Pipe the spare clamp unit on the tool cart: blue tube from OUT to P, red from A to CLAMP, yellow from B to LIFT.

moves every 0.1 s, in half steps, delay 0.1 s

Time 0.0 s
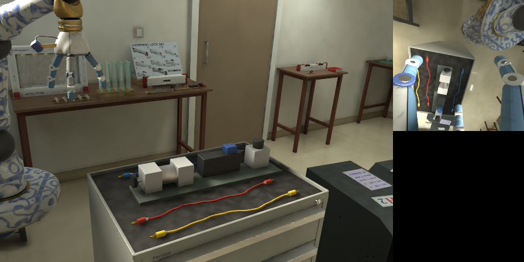C521 R421563486500600500481500598142t500418647i571541647m429541647e354540511

hold
R500494500
R500482500e500482500
R500466500e500464500
R500452500e502456498
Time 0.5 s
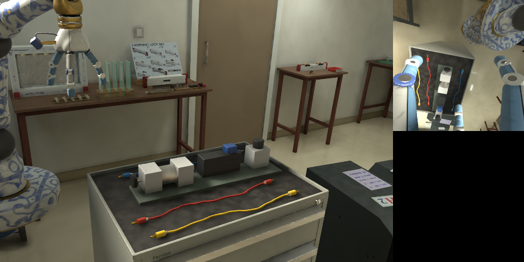C521 R421560486500600500481500598142t500418647i571541647m429541647e355539511

R500448500e506458499
R500452500e504458498
R500460500e500460500
R500462500e500460500
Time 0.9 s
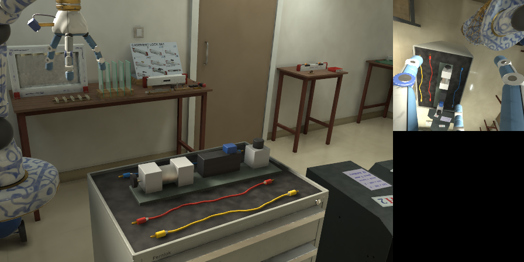C521 R421549486500600500481500598142t500418647i571541647m429541647e355529511

R500470500e494460501
R500486500e492470503
hold
hold
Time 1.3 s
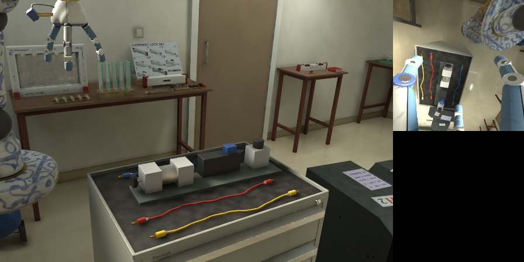C521 R421545486500600500481500598142t500418647i571541647m429541647e354521511

hold
hold
R500498500
B500502496
B501506489
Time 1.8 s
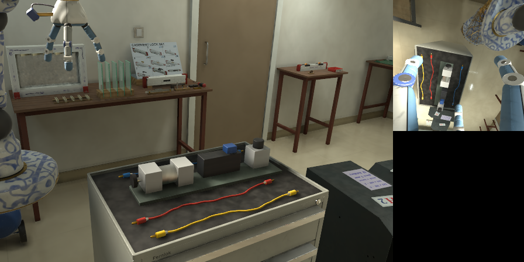C521 R421545486500600500481500598142t500418647i571541647m429541647e354521511

B502510481
B503514473
B503518465
B504522458
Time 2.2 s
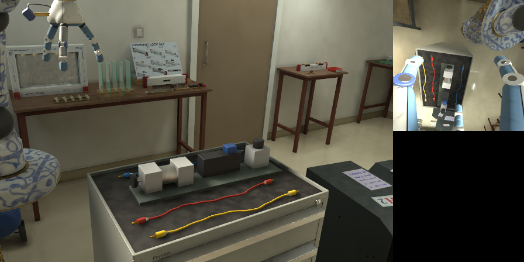C521 R419545484500600500488500599142t500418647i571541647m429541647e354521514

B505526451
B506529445
B506532438
B507534434
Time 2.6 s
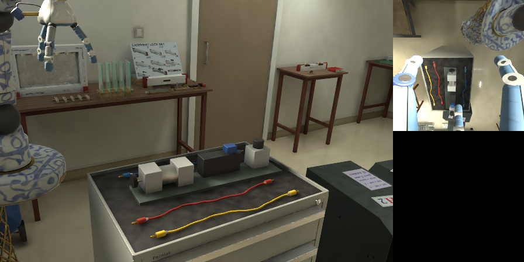C521 R414545482500600500503500600142t500418647i571541647m429541647e354521521

B508536430
B509538426
B509540422
B509541420
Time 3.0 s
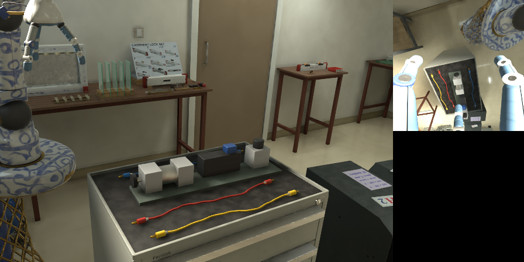C521 R406545480500600500525500597142t500418647i571541647m429541647e356521531

B509542419
B510542419
B510542419
B509541420
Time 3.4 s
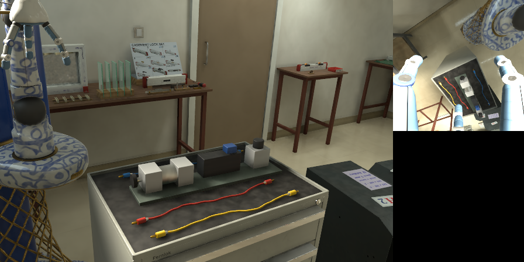C521 R397544481500600500548500587142t500418647i571541647m429541647e361521542

B509540422
B509539425
B508537429
B507535433
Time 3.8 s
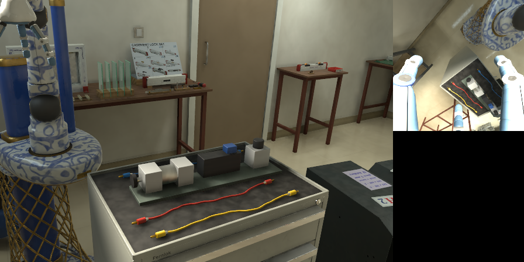C521 R389545483500600500568500574142t500418647i571541647m429541647e368521551

B506532439
B506529444
B505526450
B504522458
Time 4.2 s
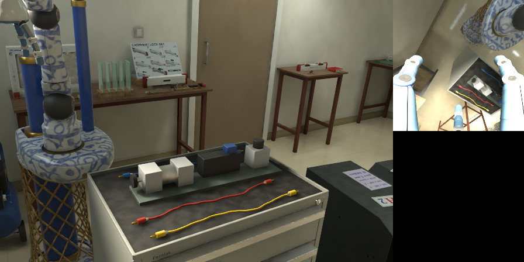C521 R383544486500600500580500560142t500418647i571541647m429541647e375521556

B503518465
B503514472
B502510480
B501506489
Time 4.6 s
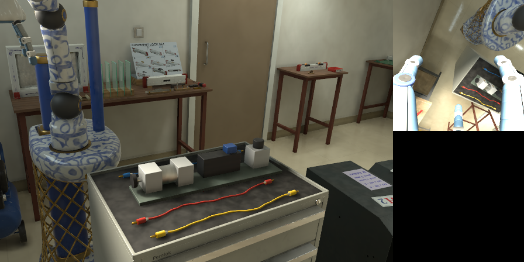C521 R379545488500600500586500552142t500418647i571541647m429541647e380521559

B500503496
B500506500
B500513501
B501522500
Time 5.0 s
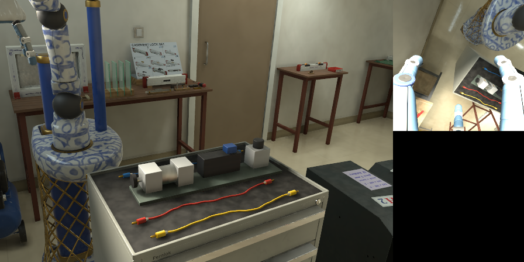C521 R380545488500600500586500551142t500418647i571541647m429541647e382521560

B501529500
B501536500
B500541500
B501546500
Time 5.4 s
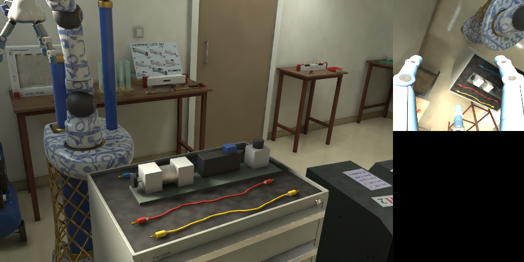C521 R392545495500600500586500551142t500418647i571541647m429541647e392521566

B501549501
B501551501
B501551500
B501550500
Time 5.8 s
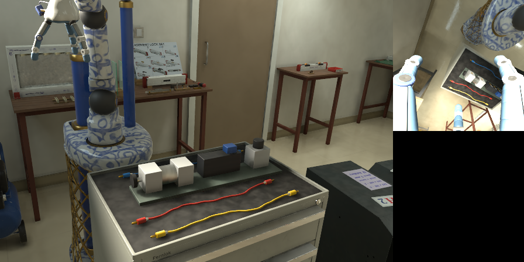C521 R412545506500600500586500551142t500418647i571541647m429541647e411521576

B501548500
B501544500
B501539500
B500532501
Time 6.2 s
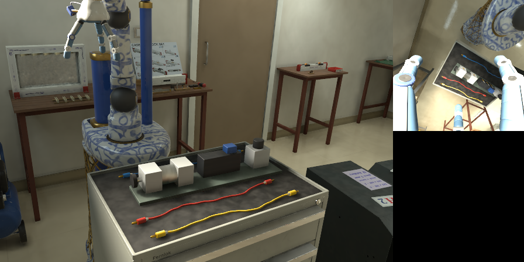C521 R430544516500600500586500551142t500418647i571541647m429541647e429521586

B500525501
B500518500
B500510500
hold
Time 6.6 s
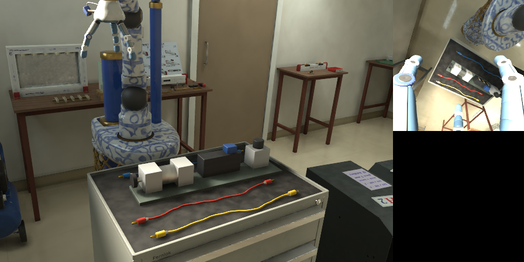C521 R439544521500600500586500551142t500418647i571541647m429541647e440521592

hold
Rt500504500i497498499m495503497
Rt500507501i491495502m483510489
Rt500529507i477487506m479512486
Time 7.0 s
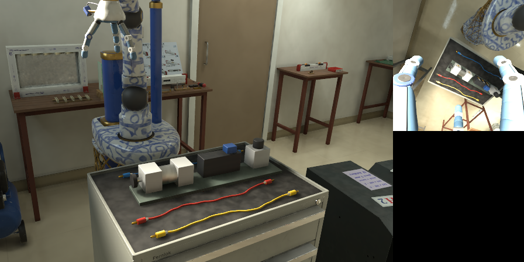C521 R439545521500600500586500551142t500421647i568539647m427542645e440521593

Rt500534506i477487504m480511484
Rt500534503i477487502m487507488
Rt500524500i477487500m493504493
Rt500517498i478487498
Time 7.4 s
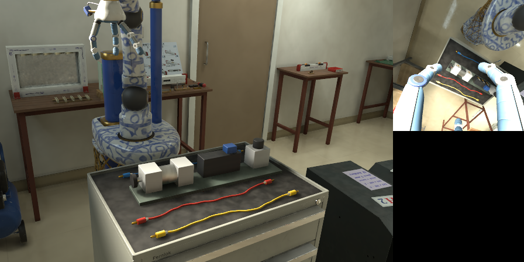C521 R439545521500600500586500551117t500459653i542524651m404555629e440521593

Rt500512497i480488496
Rt500508497i487492496
Rt500508496i493496497
Rt500506496
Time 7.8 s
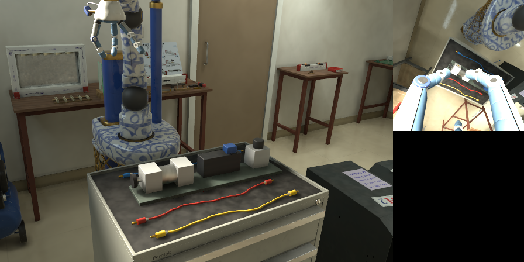C521 R439545521500600500586500551092t500474650i520511648m402556627e440521593

hold
R502502500t500501499
R510512505500506500500
R519526510500512500500
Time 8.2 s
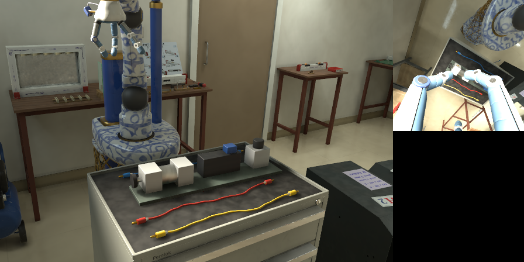C521 R439545521500600500586500550087t500479646i519511647m402556627e440521593

R531542517498520500500
R540556520498530498500
R544562522498534498500
R544564522498534498500
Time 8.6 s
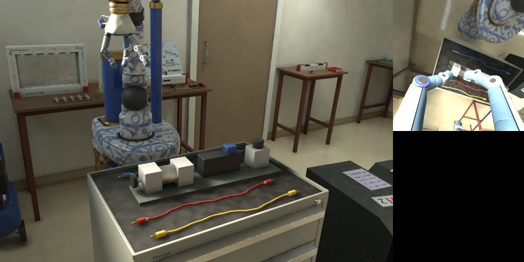C521 R446556525500600499594500534087t500479647i519511647m402556627e441520601

R546564524498536498500
R548564525500536498500
R546564522500536498500
R546564522498536498500
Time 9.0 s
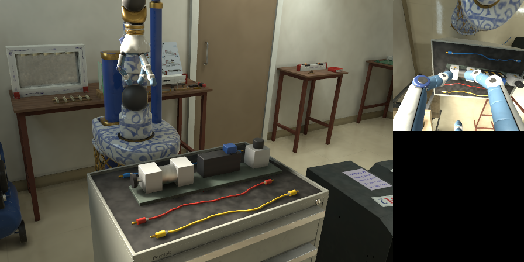C521 R457570530501600498600499507087t500479647i519511647m402556627e441520610

R546562522498536500500
R548560525498536500500
R550558525498534498500
R554554527498534498500
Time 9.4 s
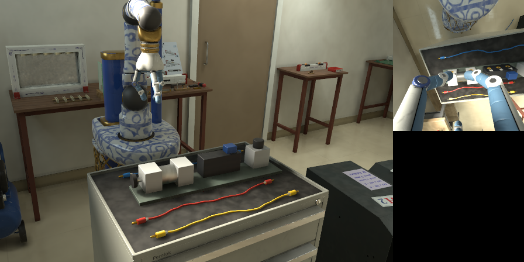C521 R467584535500600497598499480087t500479647i519511647m402556627e441520614

R558550527498536498500
R560548530498536498500
R563542532498536500500
R565538532498536500500
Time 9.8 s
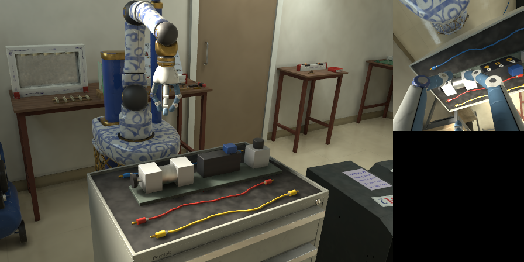C521 R480595542500600495589498454087t500479647i519511647m402556627e441520616

R567532532498536498500
R569528533498536498500
R571524533498534500500
R571522535498536500500
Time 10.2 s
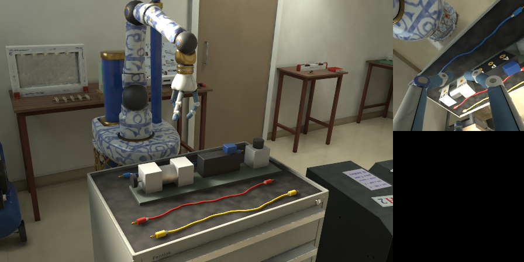C521 R495602549498600494573497432087t500479647i519511647m402556627e443520613

R571524535498536498500
R571522535498536498500
R573522535498536500500
R573522533498536500500
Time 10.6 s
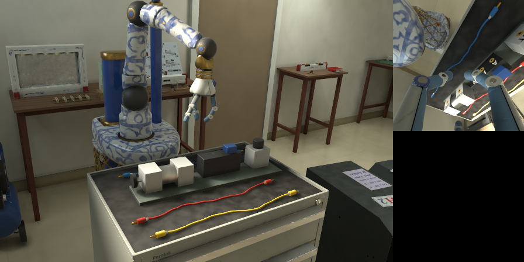C521 R511608557496600493552496415087t500479647i519511647m402556627e447520605

R571524533498536500500
R569524535500536498500
R571528535500536498500
R567534530498536500500
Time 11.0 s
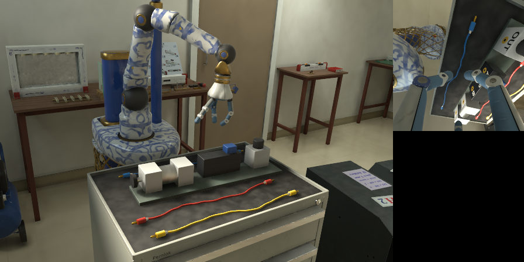C521 R527613565493600494527496404087t500479647i519511647m402556627e456523592

R562544528498536500500
R556552527498534500500
R542558522498532500500
R531562515500528498500e545528474
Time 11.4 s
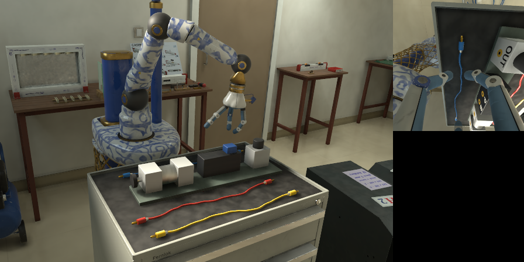C521 R540624572490599494501495400087t500479647i519511647m402556627e469529582

R517554508500518498500
R508540503500510498500
R502520502
hold
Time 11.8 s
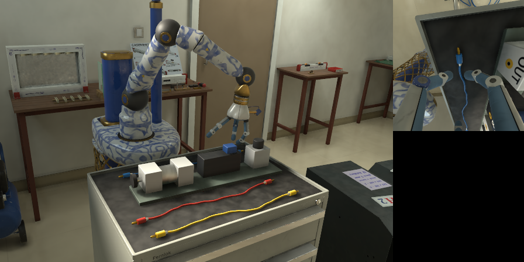C521 R544634573489599496488495401087t500479647i519511647m402556627e477534578

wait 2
R500500500
hold
R500506498500498500500
R500516498500494498500
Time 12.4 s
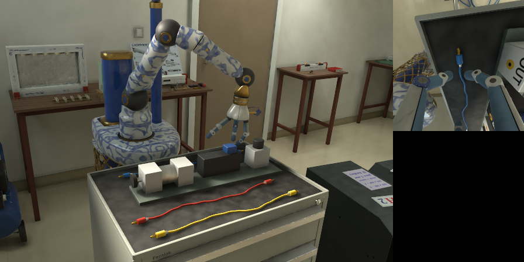C521 R543634573490599496488495401087t500479647i519511647m402556627e477534578

R500524496502490496500
R501528494503488494500
R500530496503488494500
R500530498503492494500
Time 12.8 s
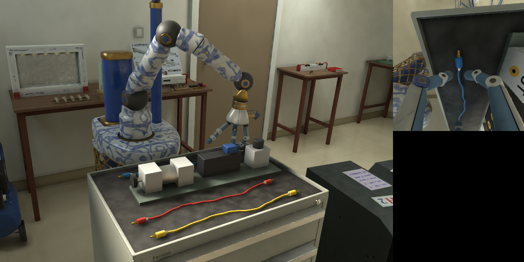C521 R544639572493600496495496400087t500479647i519511647m402556627e478535576

R500528498502496496500
R500524498
R500518500
hold
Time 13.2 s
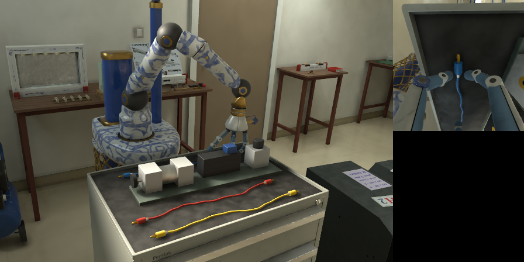C521 R544646572495600498499498400087t500479647i519511647m402556627e479537574

R498502502
hold
Rt500499501
R498500500t500498501i500499501
Rt500497501i500498501
R500498500
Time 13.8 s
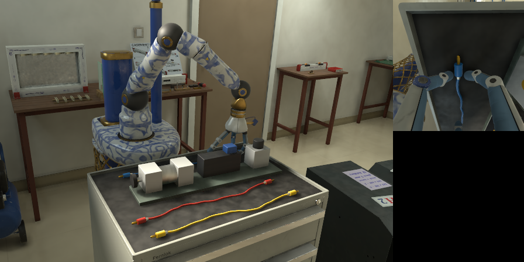C521 R544646572496600498499498400087t500479647i518510647m402556627e479537574

hold
Rt500501499i500501499
hold
Ri500502499
Rt500512500i491495500
hold
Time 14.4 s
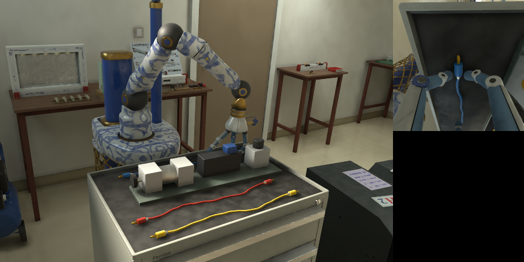C521 R544646572495600498499498400087t500479646i518511646m402556627e479537574

Ri492495500
Rt500504500i495496499
Rt500504500i494496499
Rt500506499i493494498
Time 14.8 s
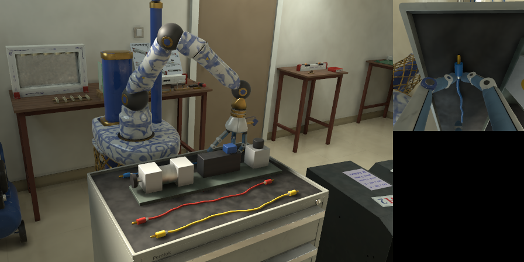C521 R544646572495600498499498400075t500489647i511507647m402556627e479537574

Rt500506498i491493496
Rt500507496i490491494
Rt500507494i490490492
Rt500507493i491490492
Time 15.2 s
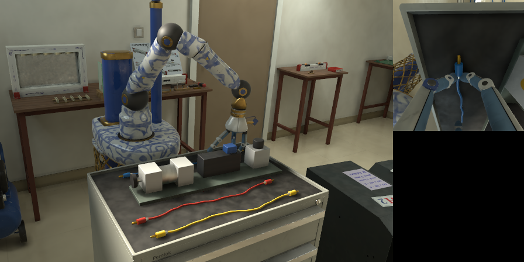C521 R544646572495600498499498400073t500490648i509506648m402556627e479537574

hold
hold
hold
R500490500
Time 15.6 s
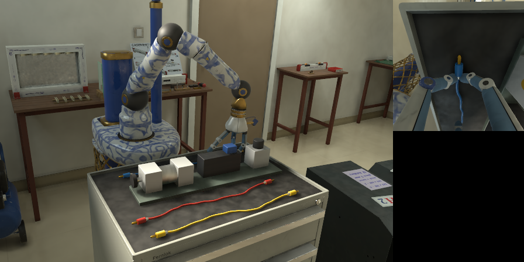C521 R544646572495600498499498400073t500490645i509506647m402556627e479537574

R500480500
R498472500
R498468500
R500470500
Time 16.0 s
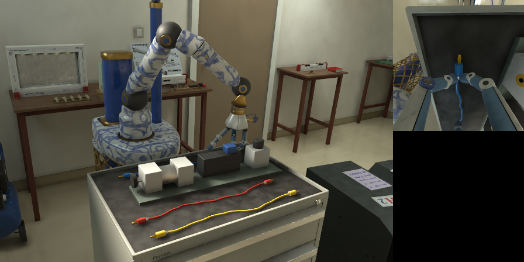C521 R544642572495600498499498400073t500490645i509506647m402556627e478536575

R502476500
R500486500
hold
hold
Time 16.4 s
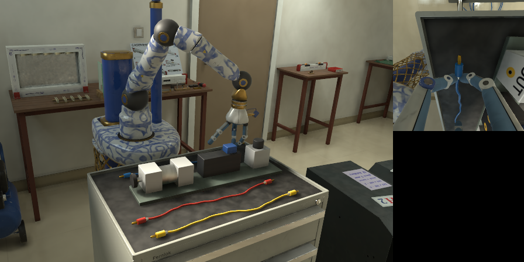C521 R544637572495600498499498400073t500490645i509506647m402556627e476534577

hold
R502498500502510502500
R502496500504520502500
R502494498506526503500
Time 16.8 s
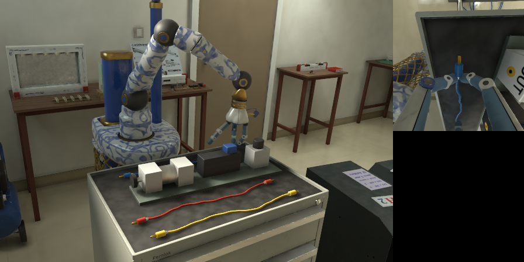C521 R544637572495600498496498400073t500490645i509506647m402556627e476534577

R500492498506532505500e503506490
R500494498508534505500
R502494498508534503500
R500494498508536503500
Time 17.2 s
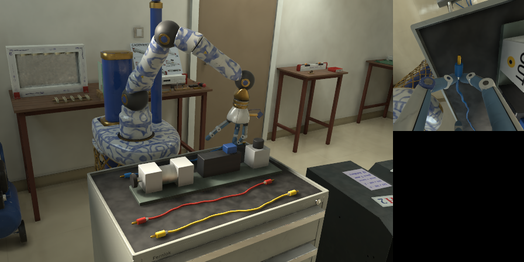C521 R544636572492600505473502404073t500490645i509506647m402556627e477535575

R502494498508534503500
R502494496508534501500
R500494498508534501500
R500494498508534501500
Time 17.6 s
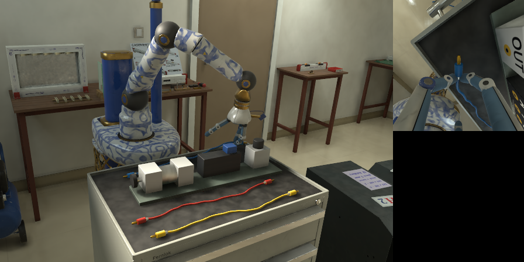C521 R545635572493599513449507414073t500490645i509506647m402556627e477536574

R502494498508534499500
R502494498508534499500
R500494498508534499500
R502496498508534499500
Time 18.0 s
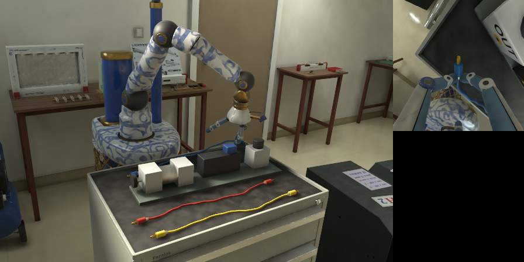C521 R545633572497598520428512431073t500490645i509506647m402556627e475535574

R502496498508534497500
R502496498508534497500
R500494498508534497500
R502496498508534497500
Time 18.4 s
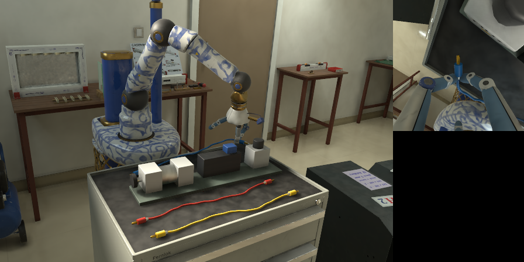C521 R546632571505596526413517453073t500490645i509506647m402556627e473534574

R502496498506534497500e482494498
R504498498507534495500
R504498498507534495500
R504498498507534495500
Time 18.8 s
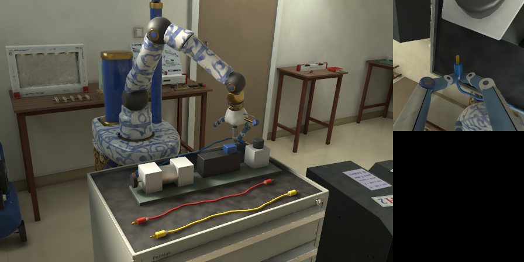C521 R547632571515595529405522479073t500490645i509506647m402556627e469532575

R504498498507534493500
R502500498507534493500
R504500496505532494500
R513498493502524496500
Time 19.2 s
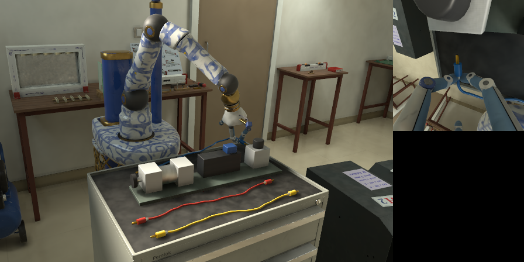C521 R548632571527592528404527505073t500490645i509506647m402556627e466530577

R519498490502514496500
R520498484500506498500
R516498483500502500500
R509498489
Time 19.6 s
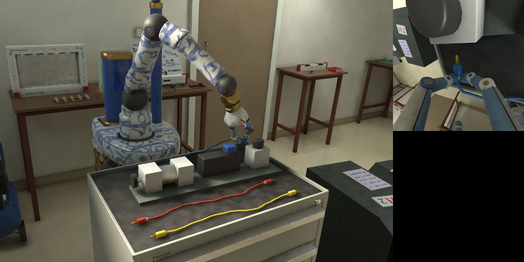C521 R552631568532591526406528518073t500490645i509506647m402556627e467530577

hold
hold
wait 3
R500498502
hold
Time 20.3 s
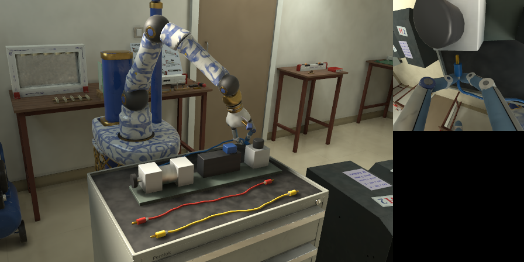C521 R553631567532591526406528518073t500490645i509506647m402556627e468531576

hold
hold
R500504498496500498500
R500510498494500497500
R498516496492500495500
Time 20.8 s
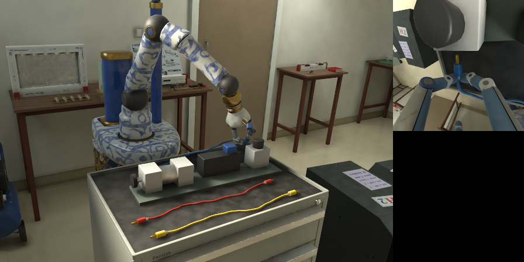C521 R553632567533591524406530517073t500490645i509506647m402556627e467531576

R498518496490500495500
R498516496488500495500
R501516494488500495500
R501514492
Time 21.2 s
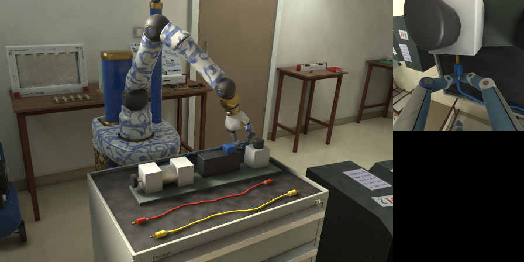C521 R553636566537591518407534515073t500490645i509506647m402556627e467530577

R503508490496500498500
R503502492
R503500494
hold
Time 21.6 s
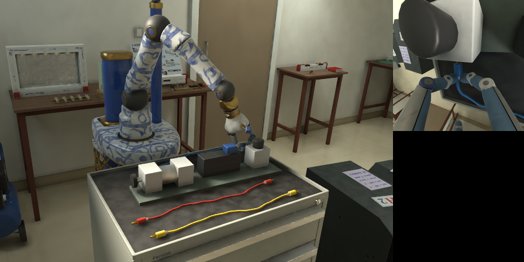C521 R554637564538591515408536514073t500490645i509506647m402556627e468531576

hold
hold
R503498492
R507498485
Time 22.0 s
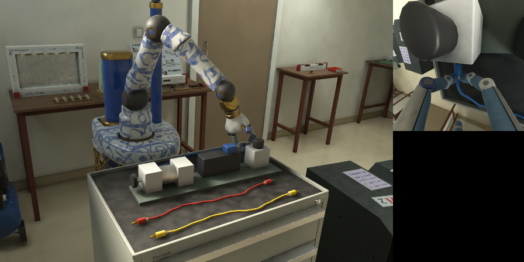C521 R554637564538591515408536514073t500490645i509506647m402556627e468531576

R510500481
R510500479t500499503i500497500
R508498481t500499505i501495500
R508498477t500500505i501492500
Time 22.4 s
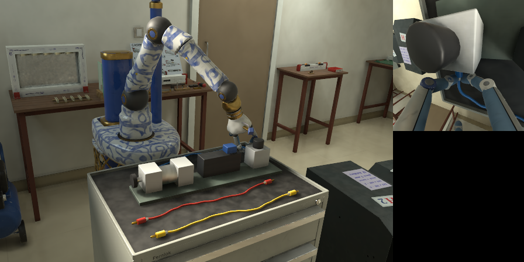C521 R555637561537591516408536513073t500492645i509509647m402556627e469532574

R508500479t500496506i500487498
Rt500491505i499483495
Rt500486503i497479492
hold
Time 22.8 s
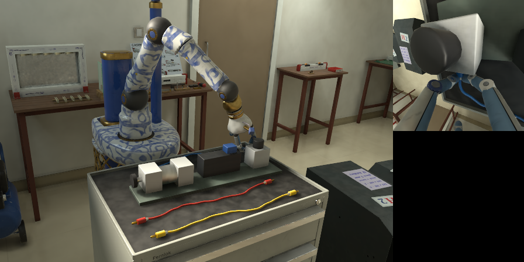C521 R556637561537591516407535513072t500493649i509509648m402556627e470533574

hold
R507502485
hold
R510500481
R510500479
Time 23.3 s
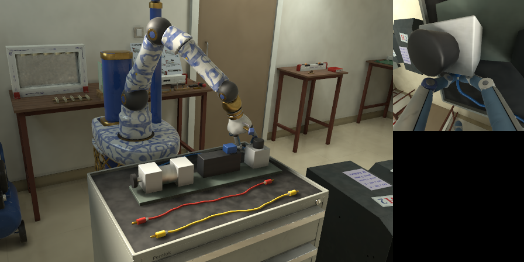C521 R555637560537591516407535513074t500488648i509505647m402556627e470533574

R512502477
R512502475
Rt500502498i500499500
R512502475t500504497
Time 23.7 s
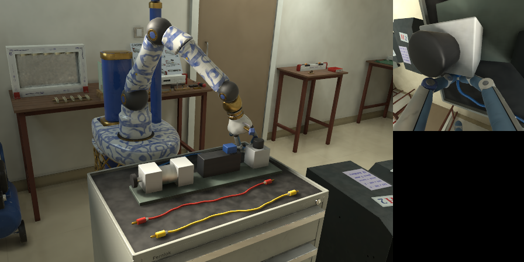C521 R556637560537591517407535513073t500489648i508506647m402556627e470533573

Rt500505496
Rt500501498i501491499
Rt500497501i501485498
R504502478t500494504i501481497
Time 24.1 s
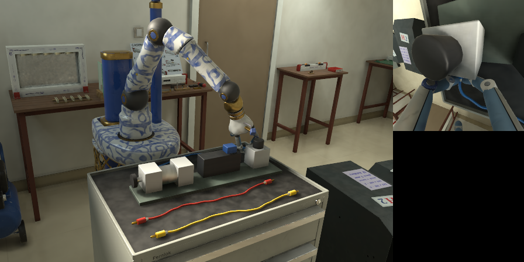C521 R556637560537591516407535513072t500494644i508511647m402556627e471533573

R501500486
R499502494
R498502502
R497502506t500501500i499498499
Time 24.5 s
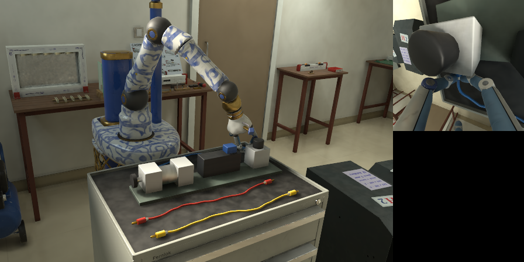C521 R555637560538591516408536514074t500489647i510505648m402556627e470533574

R499502506t500503499i497499498
Rt500506497i495500496
Rt500507497i493499495
Rt500508496i492498494
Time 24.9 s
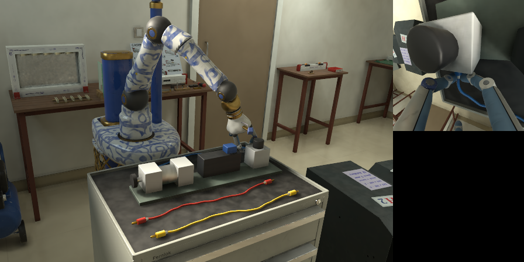C521 R555637561538591515408536514074t500489647i510506647m402556627e469532575

R498500502t500495498i503503498
Rt500489497i510505499
Rt500489497i512503500
Rt500489500i509503502
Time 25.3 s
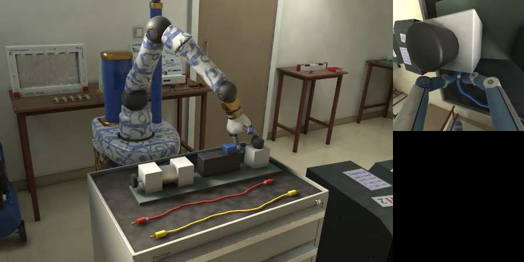C521 R555637561538591515408536514082t500483644i514510644m402556627e469532575

Rt500496502i503501502
Rt500500503i500500502
hold
Rt500502501
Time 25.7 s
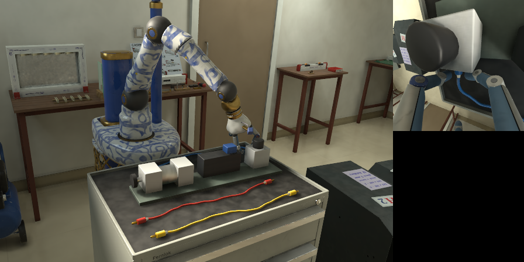C521 R555637561538591515408536514089t500477646i519511647m402556627e469532575

hold
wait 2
R497480506
R495458510
R491432507
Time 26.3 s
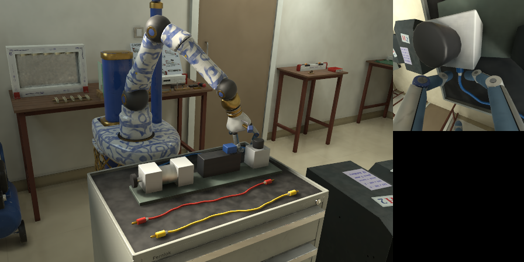C521 R555634562538591515408536514088t500479647i519511647m402556627e468531576

R486416501
R472418493
R461428486
R461446484
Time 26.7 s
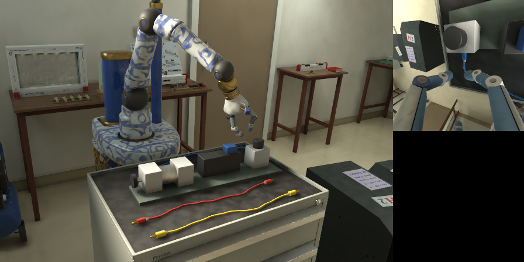C521 R550617561538591515408536514088t500479647i519511647m402556627e461526585

R471468489
R484486495
hold
hold
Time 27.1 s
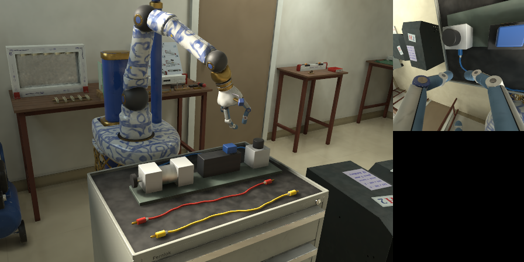C521 R545611560538591515408536514088t500479647i519511647m402556627e456523589

hold
R486504497506506505500
R471508491509512509500
R459512488511516513500
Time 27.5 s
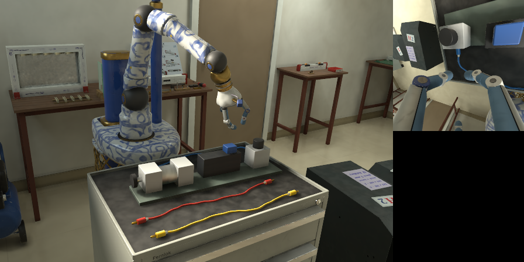C521 R543611559536592516407533518088t500479647i519511647m402556627e456523589

R453512488514522517500
R449514487516524520500
R449514487514524521500
R449514487514524523500
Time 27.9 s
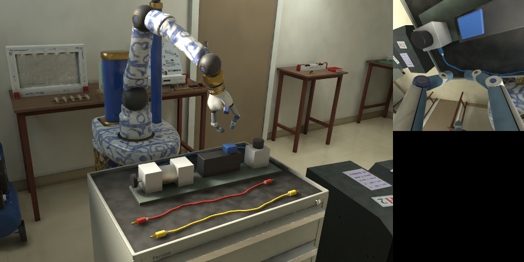C521 R532614556527594521408519536088t500479647i519511647m402556627e455523589

R451514487516522524500
R451512483516522524500
R449512483514522523500e498506478
R445512483510524523500
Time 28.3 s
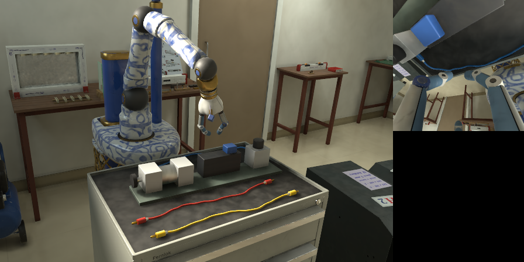C521 R521617553515595528415498552088t500479647i519511647m402556627e455524586

R441512482504524522500
R437514482500526522500
R436514480500528522500e503496510
R434512478500528522500e520498520
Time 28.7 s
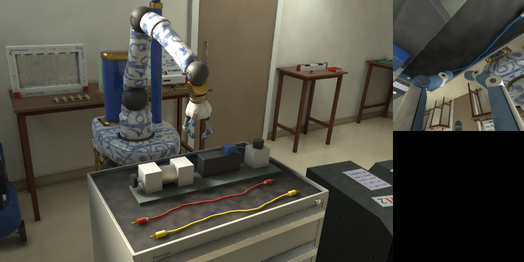C521 R507620549505596529428484568088t500479647i519511647m402556627e454524584

R434512478500528520500e532500525
R436512478500528520500e538504522
R436512476500528520500e541506516
R438514478493528513500e530502523
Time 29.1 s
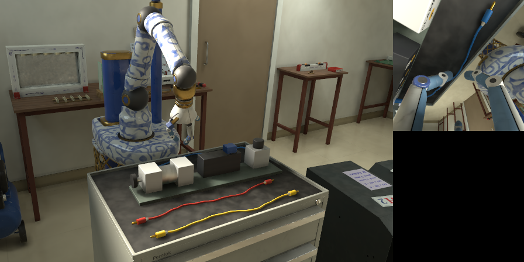C521 R492623544497596529448474581088t500479647i519511647m402556627e459524589

R440518480483528508500e519498534
R439522482479528506500e511498533
R443526483480528502500e508498527
R447534483480528498500e500498518
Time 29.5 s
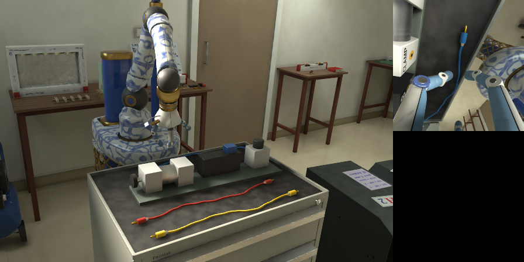C521 R479627539498598519469481593088t500479647i519511647m402556627e464524595

R451542485480524496500e499498510
R465542491482514496500e503500506
R480534494486506497500e510502505
R490520497490502497500e508502505
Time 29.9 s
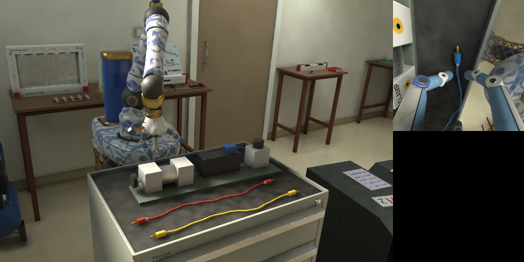C521 R470636536503600506483495598088t500479647i519511647m402556627e464524597

Re502500504
hold
hold
hold
R500508498
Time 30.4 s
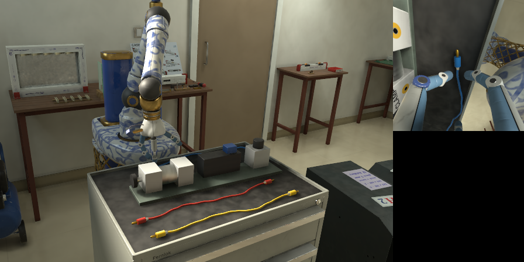C521 R469638536504600503483498599088t500479647i519511647m402556627e465524598

R500520496502498498500
R501528494
R500530496
R500526500
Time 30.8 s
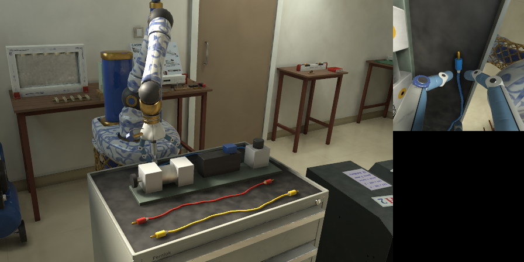C521 R469642535505600504482497598088t500479647i519511647m402556627e469526594

R498520500
R498512500
hold
hold
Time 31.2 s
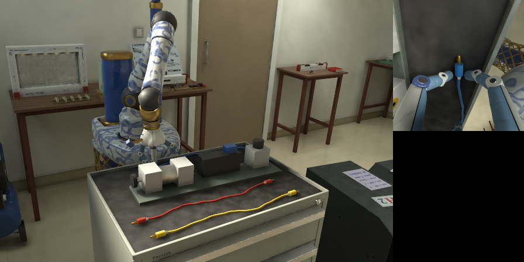C521 R469646535505600504483497598087t500479647i518511647m402556627e472528591

R500498500i499499500
hold
R500498500
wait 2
Rt500510500i491495500
Rt500511500
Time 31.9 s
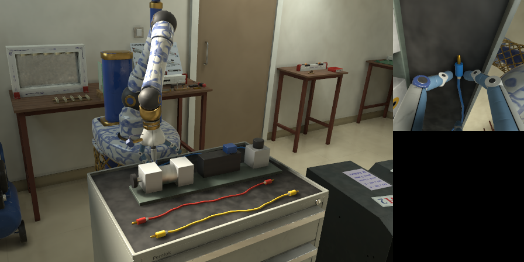C521 R469646535505600504483497598087t500479647i518510647m402556627e472528592

hold
Rt500506499i494496499
Rt500506499i494496498
Rt500507498i493495497
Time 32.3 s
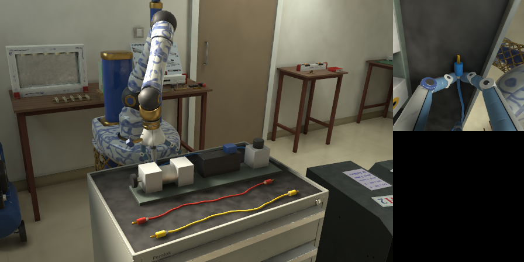C521 R469646535505600504482497598075t500489647i510507648m402556627e472528592

Rt500507498i492493496
Rt500507497i491491494
Rt500506496i491490493
Rt500505495i490488491
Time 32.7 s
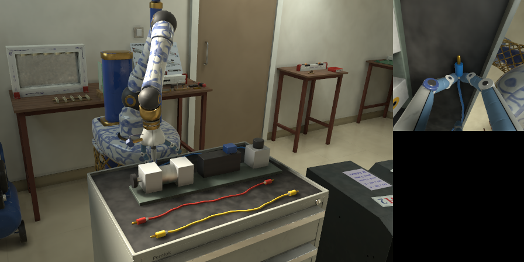C521 R469646535505600504482497598073t500491648i509507648m402556627e472528592

hold
hold
R500490500
R500480500
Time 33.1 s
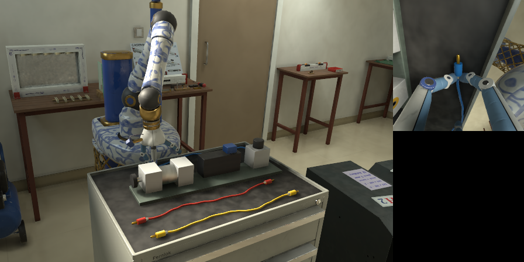C521 R469646535505600504482497598073t500489646i509505646m402556627e472528592

R500472502e490492517
R500468500e498494522
R500470500502500500500e500498518
R500476500e501500514
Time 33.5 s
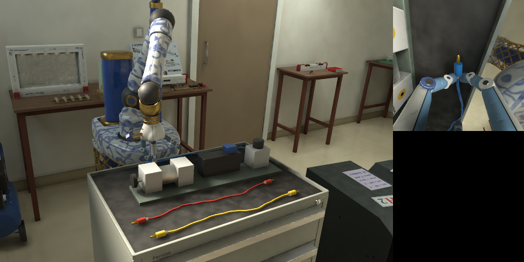C521 R469640535505600504482497598073t500489646i509505646m402556627e470526595

R500488500e503500508
R500496500e502500502
hold
hold
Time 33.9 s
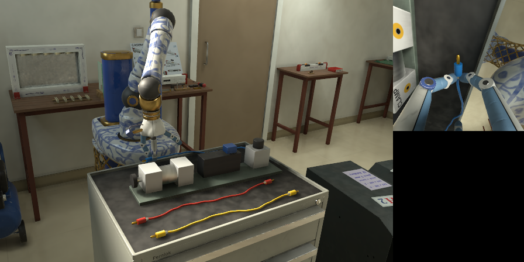C521 R469637535505600505482496598073t500489646i509505646m402556627e470526597

R502490500500498500500e501500508
R506478503500494498500e501498516
R512470503500486498500e498496522
R514466503498478496500e498496522
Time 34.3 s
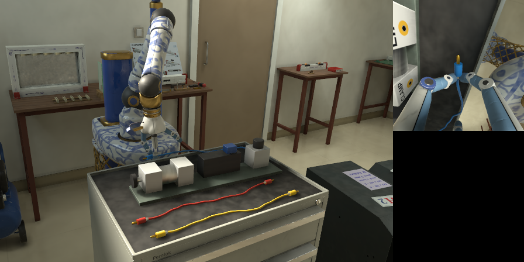C521 R470634535505600505479496598073t500489646i509505646m402556627e470526599

R516466505500470496500e498496522
R520468506500466496500e486494517
R522472506500464496500
R523476508501464494500
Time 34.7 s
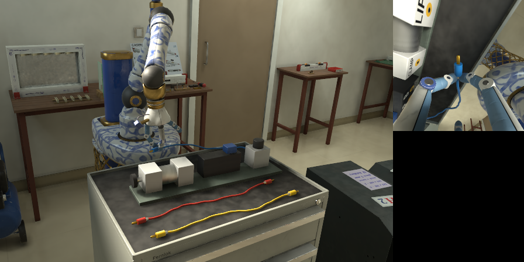C521 R474627536507600506457498590073t500489646i509505646m402556627e468525604

R527480511501466494500
R529484511500466496500
R531488511502464496500
R533490511503464494500
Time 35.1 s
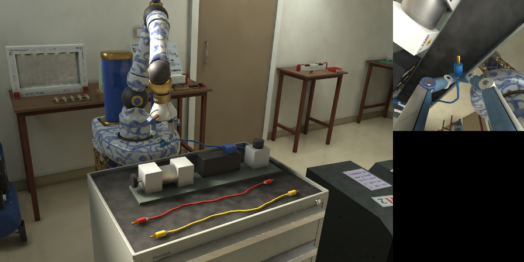C521 R480622539508599508434499575073t500489646i509505646m402556627e463523605

R533494511503466494500
R535496511502466496500
R535498511502466496500e495500489
R533498513503466494500e497500490
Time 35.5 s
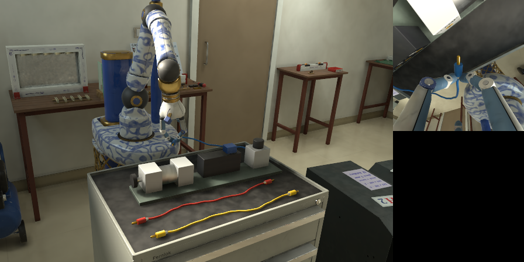C521 R488621541508599512417500555073t500489646i509505646m402556627e461523604

R533498511503464494500
R535500511502464496500
R535500511504466496500
R533500511504466496500
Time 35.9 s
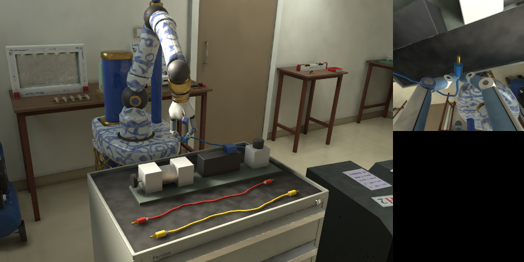C521 R495621544507598517405502530073t500489646i509505646m402556627e464523602

R537504511502468496500
R543506512502472496500
R551512513502482498500
R557520513502492498500
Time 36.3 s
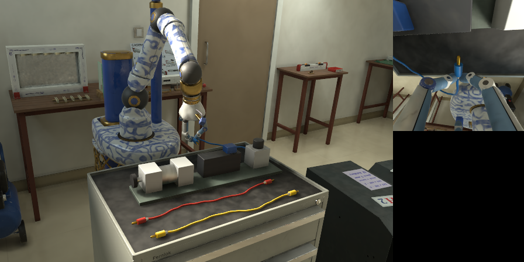C521 R504622547505598520400503508073t500489646i509505646m402556627e470525602

R553524509
R542526502
R530524499
R520520500
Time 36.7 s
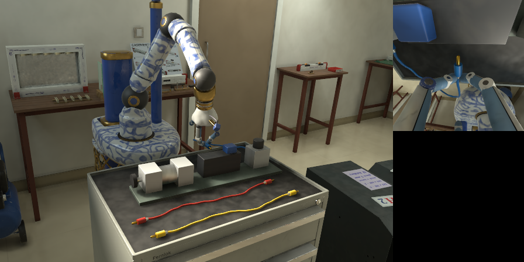C521 R515628549505598521400503506073t500489646i509505646m402556627e479530601

R510510499
hold
hold
hold
R500506500498500500500
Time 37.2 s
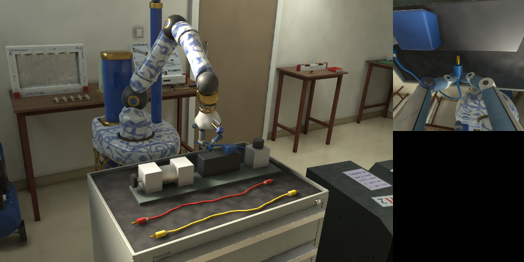C521 R517630549505598521400504506073t500489646i509505646m402556627e482531601

R500512498496498500500
R500516496494498501500
R500518496494500501500
R500520496494500499500
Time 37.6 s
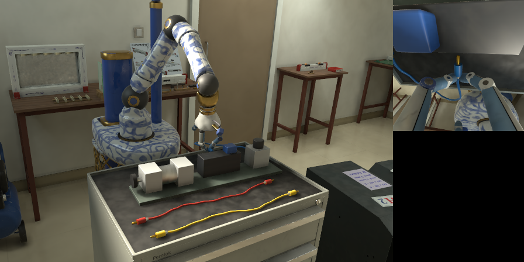C521 R517632548505598519400504505073t500489646i509505646m402556627e483532601

R500518496494498499500
R503514494494500501500
R503508490
R503504490
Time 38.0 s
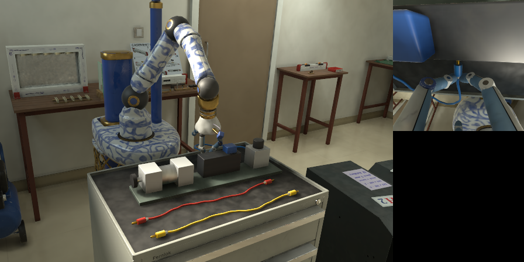C521 R517636547504599514400504505073t500489646i509505646m402556627e485533602

R503500492
hold
hold
R500500500
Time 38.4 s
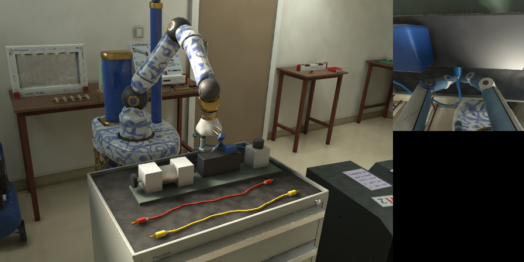C521 R518637545504599514400503505073t500489646i509505646m402556627e486534601

hold
R500500498
R503498494494498495500
R505496490489498493500
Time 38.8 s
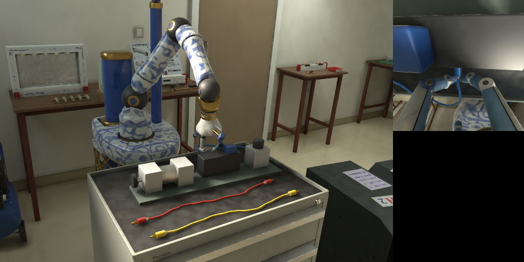C521 R518637545504599513400504505073t500489646i509505646m402556627e486534601

R507496487488500495500
R508500483492502497500
R508502481t500501502i501498501
R508500483t500501503
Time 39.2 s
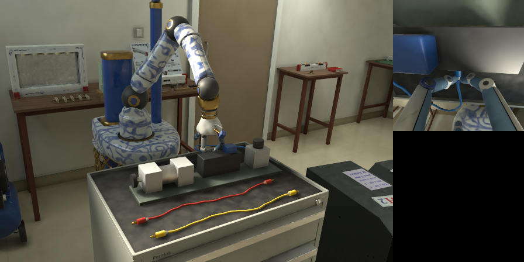C521 R519637543508599507400507504072t500490645i508507646m402556627e485533602

R508498479t500500503i502494501
R508500475i502490499
R508500477t500495502i502485497
R506500476496502498500t500492501i502481495
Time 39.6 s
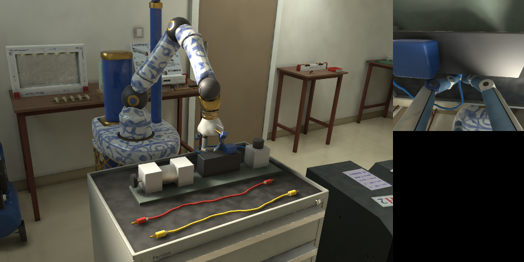C521 R520637542508599508400507504072t500493648i509509648m402556627e486534601

hold
Rt500498498i500495498
Ri500494498
R506500482t500500499i501493498
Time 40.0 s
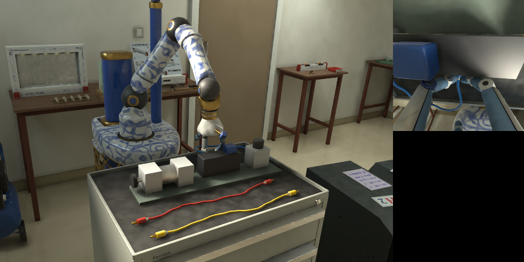C521 R520637542508599508400508504073t500490646i508507647m402556627e486534601

R501500490t500499501i502490498
R496500496t500499502i502487497
R494500501t500499503i502486497
R493500507
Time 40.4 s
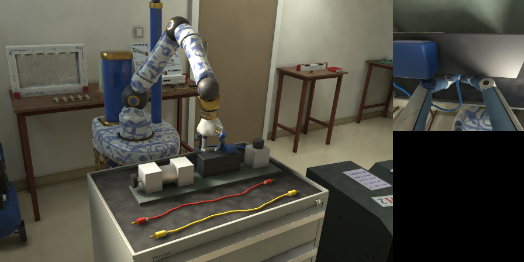C521 R520637542509599507400508504074t500488647i509505646m402556627e485533601

Rt500503499i498501501
Rt500507496i496505501
Rt500511492i493507500
R498500502t500512491i492506499
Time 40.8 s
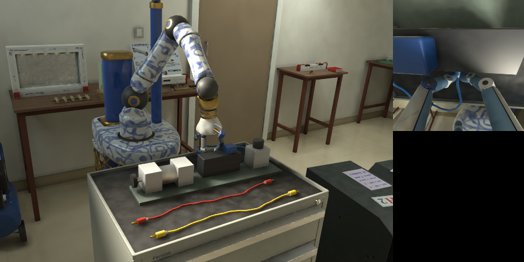C521 R519637543509599506400508505074t500488648i509506648m402556627e484532602

Rt500497496i504507500
Rt500486499i509503501
Rt500482502i510500501
Rt500486504i507498500
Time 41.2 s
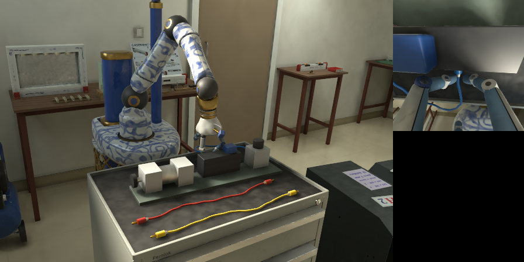C521 R519637543509599506400508505081t500484643i511512648m402556627e483532602

R500500500t500496504i505498499
Rt500502502
hold
hold
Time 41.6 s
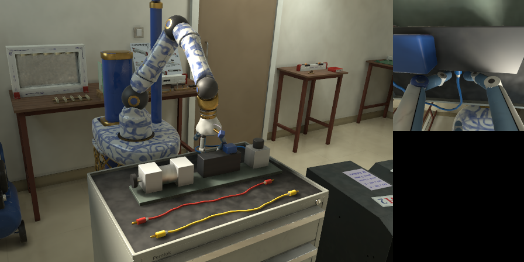C521 R519637543509599506400508505087t500477646i517510647m402556627e484532602

hold
hold
R498480504e493494511
R497458508
R499432508
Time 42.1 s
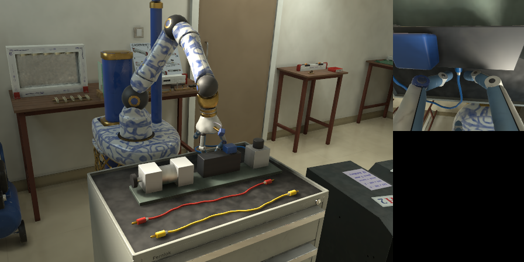C521 R519634544509599506400508505087t500479646i518510647m402556627e483531603

R506416501
R521416488
R534428479
R536448479
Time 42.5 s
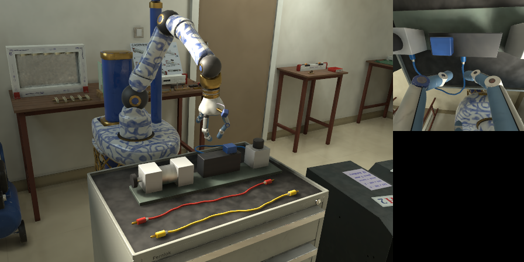C521 R522616543509599506400509505087t500479646i518510647m402556627e476528605

R528468484
R515484491
hold
hold
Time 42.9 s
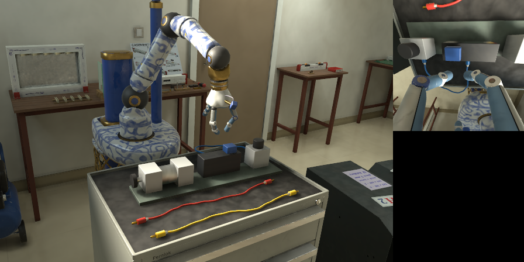C521 R527610540508599506400508505087t500479646i518510647m402556627e480529604

hold
R511496491500490500500
R524492482500482502500
R530492477500474502500
R532492475500468502500
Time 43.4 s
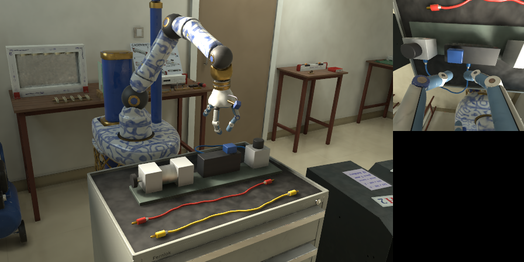C521 R529609538507600507400508498087t500479646i518510647m402556627e482531602

R535492473498464502500
R537494471498464502500
R537496471500464502500
R535500473500464500500
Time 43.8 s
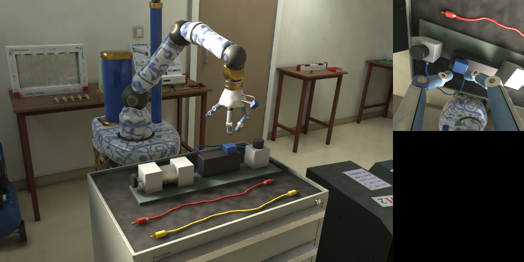C521 R537608533503600507404505472087t500479646i518510647m402556627e490537595

R535502473498464500500
R535504473498464502500
R537508473498466502500
R537510473498466500500
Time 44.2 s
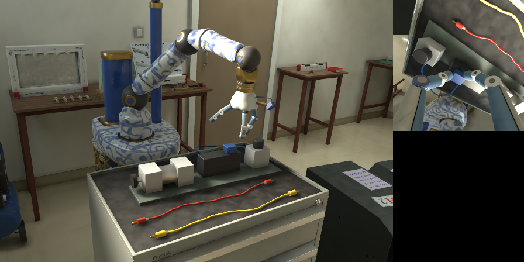C521 R545608527499600507416503446087t500479646i518510647m402556627e496544587

R532514475498464500500
R530518475498464500500
R530524477498464500500
R528530481496464500500
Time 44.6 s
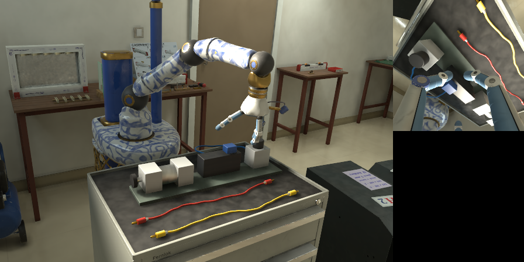C521 R552612521497600506433502425087t500479646i518510647m402556627e501553579

R524532482496464500500
R520534484498464500500
R519538486498464500500
R517540488496466500500
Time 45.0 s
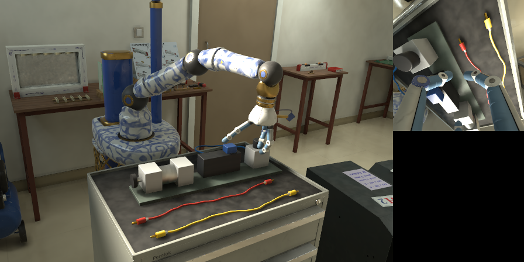C521 R558619517495600503457500410087t500479646i518510647m402556627e504560574

R515540489496466500500
R513540491498464500500
R511542491498466500500
R511542491496470500500e512518503
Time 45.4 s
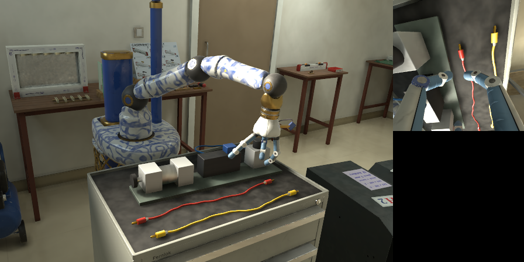C521 R561628514494600500483499402087t500479646i518510647m402556627e506565572

R511540493496478500500e512518503
R509534495498488500500e508516499
R504520496e506510497
Re502504498
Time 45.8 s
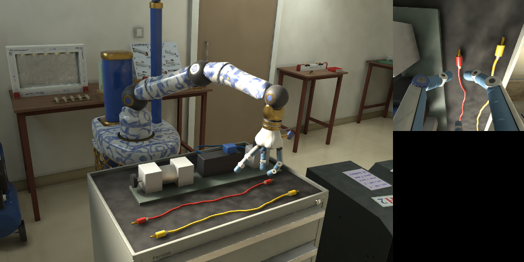C521 R563637513494600497500497400087t500479646i518510647m402556627e509569572

R500500500500500500500
hold
hold
R500510500502498498500
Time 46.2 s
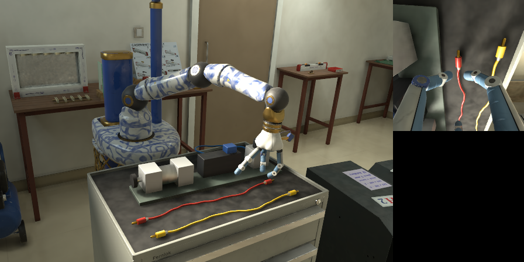C521 R563638513494600497500497400087t500479646i518510647m402556627e509570571

R500522500502496496500
R500530498
R500530500500498496500
R498528500
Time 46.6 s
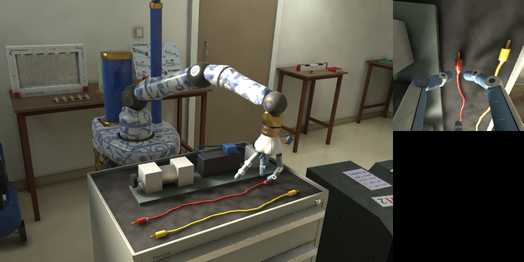C521 R564642512496600498502498400087t500479646i518510647m402556627e509570571

R498520500
R500512500
hold
Ri501501500
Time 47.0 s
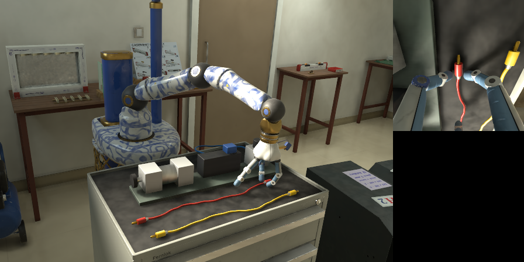C521 R564647512497600498502498400087t500479646i517510647m402556627e509571572

Ri502501500
Ri503501500
R500502500i503501500
hold
R500502500i501500500
Rt500501501i499500501
Ri498500501
Rt500501502i497499501
Ri496499500
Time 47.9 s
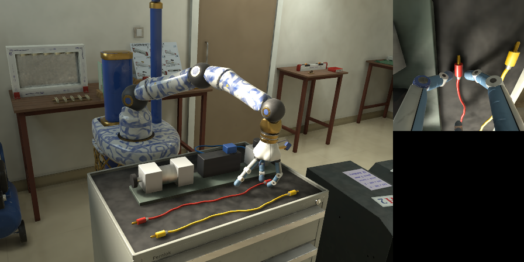C521 R564647513498600498502498400087t500479647i519511647m402556627e509571572

R500502500i496498500
R500500498t500498499i500499499
Rt500497498i502500500
Rt500497497
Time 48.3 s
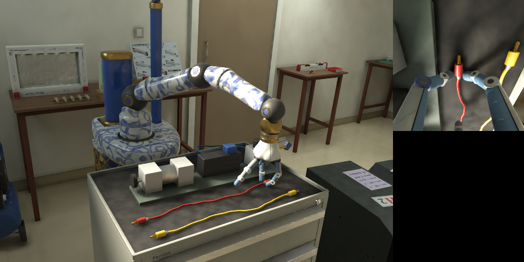C521 R564647512498600498502498400085t500479647i516509647m402556627e509571571

Rt500500499i502501500
hold
Rt500507501i491495500
Rt500512501
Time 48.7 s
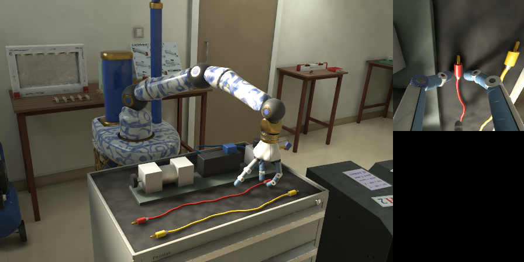C521 R564647512497600498502498400087t500479646i518510647m402556627e509571571

hold
Rt500508500i491495498
Rt500508499i490494497
Rt500509498i489493495
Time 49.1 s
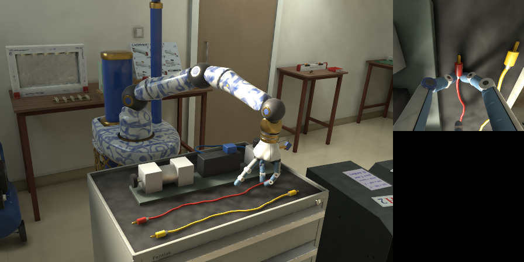C521 R564646512498600498502498400074t500489648i510506648m402556627e509571572

Rt500510497i489492494
R498502500t500509495i490490492
Rt500508493i492490492
Rt500507492i494489493
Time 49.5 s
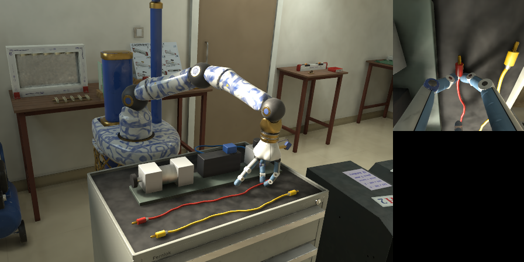C521 R564646513498600498502498400073t500491648i509507648m402556627e509571572

hold
hold
hold
hold
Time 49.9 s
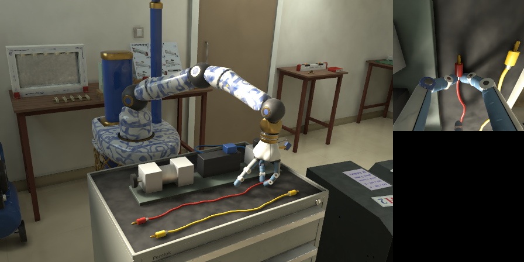C521 R564647512497600498502498400073t500490644i509507647m402556627e509571572

R500490500
R500480500
R500470500
R500466500
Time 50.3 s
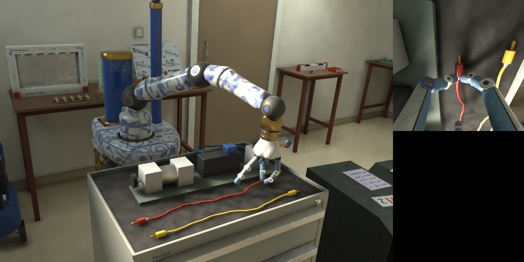C521 R564644512498600498502498400073t500490644i509506647m402556627e509570572

R498470500
R500478500
R500488500
R500496500
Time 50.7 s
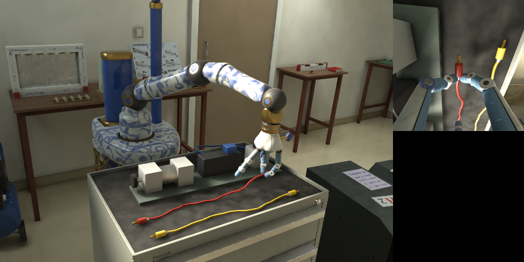C521 R564638512498600498502498400073t500490644i509506647m402556627e508568571

hold
hold
R500508500
R500518500
R500526500
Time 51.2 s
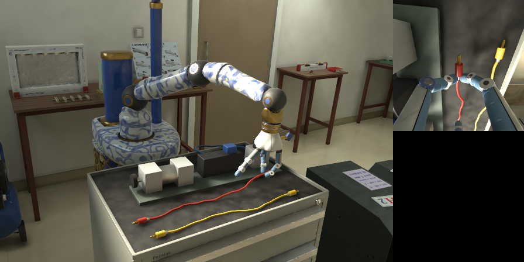C521 R564639512497600498502498400073t500490644i509506647m402556627e508569571

R500530502
R500526500
R498522500
R498512500
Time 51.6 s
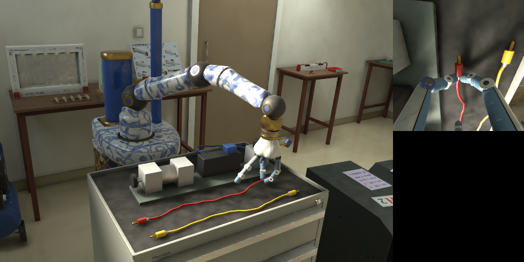C521 R564645513497600498502498400073t500490644i509506647m402556627e509570571

hold
hold
Rt500492500i509505500
R500500500t500484500i509505499
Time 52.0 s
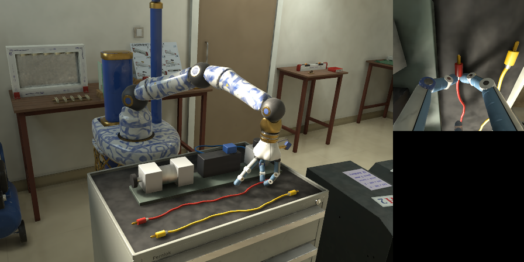C521 R564646513497600498502498400073t500490644i509506647m402556627e509570572

Rt500486498i509506499
Rt500492501i507504500
Rt500501502i503501501
Rt500503503i500499501
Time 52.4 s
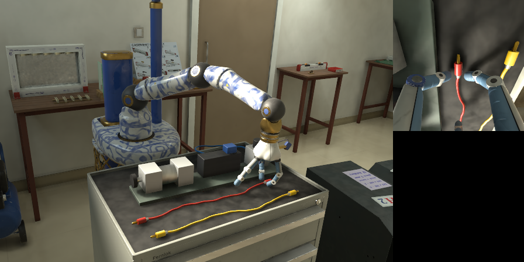C521 R564646513497600498502498400090t500476643i518512646m402556627e509570571

hold
Rt500502501
Ri499499500
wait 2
R500490500
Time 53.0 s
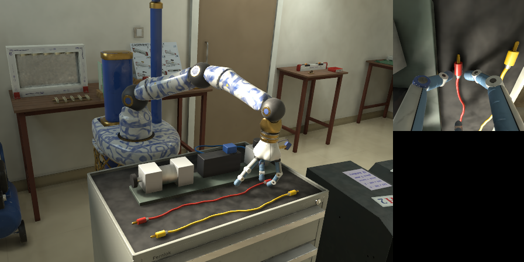C521 R564646512497600498502498400087t500479647i518511647m402556627e509570571

R500480500
R500472500
R500470500
R498472500
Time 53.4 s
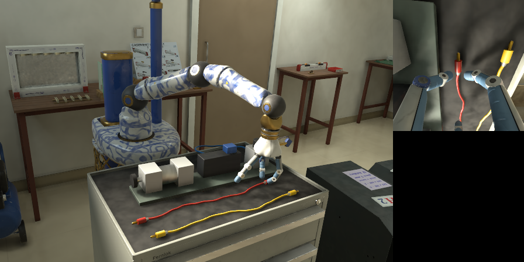C521 R564643512498600498502498400087t500479647i518511647m402556627e508569571

R498478500
R500486500
hold
hold
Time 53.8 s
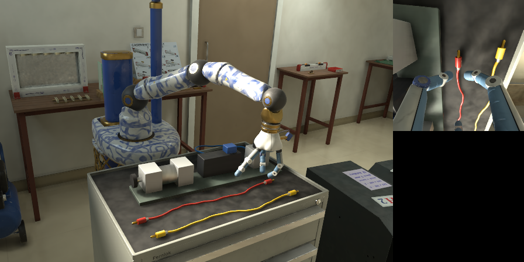C521 R564638513498600498502498400087t500479647i518511647m402556627e508568571

hold
R498512500500500502500
R498524502
R500530502500502502500
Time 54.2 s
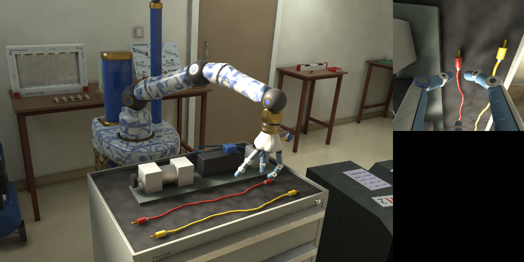C521 R563640513497600498502498400087t500479647i518511647m402556627e508569571

R500530502
R500528500e509512507
R500522500
R500512500
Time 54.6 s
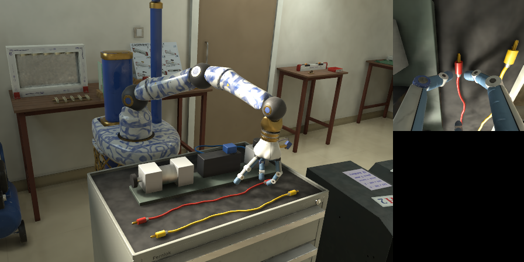C521 R563646513496600498502498400087t500479647i518511647m402556627e509571572

R500504500
Rt500499500
hold
hold
R500502500
R500504500t500498501i501500501
Ri501501501
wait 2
R500502500
R500500500
R500498500
Rt500501500
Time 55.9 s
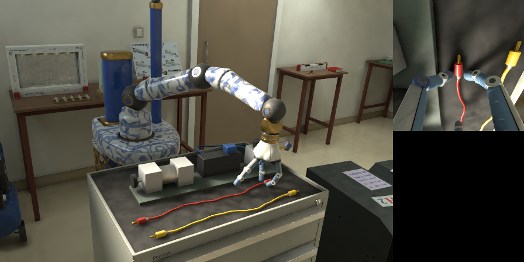C521 R564647513496600498502498400087t500478647i518510647m402556627e510572572

hold
Ri500500499
Rt500509500i492495500
Rt500511500i490494500
hold
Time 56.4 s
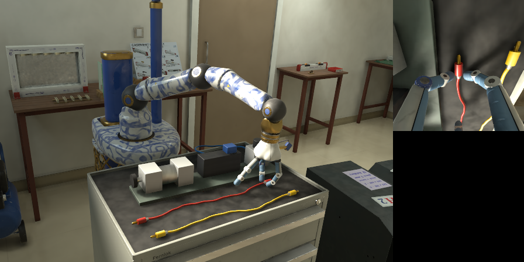C521 R564647513496600498502498400081t500484647i515509647m402556627e510572572

Ri492495499
Rt500503499i491494497
Rt500505498i490493495
Rt500506497i489492494
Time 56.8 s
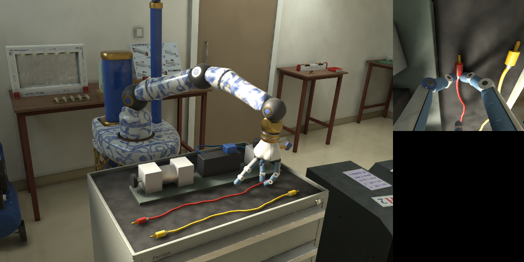C521 R564646513496600498502498400074t500488648i509506648m402556627e510572572

Rt500508496i489492492
Rt500509495i490492492
Rt500509495i492492493
Rt500509495i492490492
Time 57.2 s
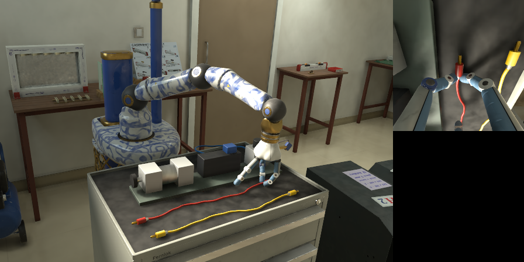C521 R564647513496600498502498400073t500490646i509507647m402556627e510572572

hold
hold
R500490500
R500480500
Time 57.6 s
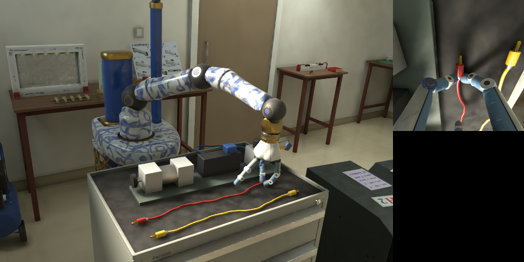C521 R564646513496600498502498400073t500491646i509508646m402556627e510572572

R498472500
R500466500
R500468500
R500476500
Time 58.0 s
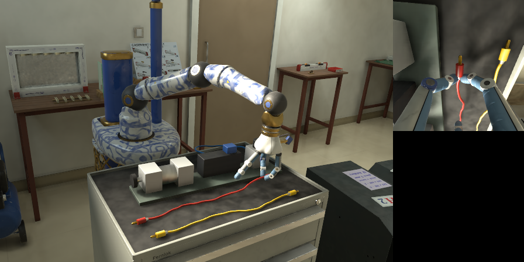C521 R564640513496600498502498400073t500491646i509508646m402556627e509570572

R500488500
hold
hold
R498488500
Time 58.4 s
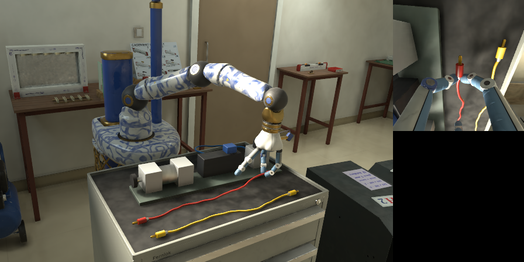C521 R564638513496600498501498400073t500491646i509508646m402556627e508569571

R498476500
R498464500503500494500
R498456502507500487500
R494442503512500477500
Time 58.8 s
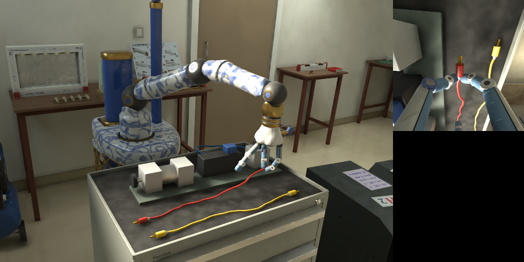C521 R564632513499600499502499400073t500491646i509508646m402556627e507567571

R487432507515502471500
R476434524516508475500
R464446541515516485500
R466468543514526495500
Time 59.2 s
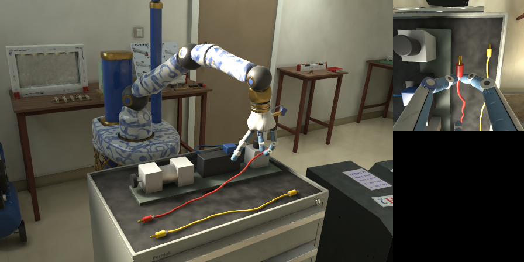C521 R560618517517598510498510401073t500491646i509508646m402556627e499554572

R468486537516532505500
R473496532515532509500
R475498530513532509500
R473500532513534509500
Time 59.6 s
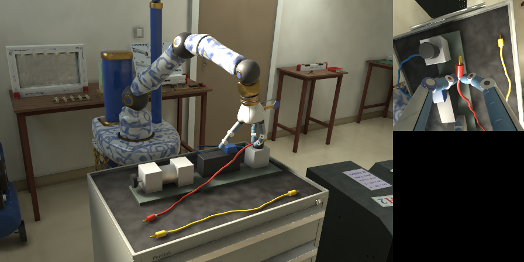C521 R553615525518597516474520405073t500491646i509508646m402556627e493545579

R473500532515534509500e496486522
R475500530515532507500
R475500530513532507500
R473500530515532507500
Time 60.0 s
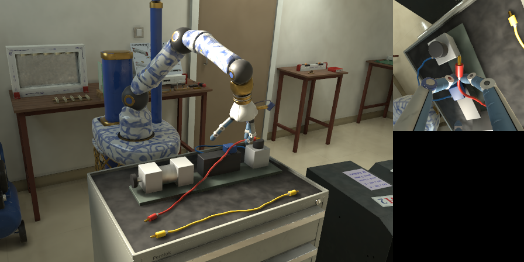C521 R548616532517596522450527418073t500491646i509508646m402556627e491541583

R473498532515532507500
R475498532516534505500
R475498532514534505500
R473500530514532505500
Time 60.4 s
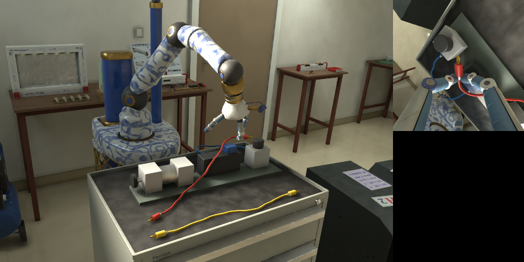C521 R542615539519594528430533437073t500491646i509508646m402556627e487537587

R473500530516532505500
R473500530516534505500
R473500530514534503500
R473502532514534503500
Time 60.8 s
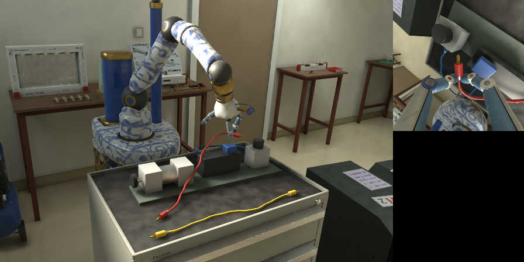C521 R536615546523592532415535461073t500491646i509508646m402556627e482532591

R475504532514534505500
R475510530511534507500
R477516528509534509500
R480526520505534511500
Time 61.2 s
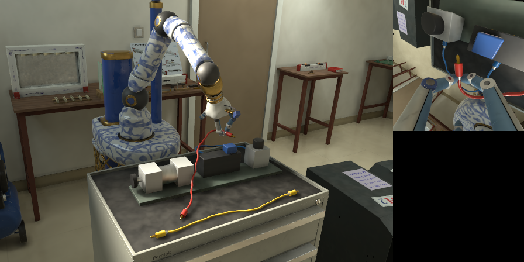C521 R531617552529590533407535488073t500491646i509508646m402556627e475528595

R487534515503532514500
R493538507500528518500e516506518
R500542500496524520500
R502538498492516517500
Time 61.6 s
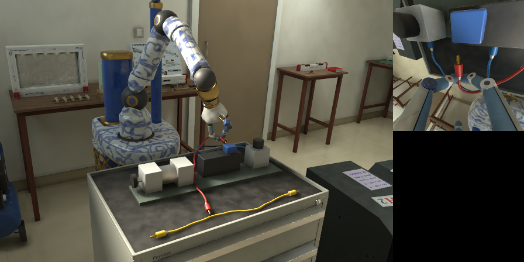C521 R528625555526592528403524510073t500491646i509508646m402556627e474527598

R502528496493506513500
R502512498495502508500
hold
R500500500
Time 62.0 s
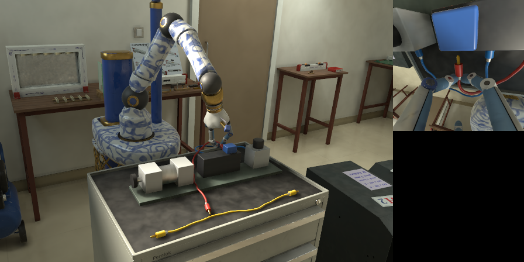C521 R529630554519595523402516515073t500491646i509508646m402556627e479530600

hold
hold
hold
R498504500496500498500
R498512498494500497500
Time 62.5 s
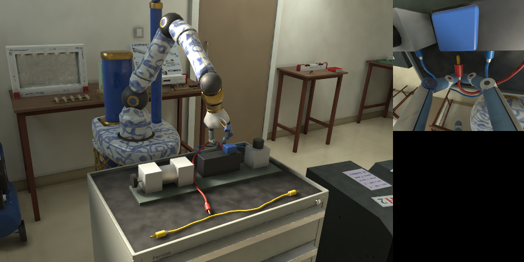C521 R529630554519595523402516515073t500491646i509508646m402556627e479530600

R500518498490500495500
R500520498488500495500
R498520498489500493500
R498520496489500493500
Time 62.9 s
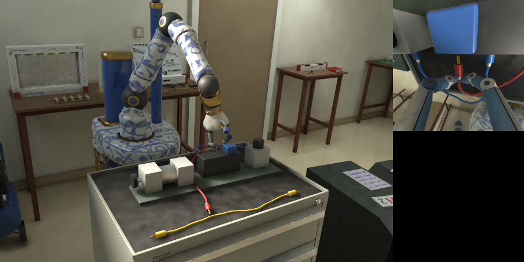C521 R529634554522596516403520513073t500491646i509508646m402556627e478529601

R501514494490500495500
R503508492494500497500
R503504492
R503500492498500500500
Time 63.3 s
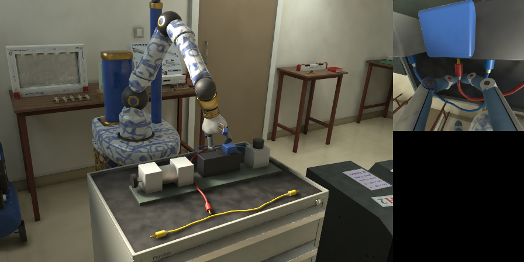C521 R529637552526596510404525512073t500491646i509508646m402556627e477529601

R503498494
hold
hold
hold
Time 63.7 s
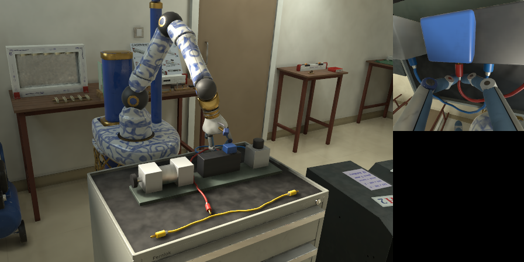C521 R529637551526596510404525511073t500491645i509508646m402556627e478529601

R498500502
R498500504
R498500504
hold
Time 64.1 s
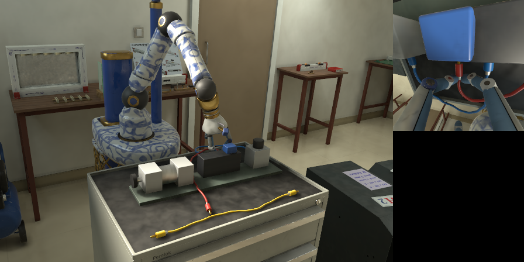C521 R529637552526596509404525511073t500491645i509508646m402556627e477529601

hold
hold
R500498498
R500496498
R500496496
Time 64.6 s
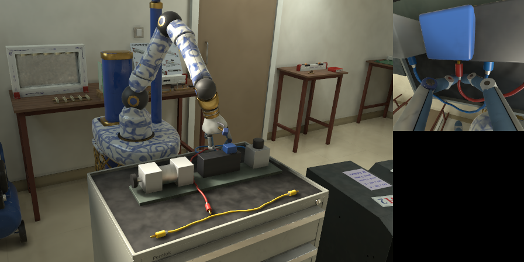C521 R529637552526596509404525511073t500491645i509508646m402556627e477528601

R503498494
hold
hold
hold
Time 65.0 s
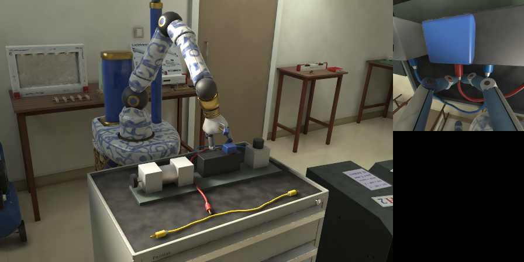C521 R530637551526596509404525511073t500491645i509508646m402556627e477529601

R503500494
R505500486
R507500485
R508500483t500498502i500496501
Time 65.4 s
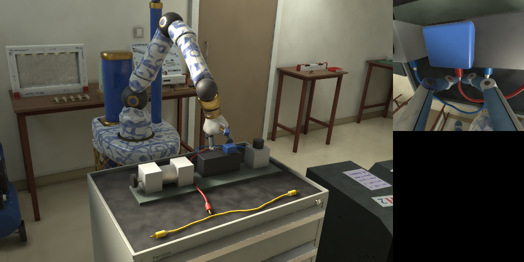C521 R530637550526596510404525511073t500492645i509508646m402556627e478529600

R508502483t500496503i500493501
R510500481t500495504i499489501
R510500477t500494503i498485498
R510500475t500493503i498483496
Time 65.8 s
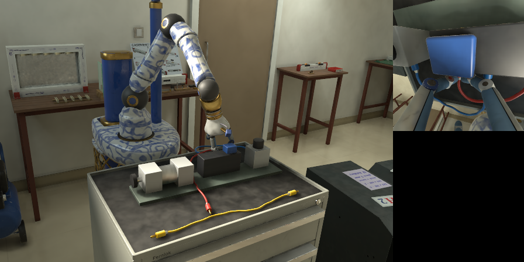C521 R531637548526596510404525511073t500490648i509508649m402556627e480531599

R510500479t500494501i498482492
hold
hold
hold
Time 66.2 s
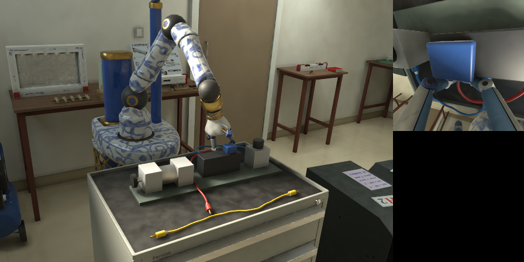C521 R531637548525596511404524510073t500490647i508507648m402556627e482531599

hold
R510500477
R510500475
R513498471
R513500469
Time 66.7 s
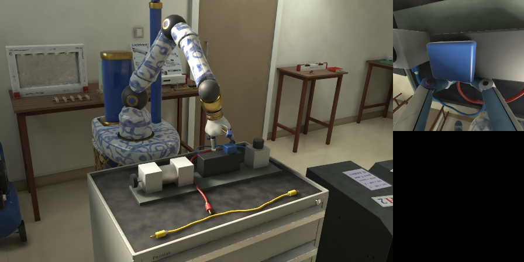C521 R531637548525596511404524510073t500490646i508507647m402556627e482531598

Rt500500501i501495499
Ri501492498
Rt500498502i501487497
Rt500493503i501481495
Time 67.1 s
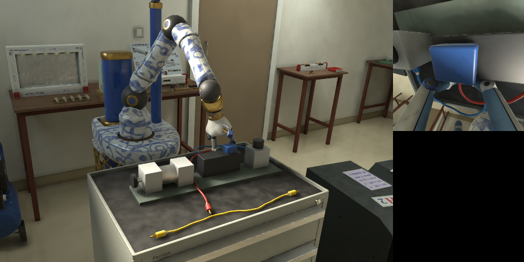C521 R532637547526596511404524510073t500494645i508512648m402556627e482532598

R507500472t500489504i498480494
R504500478t500486504i496478493
R501500484
R501500490
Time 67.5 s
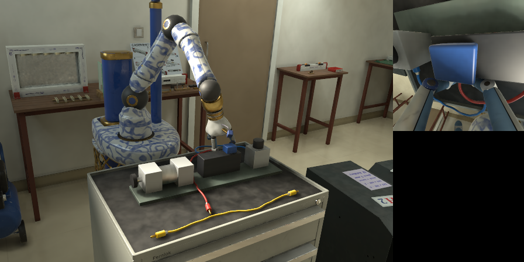C521 R532637547525596511404524510073t500491646i509509647m402556627e482531598

R503500494
R500500500t500503500i499499500
R500498504t500507499
Rt500511498i497502499
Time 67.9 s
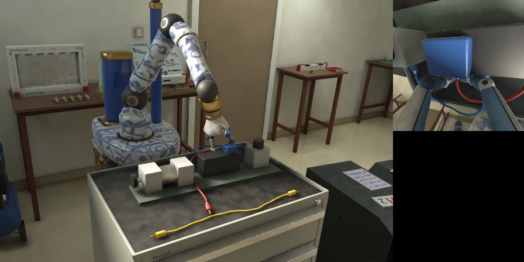C521 R530637548526596510404525511075t500487647i510504647m402556627e480530599

R500500502t500511496i496500497
Rt500510495i494497496
Rt500508494i493494495
hold
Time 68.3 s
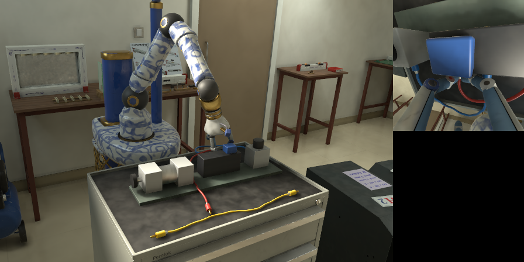C521 R531637548526596509404525511073t500492647i510508647m402556627e479530600

hold
hold
Rt500489500i508504500
Rt500488498i509506499
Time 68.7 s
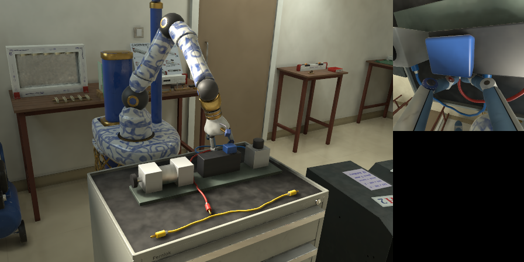C521 R531637548526596509404525511073t500492645i511508647m402556627e479530600

Rt500488497i509506499
Rt500491500i506503500
Rt500497503i501500501
Rt500500503i500498502
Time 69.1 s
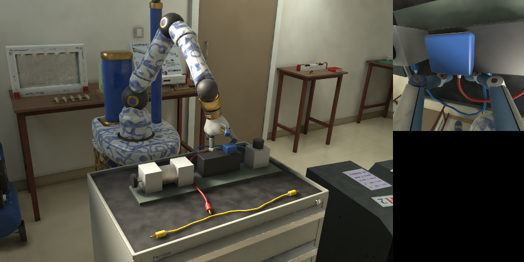C521 R531637549526596509404525511089t500478644i519512646m402556627e479530600

Rt500502501i499497502
Rt500502500
Ri499499499
Ri500501499
Ri500501499
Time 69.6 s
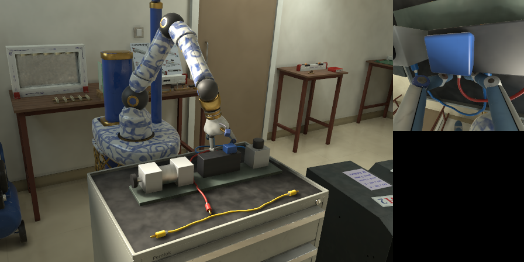C521 R531637549526596509404525511086t500480646i518510647m402556627e479530600

hold
R500496502t500499501
R497480506
R493460507
R494434503
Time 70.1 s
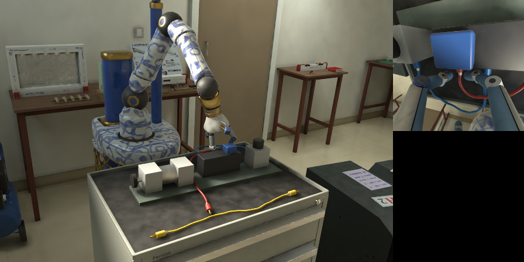C521 R530634549526596509404525511087t500479647i518510647m402556627e477529600

R490416495
R484416478e463486505
R477428468
R479448466
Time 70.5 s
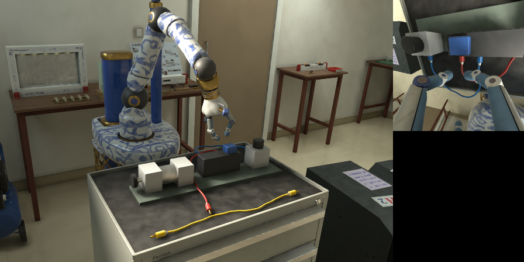C521 R527617547527596509404526511087t500479647i518510647m402556627e468525602

R482468472
R489486485
hold
hold
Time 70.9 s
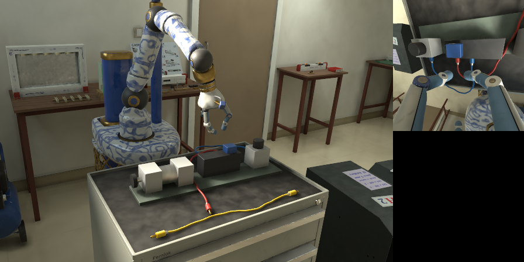C521 R524611542526596509404525511087t500479647i518510647m402556627e465524601

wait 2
B500503500
B501510500
B503519500
B505527500
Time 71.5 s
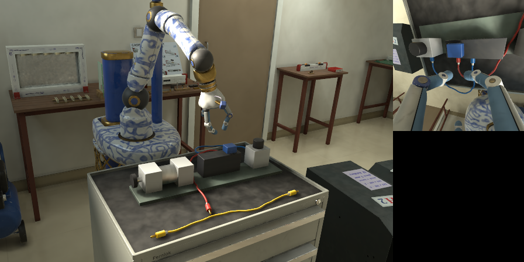C521 R525610543526596509404525511087t500479647i518510647m402556627e467524602

B506535500
B507542500
B507547499
B508549499
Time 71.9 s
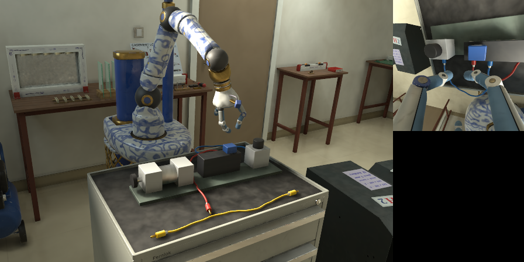C521 R540611548526596509404525511087t500479647i518510647m402556627e481524607

R500498500 B508550500
B508549500
B507546500
B506540500
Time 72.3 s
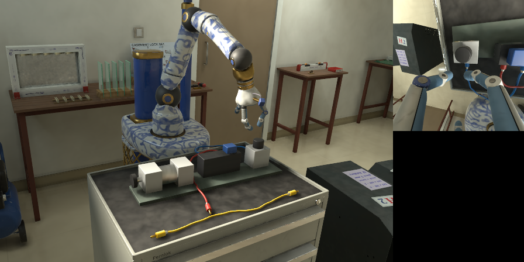C521 R561610556526596509404525512087t500479647i518510647m402556627e502524615

B505533500
B504526499
B503517499
B501507500
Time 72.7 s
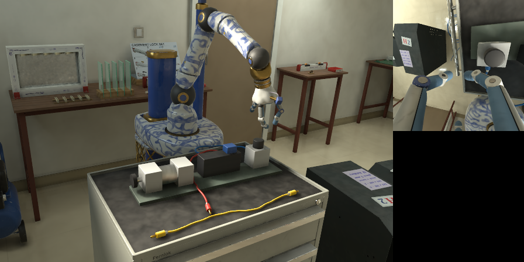C521 R575610562526596509404525512087t500479647i518510647m402556627e516524621

hold
hold
hold
hold
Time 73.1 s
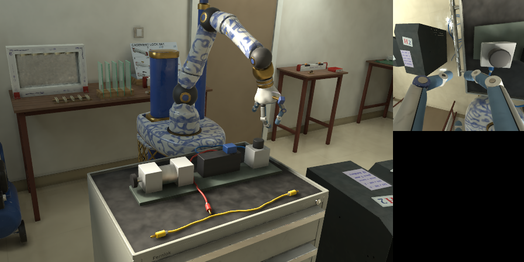C521 R576610562526596509404525512087t500479647i518510647m402556627e518524621

hold
R489498487
R479496472500502502500
R466492451500504504500
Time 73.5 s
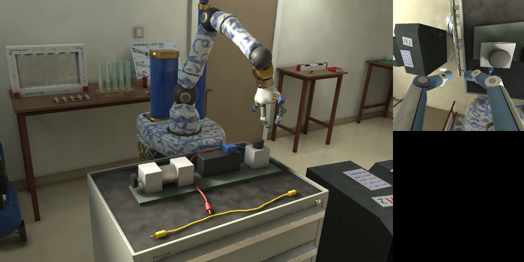C521 R576610561526596509404525511087t500479647i518510647m402556627e518524621

R454490435499504506500
R445490425499504508500
R441490418497504508500
R440494416497506508500
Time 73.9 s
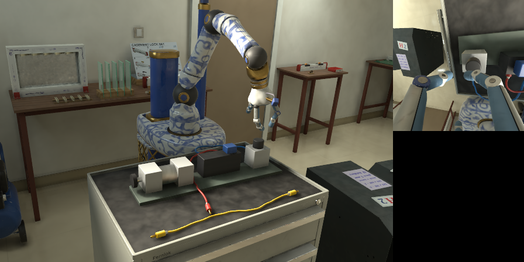C521 R566608548523597509403521514087t500479647i518510647m402556627e523526616

R439496418499506508500
R439500418499506508500
R440502416497506508500
R440506416497504508500
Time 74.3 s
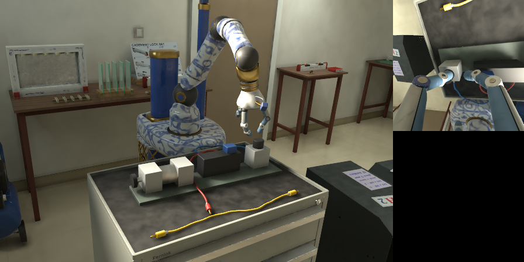C521 R553608530517598507403516518087t500479647i518510647m402556627e528532604

R439508418499504508500
R439508418499506508500
R439510418497506508500e501546428
R439512418497506508500
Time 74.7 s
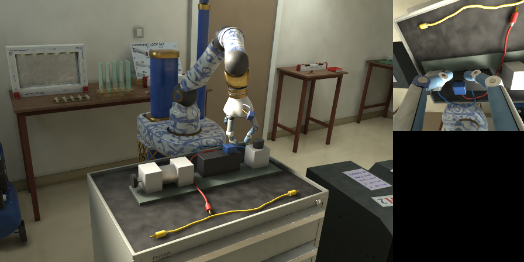C521 R539609511512599507403510522087t500479647i518510647m402556627e530540588

R439516418497506508500
R441528420499504508500
R445540427499504508500
R452556433497506508500
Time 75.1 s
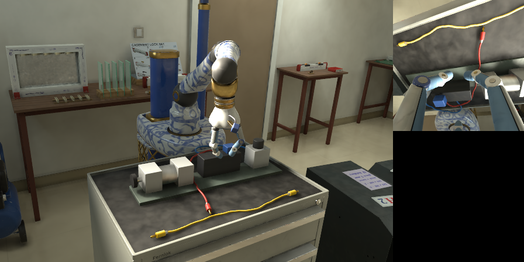C521 R526613493506600506403504525087t500479647i518510647m402556627e527552571

R459570442497506508500
R470578457497504506500
R481576470497504506500
R490560481
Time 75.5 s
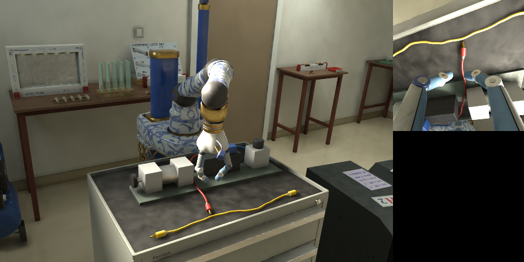C521 R516628480501600506404499529087t500479647i518510647m402556627e521566558

R493542489500502502500
R496520496
hold
hold
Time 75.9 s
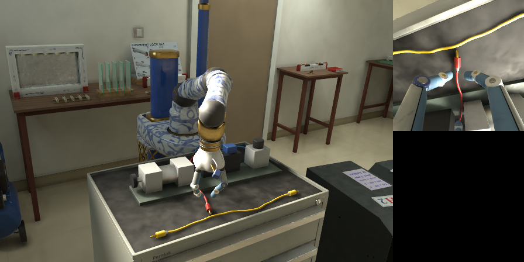C521 R514638478499600506405497531087t500479647i518510647m402556627e521571555

R500500500
hold
hold
hold
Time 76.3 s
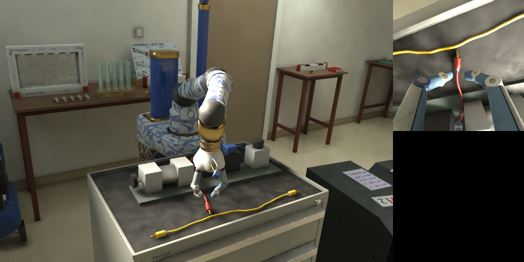C521 R515638478499600506405497530087t500479647i518510647m402556627e521571555

R498500498
hold
R500500500
hold
hold
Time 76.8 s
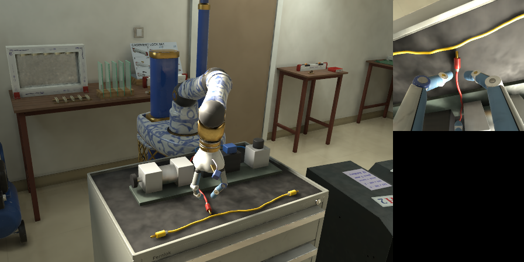C521 R514638477499600506405497531087t500479647i518510647m402556627e521571555

R502506498506500501500
R504514498514500503500
R502522498514500503500
R502524502510500501500
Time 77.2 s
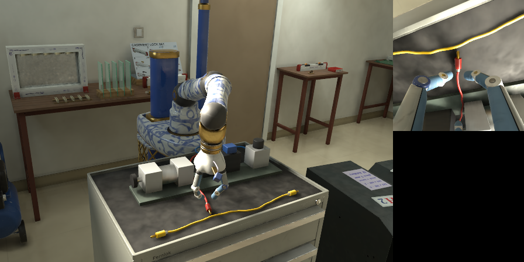C521 R515640477497599511405494530087t500479647i518510647m402556627e518576552

R502524502506500501500
R500522500
R500514500
hold
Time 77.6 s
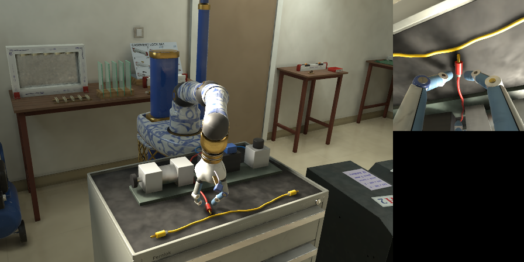C521 R515645478496599516405492530087t500479647i518510647m402556627e516582549

hold
hold
Rt500510500i492495500
Rt500512500i491495500
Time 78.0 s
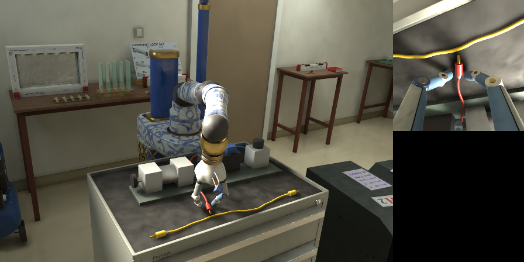C521 R515645478496599516405492530087t500479647i518510647m402556627e516582550

hold
Ri495497499
Rt500504498i494496498
Rt500505497i492494497
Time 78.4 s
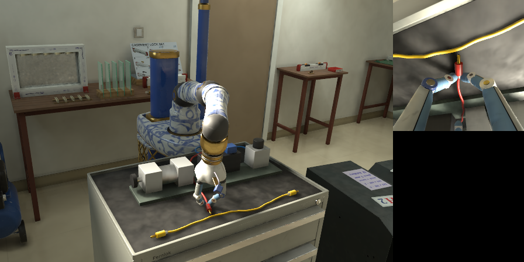C521 R515645478496599516405492530075t500489648i510507647m402556627e516582550

Rt500505497i491493497
Rt500505497i491492495
Rt500506497i491491494
Ri492490492
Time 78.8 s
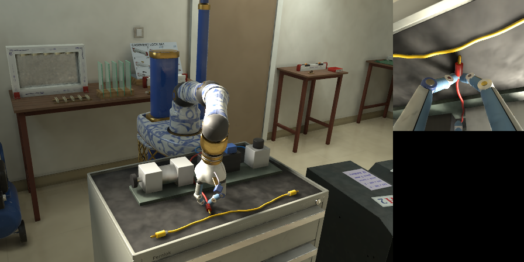C521 R515645478496599516405492530073t500490646i508506648m402556627e516582550

hold
hold
R500490500
R500480500
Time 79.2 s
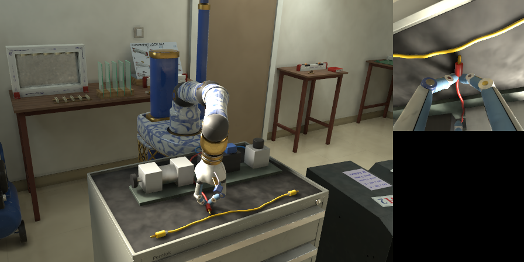C521 R515645478496599516405492530072t500490646i507505646m402556627e516582550

R500472500
R500468500
R500470502
R498476502
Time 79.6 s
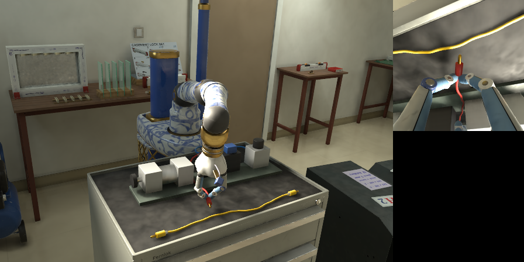C521 R515639478496599515405492530071t500490646i507505645m402556627e514581549

hold
R500496500
hold
R500500500
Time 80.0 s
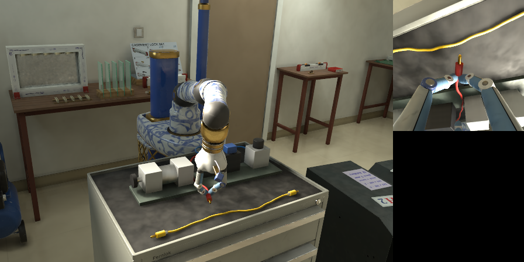C521 R515637478496599515405492530071t500490647i507505645m402556627e513580549

hold
hold
R500508500
R500520500
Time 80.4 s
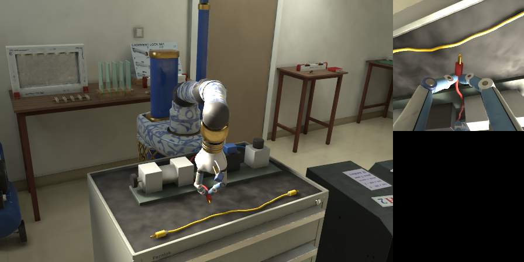C521 R515637478496599515405492530071t500490647i507505645m402556627e513580549

R500528500
R500528500
R500526500
R500522500
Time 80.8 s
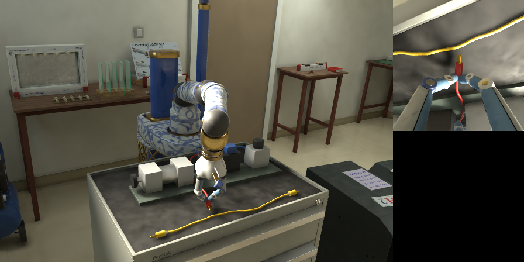C521 R515643478497599516405492530071t500490647i507505645m402556627e515581549

R500512500
hold
R500500500
hold
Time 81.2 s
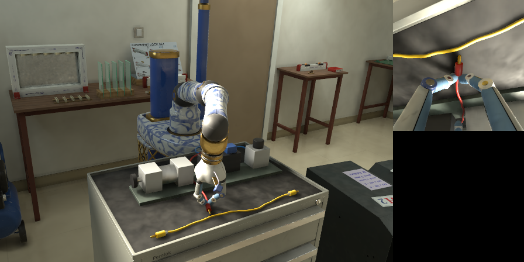C521 R515645478496599516405492530071t500490647i507505645m402556627e516582550

Rt500490500i510505500
Rt500486498i509505499
Rt500488496i509506499
Rt500492500i509506500
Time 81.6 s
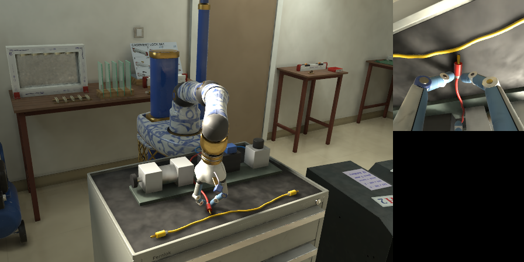C521 R515645478496599516405492530083t500479645i513508644m402556627e516582550

Rt500500502i505503502
Rt500503503i502501502
Ri500499502
Ri499499501
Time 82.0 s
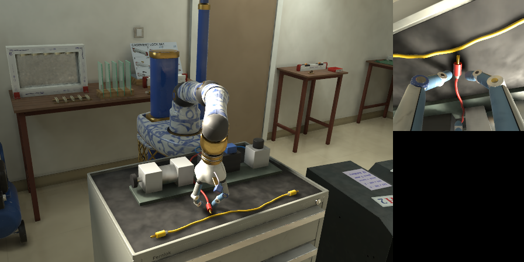C521 R515645478496599516405492530089t500478647i519512646m402556627e516582550

hold
hold
R502502502498502500500
R504504504496504500500
R504504502496504500500
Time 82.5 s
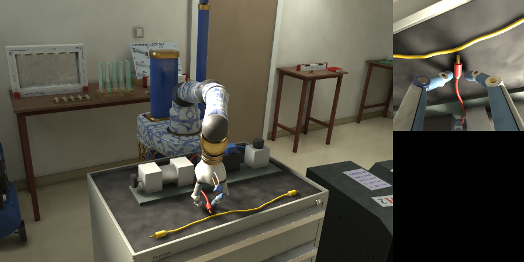C521 R516646478497599515405492531087t500479647i518511647m402556627e516581550

R502506502496504500500
Re514496505
hold
hold
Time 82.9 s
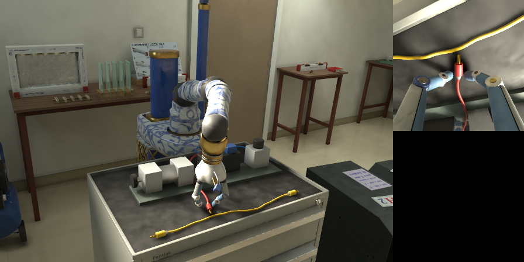C521 R516647478497599512406493533087t500479647i518511647m402556627e520579552

Rt500499500
hold
R500498500t500498500
R500496500
Rt500499500
Rt500501500
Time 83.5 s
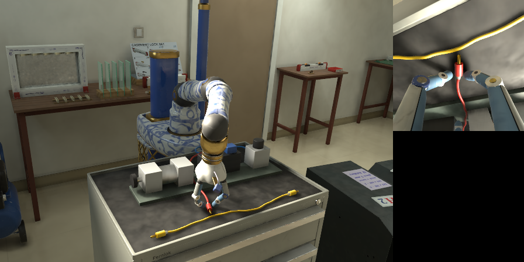C521 R516646478497599513406493533088t500478647i518511647m402556627e520579552

hold
hold
Rt500512500i490494500
hold
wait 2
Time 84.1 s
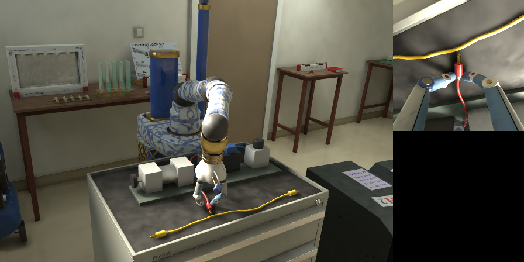C521 R516646478497599513406493533077t500487647i512507647m402556627e520579552

Rt500504499i495496498
Rt500505498i493495497
Rt500507497i491493496
Rt500508497i490492495
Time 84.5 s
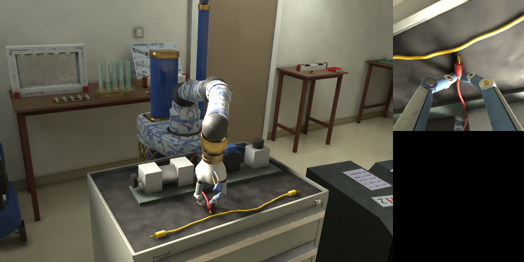C521 R516646478497599513406493533075t500489647i510507648m402556627e520579552

Rt500508496i489491493
Rt500509495i489490492
hold
hold
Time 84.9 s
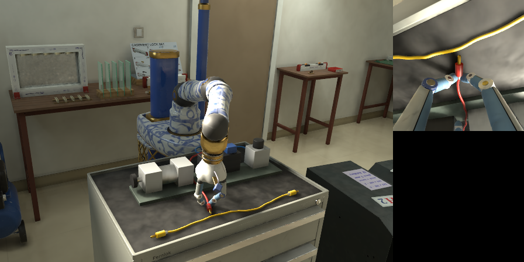C521 R516646478497599513406493533073t500490647i509506648m402556627e520579552

R500490500
R500480500
R500472500
R498468500
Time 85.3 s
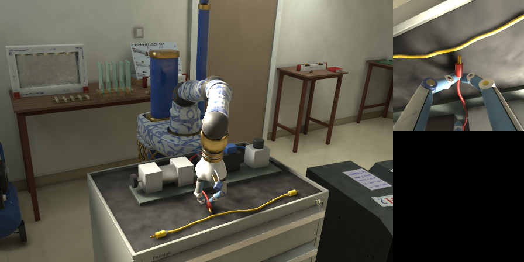C521 R516644478497599512406493533073t500490647i509507647m402556627e519578552

R498470500
R500476502
R500486500
hold
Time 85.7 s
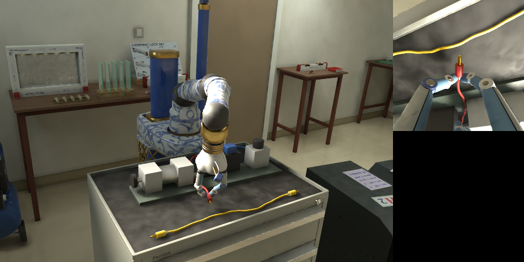C521 R516638478497599512406493533073t500490647i509507647m402556627e518576552

hold
hold
R498488504496500500500
R493476509490500501500
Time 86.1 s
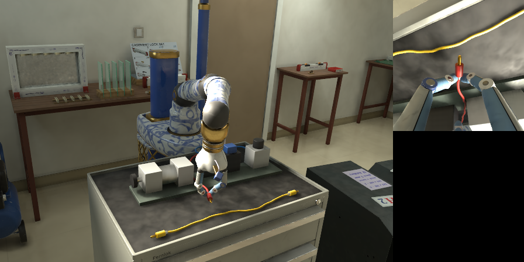C521 R516637478497599512406493533073t500490647i509507647m402556627e517577552

R491464515484498503500
R488452519480496502500
R484440523476494504500
R481432526471490505500e535418580
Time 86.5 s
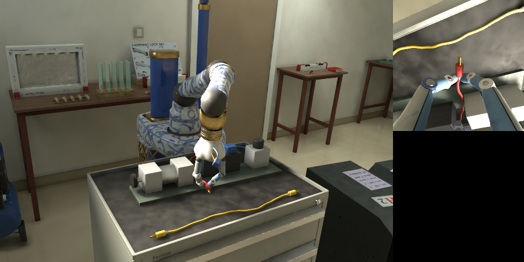C521 R514630481497600501405496532073t500490647i509507647m402556627e524563561

R477426532467488505500
R473426536467488505500
R466430539467488505500
R464436541473488508500
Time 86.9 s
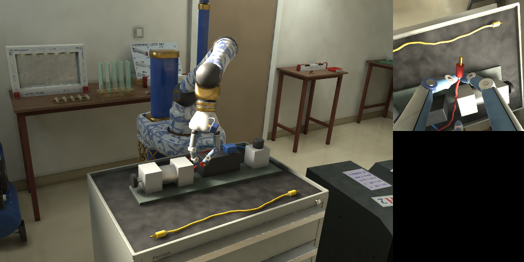C521 R509614486495597477403501525073t500490647i509507647m402556627e529544580

R462440545490490517500
R460442542507494529500
R460446542515496536500
R458448546517494536500
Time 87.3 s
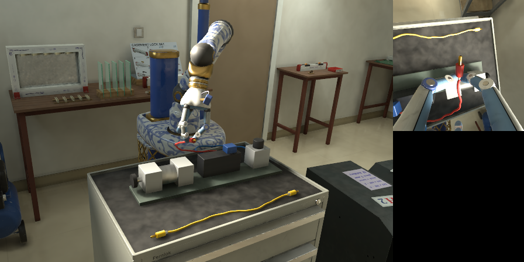C521 R500600495486593466402491517073t500490646i509507647m402556627e526534596

R453454556521494530500
R450466562526496524500e507500511
R452482568530498521500
R455496574532498519500
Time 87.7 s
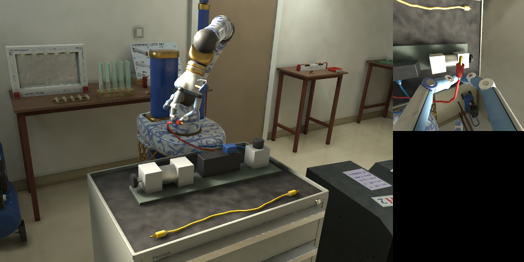C521 R489591507467592478406468509073t500490646i509507647m402556627e527532601

R455512578531496511500
R457530578526494502500
R461554571523494494500
R473576558519494488500
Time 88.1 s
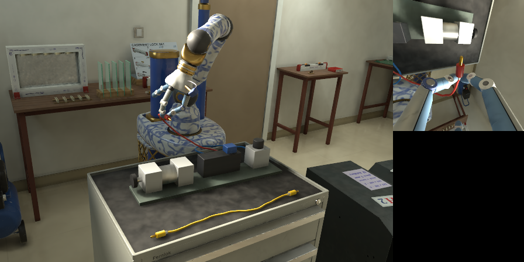C521 R479593524460592495408460497073t500490646i509507647m402556627e525530606

R489590533516496483500
R503594514512498481500
R512588503510500481500
R518576498508502483500
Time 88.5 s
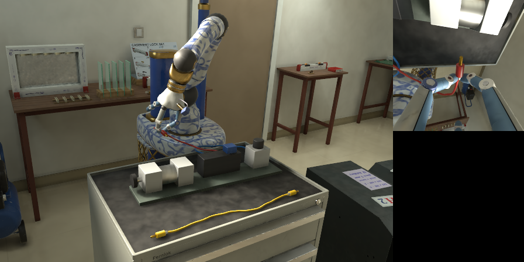C521 R476612533471596505405472490073t500490646i509507647m402556627e521529603

R523560494503504484500
R523546492503502486500
R519534494503502488500
R515524493501502492500
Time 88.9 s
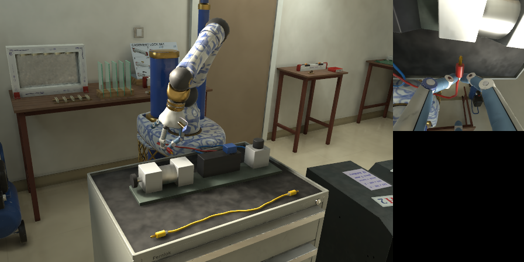C521 R481627532483598511402484490073t500490646i509507647m402556627e522533594

R508512497500500496500
hold
R500498500
hold
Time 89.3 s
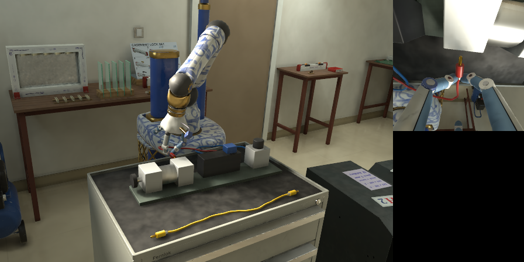C521 R483630531486598512401487491073t500490646i509507647m402556627e522534591

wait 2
R500506498498502500500
R502512498496504498500
R504516496494506497500
R504518496494508497500
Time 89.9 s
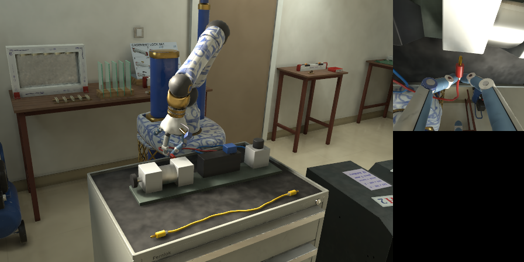C521 R483632531487599511401488493073t500490646i509507647m402556627e522534591

R504518496492510497500
R504518496492508499500
R505514494494506499500
R505510490
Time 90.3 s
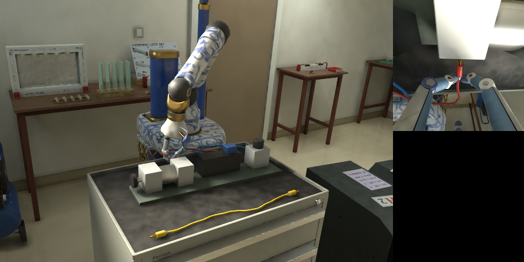C521 R484636530489599506401489500073t500490646i509507647m402556627e522534591

R505504490
R505500492
hold
hold
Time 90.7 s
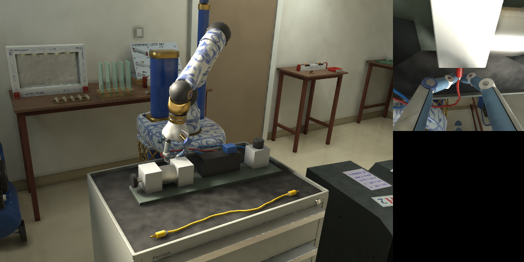C521 R485637528489599505401489501073t500490646i509507647m402556627e523536589

hold
R503498494492500495500
R505496488487500493500
R507496485488500495500
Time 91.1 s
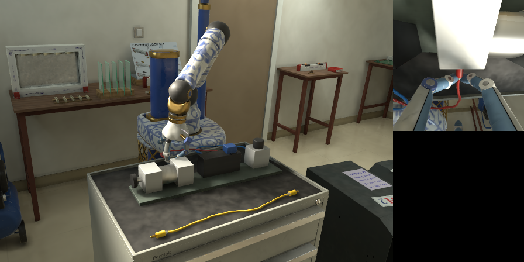C521 R486637527492600502400492501073t500491646i508508647m402556627e522535590

R510500483494500497500t500499501i501495499
R510502481496500498500t500498501i501493498
R508500479t500497502i502489498
R510500477i501486496
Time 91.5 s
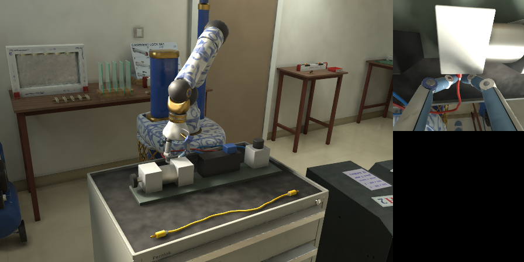C521 R487637525494600498400494502074t500490647i509508647m402556627e521534591

R512498475i501483496
Ri501481495
hold
hold
R513498473
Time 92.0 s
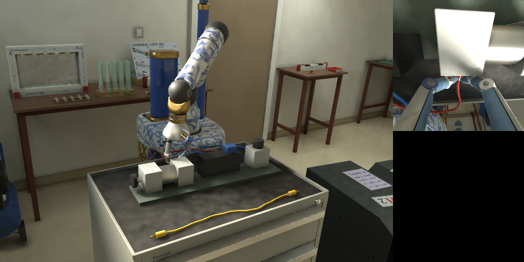C521 R487637525494600499400494502073t500490647i508508647m402556627e521535589

R513498471
R515500469t500500499i501496500
R515500465i501493499
Rt500498499i502489498
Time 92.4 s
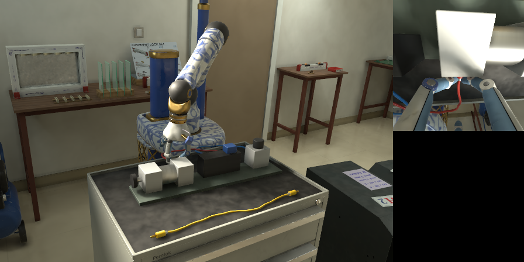C521 R488637524494600499400494502074t500490647i507511647m402556627e522535589

Ri506483499
Rt500504498i507484499
Rt500507498i507484499
R507502487
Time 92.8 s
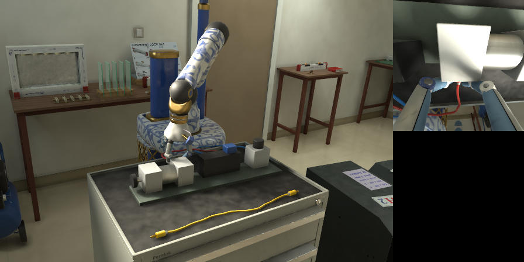C521 R488637522494600497400494501076t500487647i503513646m402556627e522535589

R498502504
R488502519
R490502519t500504499i504491500
Rt500508497i502488498
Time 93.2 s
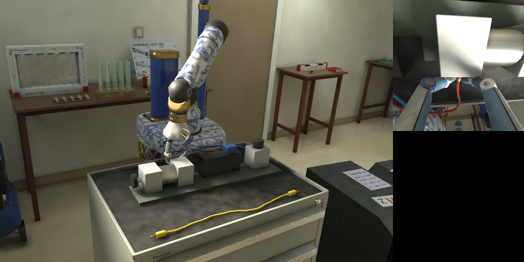C521 R487636524494600496400494502077t500486648i511508648m402556627e520534591

R500504504t500511495i497487496
Rt500512494i492486494
Rt500498498i499492497
Rt500489497i502494498
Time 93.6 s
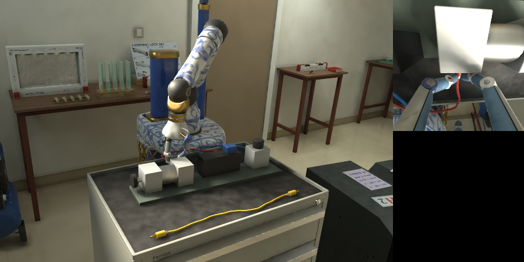C521 R487636525494600497400494502075t500491646i513506648m402556627e520533591

Rt500489496i505496498
Rt500488496i507500499
Rt500492502i508503501
Rt500498505i507505503
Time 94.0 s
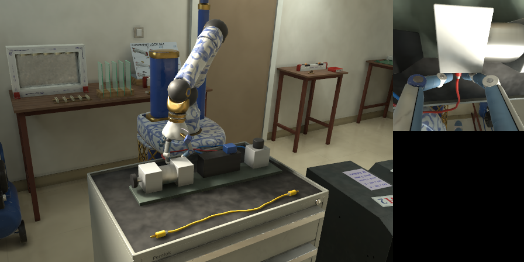C521 R487637525494600497400494502087t500478642i518506647m402556627e520533591

Ri503507504
Rt500503502i498503501
Ri495500498
Rt500502500
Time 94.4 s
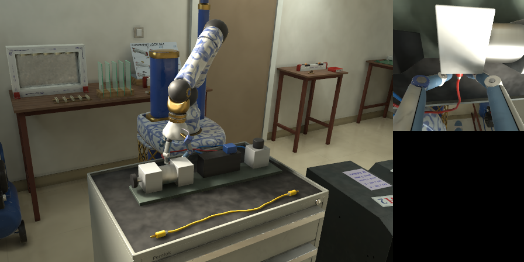C521 R487637525494600497400494502090t500478647i521512650m402556627e520533591

Ri498499498
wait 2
R496484504
R493470509
R493466511e498488522
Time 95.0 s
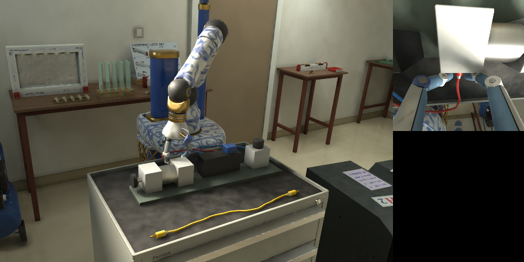C521 R487636525494600497400494502087t500479647i518510647m402556627e520533592

R495470510e498490520
R497482506
hold
hold
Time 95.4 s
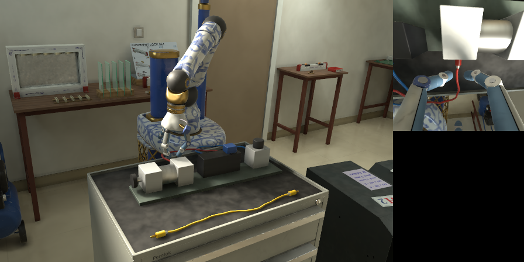C521 R485629528494600497400494502087t500479647i518510647m402556627e519530596

hold
R494492497501494508500t500480500i517510500m554469522
R488484495500488518500t500474500i522513500m557467520
R489480493500484524500t500473499i524514499m542476510
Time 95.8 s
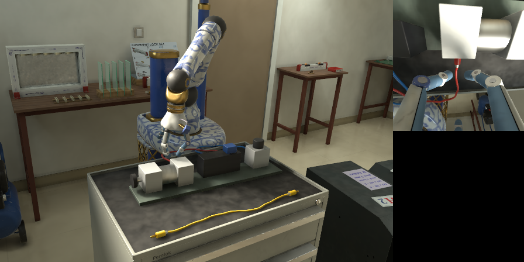C521 R485629527492600497400492500084t500474647i521512647m413550636e519531596

R485478493497480528500t500479499i520512499m509495499
R483478492497478530500t500482499i518510499m492505499
R481478492495478530500t500483500i517510500m486508500
R479482490495478530500t500485500i516509500m485509500
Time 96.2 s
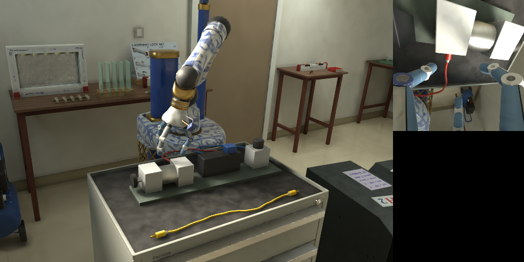C521 R481624526473596493405472486098t500442647i549528647m450528646e524531600

R479484490493478530500t500483500i515509500m485509500
R479486490491478529500t500489501i512507500m488507500
R477490492491480529500t500493500
R477492490492482525500t500496500i502501500
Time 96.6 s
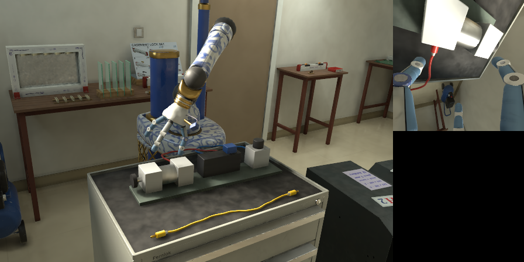C521 R476620523455587482417451473142t500422647i569540647m431540647e530532604

R481494490492486519500
R488498495495492512500
R496500500
hold
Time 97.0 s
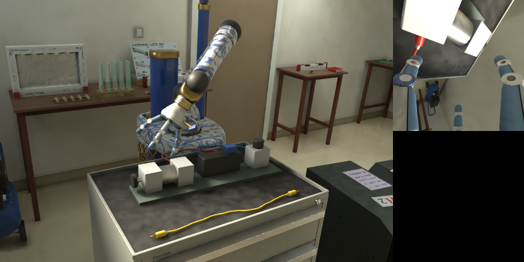C521 R472618521445579472428439468142t500418647i571541647m429541647e535534606

hold
R502506500
R502514498
R502516498
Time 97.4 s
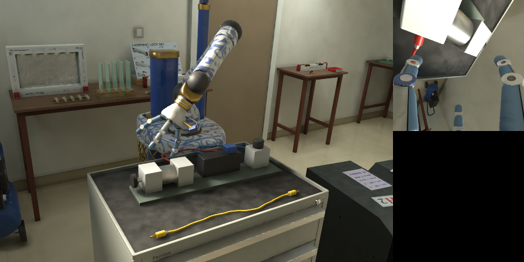C521 R472619521445579472428438468142t500417647i571541647m429541647e535535606

R504512496
R507508493
R507504487
R505500484
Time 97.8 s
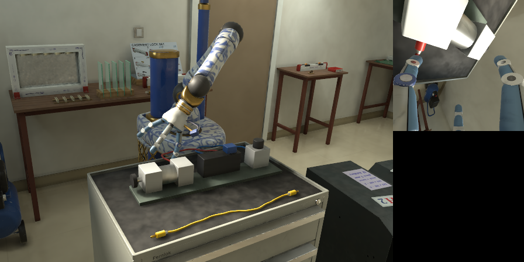C521 R472622520445579472428438468142t500417647i571541647m429541647e536536604

R507500487
R507500487t500501500
R507500485
R510500479
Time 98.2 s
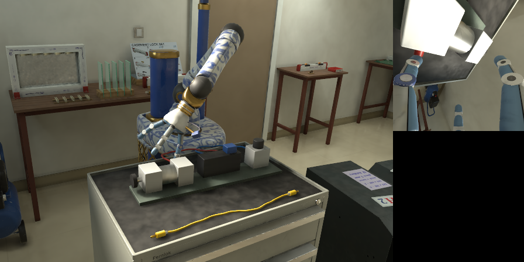C521 R474622518445579473428438467142t500417647i571541647m429541647e537537602

R510500477t500501500
R510500477
hold
hold
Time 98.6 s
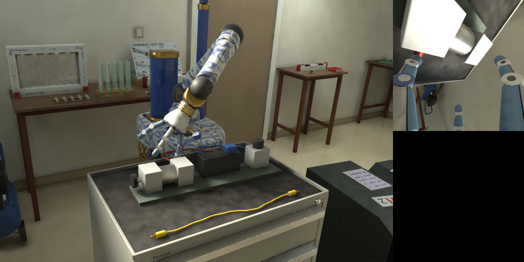C521 R474622517445579474430439463142t500417646i571541647m429541647e536538601

hold
R500500500
R493494515
R490468521
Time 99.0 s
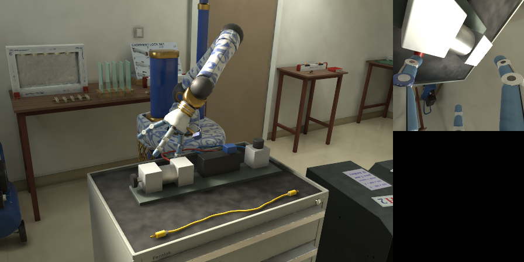C521 R474622517445579473430439463142t500418646i571541647m429541647e536537601

R492440521
R501424510
R514418501
R529426495
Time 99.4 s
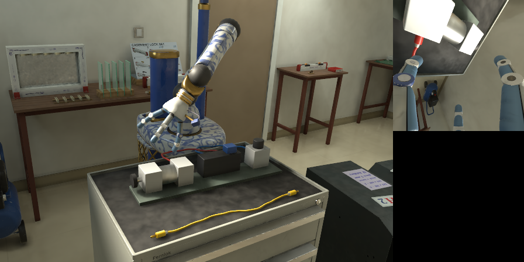C521 R473611520445579472428438467142t500418647i571541647m429541647e533533610

R539440494
R535458493
R525474494
R513488495
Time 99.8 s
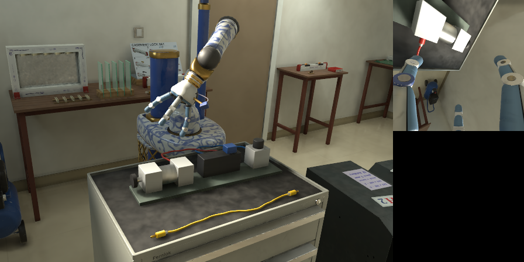C521 R480597519445579472428438468142t500418647i571541647m429541647e533531614

hold
hold
R500500500
Rt500505500i498499499m493504496
Rt500511503i490494503m482510488
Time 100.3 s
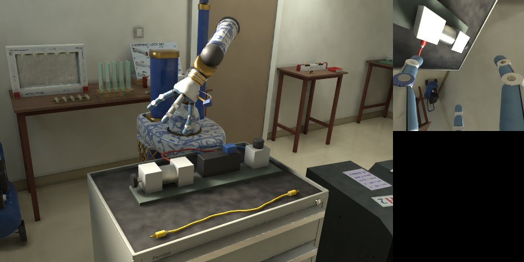C521 R482596519445579472428438468142t500418647i571541647m429541647e534532614

Rt500534507i477487506m480512486
Rt500534506i477487505m482511485
Rt500534502i477487503m488507489
Rt500521499i477487500
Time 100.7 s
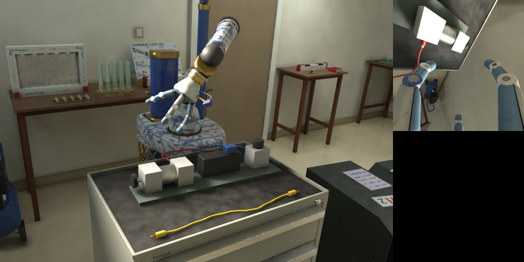C521 R482596519445579472428438468129t500448653i552530652m409553633e534532614

Rt500514498i477487498
Rt500509497i482490497
Rt500508496i488493495
Rt500508496i493496496
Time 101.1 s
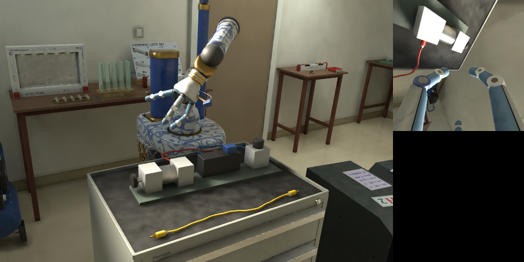C521 R482596519445579472428438468098t500471651i526515651m402557627e534532614

Rt500505497
Ri498499499
hold
R502500500
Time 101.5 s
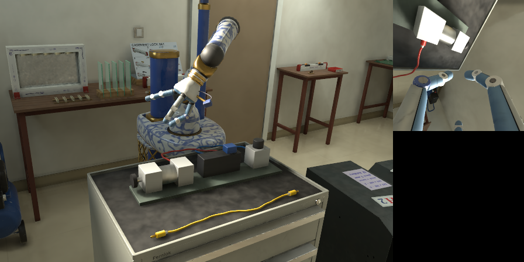C521 R482596519445579472428438468087t500479647i519511647m402557627e534532614

R514498497502496498500
R531496493502492496500
R553494487505486492500
R572494481507480491500
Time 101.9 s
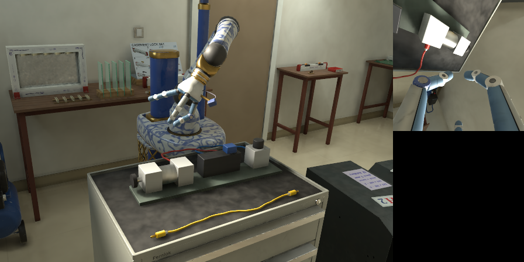C521 R487595518448580471428440464087t500479647i518511647m402557627e533531615

R582498478509476489500
R591502476511474487500
R593508476511472487500
R595514477511472487500
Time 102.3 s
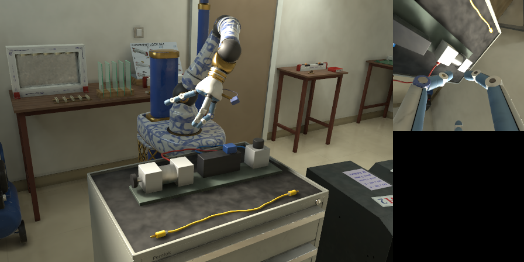C521 R506596513460586469432449447087t500479647i518511647m402557627e531531614

R593520476513472487500
R591524476513470487500
R591528476513470489500
R591532476513472489500
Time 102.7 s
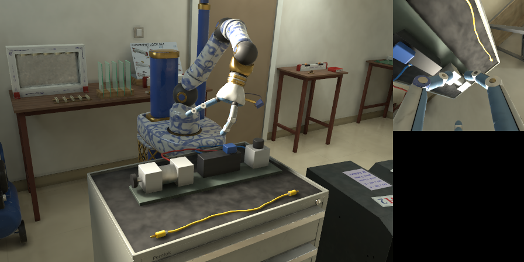C521 R527600508474592471442461428087t500479647i518511647m402557627e532533608

R591536476515472491500
R589538476515472491500
R587540476515472493500
R585544476515470493500
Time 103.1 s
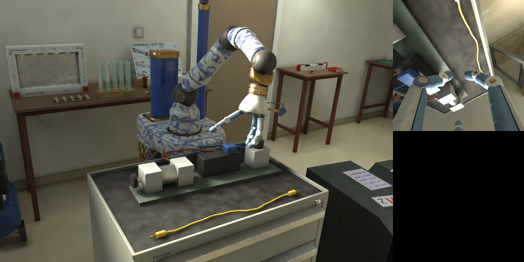C521 R547609503485596477457473414087t500479647i518511647m402557627e537539598

R583550476517470494500
R578554477516472496500
R576562477516472496500
R570568478516472496500
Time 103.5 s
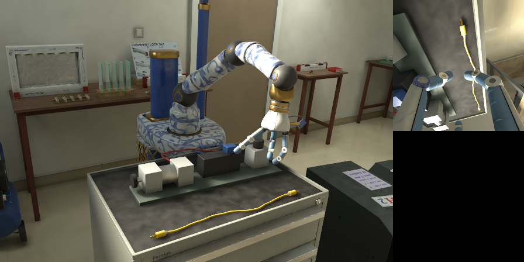C521 R566620499491599487476486404087t500479647i518511647m402557627e542551585

R560570481514476497500
R547566486510480499500
R533554491506486499500
R519538494504494498500
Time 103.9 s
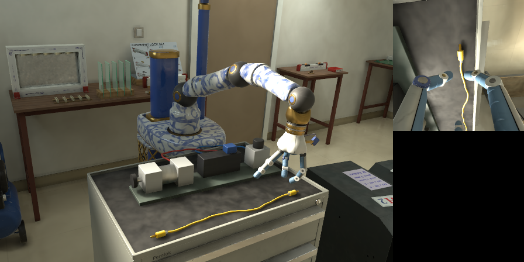C521 R578634496493600496493496400087t500479647i518511647m402557627e545568572

R508520497
hold
hold
hold
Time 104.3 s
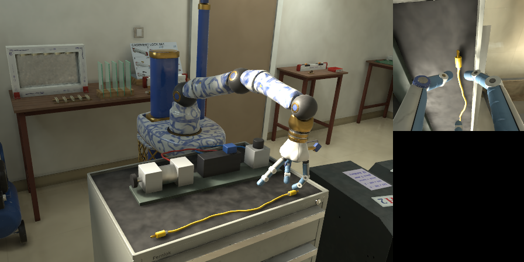C521 R580638496494600497494497400087t500479647i518511647m402557627e545574569

R500510498500496498500
R500522498500494496500
R498530500500494496500
R500530500500494496500
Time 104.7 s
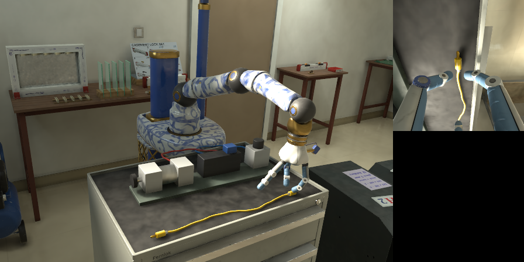C521 R580641495496600498497497400087t500479647i518511647m402557627e545573569

R500526500
R498522500
R500512500
hold
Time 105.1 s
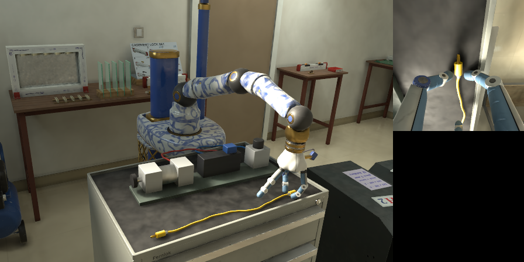C521 R580647495497600498499498400087t500479647i518511647m402557627e546574569

R500502500
Rt500499500
Ri501499499
R500500500
R500498500t500498500
hold
Rt500500501i500501501
Rt500501500
hold
Rt500507500i491495500
Rt500512500i490494500
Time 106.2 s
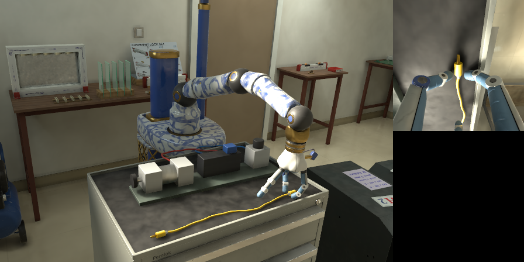C521 R580647495497600498499498400087t500479647i519511647m402557627e546574569

Rt500510500
hold
Rt500504499i496498499
Rt500506499i494496498
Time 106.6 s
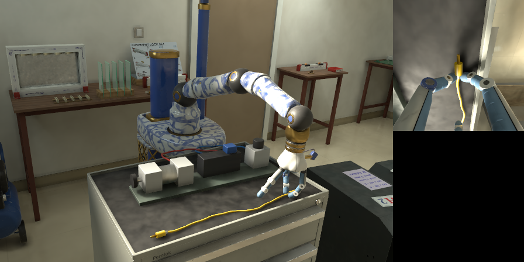C521 R580647495497600498499498400075t500488647i511506648m402557627e546574569

Rt500507498i492495497
Rt500507497i491493495
Rt500507495i490492493
Rt500507494i489490492
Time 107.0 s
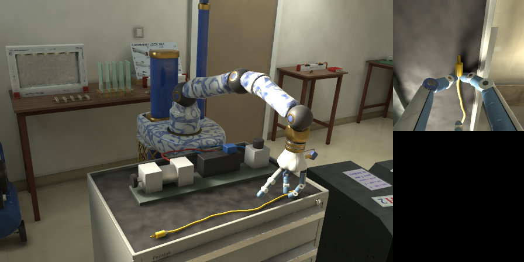C521 R580646495497600498499498400074t500490647i510507648m402557627e546574569

hold
hold
hold
R500490500
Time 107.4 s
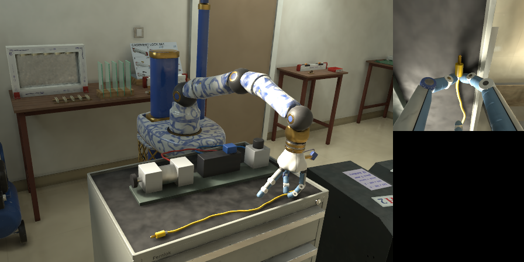C521 R580647495497600498499498400073t500490645i509506647m402557627e546574569

R500480500
R500470500
R500466500
R500470500
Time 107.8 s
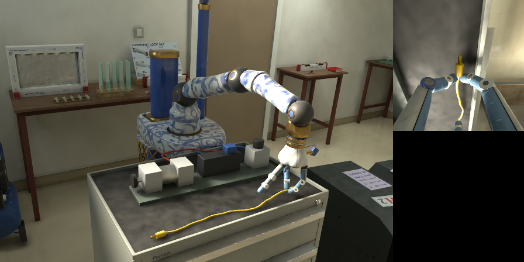C521 R580642495497600498499498400073t500490645i509506647m402557627e545573569

R500476500
R500488502
R500496500
hold
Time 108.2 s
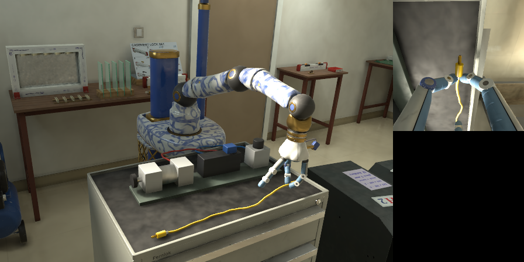C521 R580638495497600498499498400073t500490645i509506647m402557627e544572569

hold
hold
R497490508
R497480514
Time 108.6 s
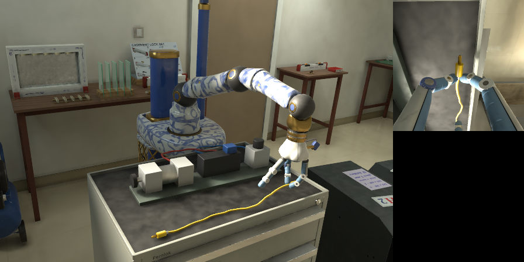C521 R580638495497600498499498400073t500490645i509506647m402557627e544572569

R494468520502500496500e502472518
R492462523507500491500
R489452531510500483500
R484442539512500475500
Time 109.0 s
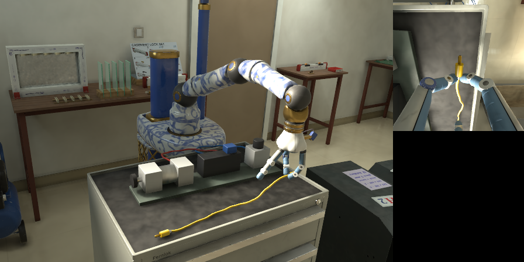C521 R579631500503600501499501400073t500490645i509506647m402557627e544565573

R473438548515500473500
R461442557514502477500
R448456561513510487500
R442474559513520495500
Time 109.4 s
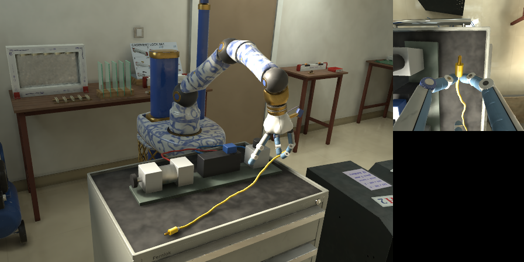C521 R572618511520597510498510401073t500490645i509506647m402557627e535549580

R445490549514526501500
R450496538514530505500
R455500532513532507500
R457500534515534507500
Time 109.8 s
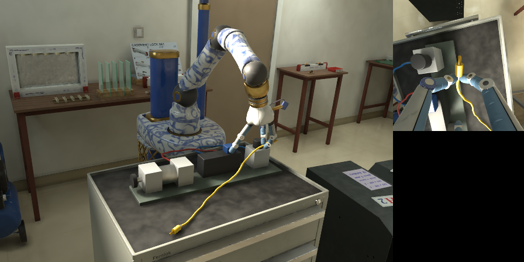C521 R561616521522596514478519404073t500490645i509506647m402557627e528538589

R457498534515534507500
R457498532513532507500
R457500532514532505500e490484519
R457500532514532505500
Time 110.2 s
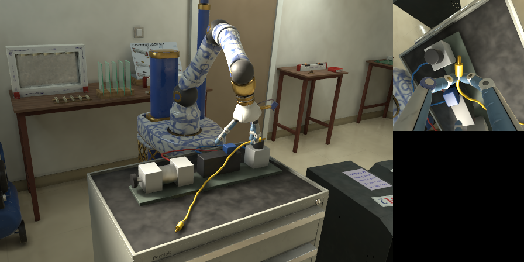C521 R551615529522596518453527416073t500490645i509506647m402557627e524534594

R457500532514532505500
R455500532514532505500
R455498532514534505500
R455498530514534503500
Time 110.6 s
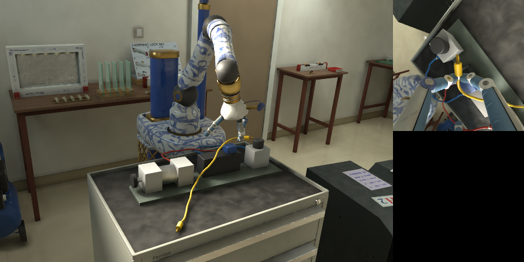C521 R542615536524595522433532433073t500490645i509506647m402557627e520530599

R451500526514532503500
R450500521514532503500
R450500519514532503500
R448498515512532503500
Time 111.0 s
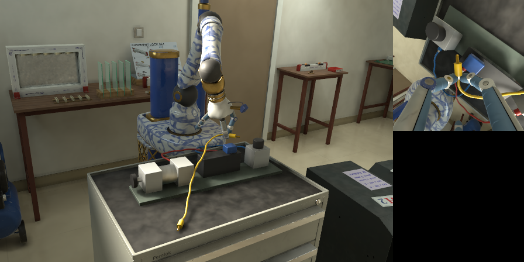C521 R531615541528593524418536456073t500490645i509506647m402557627e515527602

R445500511512534503500
R445500509512534503500
R447502507512534503500
R447504505512532505500
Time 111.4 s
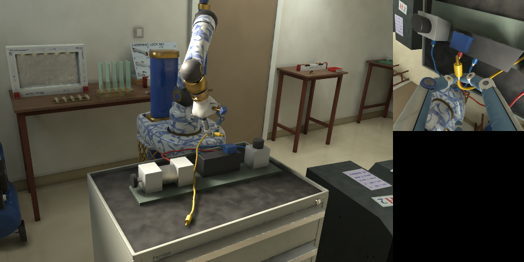C521 R519615544533591524409538482073t500490645i509506647m402557627e510526602

R449512505509532507500
R453522504505534511500
R466532501503532514500e508504499
R478540498498530518500e516504501
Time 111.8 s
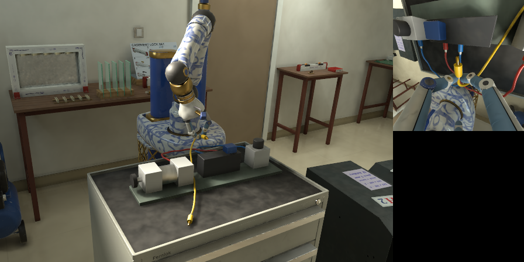C521 R508619544533592521406533508073t500490645i509506647m402557627e509526602

R492546495494526520500
R498544496492518519500
R500538496492510517500
R502528496493506515500
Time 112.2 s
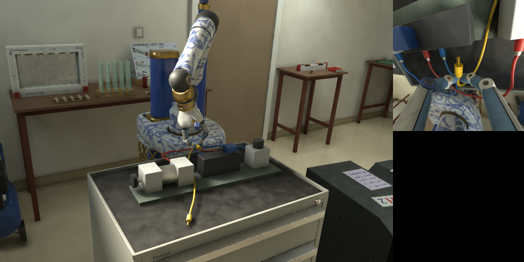C521 R506629543524596512405520523073t500490645i509506647m402557627e512526602

R502514498
hold
hold
hold
R500506498504492502500
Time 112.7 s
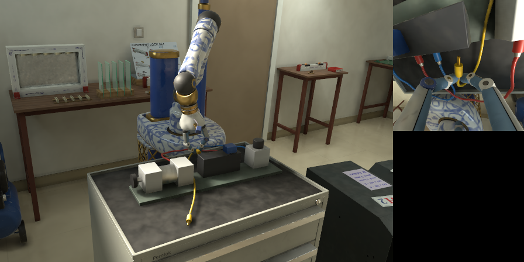C521 R506632543519598509404516524073t500490645i509506647m402557627e514527603

R501514494508486503500
R499518490510482503500
R499518490510480505500
R501516490508482505500
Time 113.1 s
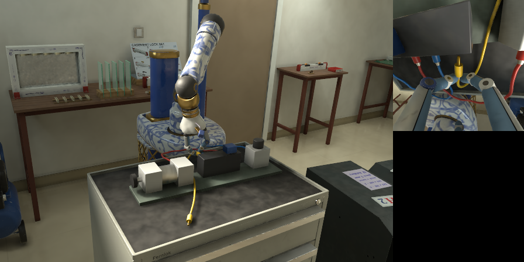C521 R506634542516597516402513516073t500490645i509506647m402557627e518530598

R503512488506488503500
R505506490504494500500
R503500492
R503498494
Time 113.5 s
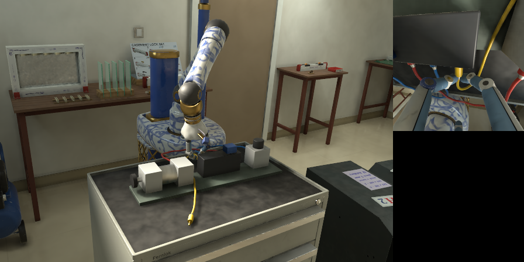C521 R507637540512597522401511507073t500490645i509506647m402557627e521533592

hold
hold
R500500502t500499503i500497500
R498500504t500498504i501495500
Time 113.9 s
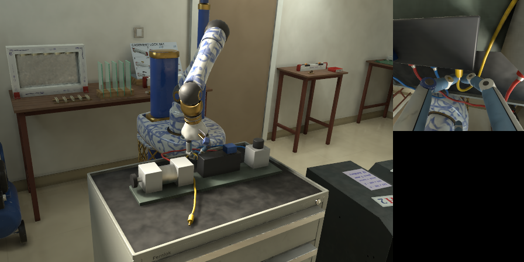C521 R507637540512597522401511507073t500491645i508507647m402557627e522534592

R498500504t500499504i501493499
Rt500501501i499493497
Rt500504498i498495497
Rt500503497i499501500
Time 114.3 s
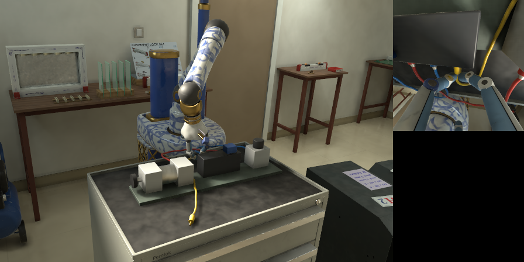C521 R507637540512597522401511507073t500488650i510501646m402557627e521533592

Rt500501498i500504501
Ri500504501
hold
hold
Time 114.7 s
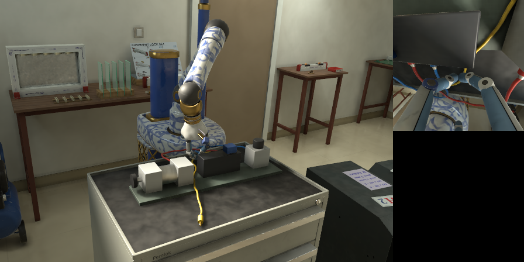C521 R507637540512597522401511507072t500490647i509503646m402557627e521533592

hold
R500498498
R500496498
R500496496
R503498494
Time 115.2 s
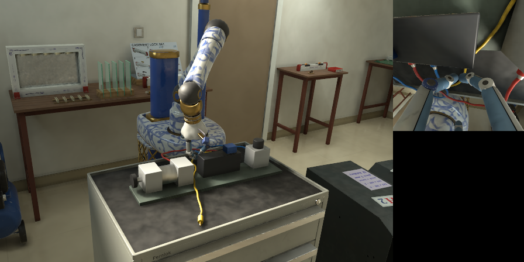C521 R507636540512597522401511507072t500491647i508504646m402557627e521533592

hold
hold
hold
R503500494494500497500
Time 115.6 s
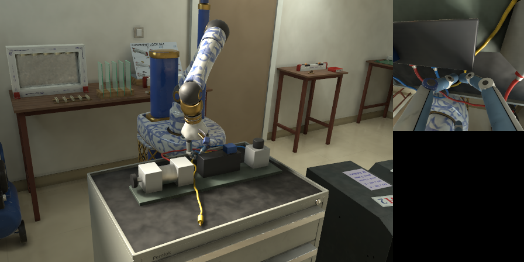C521 R507636539512597522401511507072t500491647i508504646m402557627e521534592

R505500490488500495500
R505500488488500495500
R505500488492500497500
R507500487496500498500
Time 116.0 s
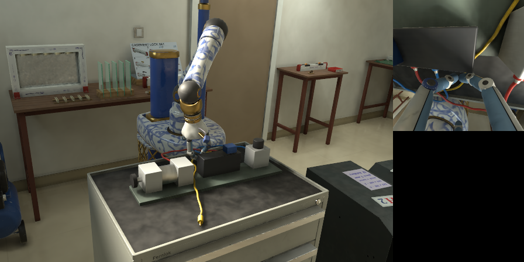C521 R508636537515598516401514506072t500491647i508504646m402557627e520532593

R507500487
R505500486
R505500488
R505500492t500499500
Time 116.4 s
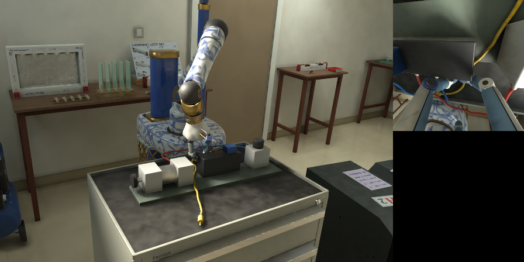C521 R510637534516598515401515506072t500491647i508504646m402557627e520533592

Rt500497500
Rt500495501
Rt500493502
R503500494t500491503
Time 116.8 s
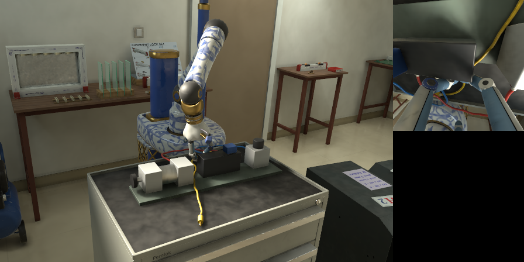C521 R510637534516598514401515505071t500492646i508505646m402557627e520533592

R500500500t500490503
R497500508t500490504
R495500514t500494503
R492500517t500502500
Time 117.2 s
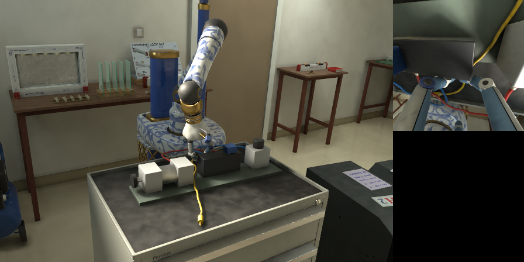C521 R509636535516598514401516505077t500483648i508505646m402557627e520533593

Rt500507498
R498500502t500507497
Rt500505498
hold
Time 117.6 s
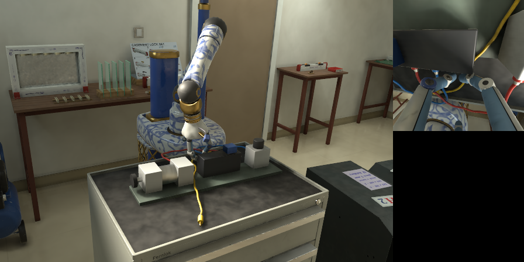C521 R508637537516598514401515506074t500488648i508505646m402557627e519532594

Rt500490500i510506501
hold
Ri508505500
hold
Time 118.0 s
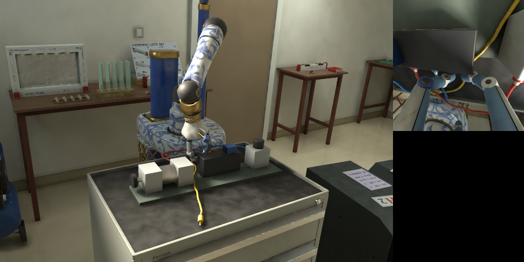C521 R508637537516598514401515506083t500482647i515508647m402557627e519532594

hold
hold
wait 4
R497480506
R495456508
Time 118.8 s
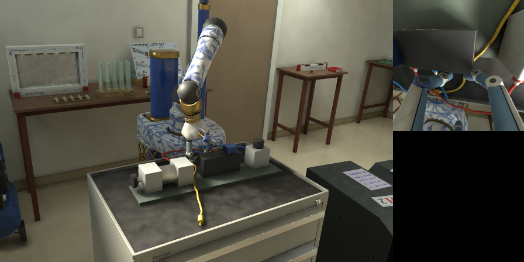C521 R508637537516598514401515506087t500479647i518511647m402557627e519532594

R494432503
R495416493
R494418477
R492428461
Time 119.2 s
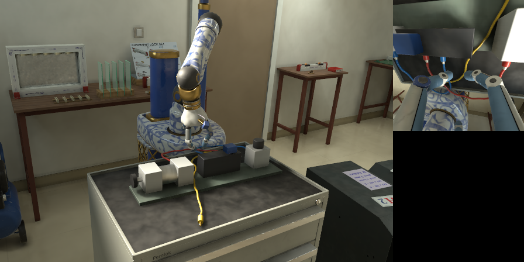C521 R507623537516598514401515506087t500479647i518511647m402557627e514527601

R494448459
R495468469
R496484484
hold
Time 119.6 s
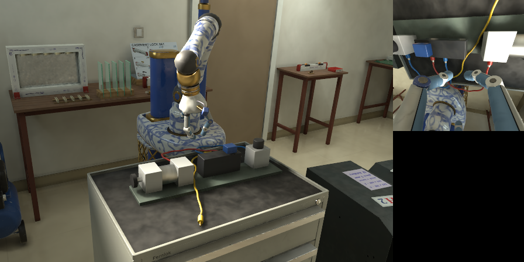C521 R506611530516598514401515506087t500479647i518511647m402557627e514529597

R500500498
hold
R502500502498498500500
R507502509494492499500e501494516
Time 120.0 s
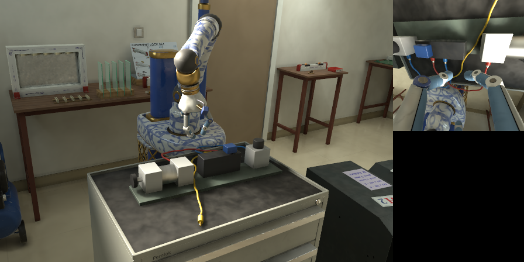C521 R506610529516598514401515506087t500479647i518511647m402557627e514529597

R512504517492484497500
R518506522488476495500
R520508524484472495500
R520508526485470493500
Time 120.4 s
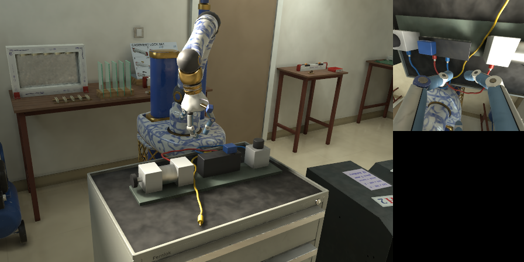C521 R508611532516598510402517494087t500479647i518511647m402557627e512526602

R520508526485470493500
R520508524485470491500
R520506524487468491500
R520506524487468489500
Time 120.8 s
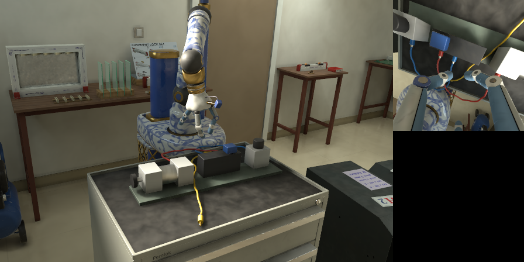C521 R513613537521598503407521469087t500479647i518511647m402557627e504522612

R520508524487470489500
R520508526487470487500
R520508524489470487500
R518508524489470487500
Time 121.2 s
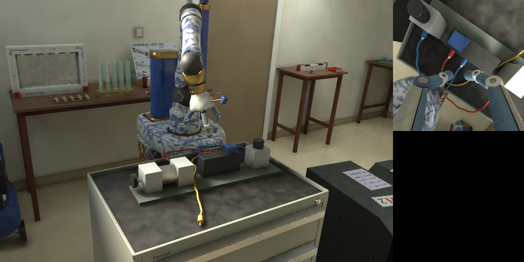C521 R517615542529596499419524446087t500479647i518511647m402557627e495521617

R518508524489470485500
R518508524491470485500
R518512522493470485500
R518512520494470483500
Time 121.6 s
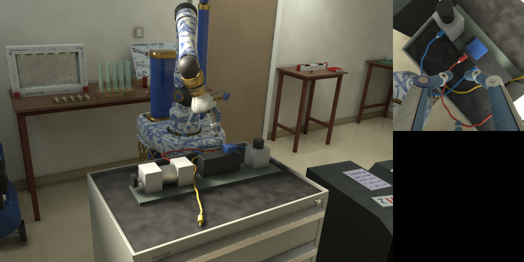C521 R522617548539592499437526427087t500479647i518511647m402557627e491520620

R518514522494468483500
R516516522494468483500
R518516520496470484500
R516518518497470484500
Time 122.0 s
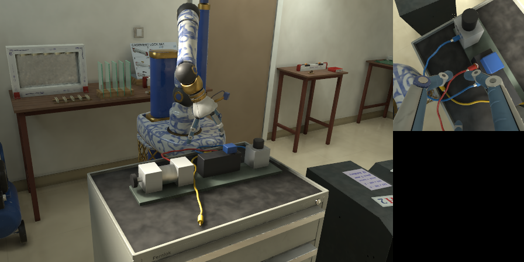C521 R526620553550587506460529413087t500479647i518511647m402557627e495521617

R514520517497470484500
R515520515497476486500
R513518513499482488500
R507510509501490494500
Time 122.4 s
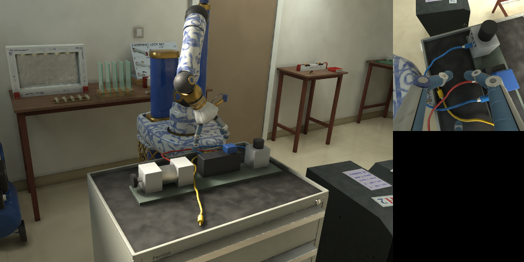C521 R530624557557581515482530406087t500479647i518511647m402557627e503522610

hold
hold
hold
R500516500
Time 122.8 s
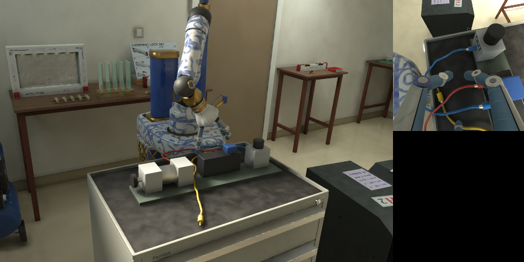C521 R531625558559579518487531406087t500479647i518511647m402557627e505523608

R500530500
R496534496
R491532493e529516467
R479520488e523516468
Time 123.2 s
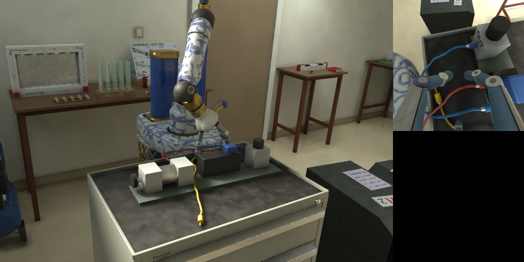C521 R531630558559579518487531406087t500479647i518511647m402557627e509525604

R470508481
R464500477
R464500475
R464500475
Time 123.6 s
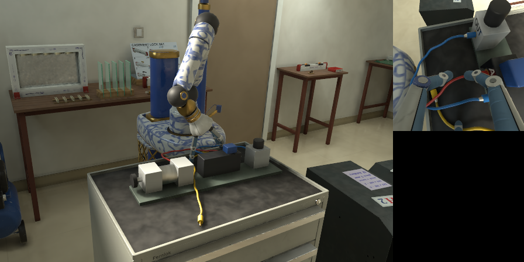C521 R524633554559579518487531406087t500479647i518511647m402557627e512528597

R464500477
R464500477
R466500477498500500500
R470498479
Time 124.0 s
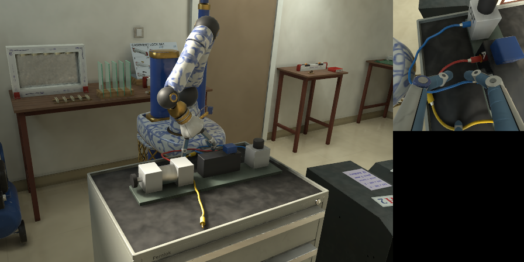C521 R516633548559579518487531406087t500479647i518511647m402556627e512531590

R474500481
R483500488
hold
hold
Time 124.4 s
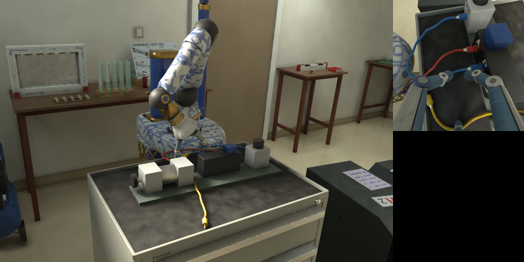C521 R511633545559579518488531406087t500479647i518511647m402556627e511533586

hold
hold
R500484500
R500468500500498502500
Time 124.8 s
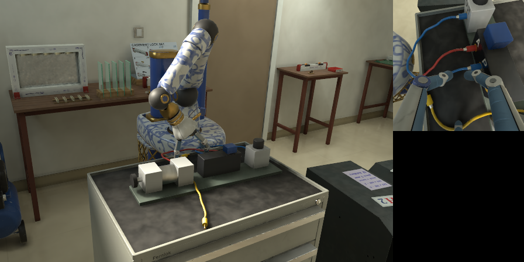C521 R511633545559579518487531406087t500479647i518511647m402556627e511533586

R494460501499494506500e499484530
R488462503497492512500e501484532
R480478504494486518500
R471494505492482523500
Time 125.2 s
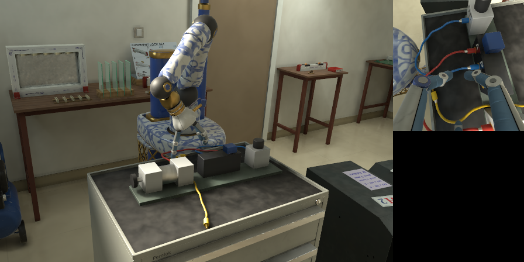C521 R509625545553583518490528404087t500479647i518511647m402556627e510530592

R465504505491480527500
R465510507489480527500
R467510507488480525500
R467510507488480525500
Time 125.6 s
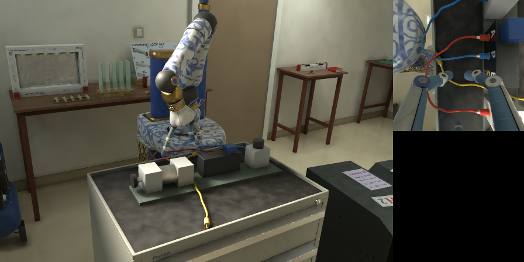C521 R501626546533593518500519402087t500479647i518511647m402556627e510527598

R465510507486480525500
R465512507484480525500
R467512509484480525500
R469514507484480523500
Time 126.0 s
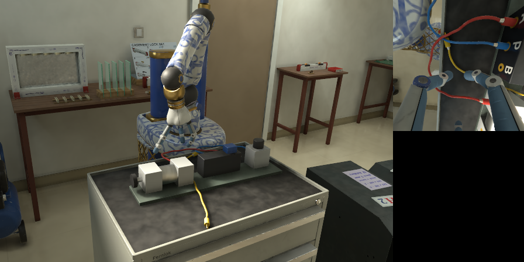C521 R493629547513599510513509401087t500479647i518511647m402556627e508524605

R473522506482482520500
R480528504482482518500
R490528503485486515500
R498526502489490511500e507500507
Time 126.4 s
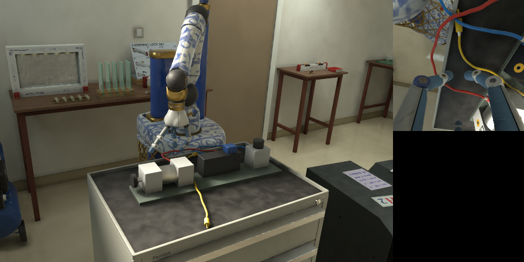C521 R487634548498600498526498403087t500479647i518511647m402557627e503522612

R500516502e512502499
hold
hold
R500500500
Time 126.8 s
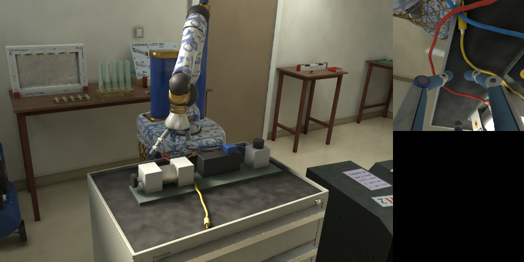C521 R487637548495600494529496404087t500479647i518511647m402557627e504522613

R502502500500498502500
R512506501500496500500
R522510504500492500500
R527512509500488500500
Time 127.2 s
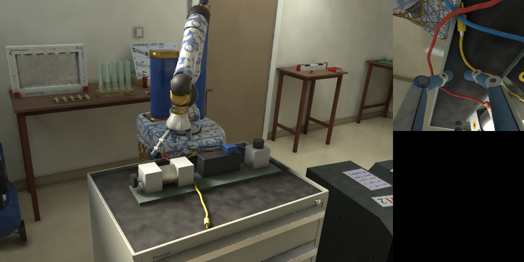C521 R488638549495600494531496405087t500479647i518511647m402557627e504522613

R529514509500488500500
R524520506500490500500
R516526503502490498500
R508528503
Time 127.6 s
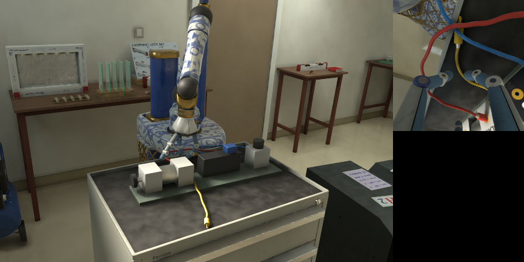C521 R494642550495600494539496408087t500479647i518511647m402557627e506522612

R502524500500498500500
R500514500
hold
hold
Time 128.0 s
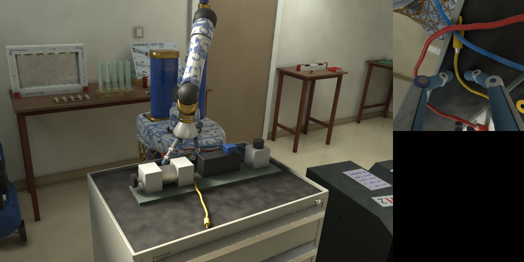C521 R495646550495600494541497409087t500479647i518511646m402557627e510524608

Rt500499500
Ri500499501
R500502500t500498500
R500504500
Ri501499501
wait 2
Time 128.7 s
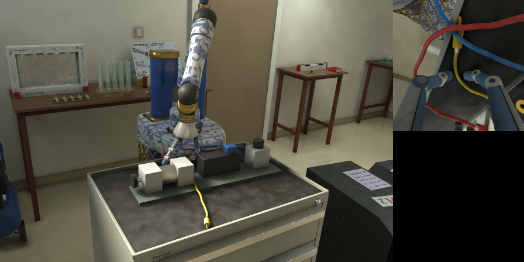C521 R495646550496600494541496409087t500478646i517510647m402557627e510524608

R498500500
R498498500
Rt500501500i501501500
Ri500501499
Ri500502498
Ri500501499
Rt500508500i492495500
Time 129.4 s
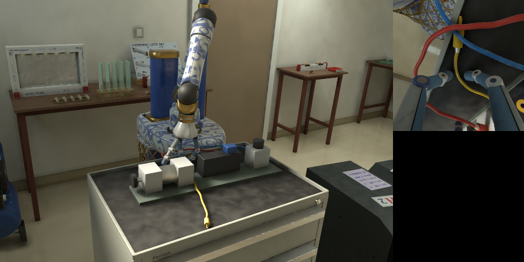C521 R494646550495600494541497409087t500479646i518511646m402557627e510524608

Rt500511500i491494501
hold
hold
hold
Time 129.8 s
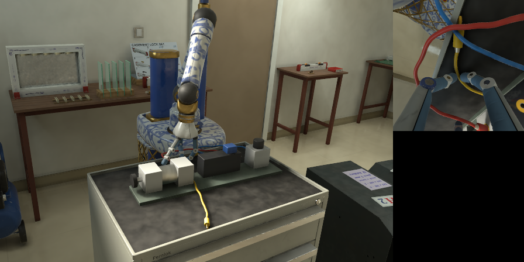C521 R494646550495600494541497409075t500489647i510506647m402557627e510524608

hold
hold
hold
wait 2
R492500495
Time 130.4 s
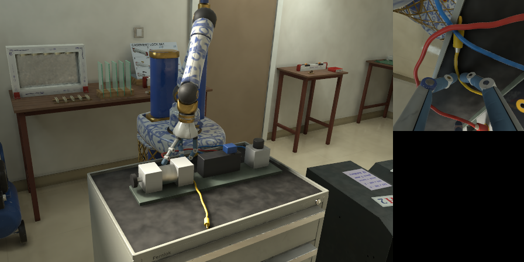C521 R494646550495600494541497409074t500489647i510506647m402557627e510524608

R483498490
R477498486
R473498483
R472498481
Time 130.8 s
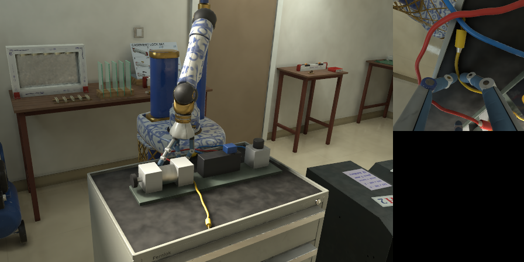C521 R491646548496600494541497409074t500489647i510506647m402556627e510525606

R472496481
R477488484
R485480491
R492472495
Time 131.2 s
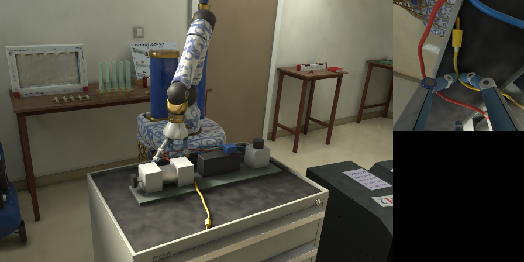C521 R485644544496600495541497409074t500489647i510506647m402556627e509525603

R498468498
R500470500
R500476500
hold
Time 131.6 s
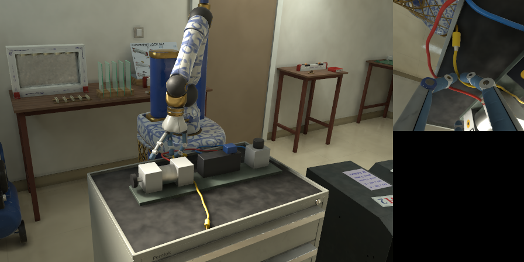C521 R485637544495600494541497409074t500489647i510506647m402557627e506523608

R500496500
hold
hold
R498512496498500500500
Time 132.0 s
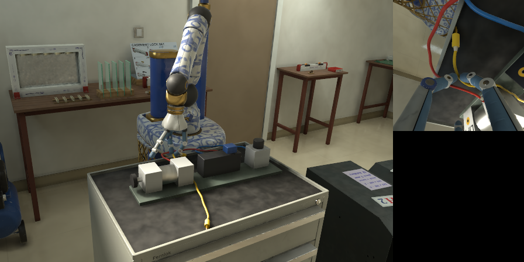C521 R485636544495600494541497409074t500489647i510506647m402557627e505523609

R499524492
R499528490498500502500
R497528490498500504500
R497526490496500502500
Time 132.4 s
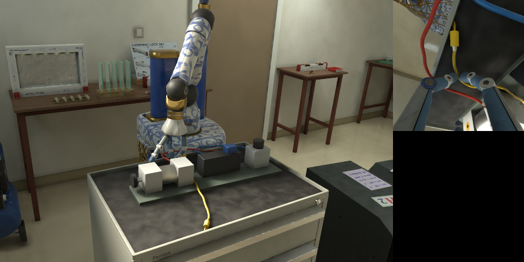C521 R484641542494600493541496409074t500489647i510506647m402557627e508525605

R499524492
R498514496498500502500
hold
R500500502500500500500
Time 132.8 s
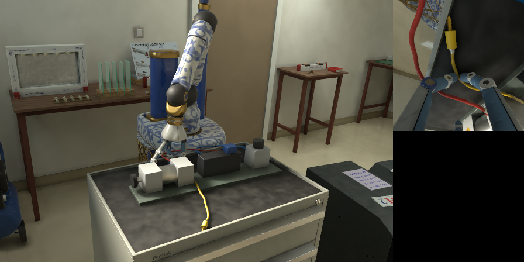C521 R484646541493599491541495409074t500489647i510506647m402556627e510526600

hold
hold
hold
hold
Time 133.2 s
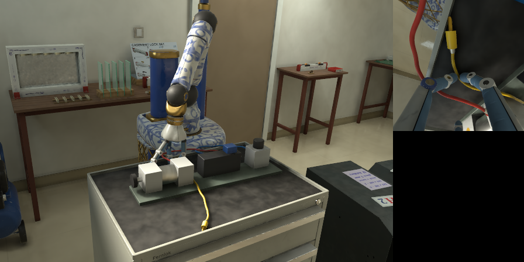C521 R484646541494599491541495409074t500489647i510506647m402557627e510526600

Rt500490500i508504500
hold
hold
Ri503502500
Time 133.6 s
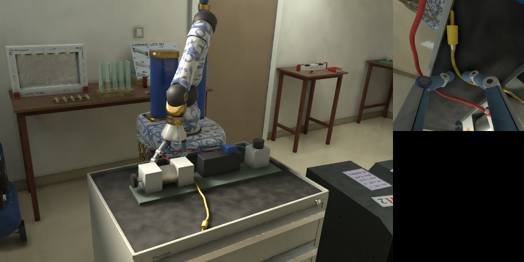C521 R484646541494599491541495409085t500480647i516509647m402557627e510526600

hold
hold
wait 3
R505498507500502500500
R509500515500504500500e507496515
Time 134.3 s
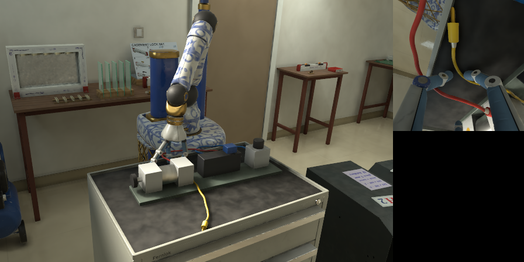C521 R484646541493599491541495409087t500479647i518510647m402557627e510526600

R510500519500504500500
R512500517500504500500
R512500517500504500500
R512500517500504500500
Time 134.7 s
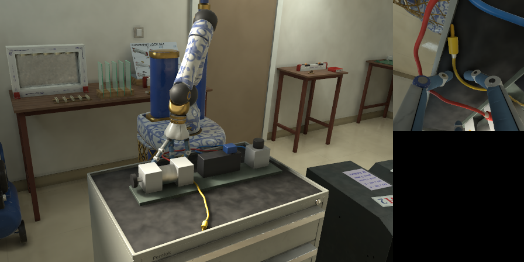C521 R486646545493599491538494408087t500479647i518510647m402557627e511526604

R514500517500504500500
R515500515500504500500
R515500515500504502500
R515500513500504502500
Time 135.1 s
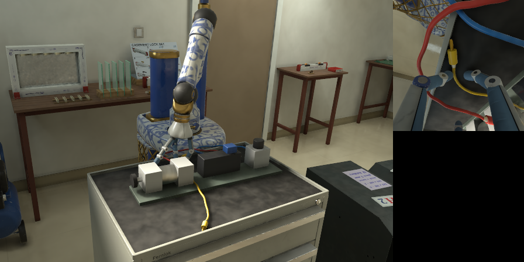C521 R489646549493599491535494407087t500479647i518510647m402556627e510524608

R515498513500504500500
R517500514500504500500
R517500514500504500500
R515500511
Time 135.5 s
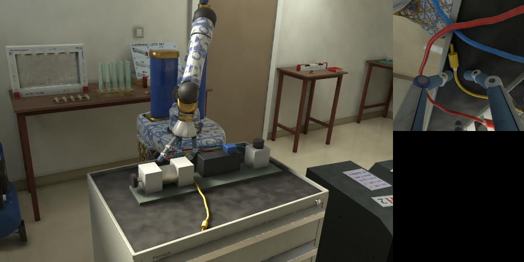C521 R493646552492599491532494406087t500479647i518510647m402556627e510524611

R507500507500502500500
hold
hold
hold
Rt500507500i499499500
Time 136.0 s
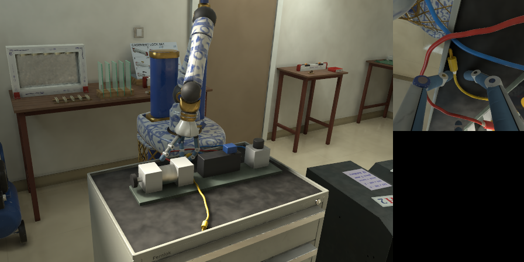C521 R494646553491599491531494405087t500479647i518510647m402557627e510523613

hold
Rt500506500
hold
hold
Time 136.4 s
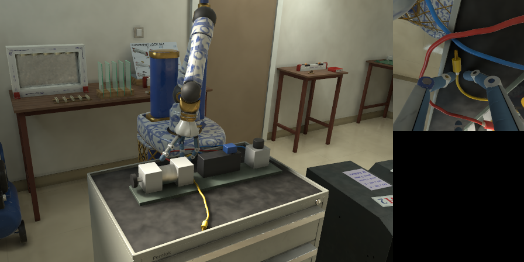C521 R494646553492599491531494405082t500485647i517510647m402557627e510523613

hold
hold
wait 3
R504500504500496498500
R507500511502494496500
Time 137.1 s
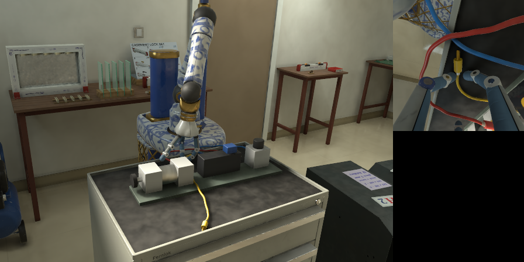C521 R494646553492599491531494405081t500486647i517509647m402557627e510523613

R507500513504494496500
R507500511504494498500
hold
hold
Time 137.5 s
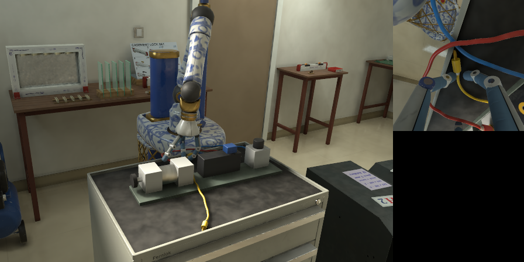C521 R496646555494600493535496407081t500486647i517509647m402557627e507523613

hold
R504500504
R507500509
R505500509
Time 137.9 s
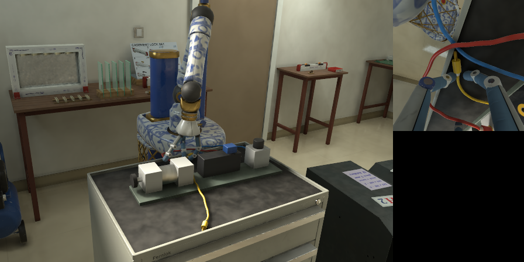C521 R496646556494600493536496407081t500486647i517509647m402557627e507522614

hold
R500500500
hold
Rt500504500i492496500
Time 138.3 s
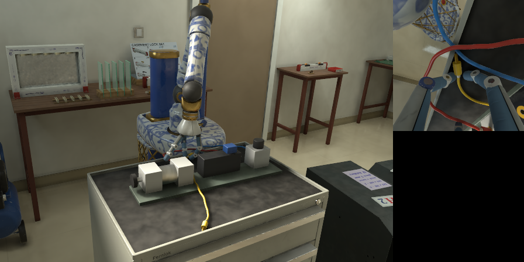C521 R497646557494600493536496407082t500486647i517509647m402557626e506522615

hold
Ri489494499
Ri488493497
Rt500502499i487492496
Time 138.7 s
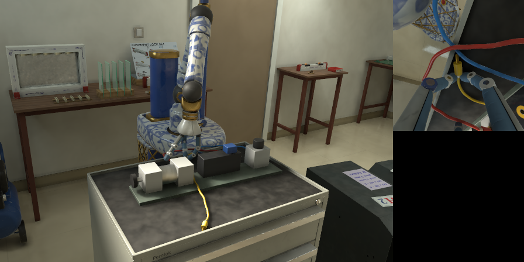C521 R497646557494600493536496407075t500489648i510506648m402557626e506522615

Rt500504497i487492493
Rt500506496i488493492
Rt500508495i492495493
Rt500510495i496496495
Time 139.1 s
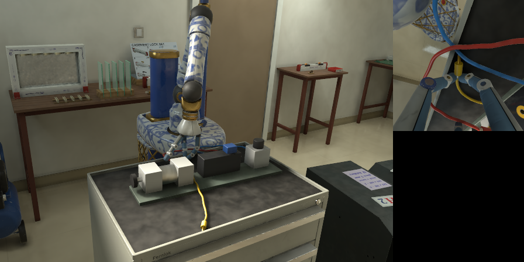C521 R497646557494600493536496407073t500488647i507505647m402557626e506522615

Rt500511495i498496495
hold
hold
hold
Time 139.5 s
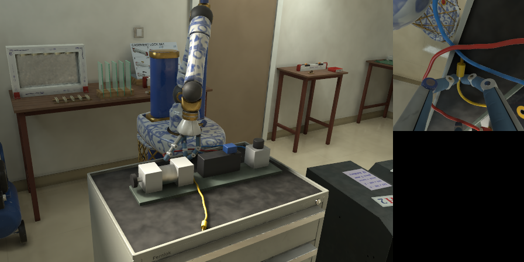C521 R497646557494600493536496407073t500492645i508509646m402557626e506522615

hold
R495496491
R490492483
R488484481
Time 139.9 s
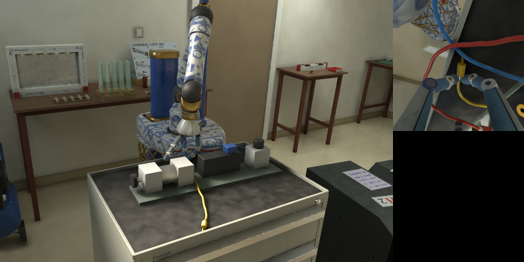C521 R496645555494600493536496407073t500493645i508510645m402557626e507522614

R488478481
R489472487e485496511
R495468493e470492519
R498470496e460492520
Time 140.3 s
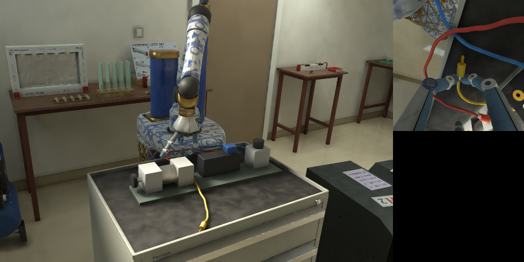C521 R494640552494600493536496407073t500493645i508510645m402557626e505522615

R496476496e460494514
R496486498e475498508
R498496500
hold
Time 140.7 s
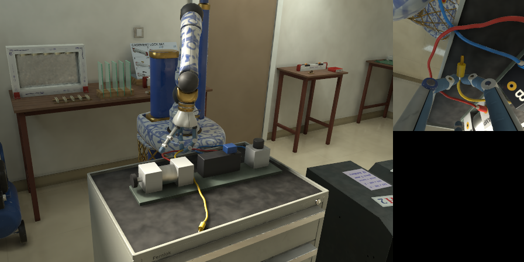C521 R493636551494600493535495407073t500493645i508510645m402557626e497521618

hold
R510492503506498503500
R520484506510498505500
R531478509515500507500
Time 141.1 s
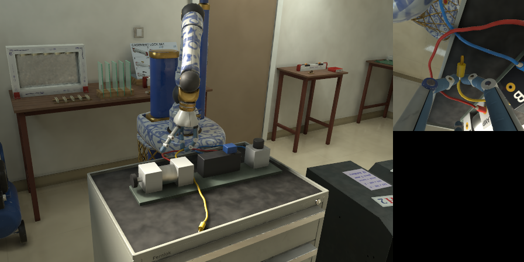C521 R495635552493600496536499407073t500493645i508510645m402557626e498521618

R539474512521502510500
R551474515519508510500
R556474519513516509500
R550480519507526511500
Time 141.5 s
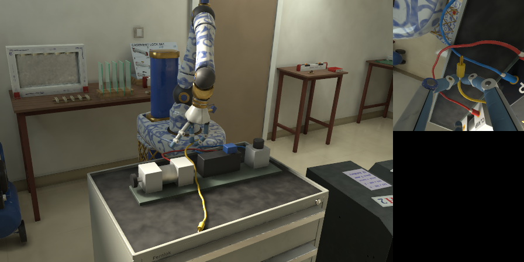C521 R504629555485599509532513406073t500493645i508510646m402557626e508522617

R543488514503532510500e550512507
R537492511503534508500e550514505
R533494511501536508500
R533496511501536508500
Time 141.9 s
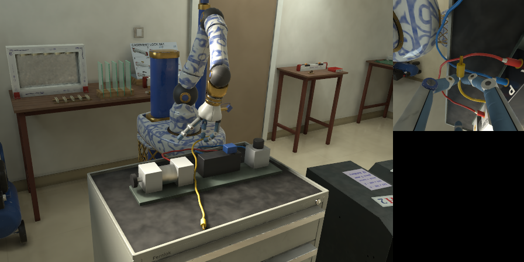C521 R514626559481597515507517402073t500493645i508510646m402557626e518524619

R535496511501534508500
R533496511501534508500
R533496511501536508500
R533496509501536510500
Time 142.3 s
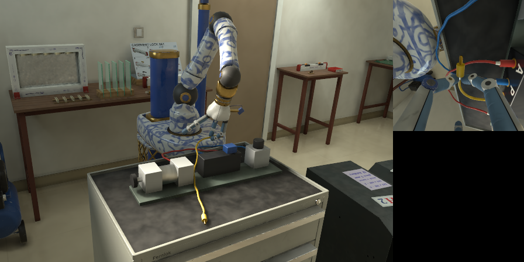C521 R521626561479596521479517404073t500493645i508510646m402557626e527528620

R533496509501534508500
R533496509499536506500
R529498509497536506500e531516507
R520500500496536504500e528516503
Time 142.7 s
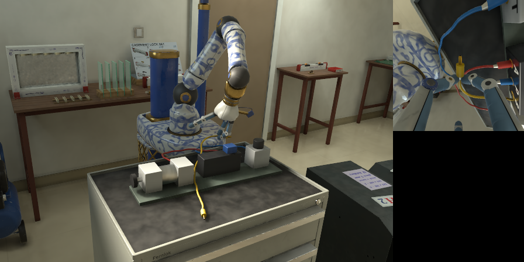C521 R529625564480594526453514413073t500493645i508510646m402557626e534531621

R507500491496534504500
R488502483496536502500
R474504479494536501500
R470504479494536501500
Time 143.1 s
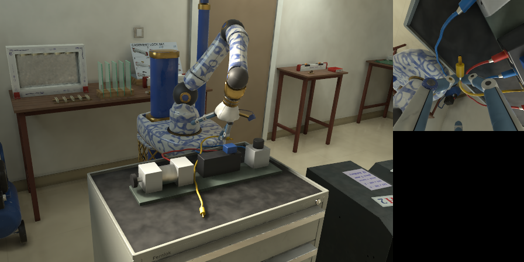C521 R529625561485595528431510429073t500493645i509510646m402557626e539535620

R470502479496536502500
R468504479496534502500
R470504479494534499500
R470504479494536499500
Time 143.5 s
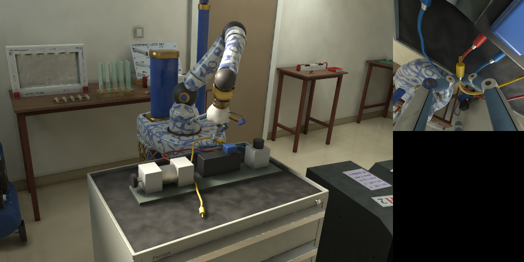C521 R522626557492596528414507450073t500493645i509510646m402557626e540536615

R470504479496536500500
R472506479496536498500e505510470
R472506477496536498500
R472506477496536498500
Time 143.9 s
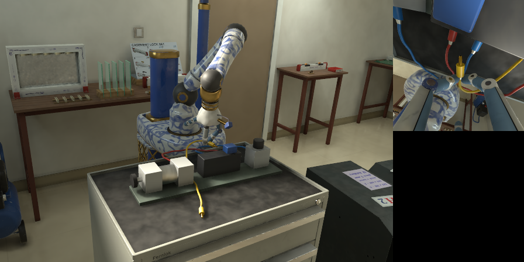C521 R516628552501597526403507475073t500493645i509510646m402557626e541537608

R472506475496534498500
R472506475496534496500
R472508475496530496500
R476508478496522498500
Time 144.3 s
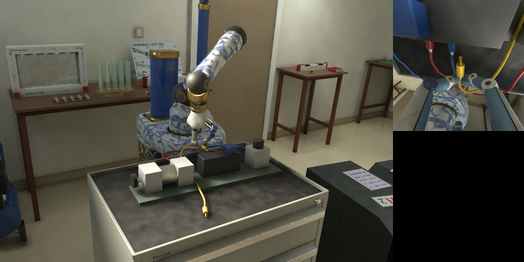C521 R510629546510597522400510501073t500493645i509510646m402557626e539539601

R482506480496514498500
R489502489
R494500495498502500500
hold
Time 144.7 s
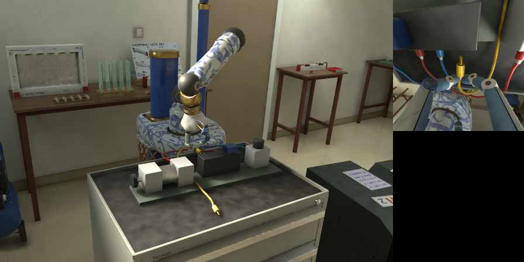C521 R507630543513597519401511510073t500493645i509510646m402557626e538540596

hold
hold
R500506500498498500500
R500514498496496498500
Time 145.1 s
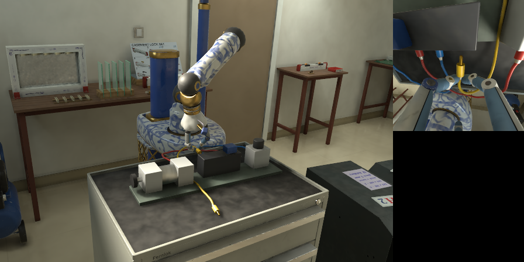C521 R507631543513597519401511510073t500493645i509510646m402557626e538540596

R500520498494494495500
R500522498494494497500
R500520498494496497500
R500518496494496497500
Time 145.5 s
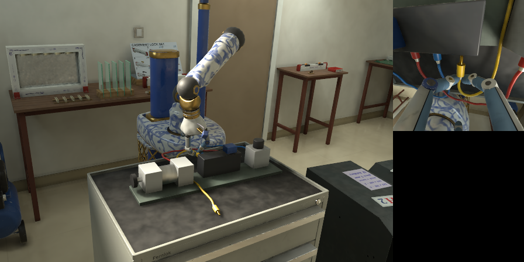C521 R507635542515598516401514506073t500493645i509510646m402557626e537540595

R501510494
R503504492
hold
hold
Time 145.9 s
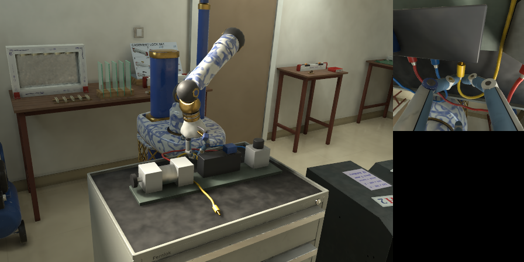C521 R507637541515598514401515504073t500493645i509510646m402557626e537540594

hold
R500498498500498498500
R500498496500496498500
R501498494
R501498494
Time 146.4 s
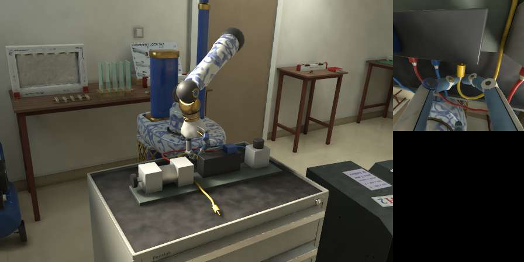C521 R507637541516598514401516503073t500493645i509510646m402557626e536540594

R500500496
hold
hold
R502500496498502500500e506504501
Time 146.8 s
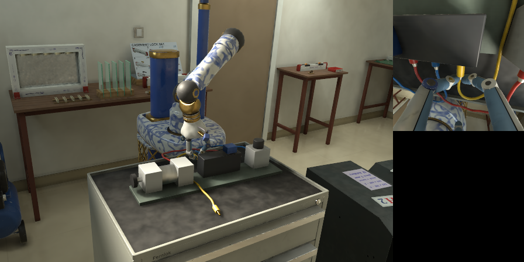C521 R508637540516598514401516502073t500493645i509510646m402557626e536541593

R503500494496504500500e506504503
R503500494494502497500
R503498494492500495500
R503498492492500495500
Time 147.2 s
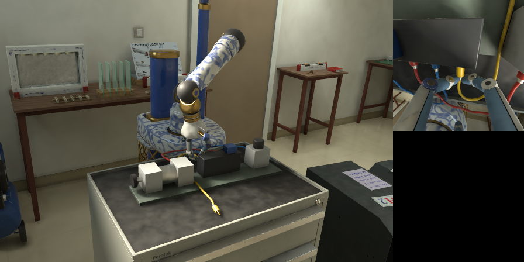C521 R508637539517598512401517503073t500493645i508510646m402557626e537541594

R503500492494500497500
R502502496496500498500
R502500498
hold
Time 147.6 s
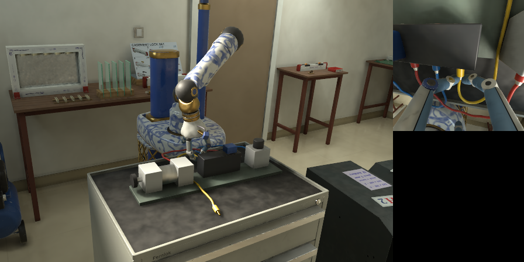C521 R508637538520598507402519503073t500493645i508510646m402557626e536540595

hold
R503500494498500500500
R505500490
R505500488
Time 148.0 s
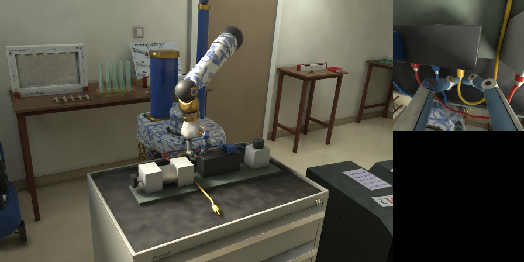C521 R509637538520598507402520503072t500494645i508511646m402557626e535539595

R505500486
R507500487
R507500487t500492504i502488502
R505500484t500488506i501481500
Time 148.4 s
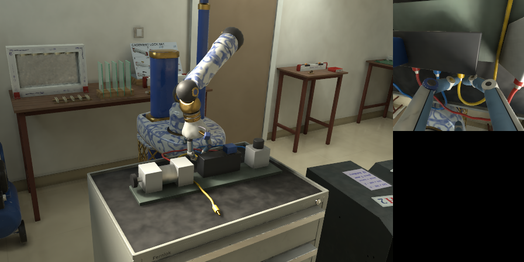C521 R510637536520598507402520502072t500494644i507512645m402557626e536540594

R505500484t500485507i499480499
Rt500485506i500480498
Ri501481495
Rt500490502i503482494
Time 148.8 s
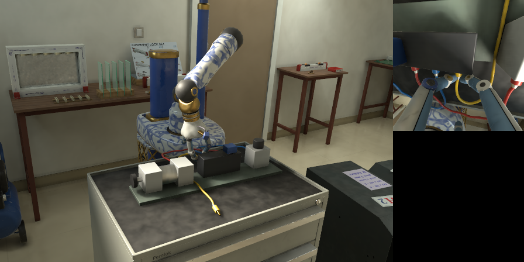C521 R509637536519598507402519503073t500488648i506506649m402557626e536540593

hold
hold
R511502493
R508502499
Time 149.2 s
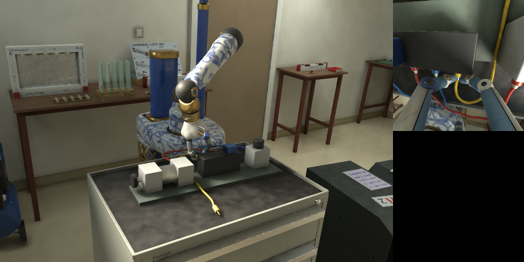C521 R509637536519598507402519502074t500487647i507506647m402557626e536541593

R504502504t500506499i502499499
R501500512t500512496i505499499
Ri507499499
R502500504t500509496i504496499
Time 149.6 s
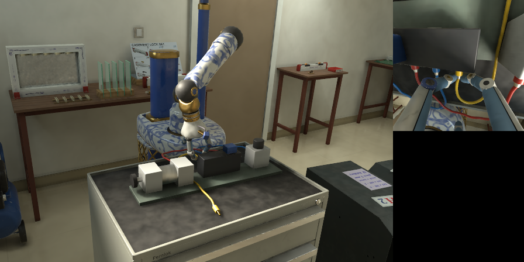C521 R509637537520598506402520502075t500489647i511507647m402557626e535539595

Rt500508496i501494499
Ri497491499
Rt500505497i494488499
R498500504t500504498i494488499
R497500508t500502499i494487498
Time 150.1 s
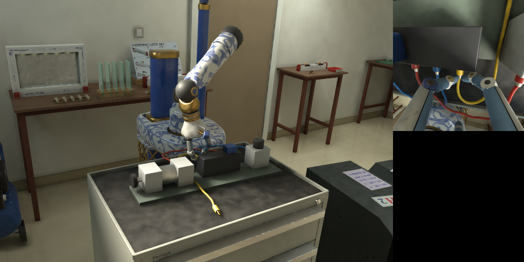C521 R509637537520598506402520503074t500492646i512507648m402557626e535539595

R499502508
Rt500499501i495501496
Rt500498501i497506497
Ri497509497
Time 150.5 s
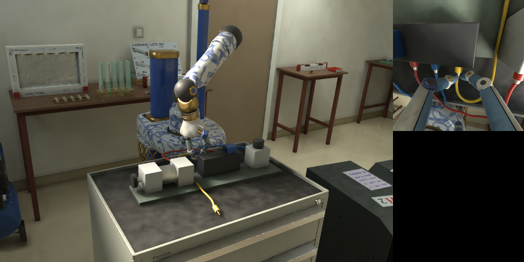C521 R508637538520598506402520503074t500490646i512504650m402557626e535538596

Ri496506496
Rt500499500i499499498
Rt500490499i510500500
Rt500490500i511500502
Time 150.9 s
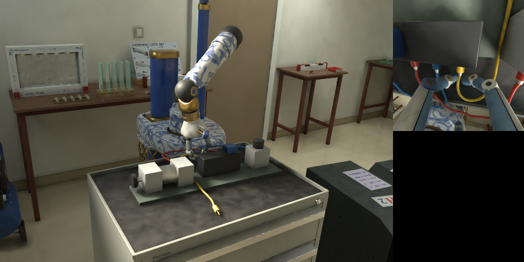C521 R508637539520598506402520502075t500489647i507511645m402557626e535539596

Rt500492500
hold
hold
Ri501500500
hold
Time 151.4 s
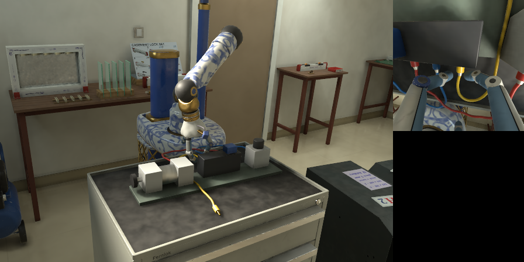C521 R508637539520598506402520502088t500479647i518511647m402557626e535539596

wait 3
R500478500
R500454500e496488522
R498432500500502502500e497484530
R500416496500502504500e495482536
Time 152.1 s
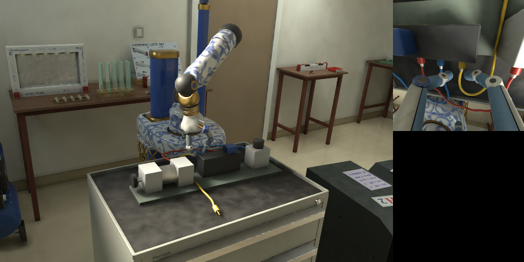C521 R508630539519598506402519503088t500479647i518511647m402557626e534537598

R501408488499502506500e495486530
R502408476501504506500
R509424451501504506500
R513446425499504506500
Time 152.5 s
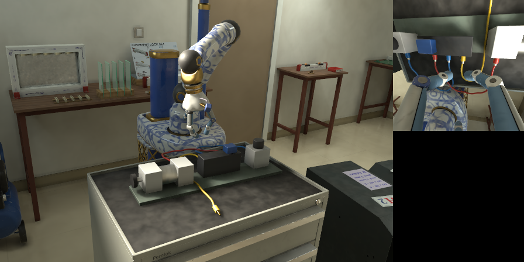C521 R509611535515599505401515505088t500479647i518511647m402557626e533534604

R517474407499504506500
R517498401499504506500
R517512399499504508500e506558414
R517516399499504506500e500562414
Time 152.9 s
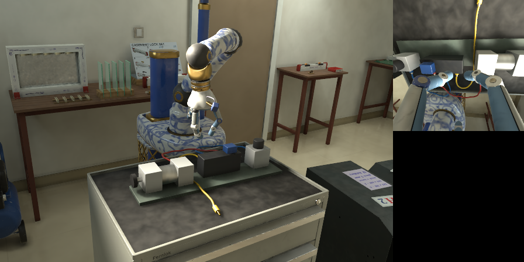C521 R512606515510599506401509508088t500479647i518511647m402557626e534541590

R517518399497504506500e488562415
R517522399497504506500
R517534405497504506500
R516548411497504506500
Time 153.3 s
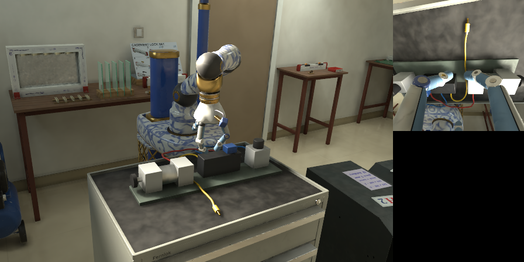C521 R516611494504600506401504511088t500479647i518511647m402557626e532555571

R513566425497504506500
R512582441498504504500
R510584459498504504500
R505580472500504504500
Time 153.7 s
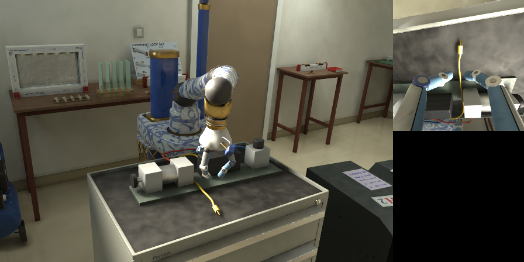C521 R519625479500600506401499514088t500479647i518511647m402557626e525570557

R503564484
R501544490498500500500
R500522496
hold
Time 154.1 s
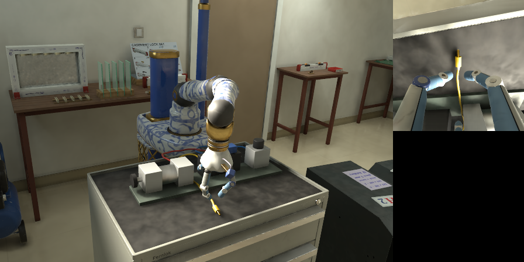C521 R520638476498600505401497515088t500479647i518511647m402557626e524578554

hold
hold
R502510500504500502500
R502522500508500503500
R500528500508500503500
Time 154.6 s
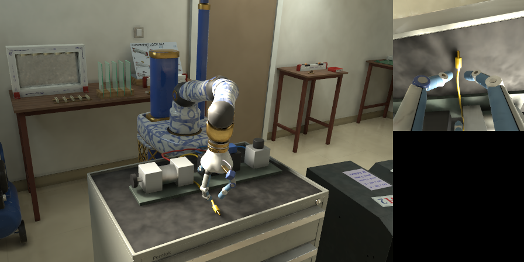C521 R520639476497600506401497515088t500479647i518511647m402557626e524579553

R500530500506500503500
R500526500
R500522500
R500512500
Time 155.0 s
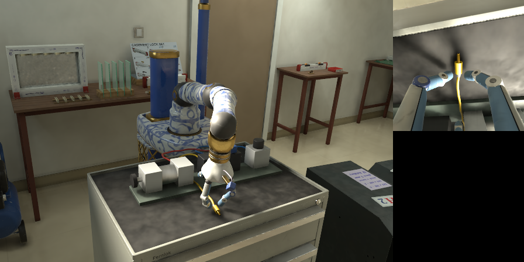C521 R520645476496599511401494515088t500479647i518511647m402557626e522584551

hold
hold
R500498500
R500496500
R500496500
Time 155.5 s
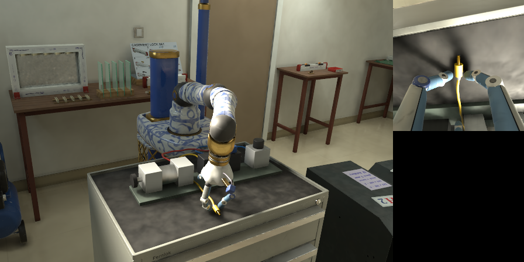C521 R520647476496599510401494515087t500479647i518511646m402557626e522585551

hold
hold
Rt500509500i492495500
Rt500511500i490494500
hold
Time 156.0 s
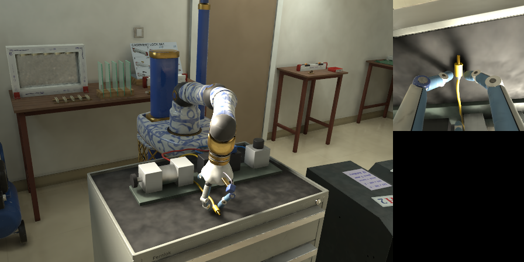C521 R520646476496599510401494515085t500481647i517510647m402557626e522585551

Rt500507499i493496499
Rt500507499i492495498
Rt500508498i491493496
Rt500509497i490491495
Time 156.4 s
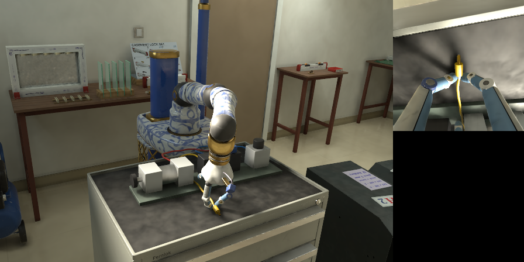C521 R520646476496599510401494515075t500489648i510507648m402557626e522585551

Rt500509495i489489492
Rt500508494i488488491
hold
hold
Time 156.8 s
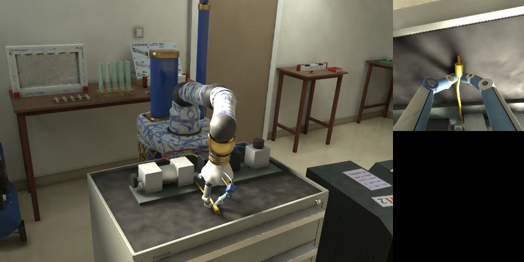C521 R520646476496599510401494515074t500490647i509507648m402557626e522585551

hold
R500490500
R500480500
R500472502
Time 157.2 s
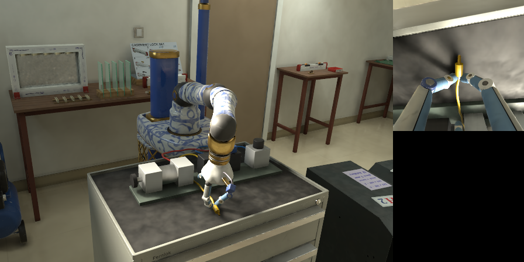C521 R520645476496599510401494515074t500489646i509506647m402557626e522585551

R500466502
R500468500
R500476500
R500488500
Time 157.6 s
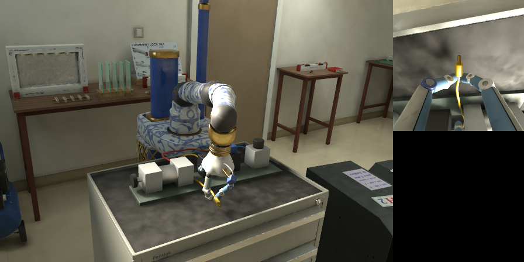C521 R520639476496599510401494515074t500489646i509506647m402557626e520582551

hold
hold
R496490502498500500500
R490476503494500501500e525480516
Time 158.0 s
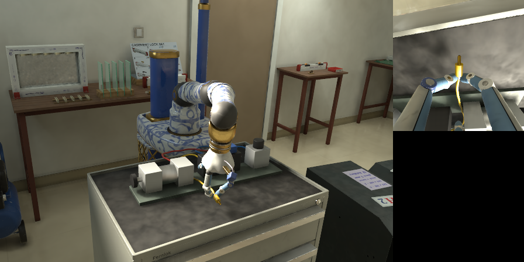C521 R520637476496599510401494515074t500489646i509506647m402557626e519582551

R485464507490500501500
R481454508488498501500
R475442512486496503500
R471432513482496502500
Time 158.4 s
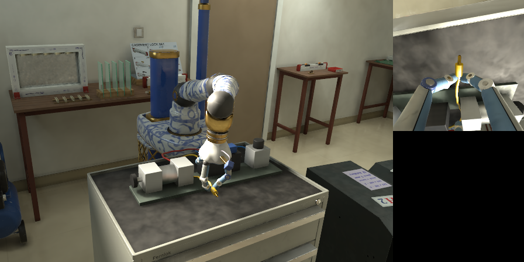C521 R517630477496600504401495514074t500489646i509506647m402557626e525575556

R466420515478496504500
R460412516476494504500e523436554
R452410518476494504500e515440554
R444414517475494506500e505442551
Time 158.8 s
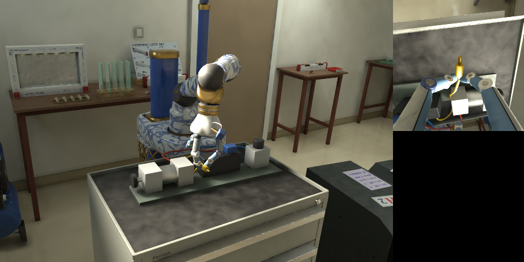C521 R510613479494599487401496511074t500489646i509506647m402557626e531560567

R434426516485494513500e497460534
R426440517496496522500
R422454515505498529500
R418464515511500533500
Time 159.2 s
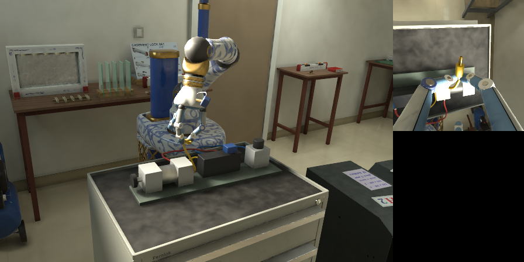C521 R495596483486596475401488508074t500489647i508506647m402557626e530551574

R414470514513500535500
R412472514513500533500
R408470518514500525500
R407474524516500518500
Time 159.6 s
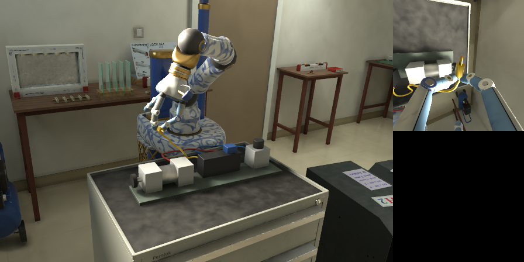C521 R476589486463591482407464505074t500489646i508507647m402557626e527553570

R408482538517504514500e470506481
R415494552517506510500e483502492
R429506570514504501500e495488510
R440518581511502493500
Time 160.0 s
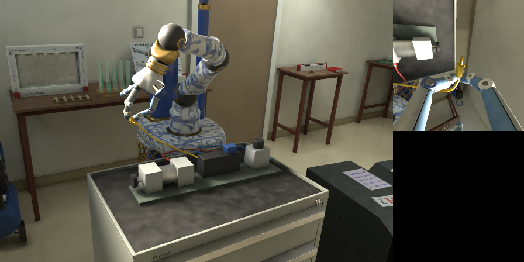C521 R455585494454588495411454502074t500489646i508507647m402557626e520553567

R456538582509502489500
R473556578507502485500
R494574562506504482500
R514586545506504480500
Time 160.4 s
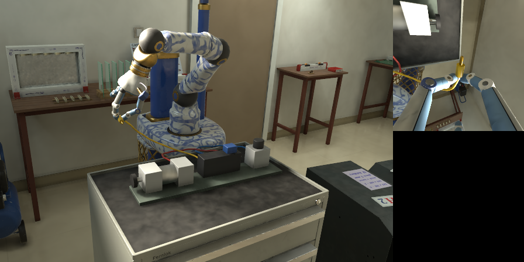C521 R445593512461592501408461500073t500489646i508507647m402557626e521547573

R527592529506502480500e512506499
R533590517504502480500e511510493
R533582509504502482500e505510490
R532570505503502484500e501510490
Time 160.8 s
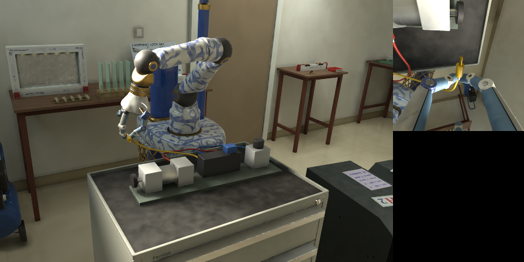C521 R450613519475597505403475501073t500489646i508506647m402557626e524548573

R530556499501502486500e499512490
R529544495501500488500
R521532494501500492500
R515522493501500494500
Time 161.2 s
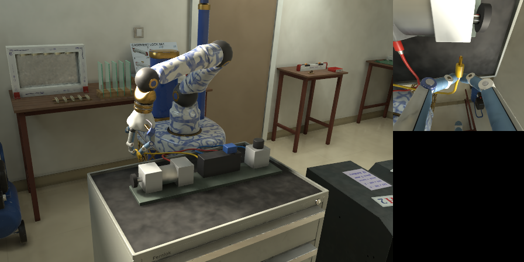C521 R457627519485599507401485502073t500489646i508506647m402557626e524550571

R508512497
R502502500500500498500
R500498500
hold
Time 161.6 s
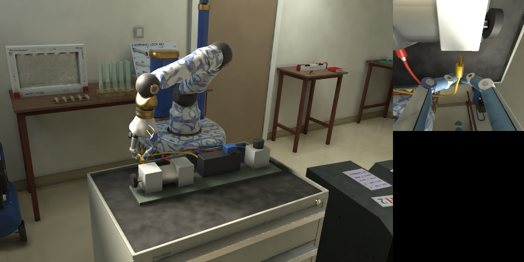C521 R459630519488599507401488502073t500489646i508506647m402557626e523551570

R500500500
hold
R500502500
R500508500
R502514500498498502500
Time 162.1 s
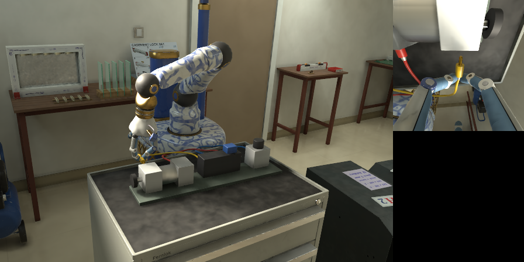C521 R459630519488599507401488502073t500489646i508506647m402557626e523551570

R502518498498496502500
R502518498498496502500
R500520500498496502500
R502518498498496502500
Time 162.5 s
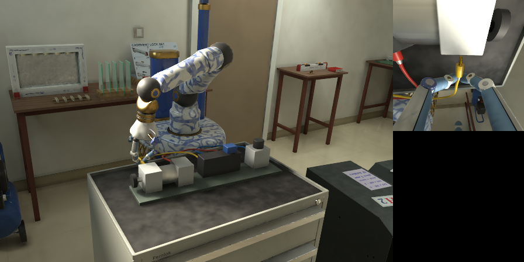C521 R460634518487599506401487500073t500489646i508506647m402557626e524552570

R502514496498496500500
R502510496498498500500
R503504494
hold
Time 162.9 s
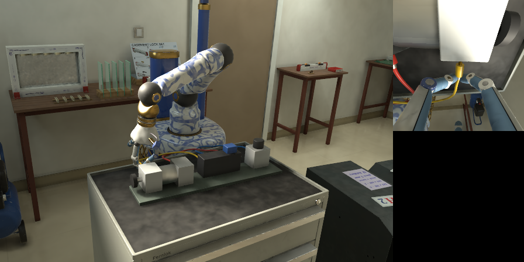C521 R460637518486599504401487498073t500489646i508506647m402557626e525552570

hold
R500500500
hold
hold
R500498498
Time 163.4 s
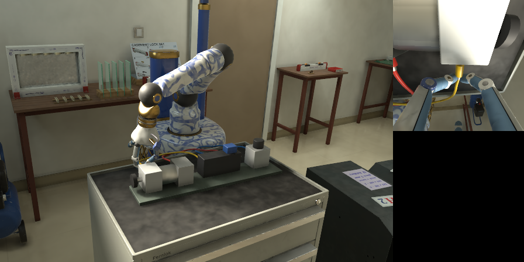C521 R460637517486599504401486498073t500489646i508506647m402557626e525553569

R503498494
R503500492
R503500494
hold
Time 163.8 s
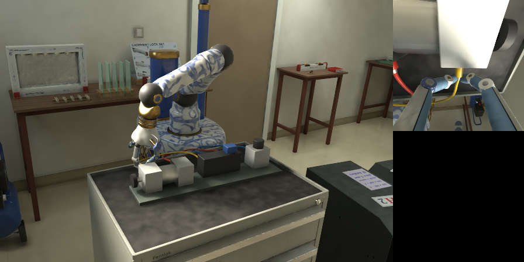C521 R461637516486599504401486498073t500489646i508506647m402557626e525553569

hold
R502500496496500498500
R503500494494500497500
R503500494
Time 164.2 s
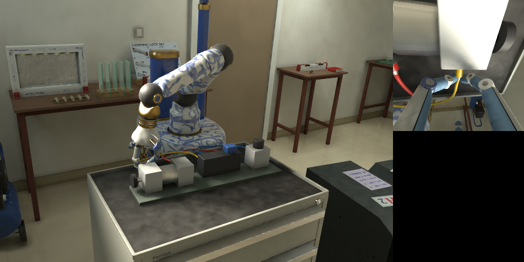C521 R461637515487599502401487498073t500489646i508507647m402557626e524553569

hold
hold
hold
R502498496494500497500
R503498492490500495500
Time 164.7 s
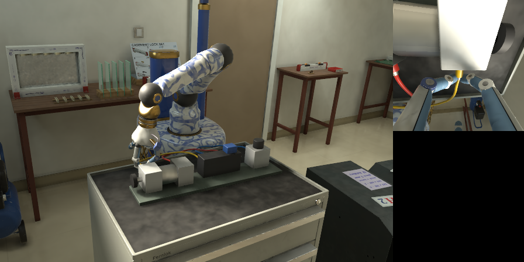C521 R461637515487599501401487498073t500490646i508507647m402557626e524552569

R503500492490500495500
R503500492490500495500
Rt500500501i501497499
Rt500500501i502495499
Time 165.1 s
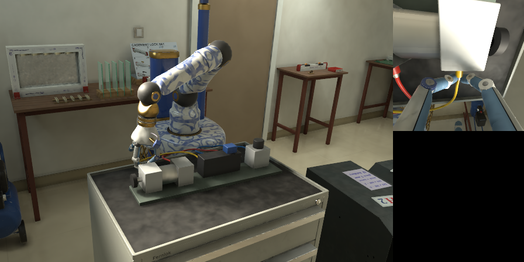C521 R462637514491599495400491499073t500490646i507507647m402557626e523550571

Rt500501501i503493498
Ri502490497
R505500494t500502500i501487497
R505500490t500503499i500485496
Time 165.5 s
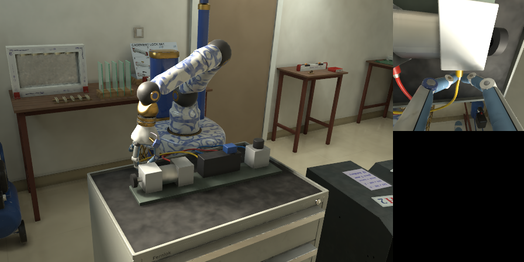C521 R462637514491599494400491499074t500490648i510507647m402557626e523549571

R507500487
R509500485
R512500483t500501498i499497500
R510500483t500503496i498496500
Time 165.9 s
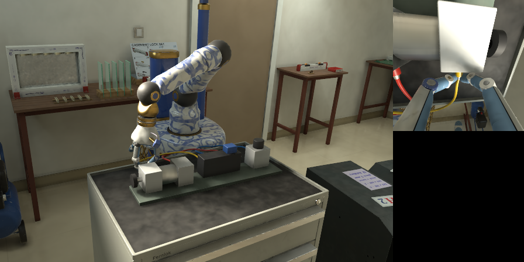C521 R462637513491599494400491499074t500489648i509506647m402557626e523550571

R510500483t500503495i499494500
Rt500504496i500491500
R508500483i502488499
Rt500505499i503486497
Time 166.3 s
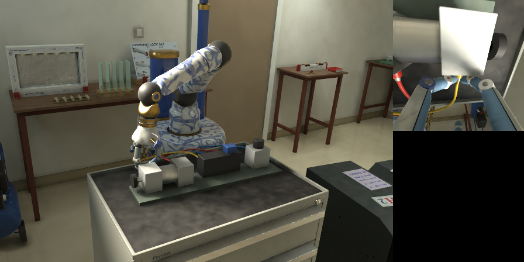C521 R463637512491599495400491499073t500489645i507508647m402557626e523551570

hold
hold
R505500490e506502499
R500500496
R500502502
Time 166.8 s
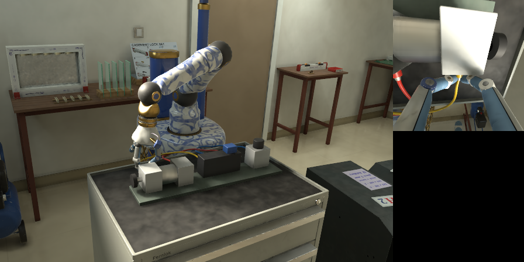C521 R463637513491599495400491498074t500490646i508507647m402557626e523551570

R497500506
R497500508t500502501i500497499
R497502510t500503501i498496498
Rt500504500i496496497
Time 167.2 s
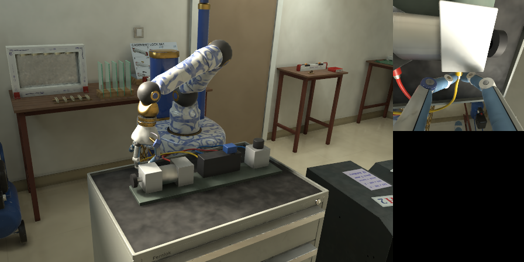C521 R462637514491599494400491499076t500489648i511506648m402557626e523550571

R498500504t500506498i492495495
Rt500506496i489494493
Rt500507495i487493492
Rt500488500i508504500
Rt500486498i511506500
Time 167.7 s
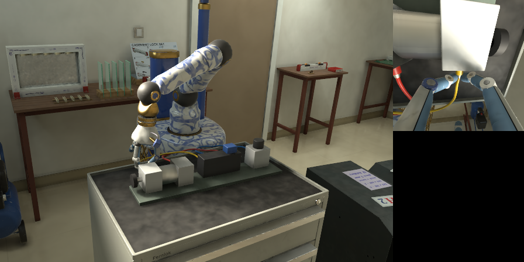C521 R462637514492599494400491499075t500489647i511506647m402557626e523549571

Rt500486498
Rt500492500
Rt500500501i500501500
Rt500504501i498499500
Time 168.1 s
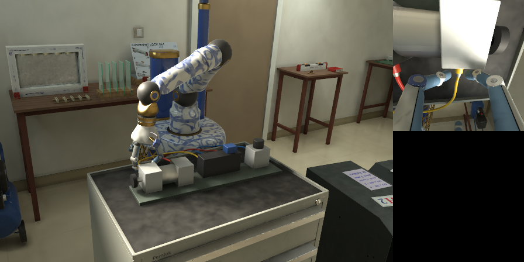C521 R462637514491599494400491499092t500474646i521511647m402557626e523549571

hold
Rt500503500
Ri499500500
hold
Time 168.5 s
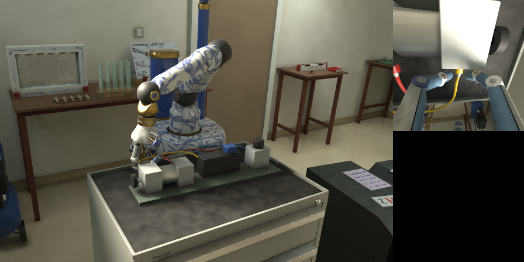C521 R462637514491599494400491499088t500479647i519511647m402557626e523549571

hold
R500480500
R500456500
R500432502
R499416506
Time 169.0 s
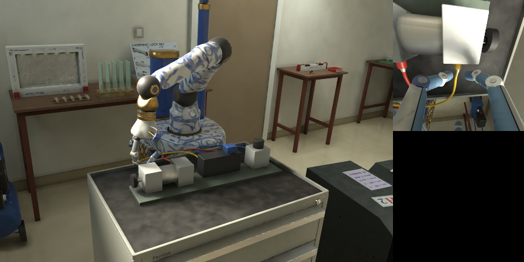C521 R462631514491599494400491499088t500479647i518511647m402557626e523548573

R497408512e495474530
R490406519e493474530
R488414525e489474529
R487424527e487476529
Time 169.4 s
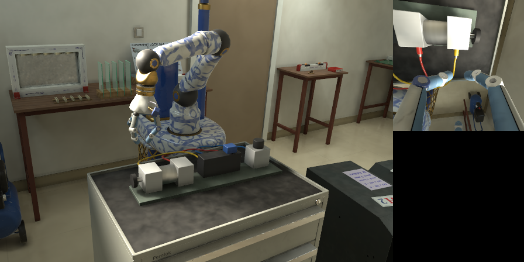C521 R460610517491599493400491499088t500479647i518511647m402557626e522541580

R490442521e490482521
R493460515
R495480506
R498494502
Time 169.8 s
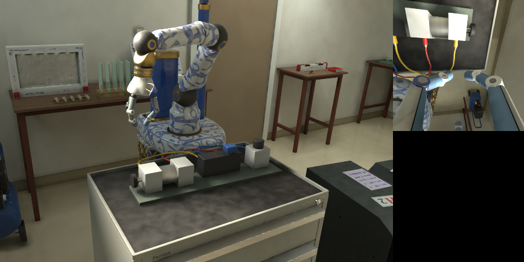C521 R458599522491599494400491499088t500479647i518511647m402557626e520537585

hold
hold
Rt500488500i511506500m504498504
Rt500476502i516509502m514492513
Rt500467503i522513504m519489516
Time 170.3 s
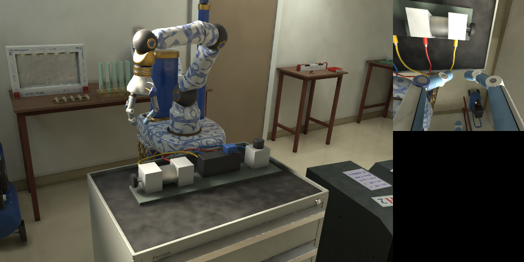C521 R458599522491599494400491499090t500476647i520512647m403556627e519537585

Rt500474501i522513502m520488515
Rt500481500i522513499m516491509
Rt500486500i520512498m510494505
Rt500490500i515508498
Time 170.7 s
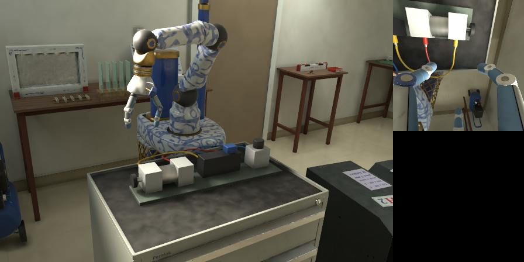C521 R458599522491599494400491499117t500442649i547527650m424544645e519537585

Rt500491500i510506499
Rt500491499i508504499
Rt500491498i507504499
Rt500490498i507504499
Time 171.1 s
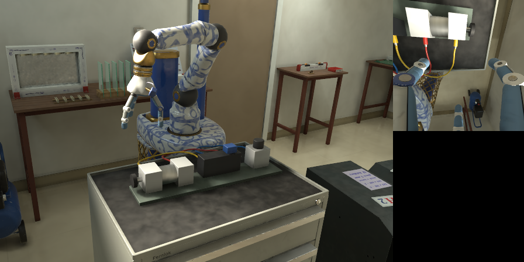C521 R458599522491599494400491499135t500428649i563536648m429541646e519537585

Ri506503499
Rt500496499
hold
hold
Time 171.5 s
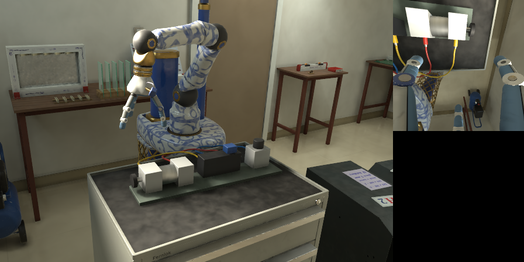C521 R458599522491599494400491499142t500418647i571541647m429541647e519537585

hold
hold
hold
hold
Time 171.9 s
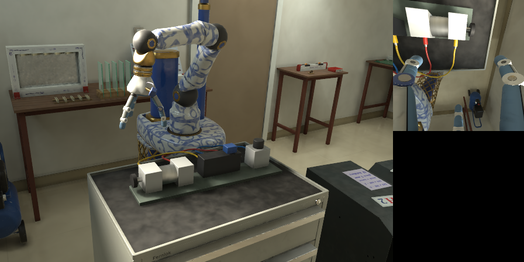C521 R458599522491599494400491499142t500418647i571541647m429541647e519537585

hold
hold
hold
hold
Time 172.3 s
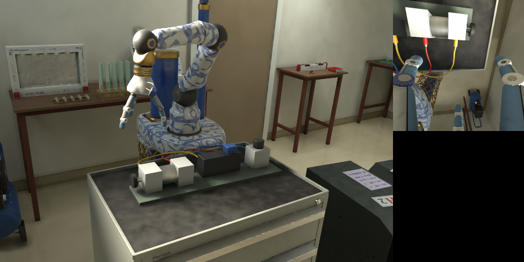C521 R458599522491599494400491499142t500418647i571541647m429541647e519537585

done
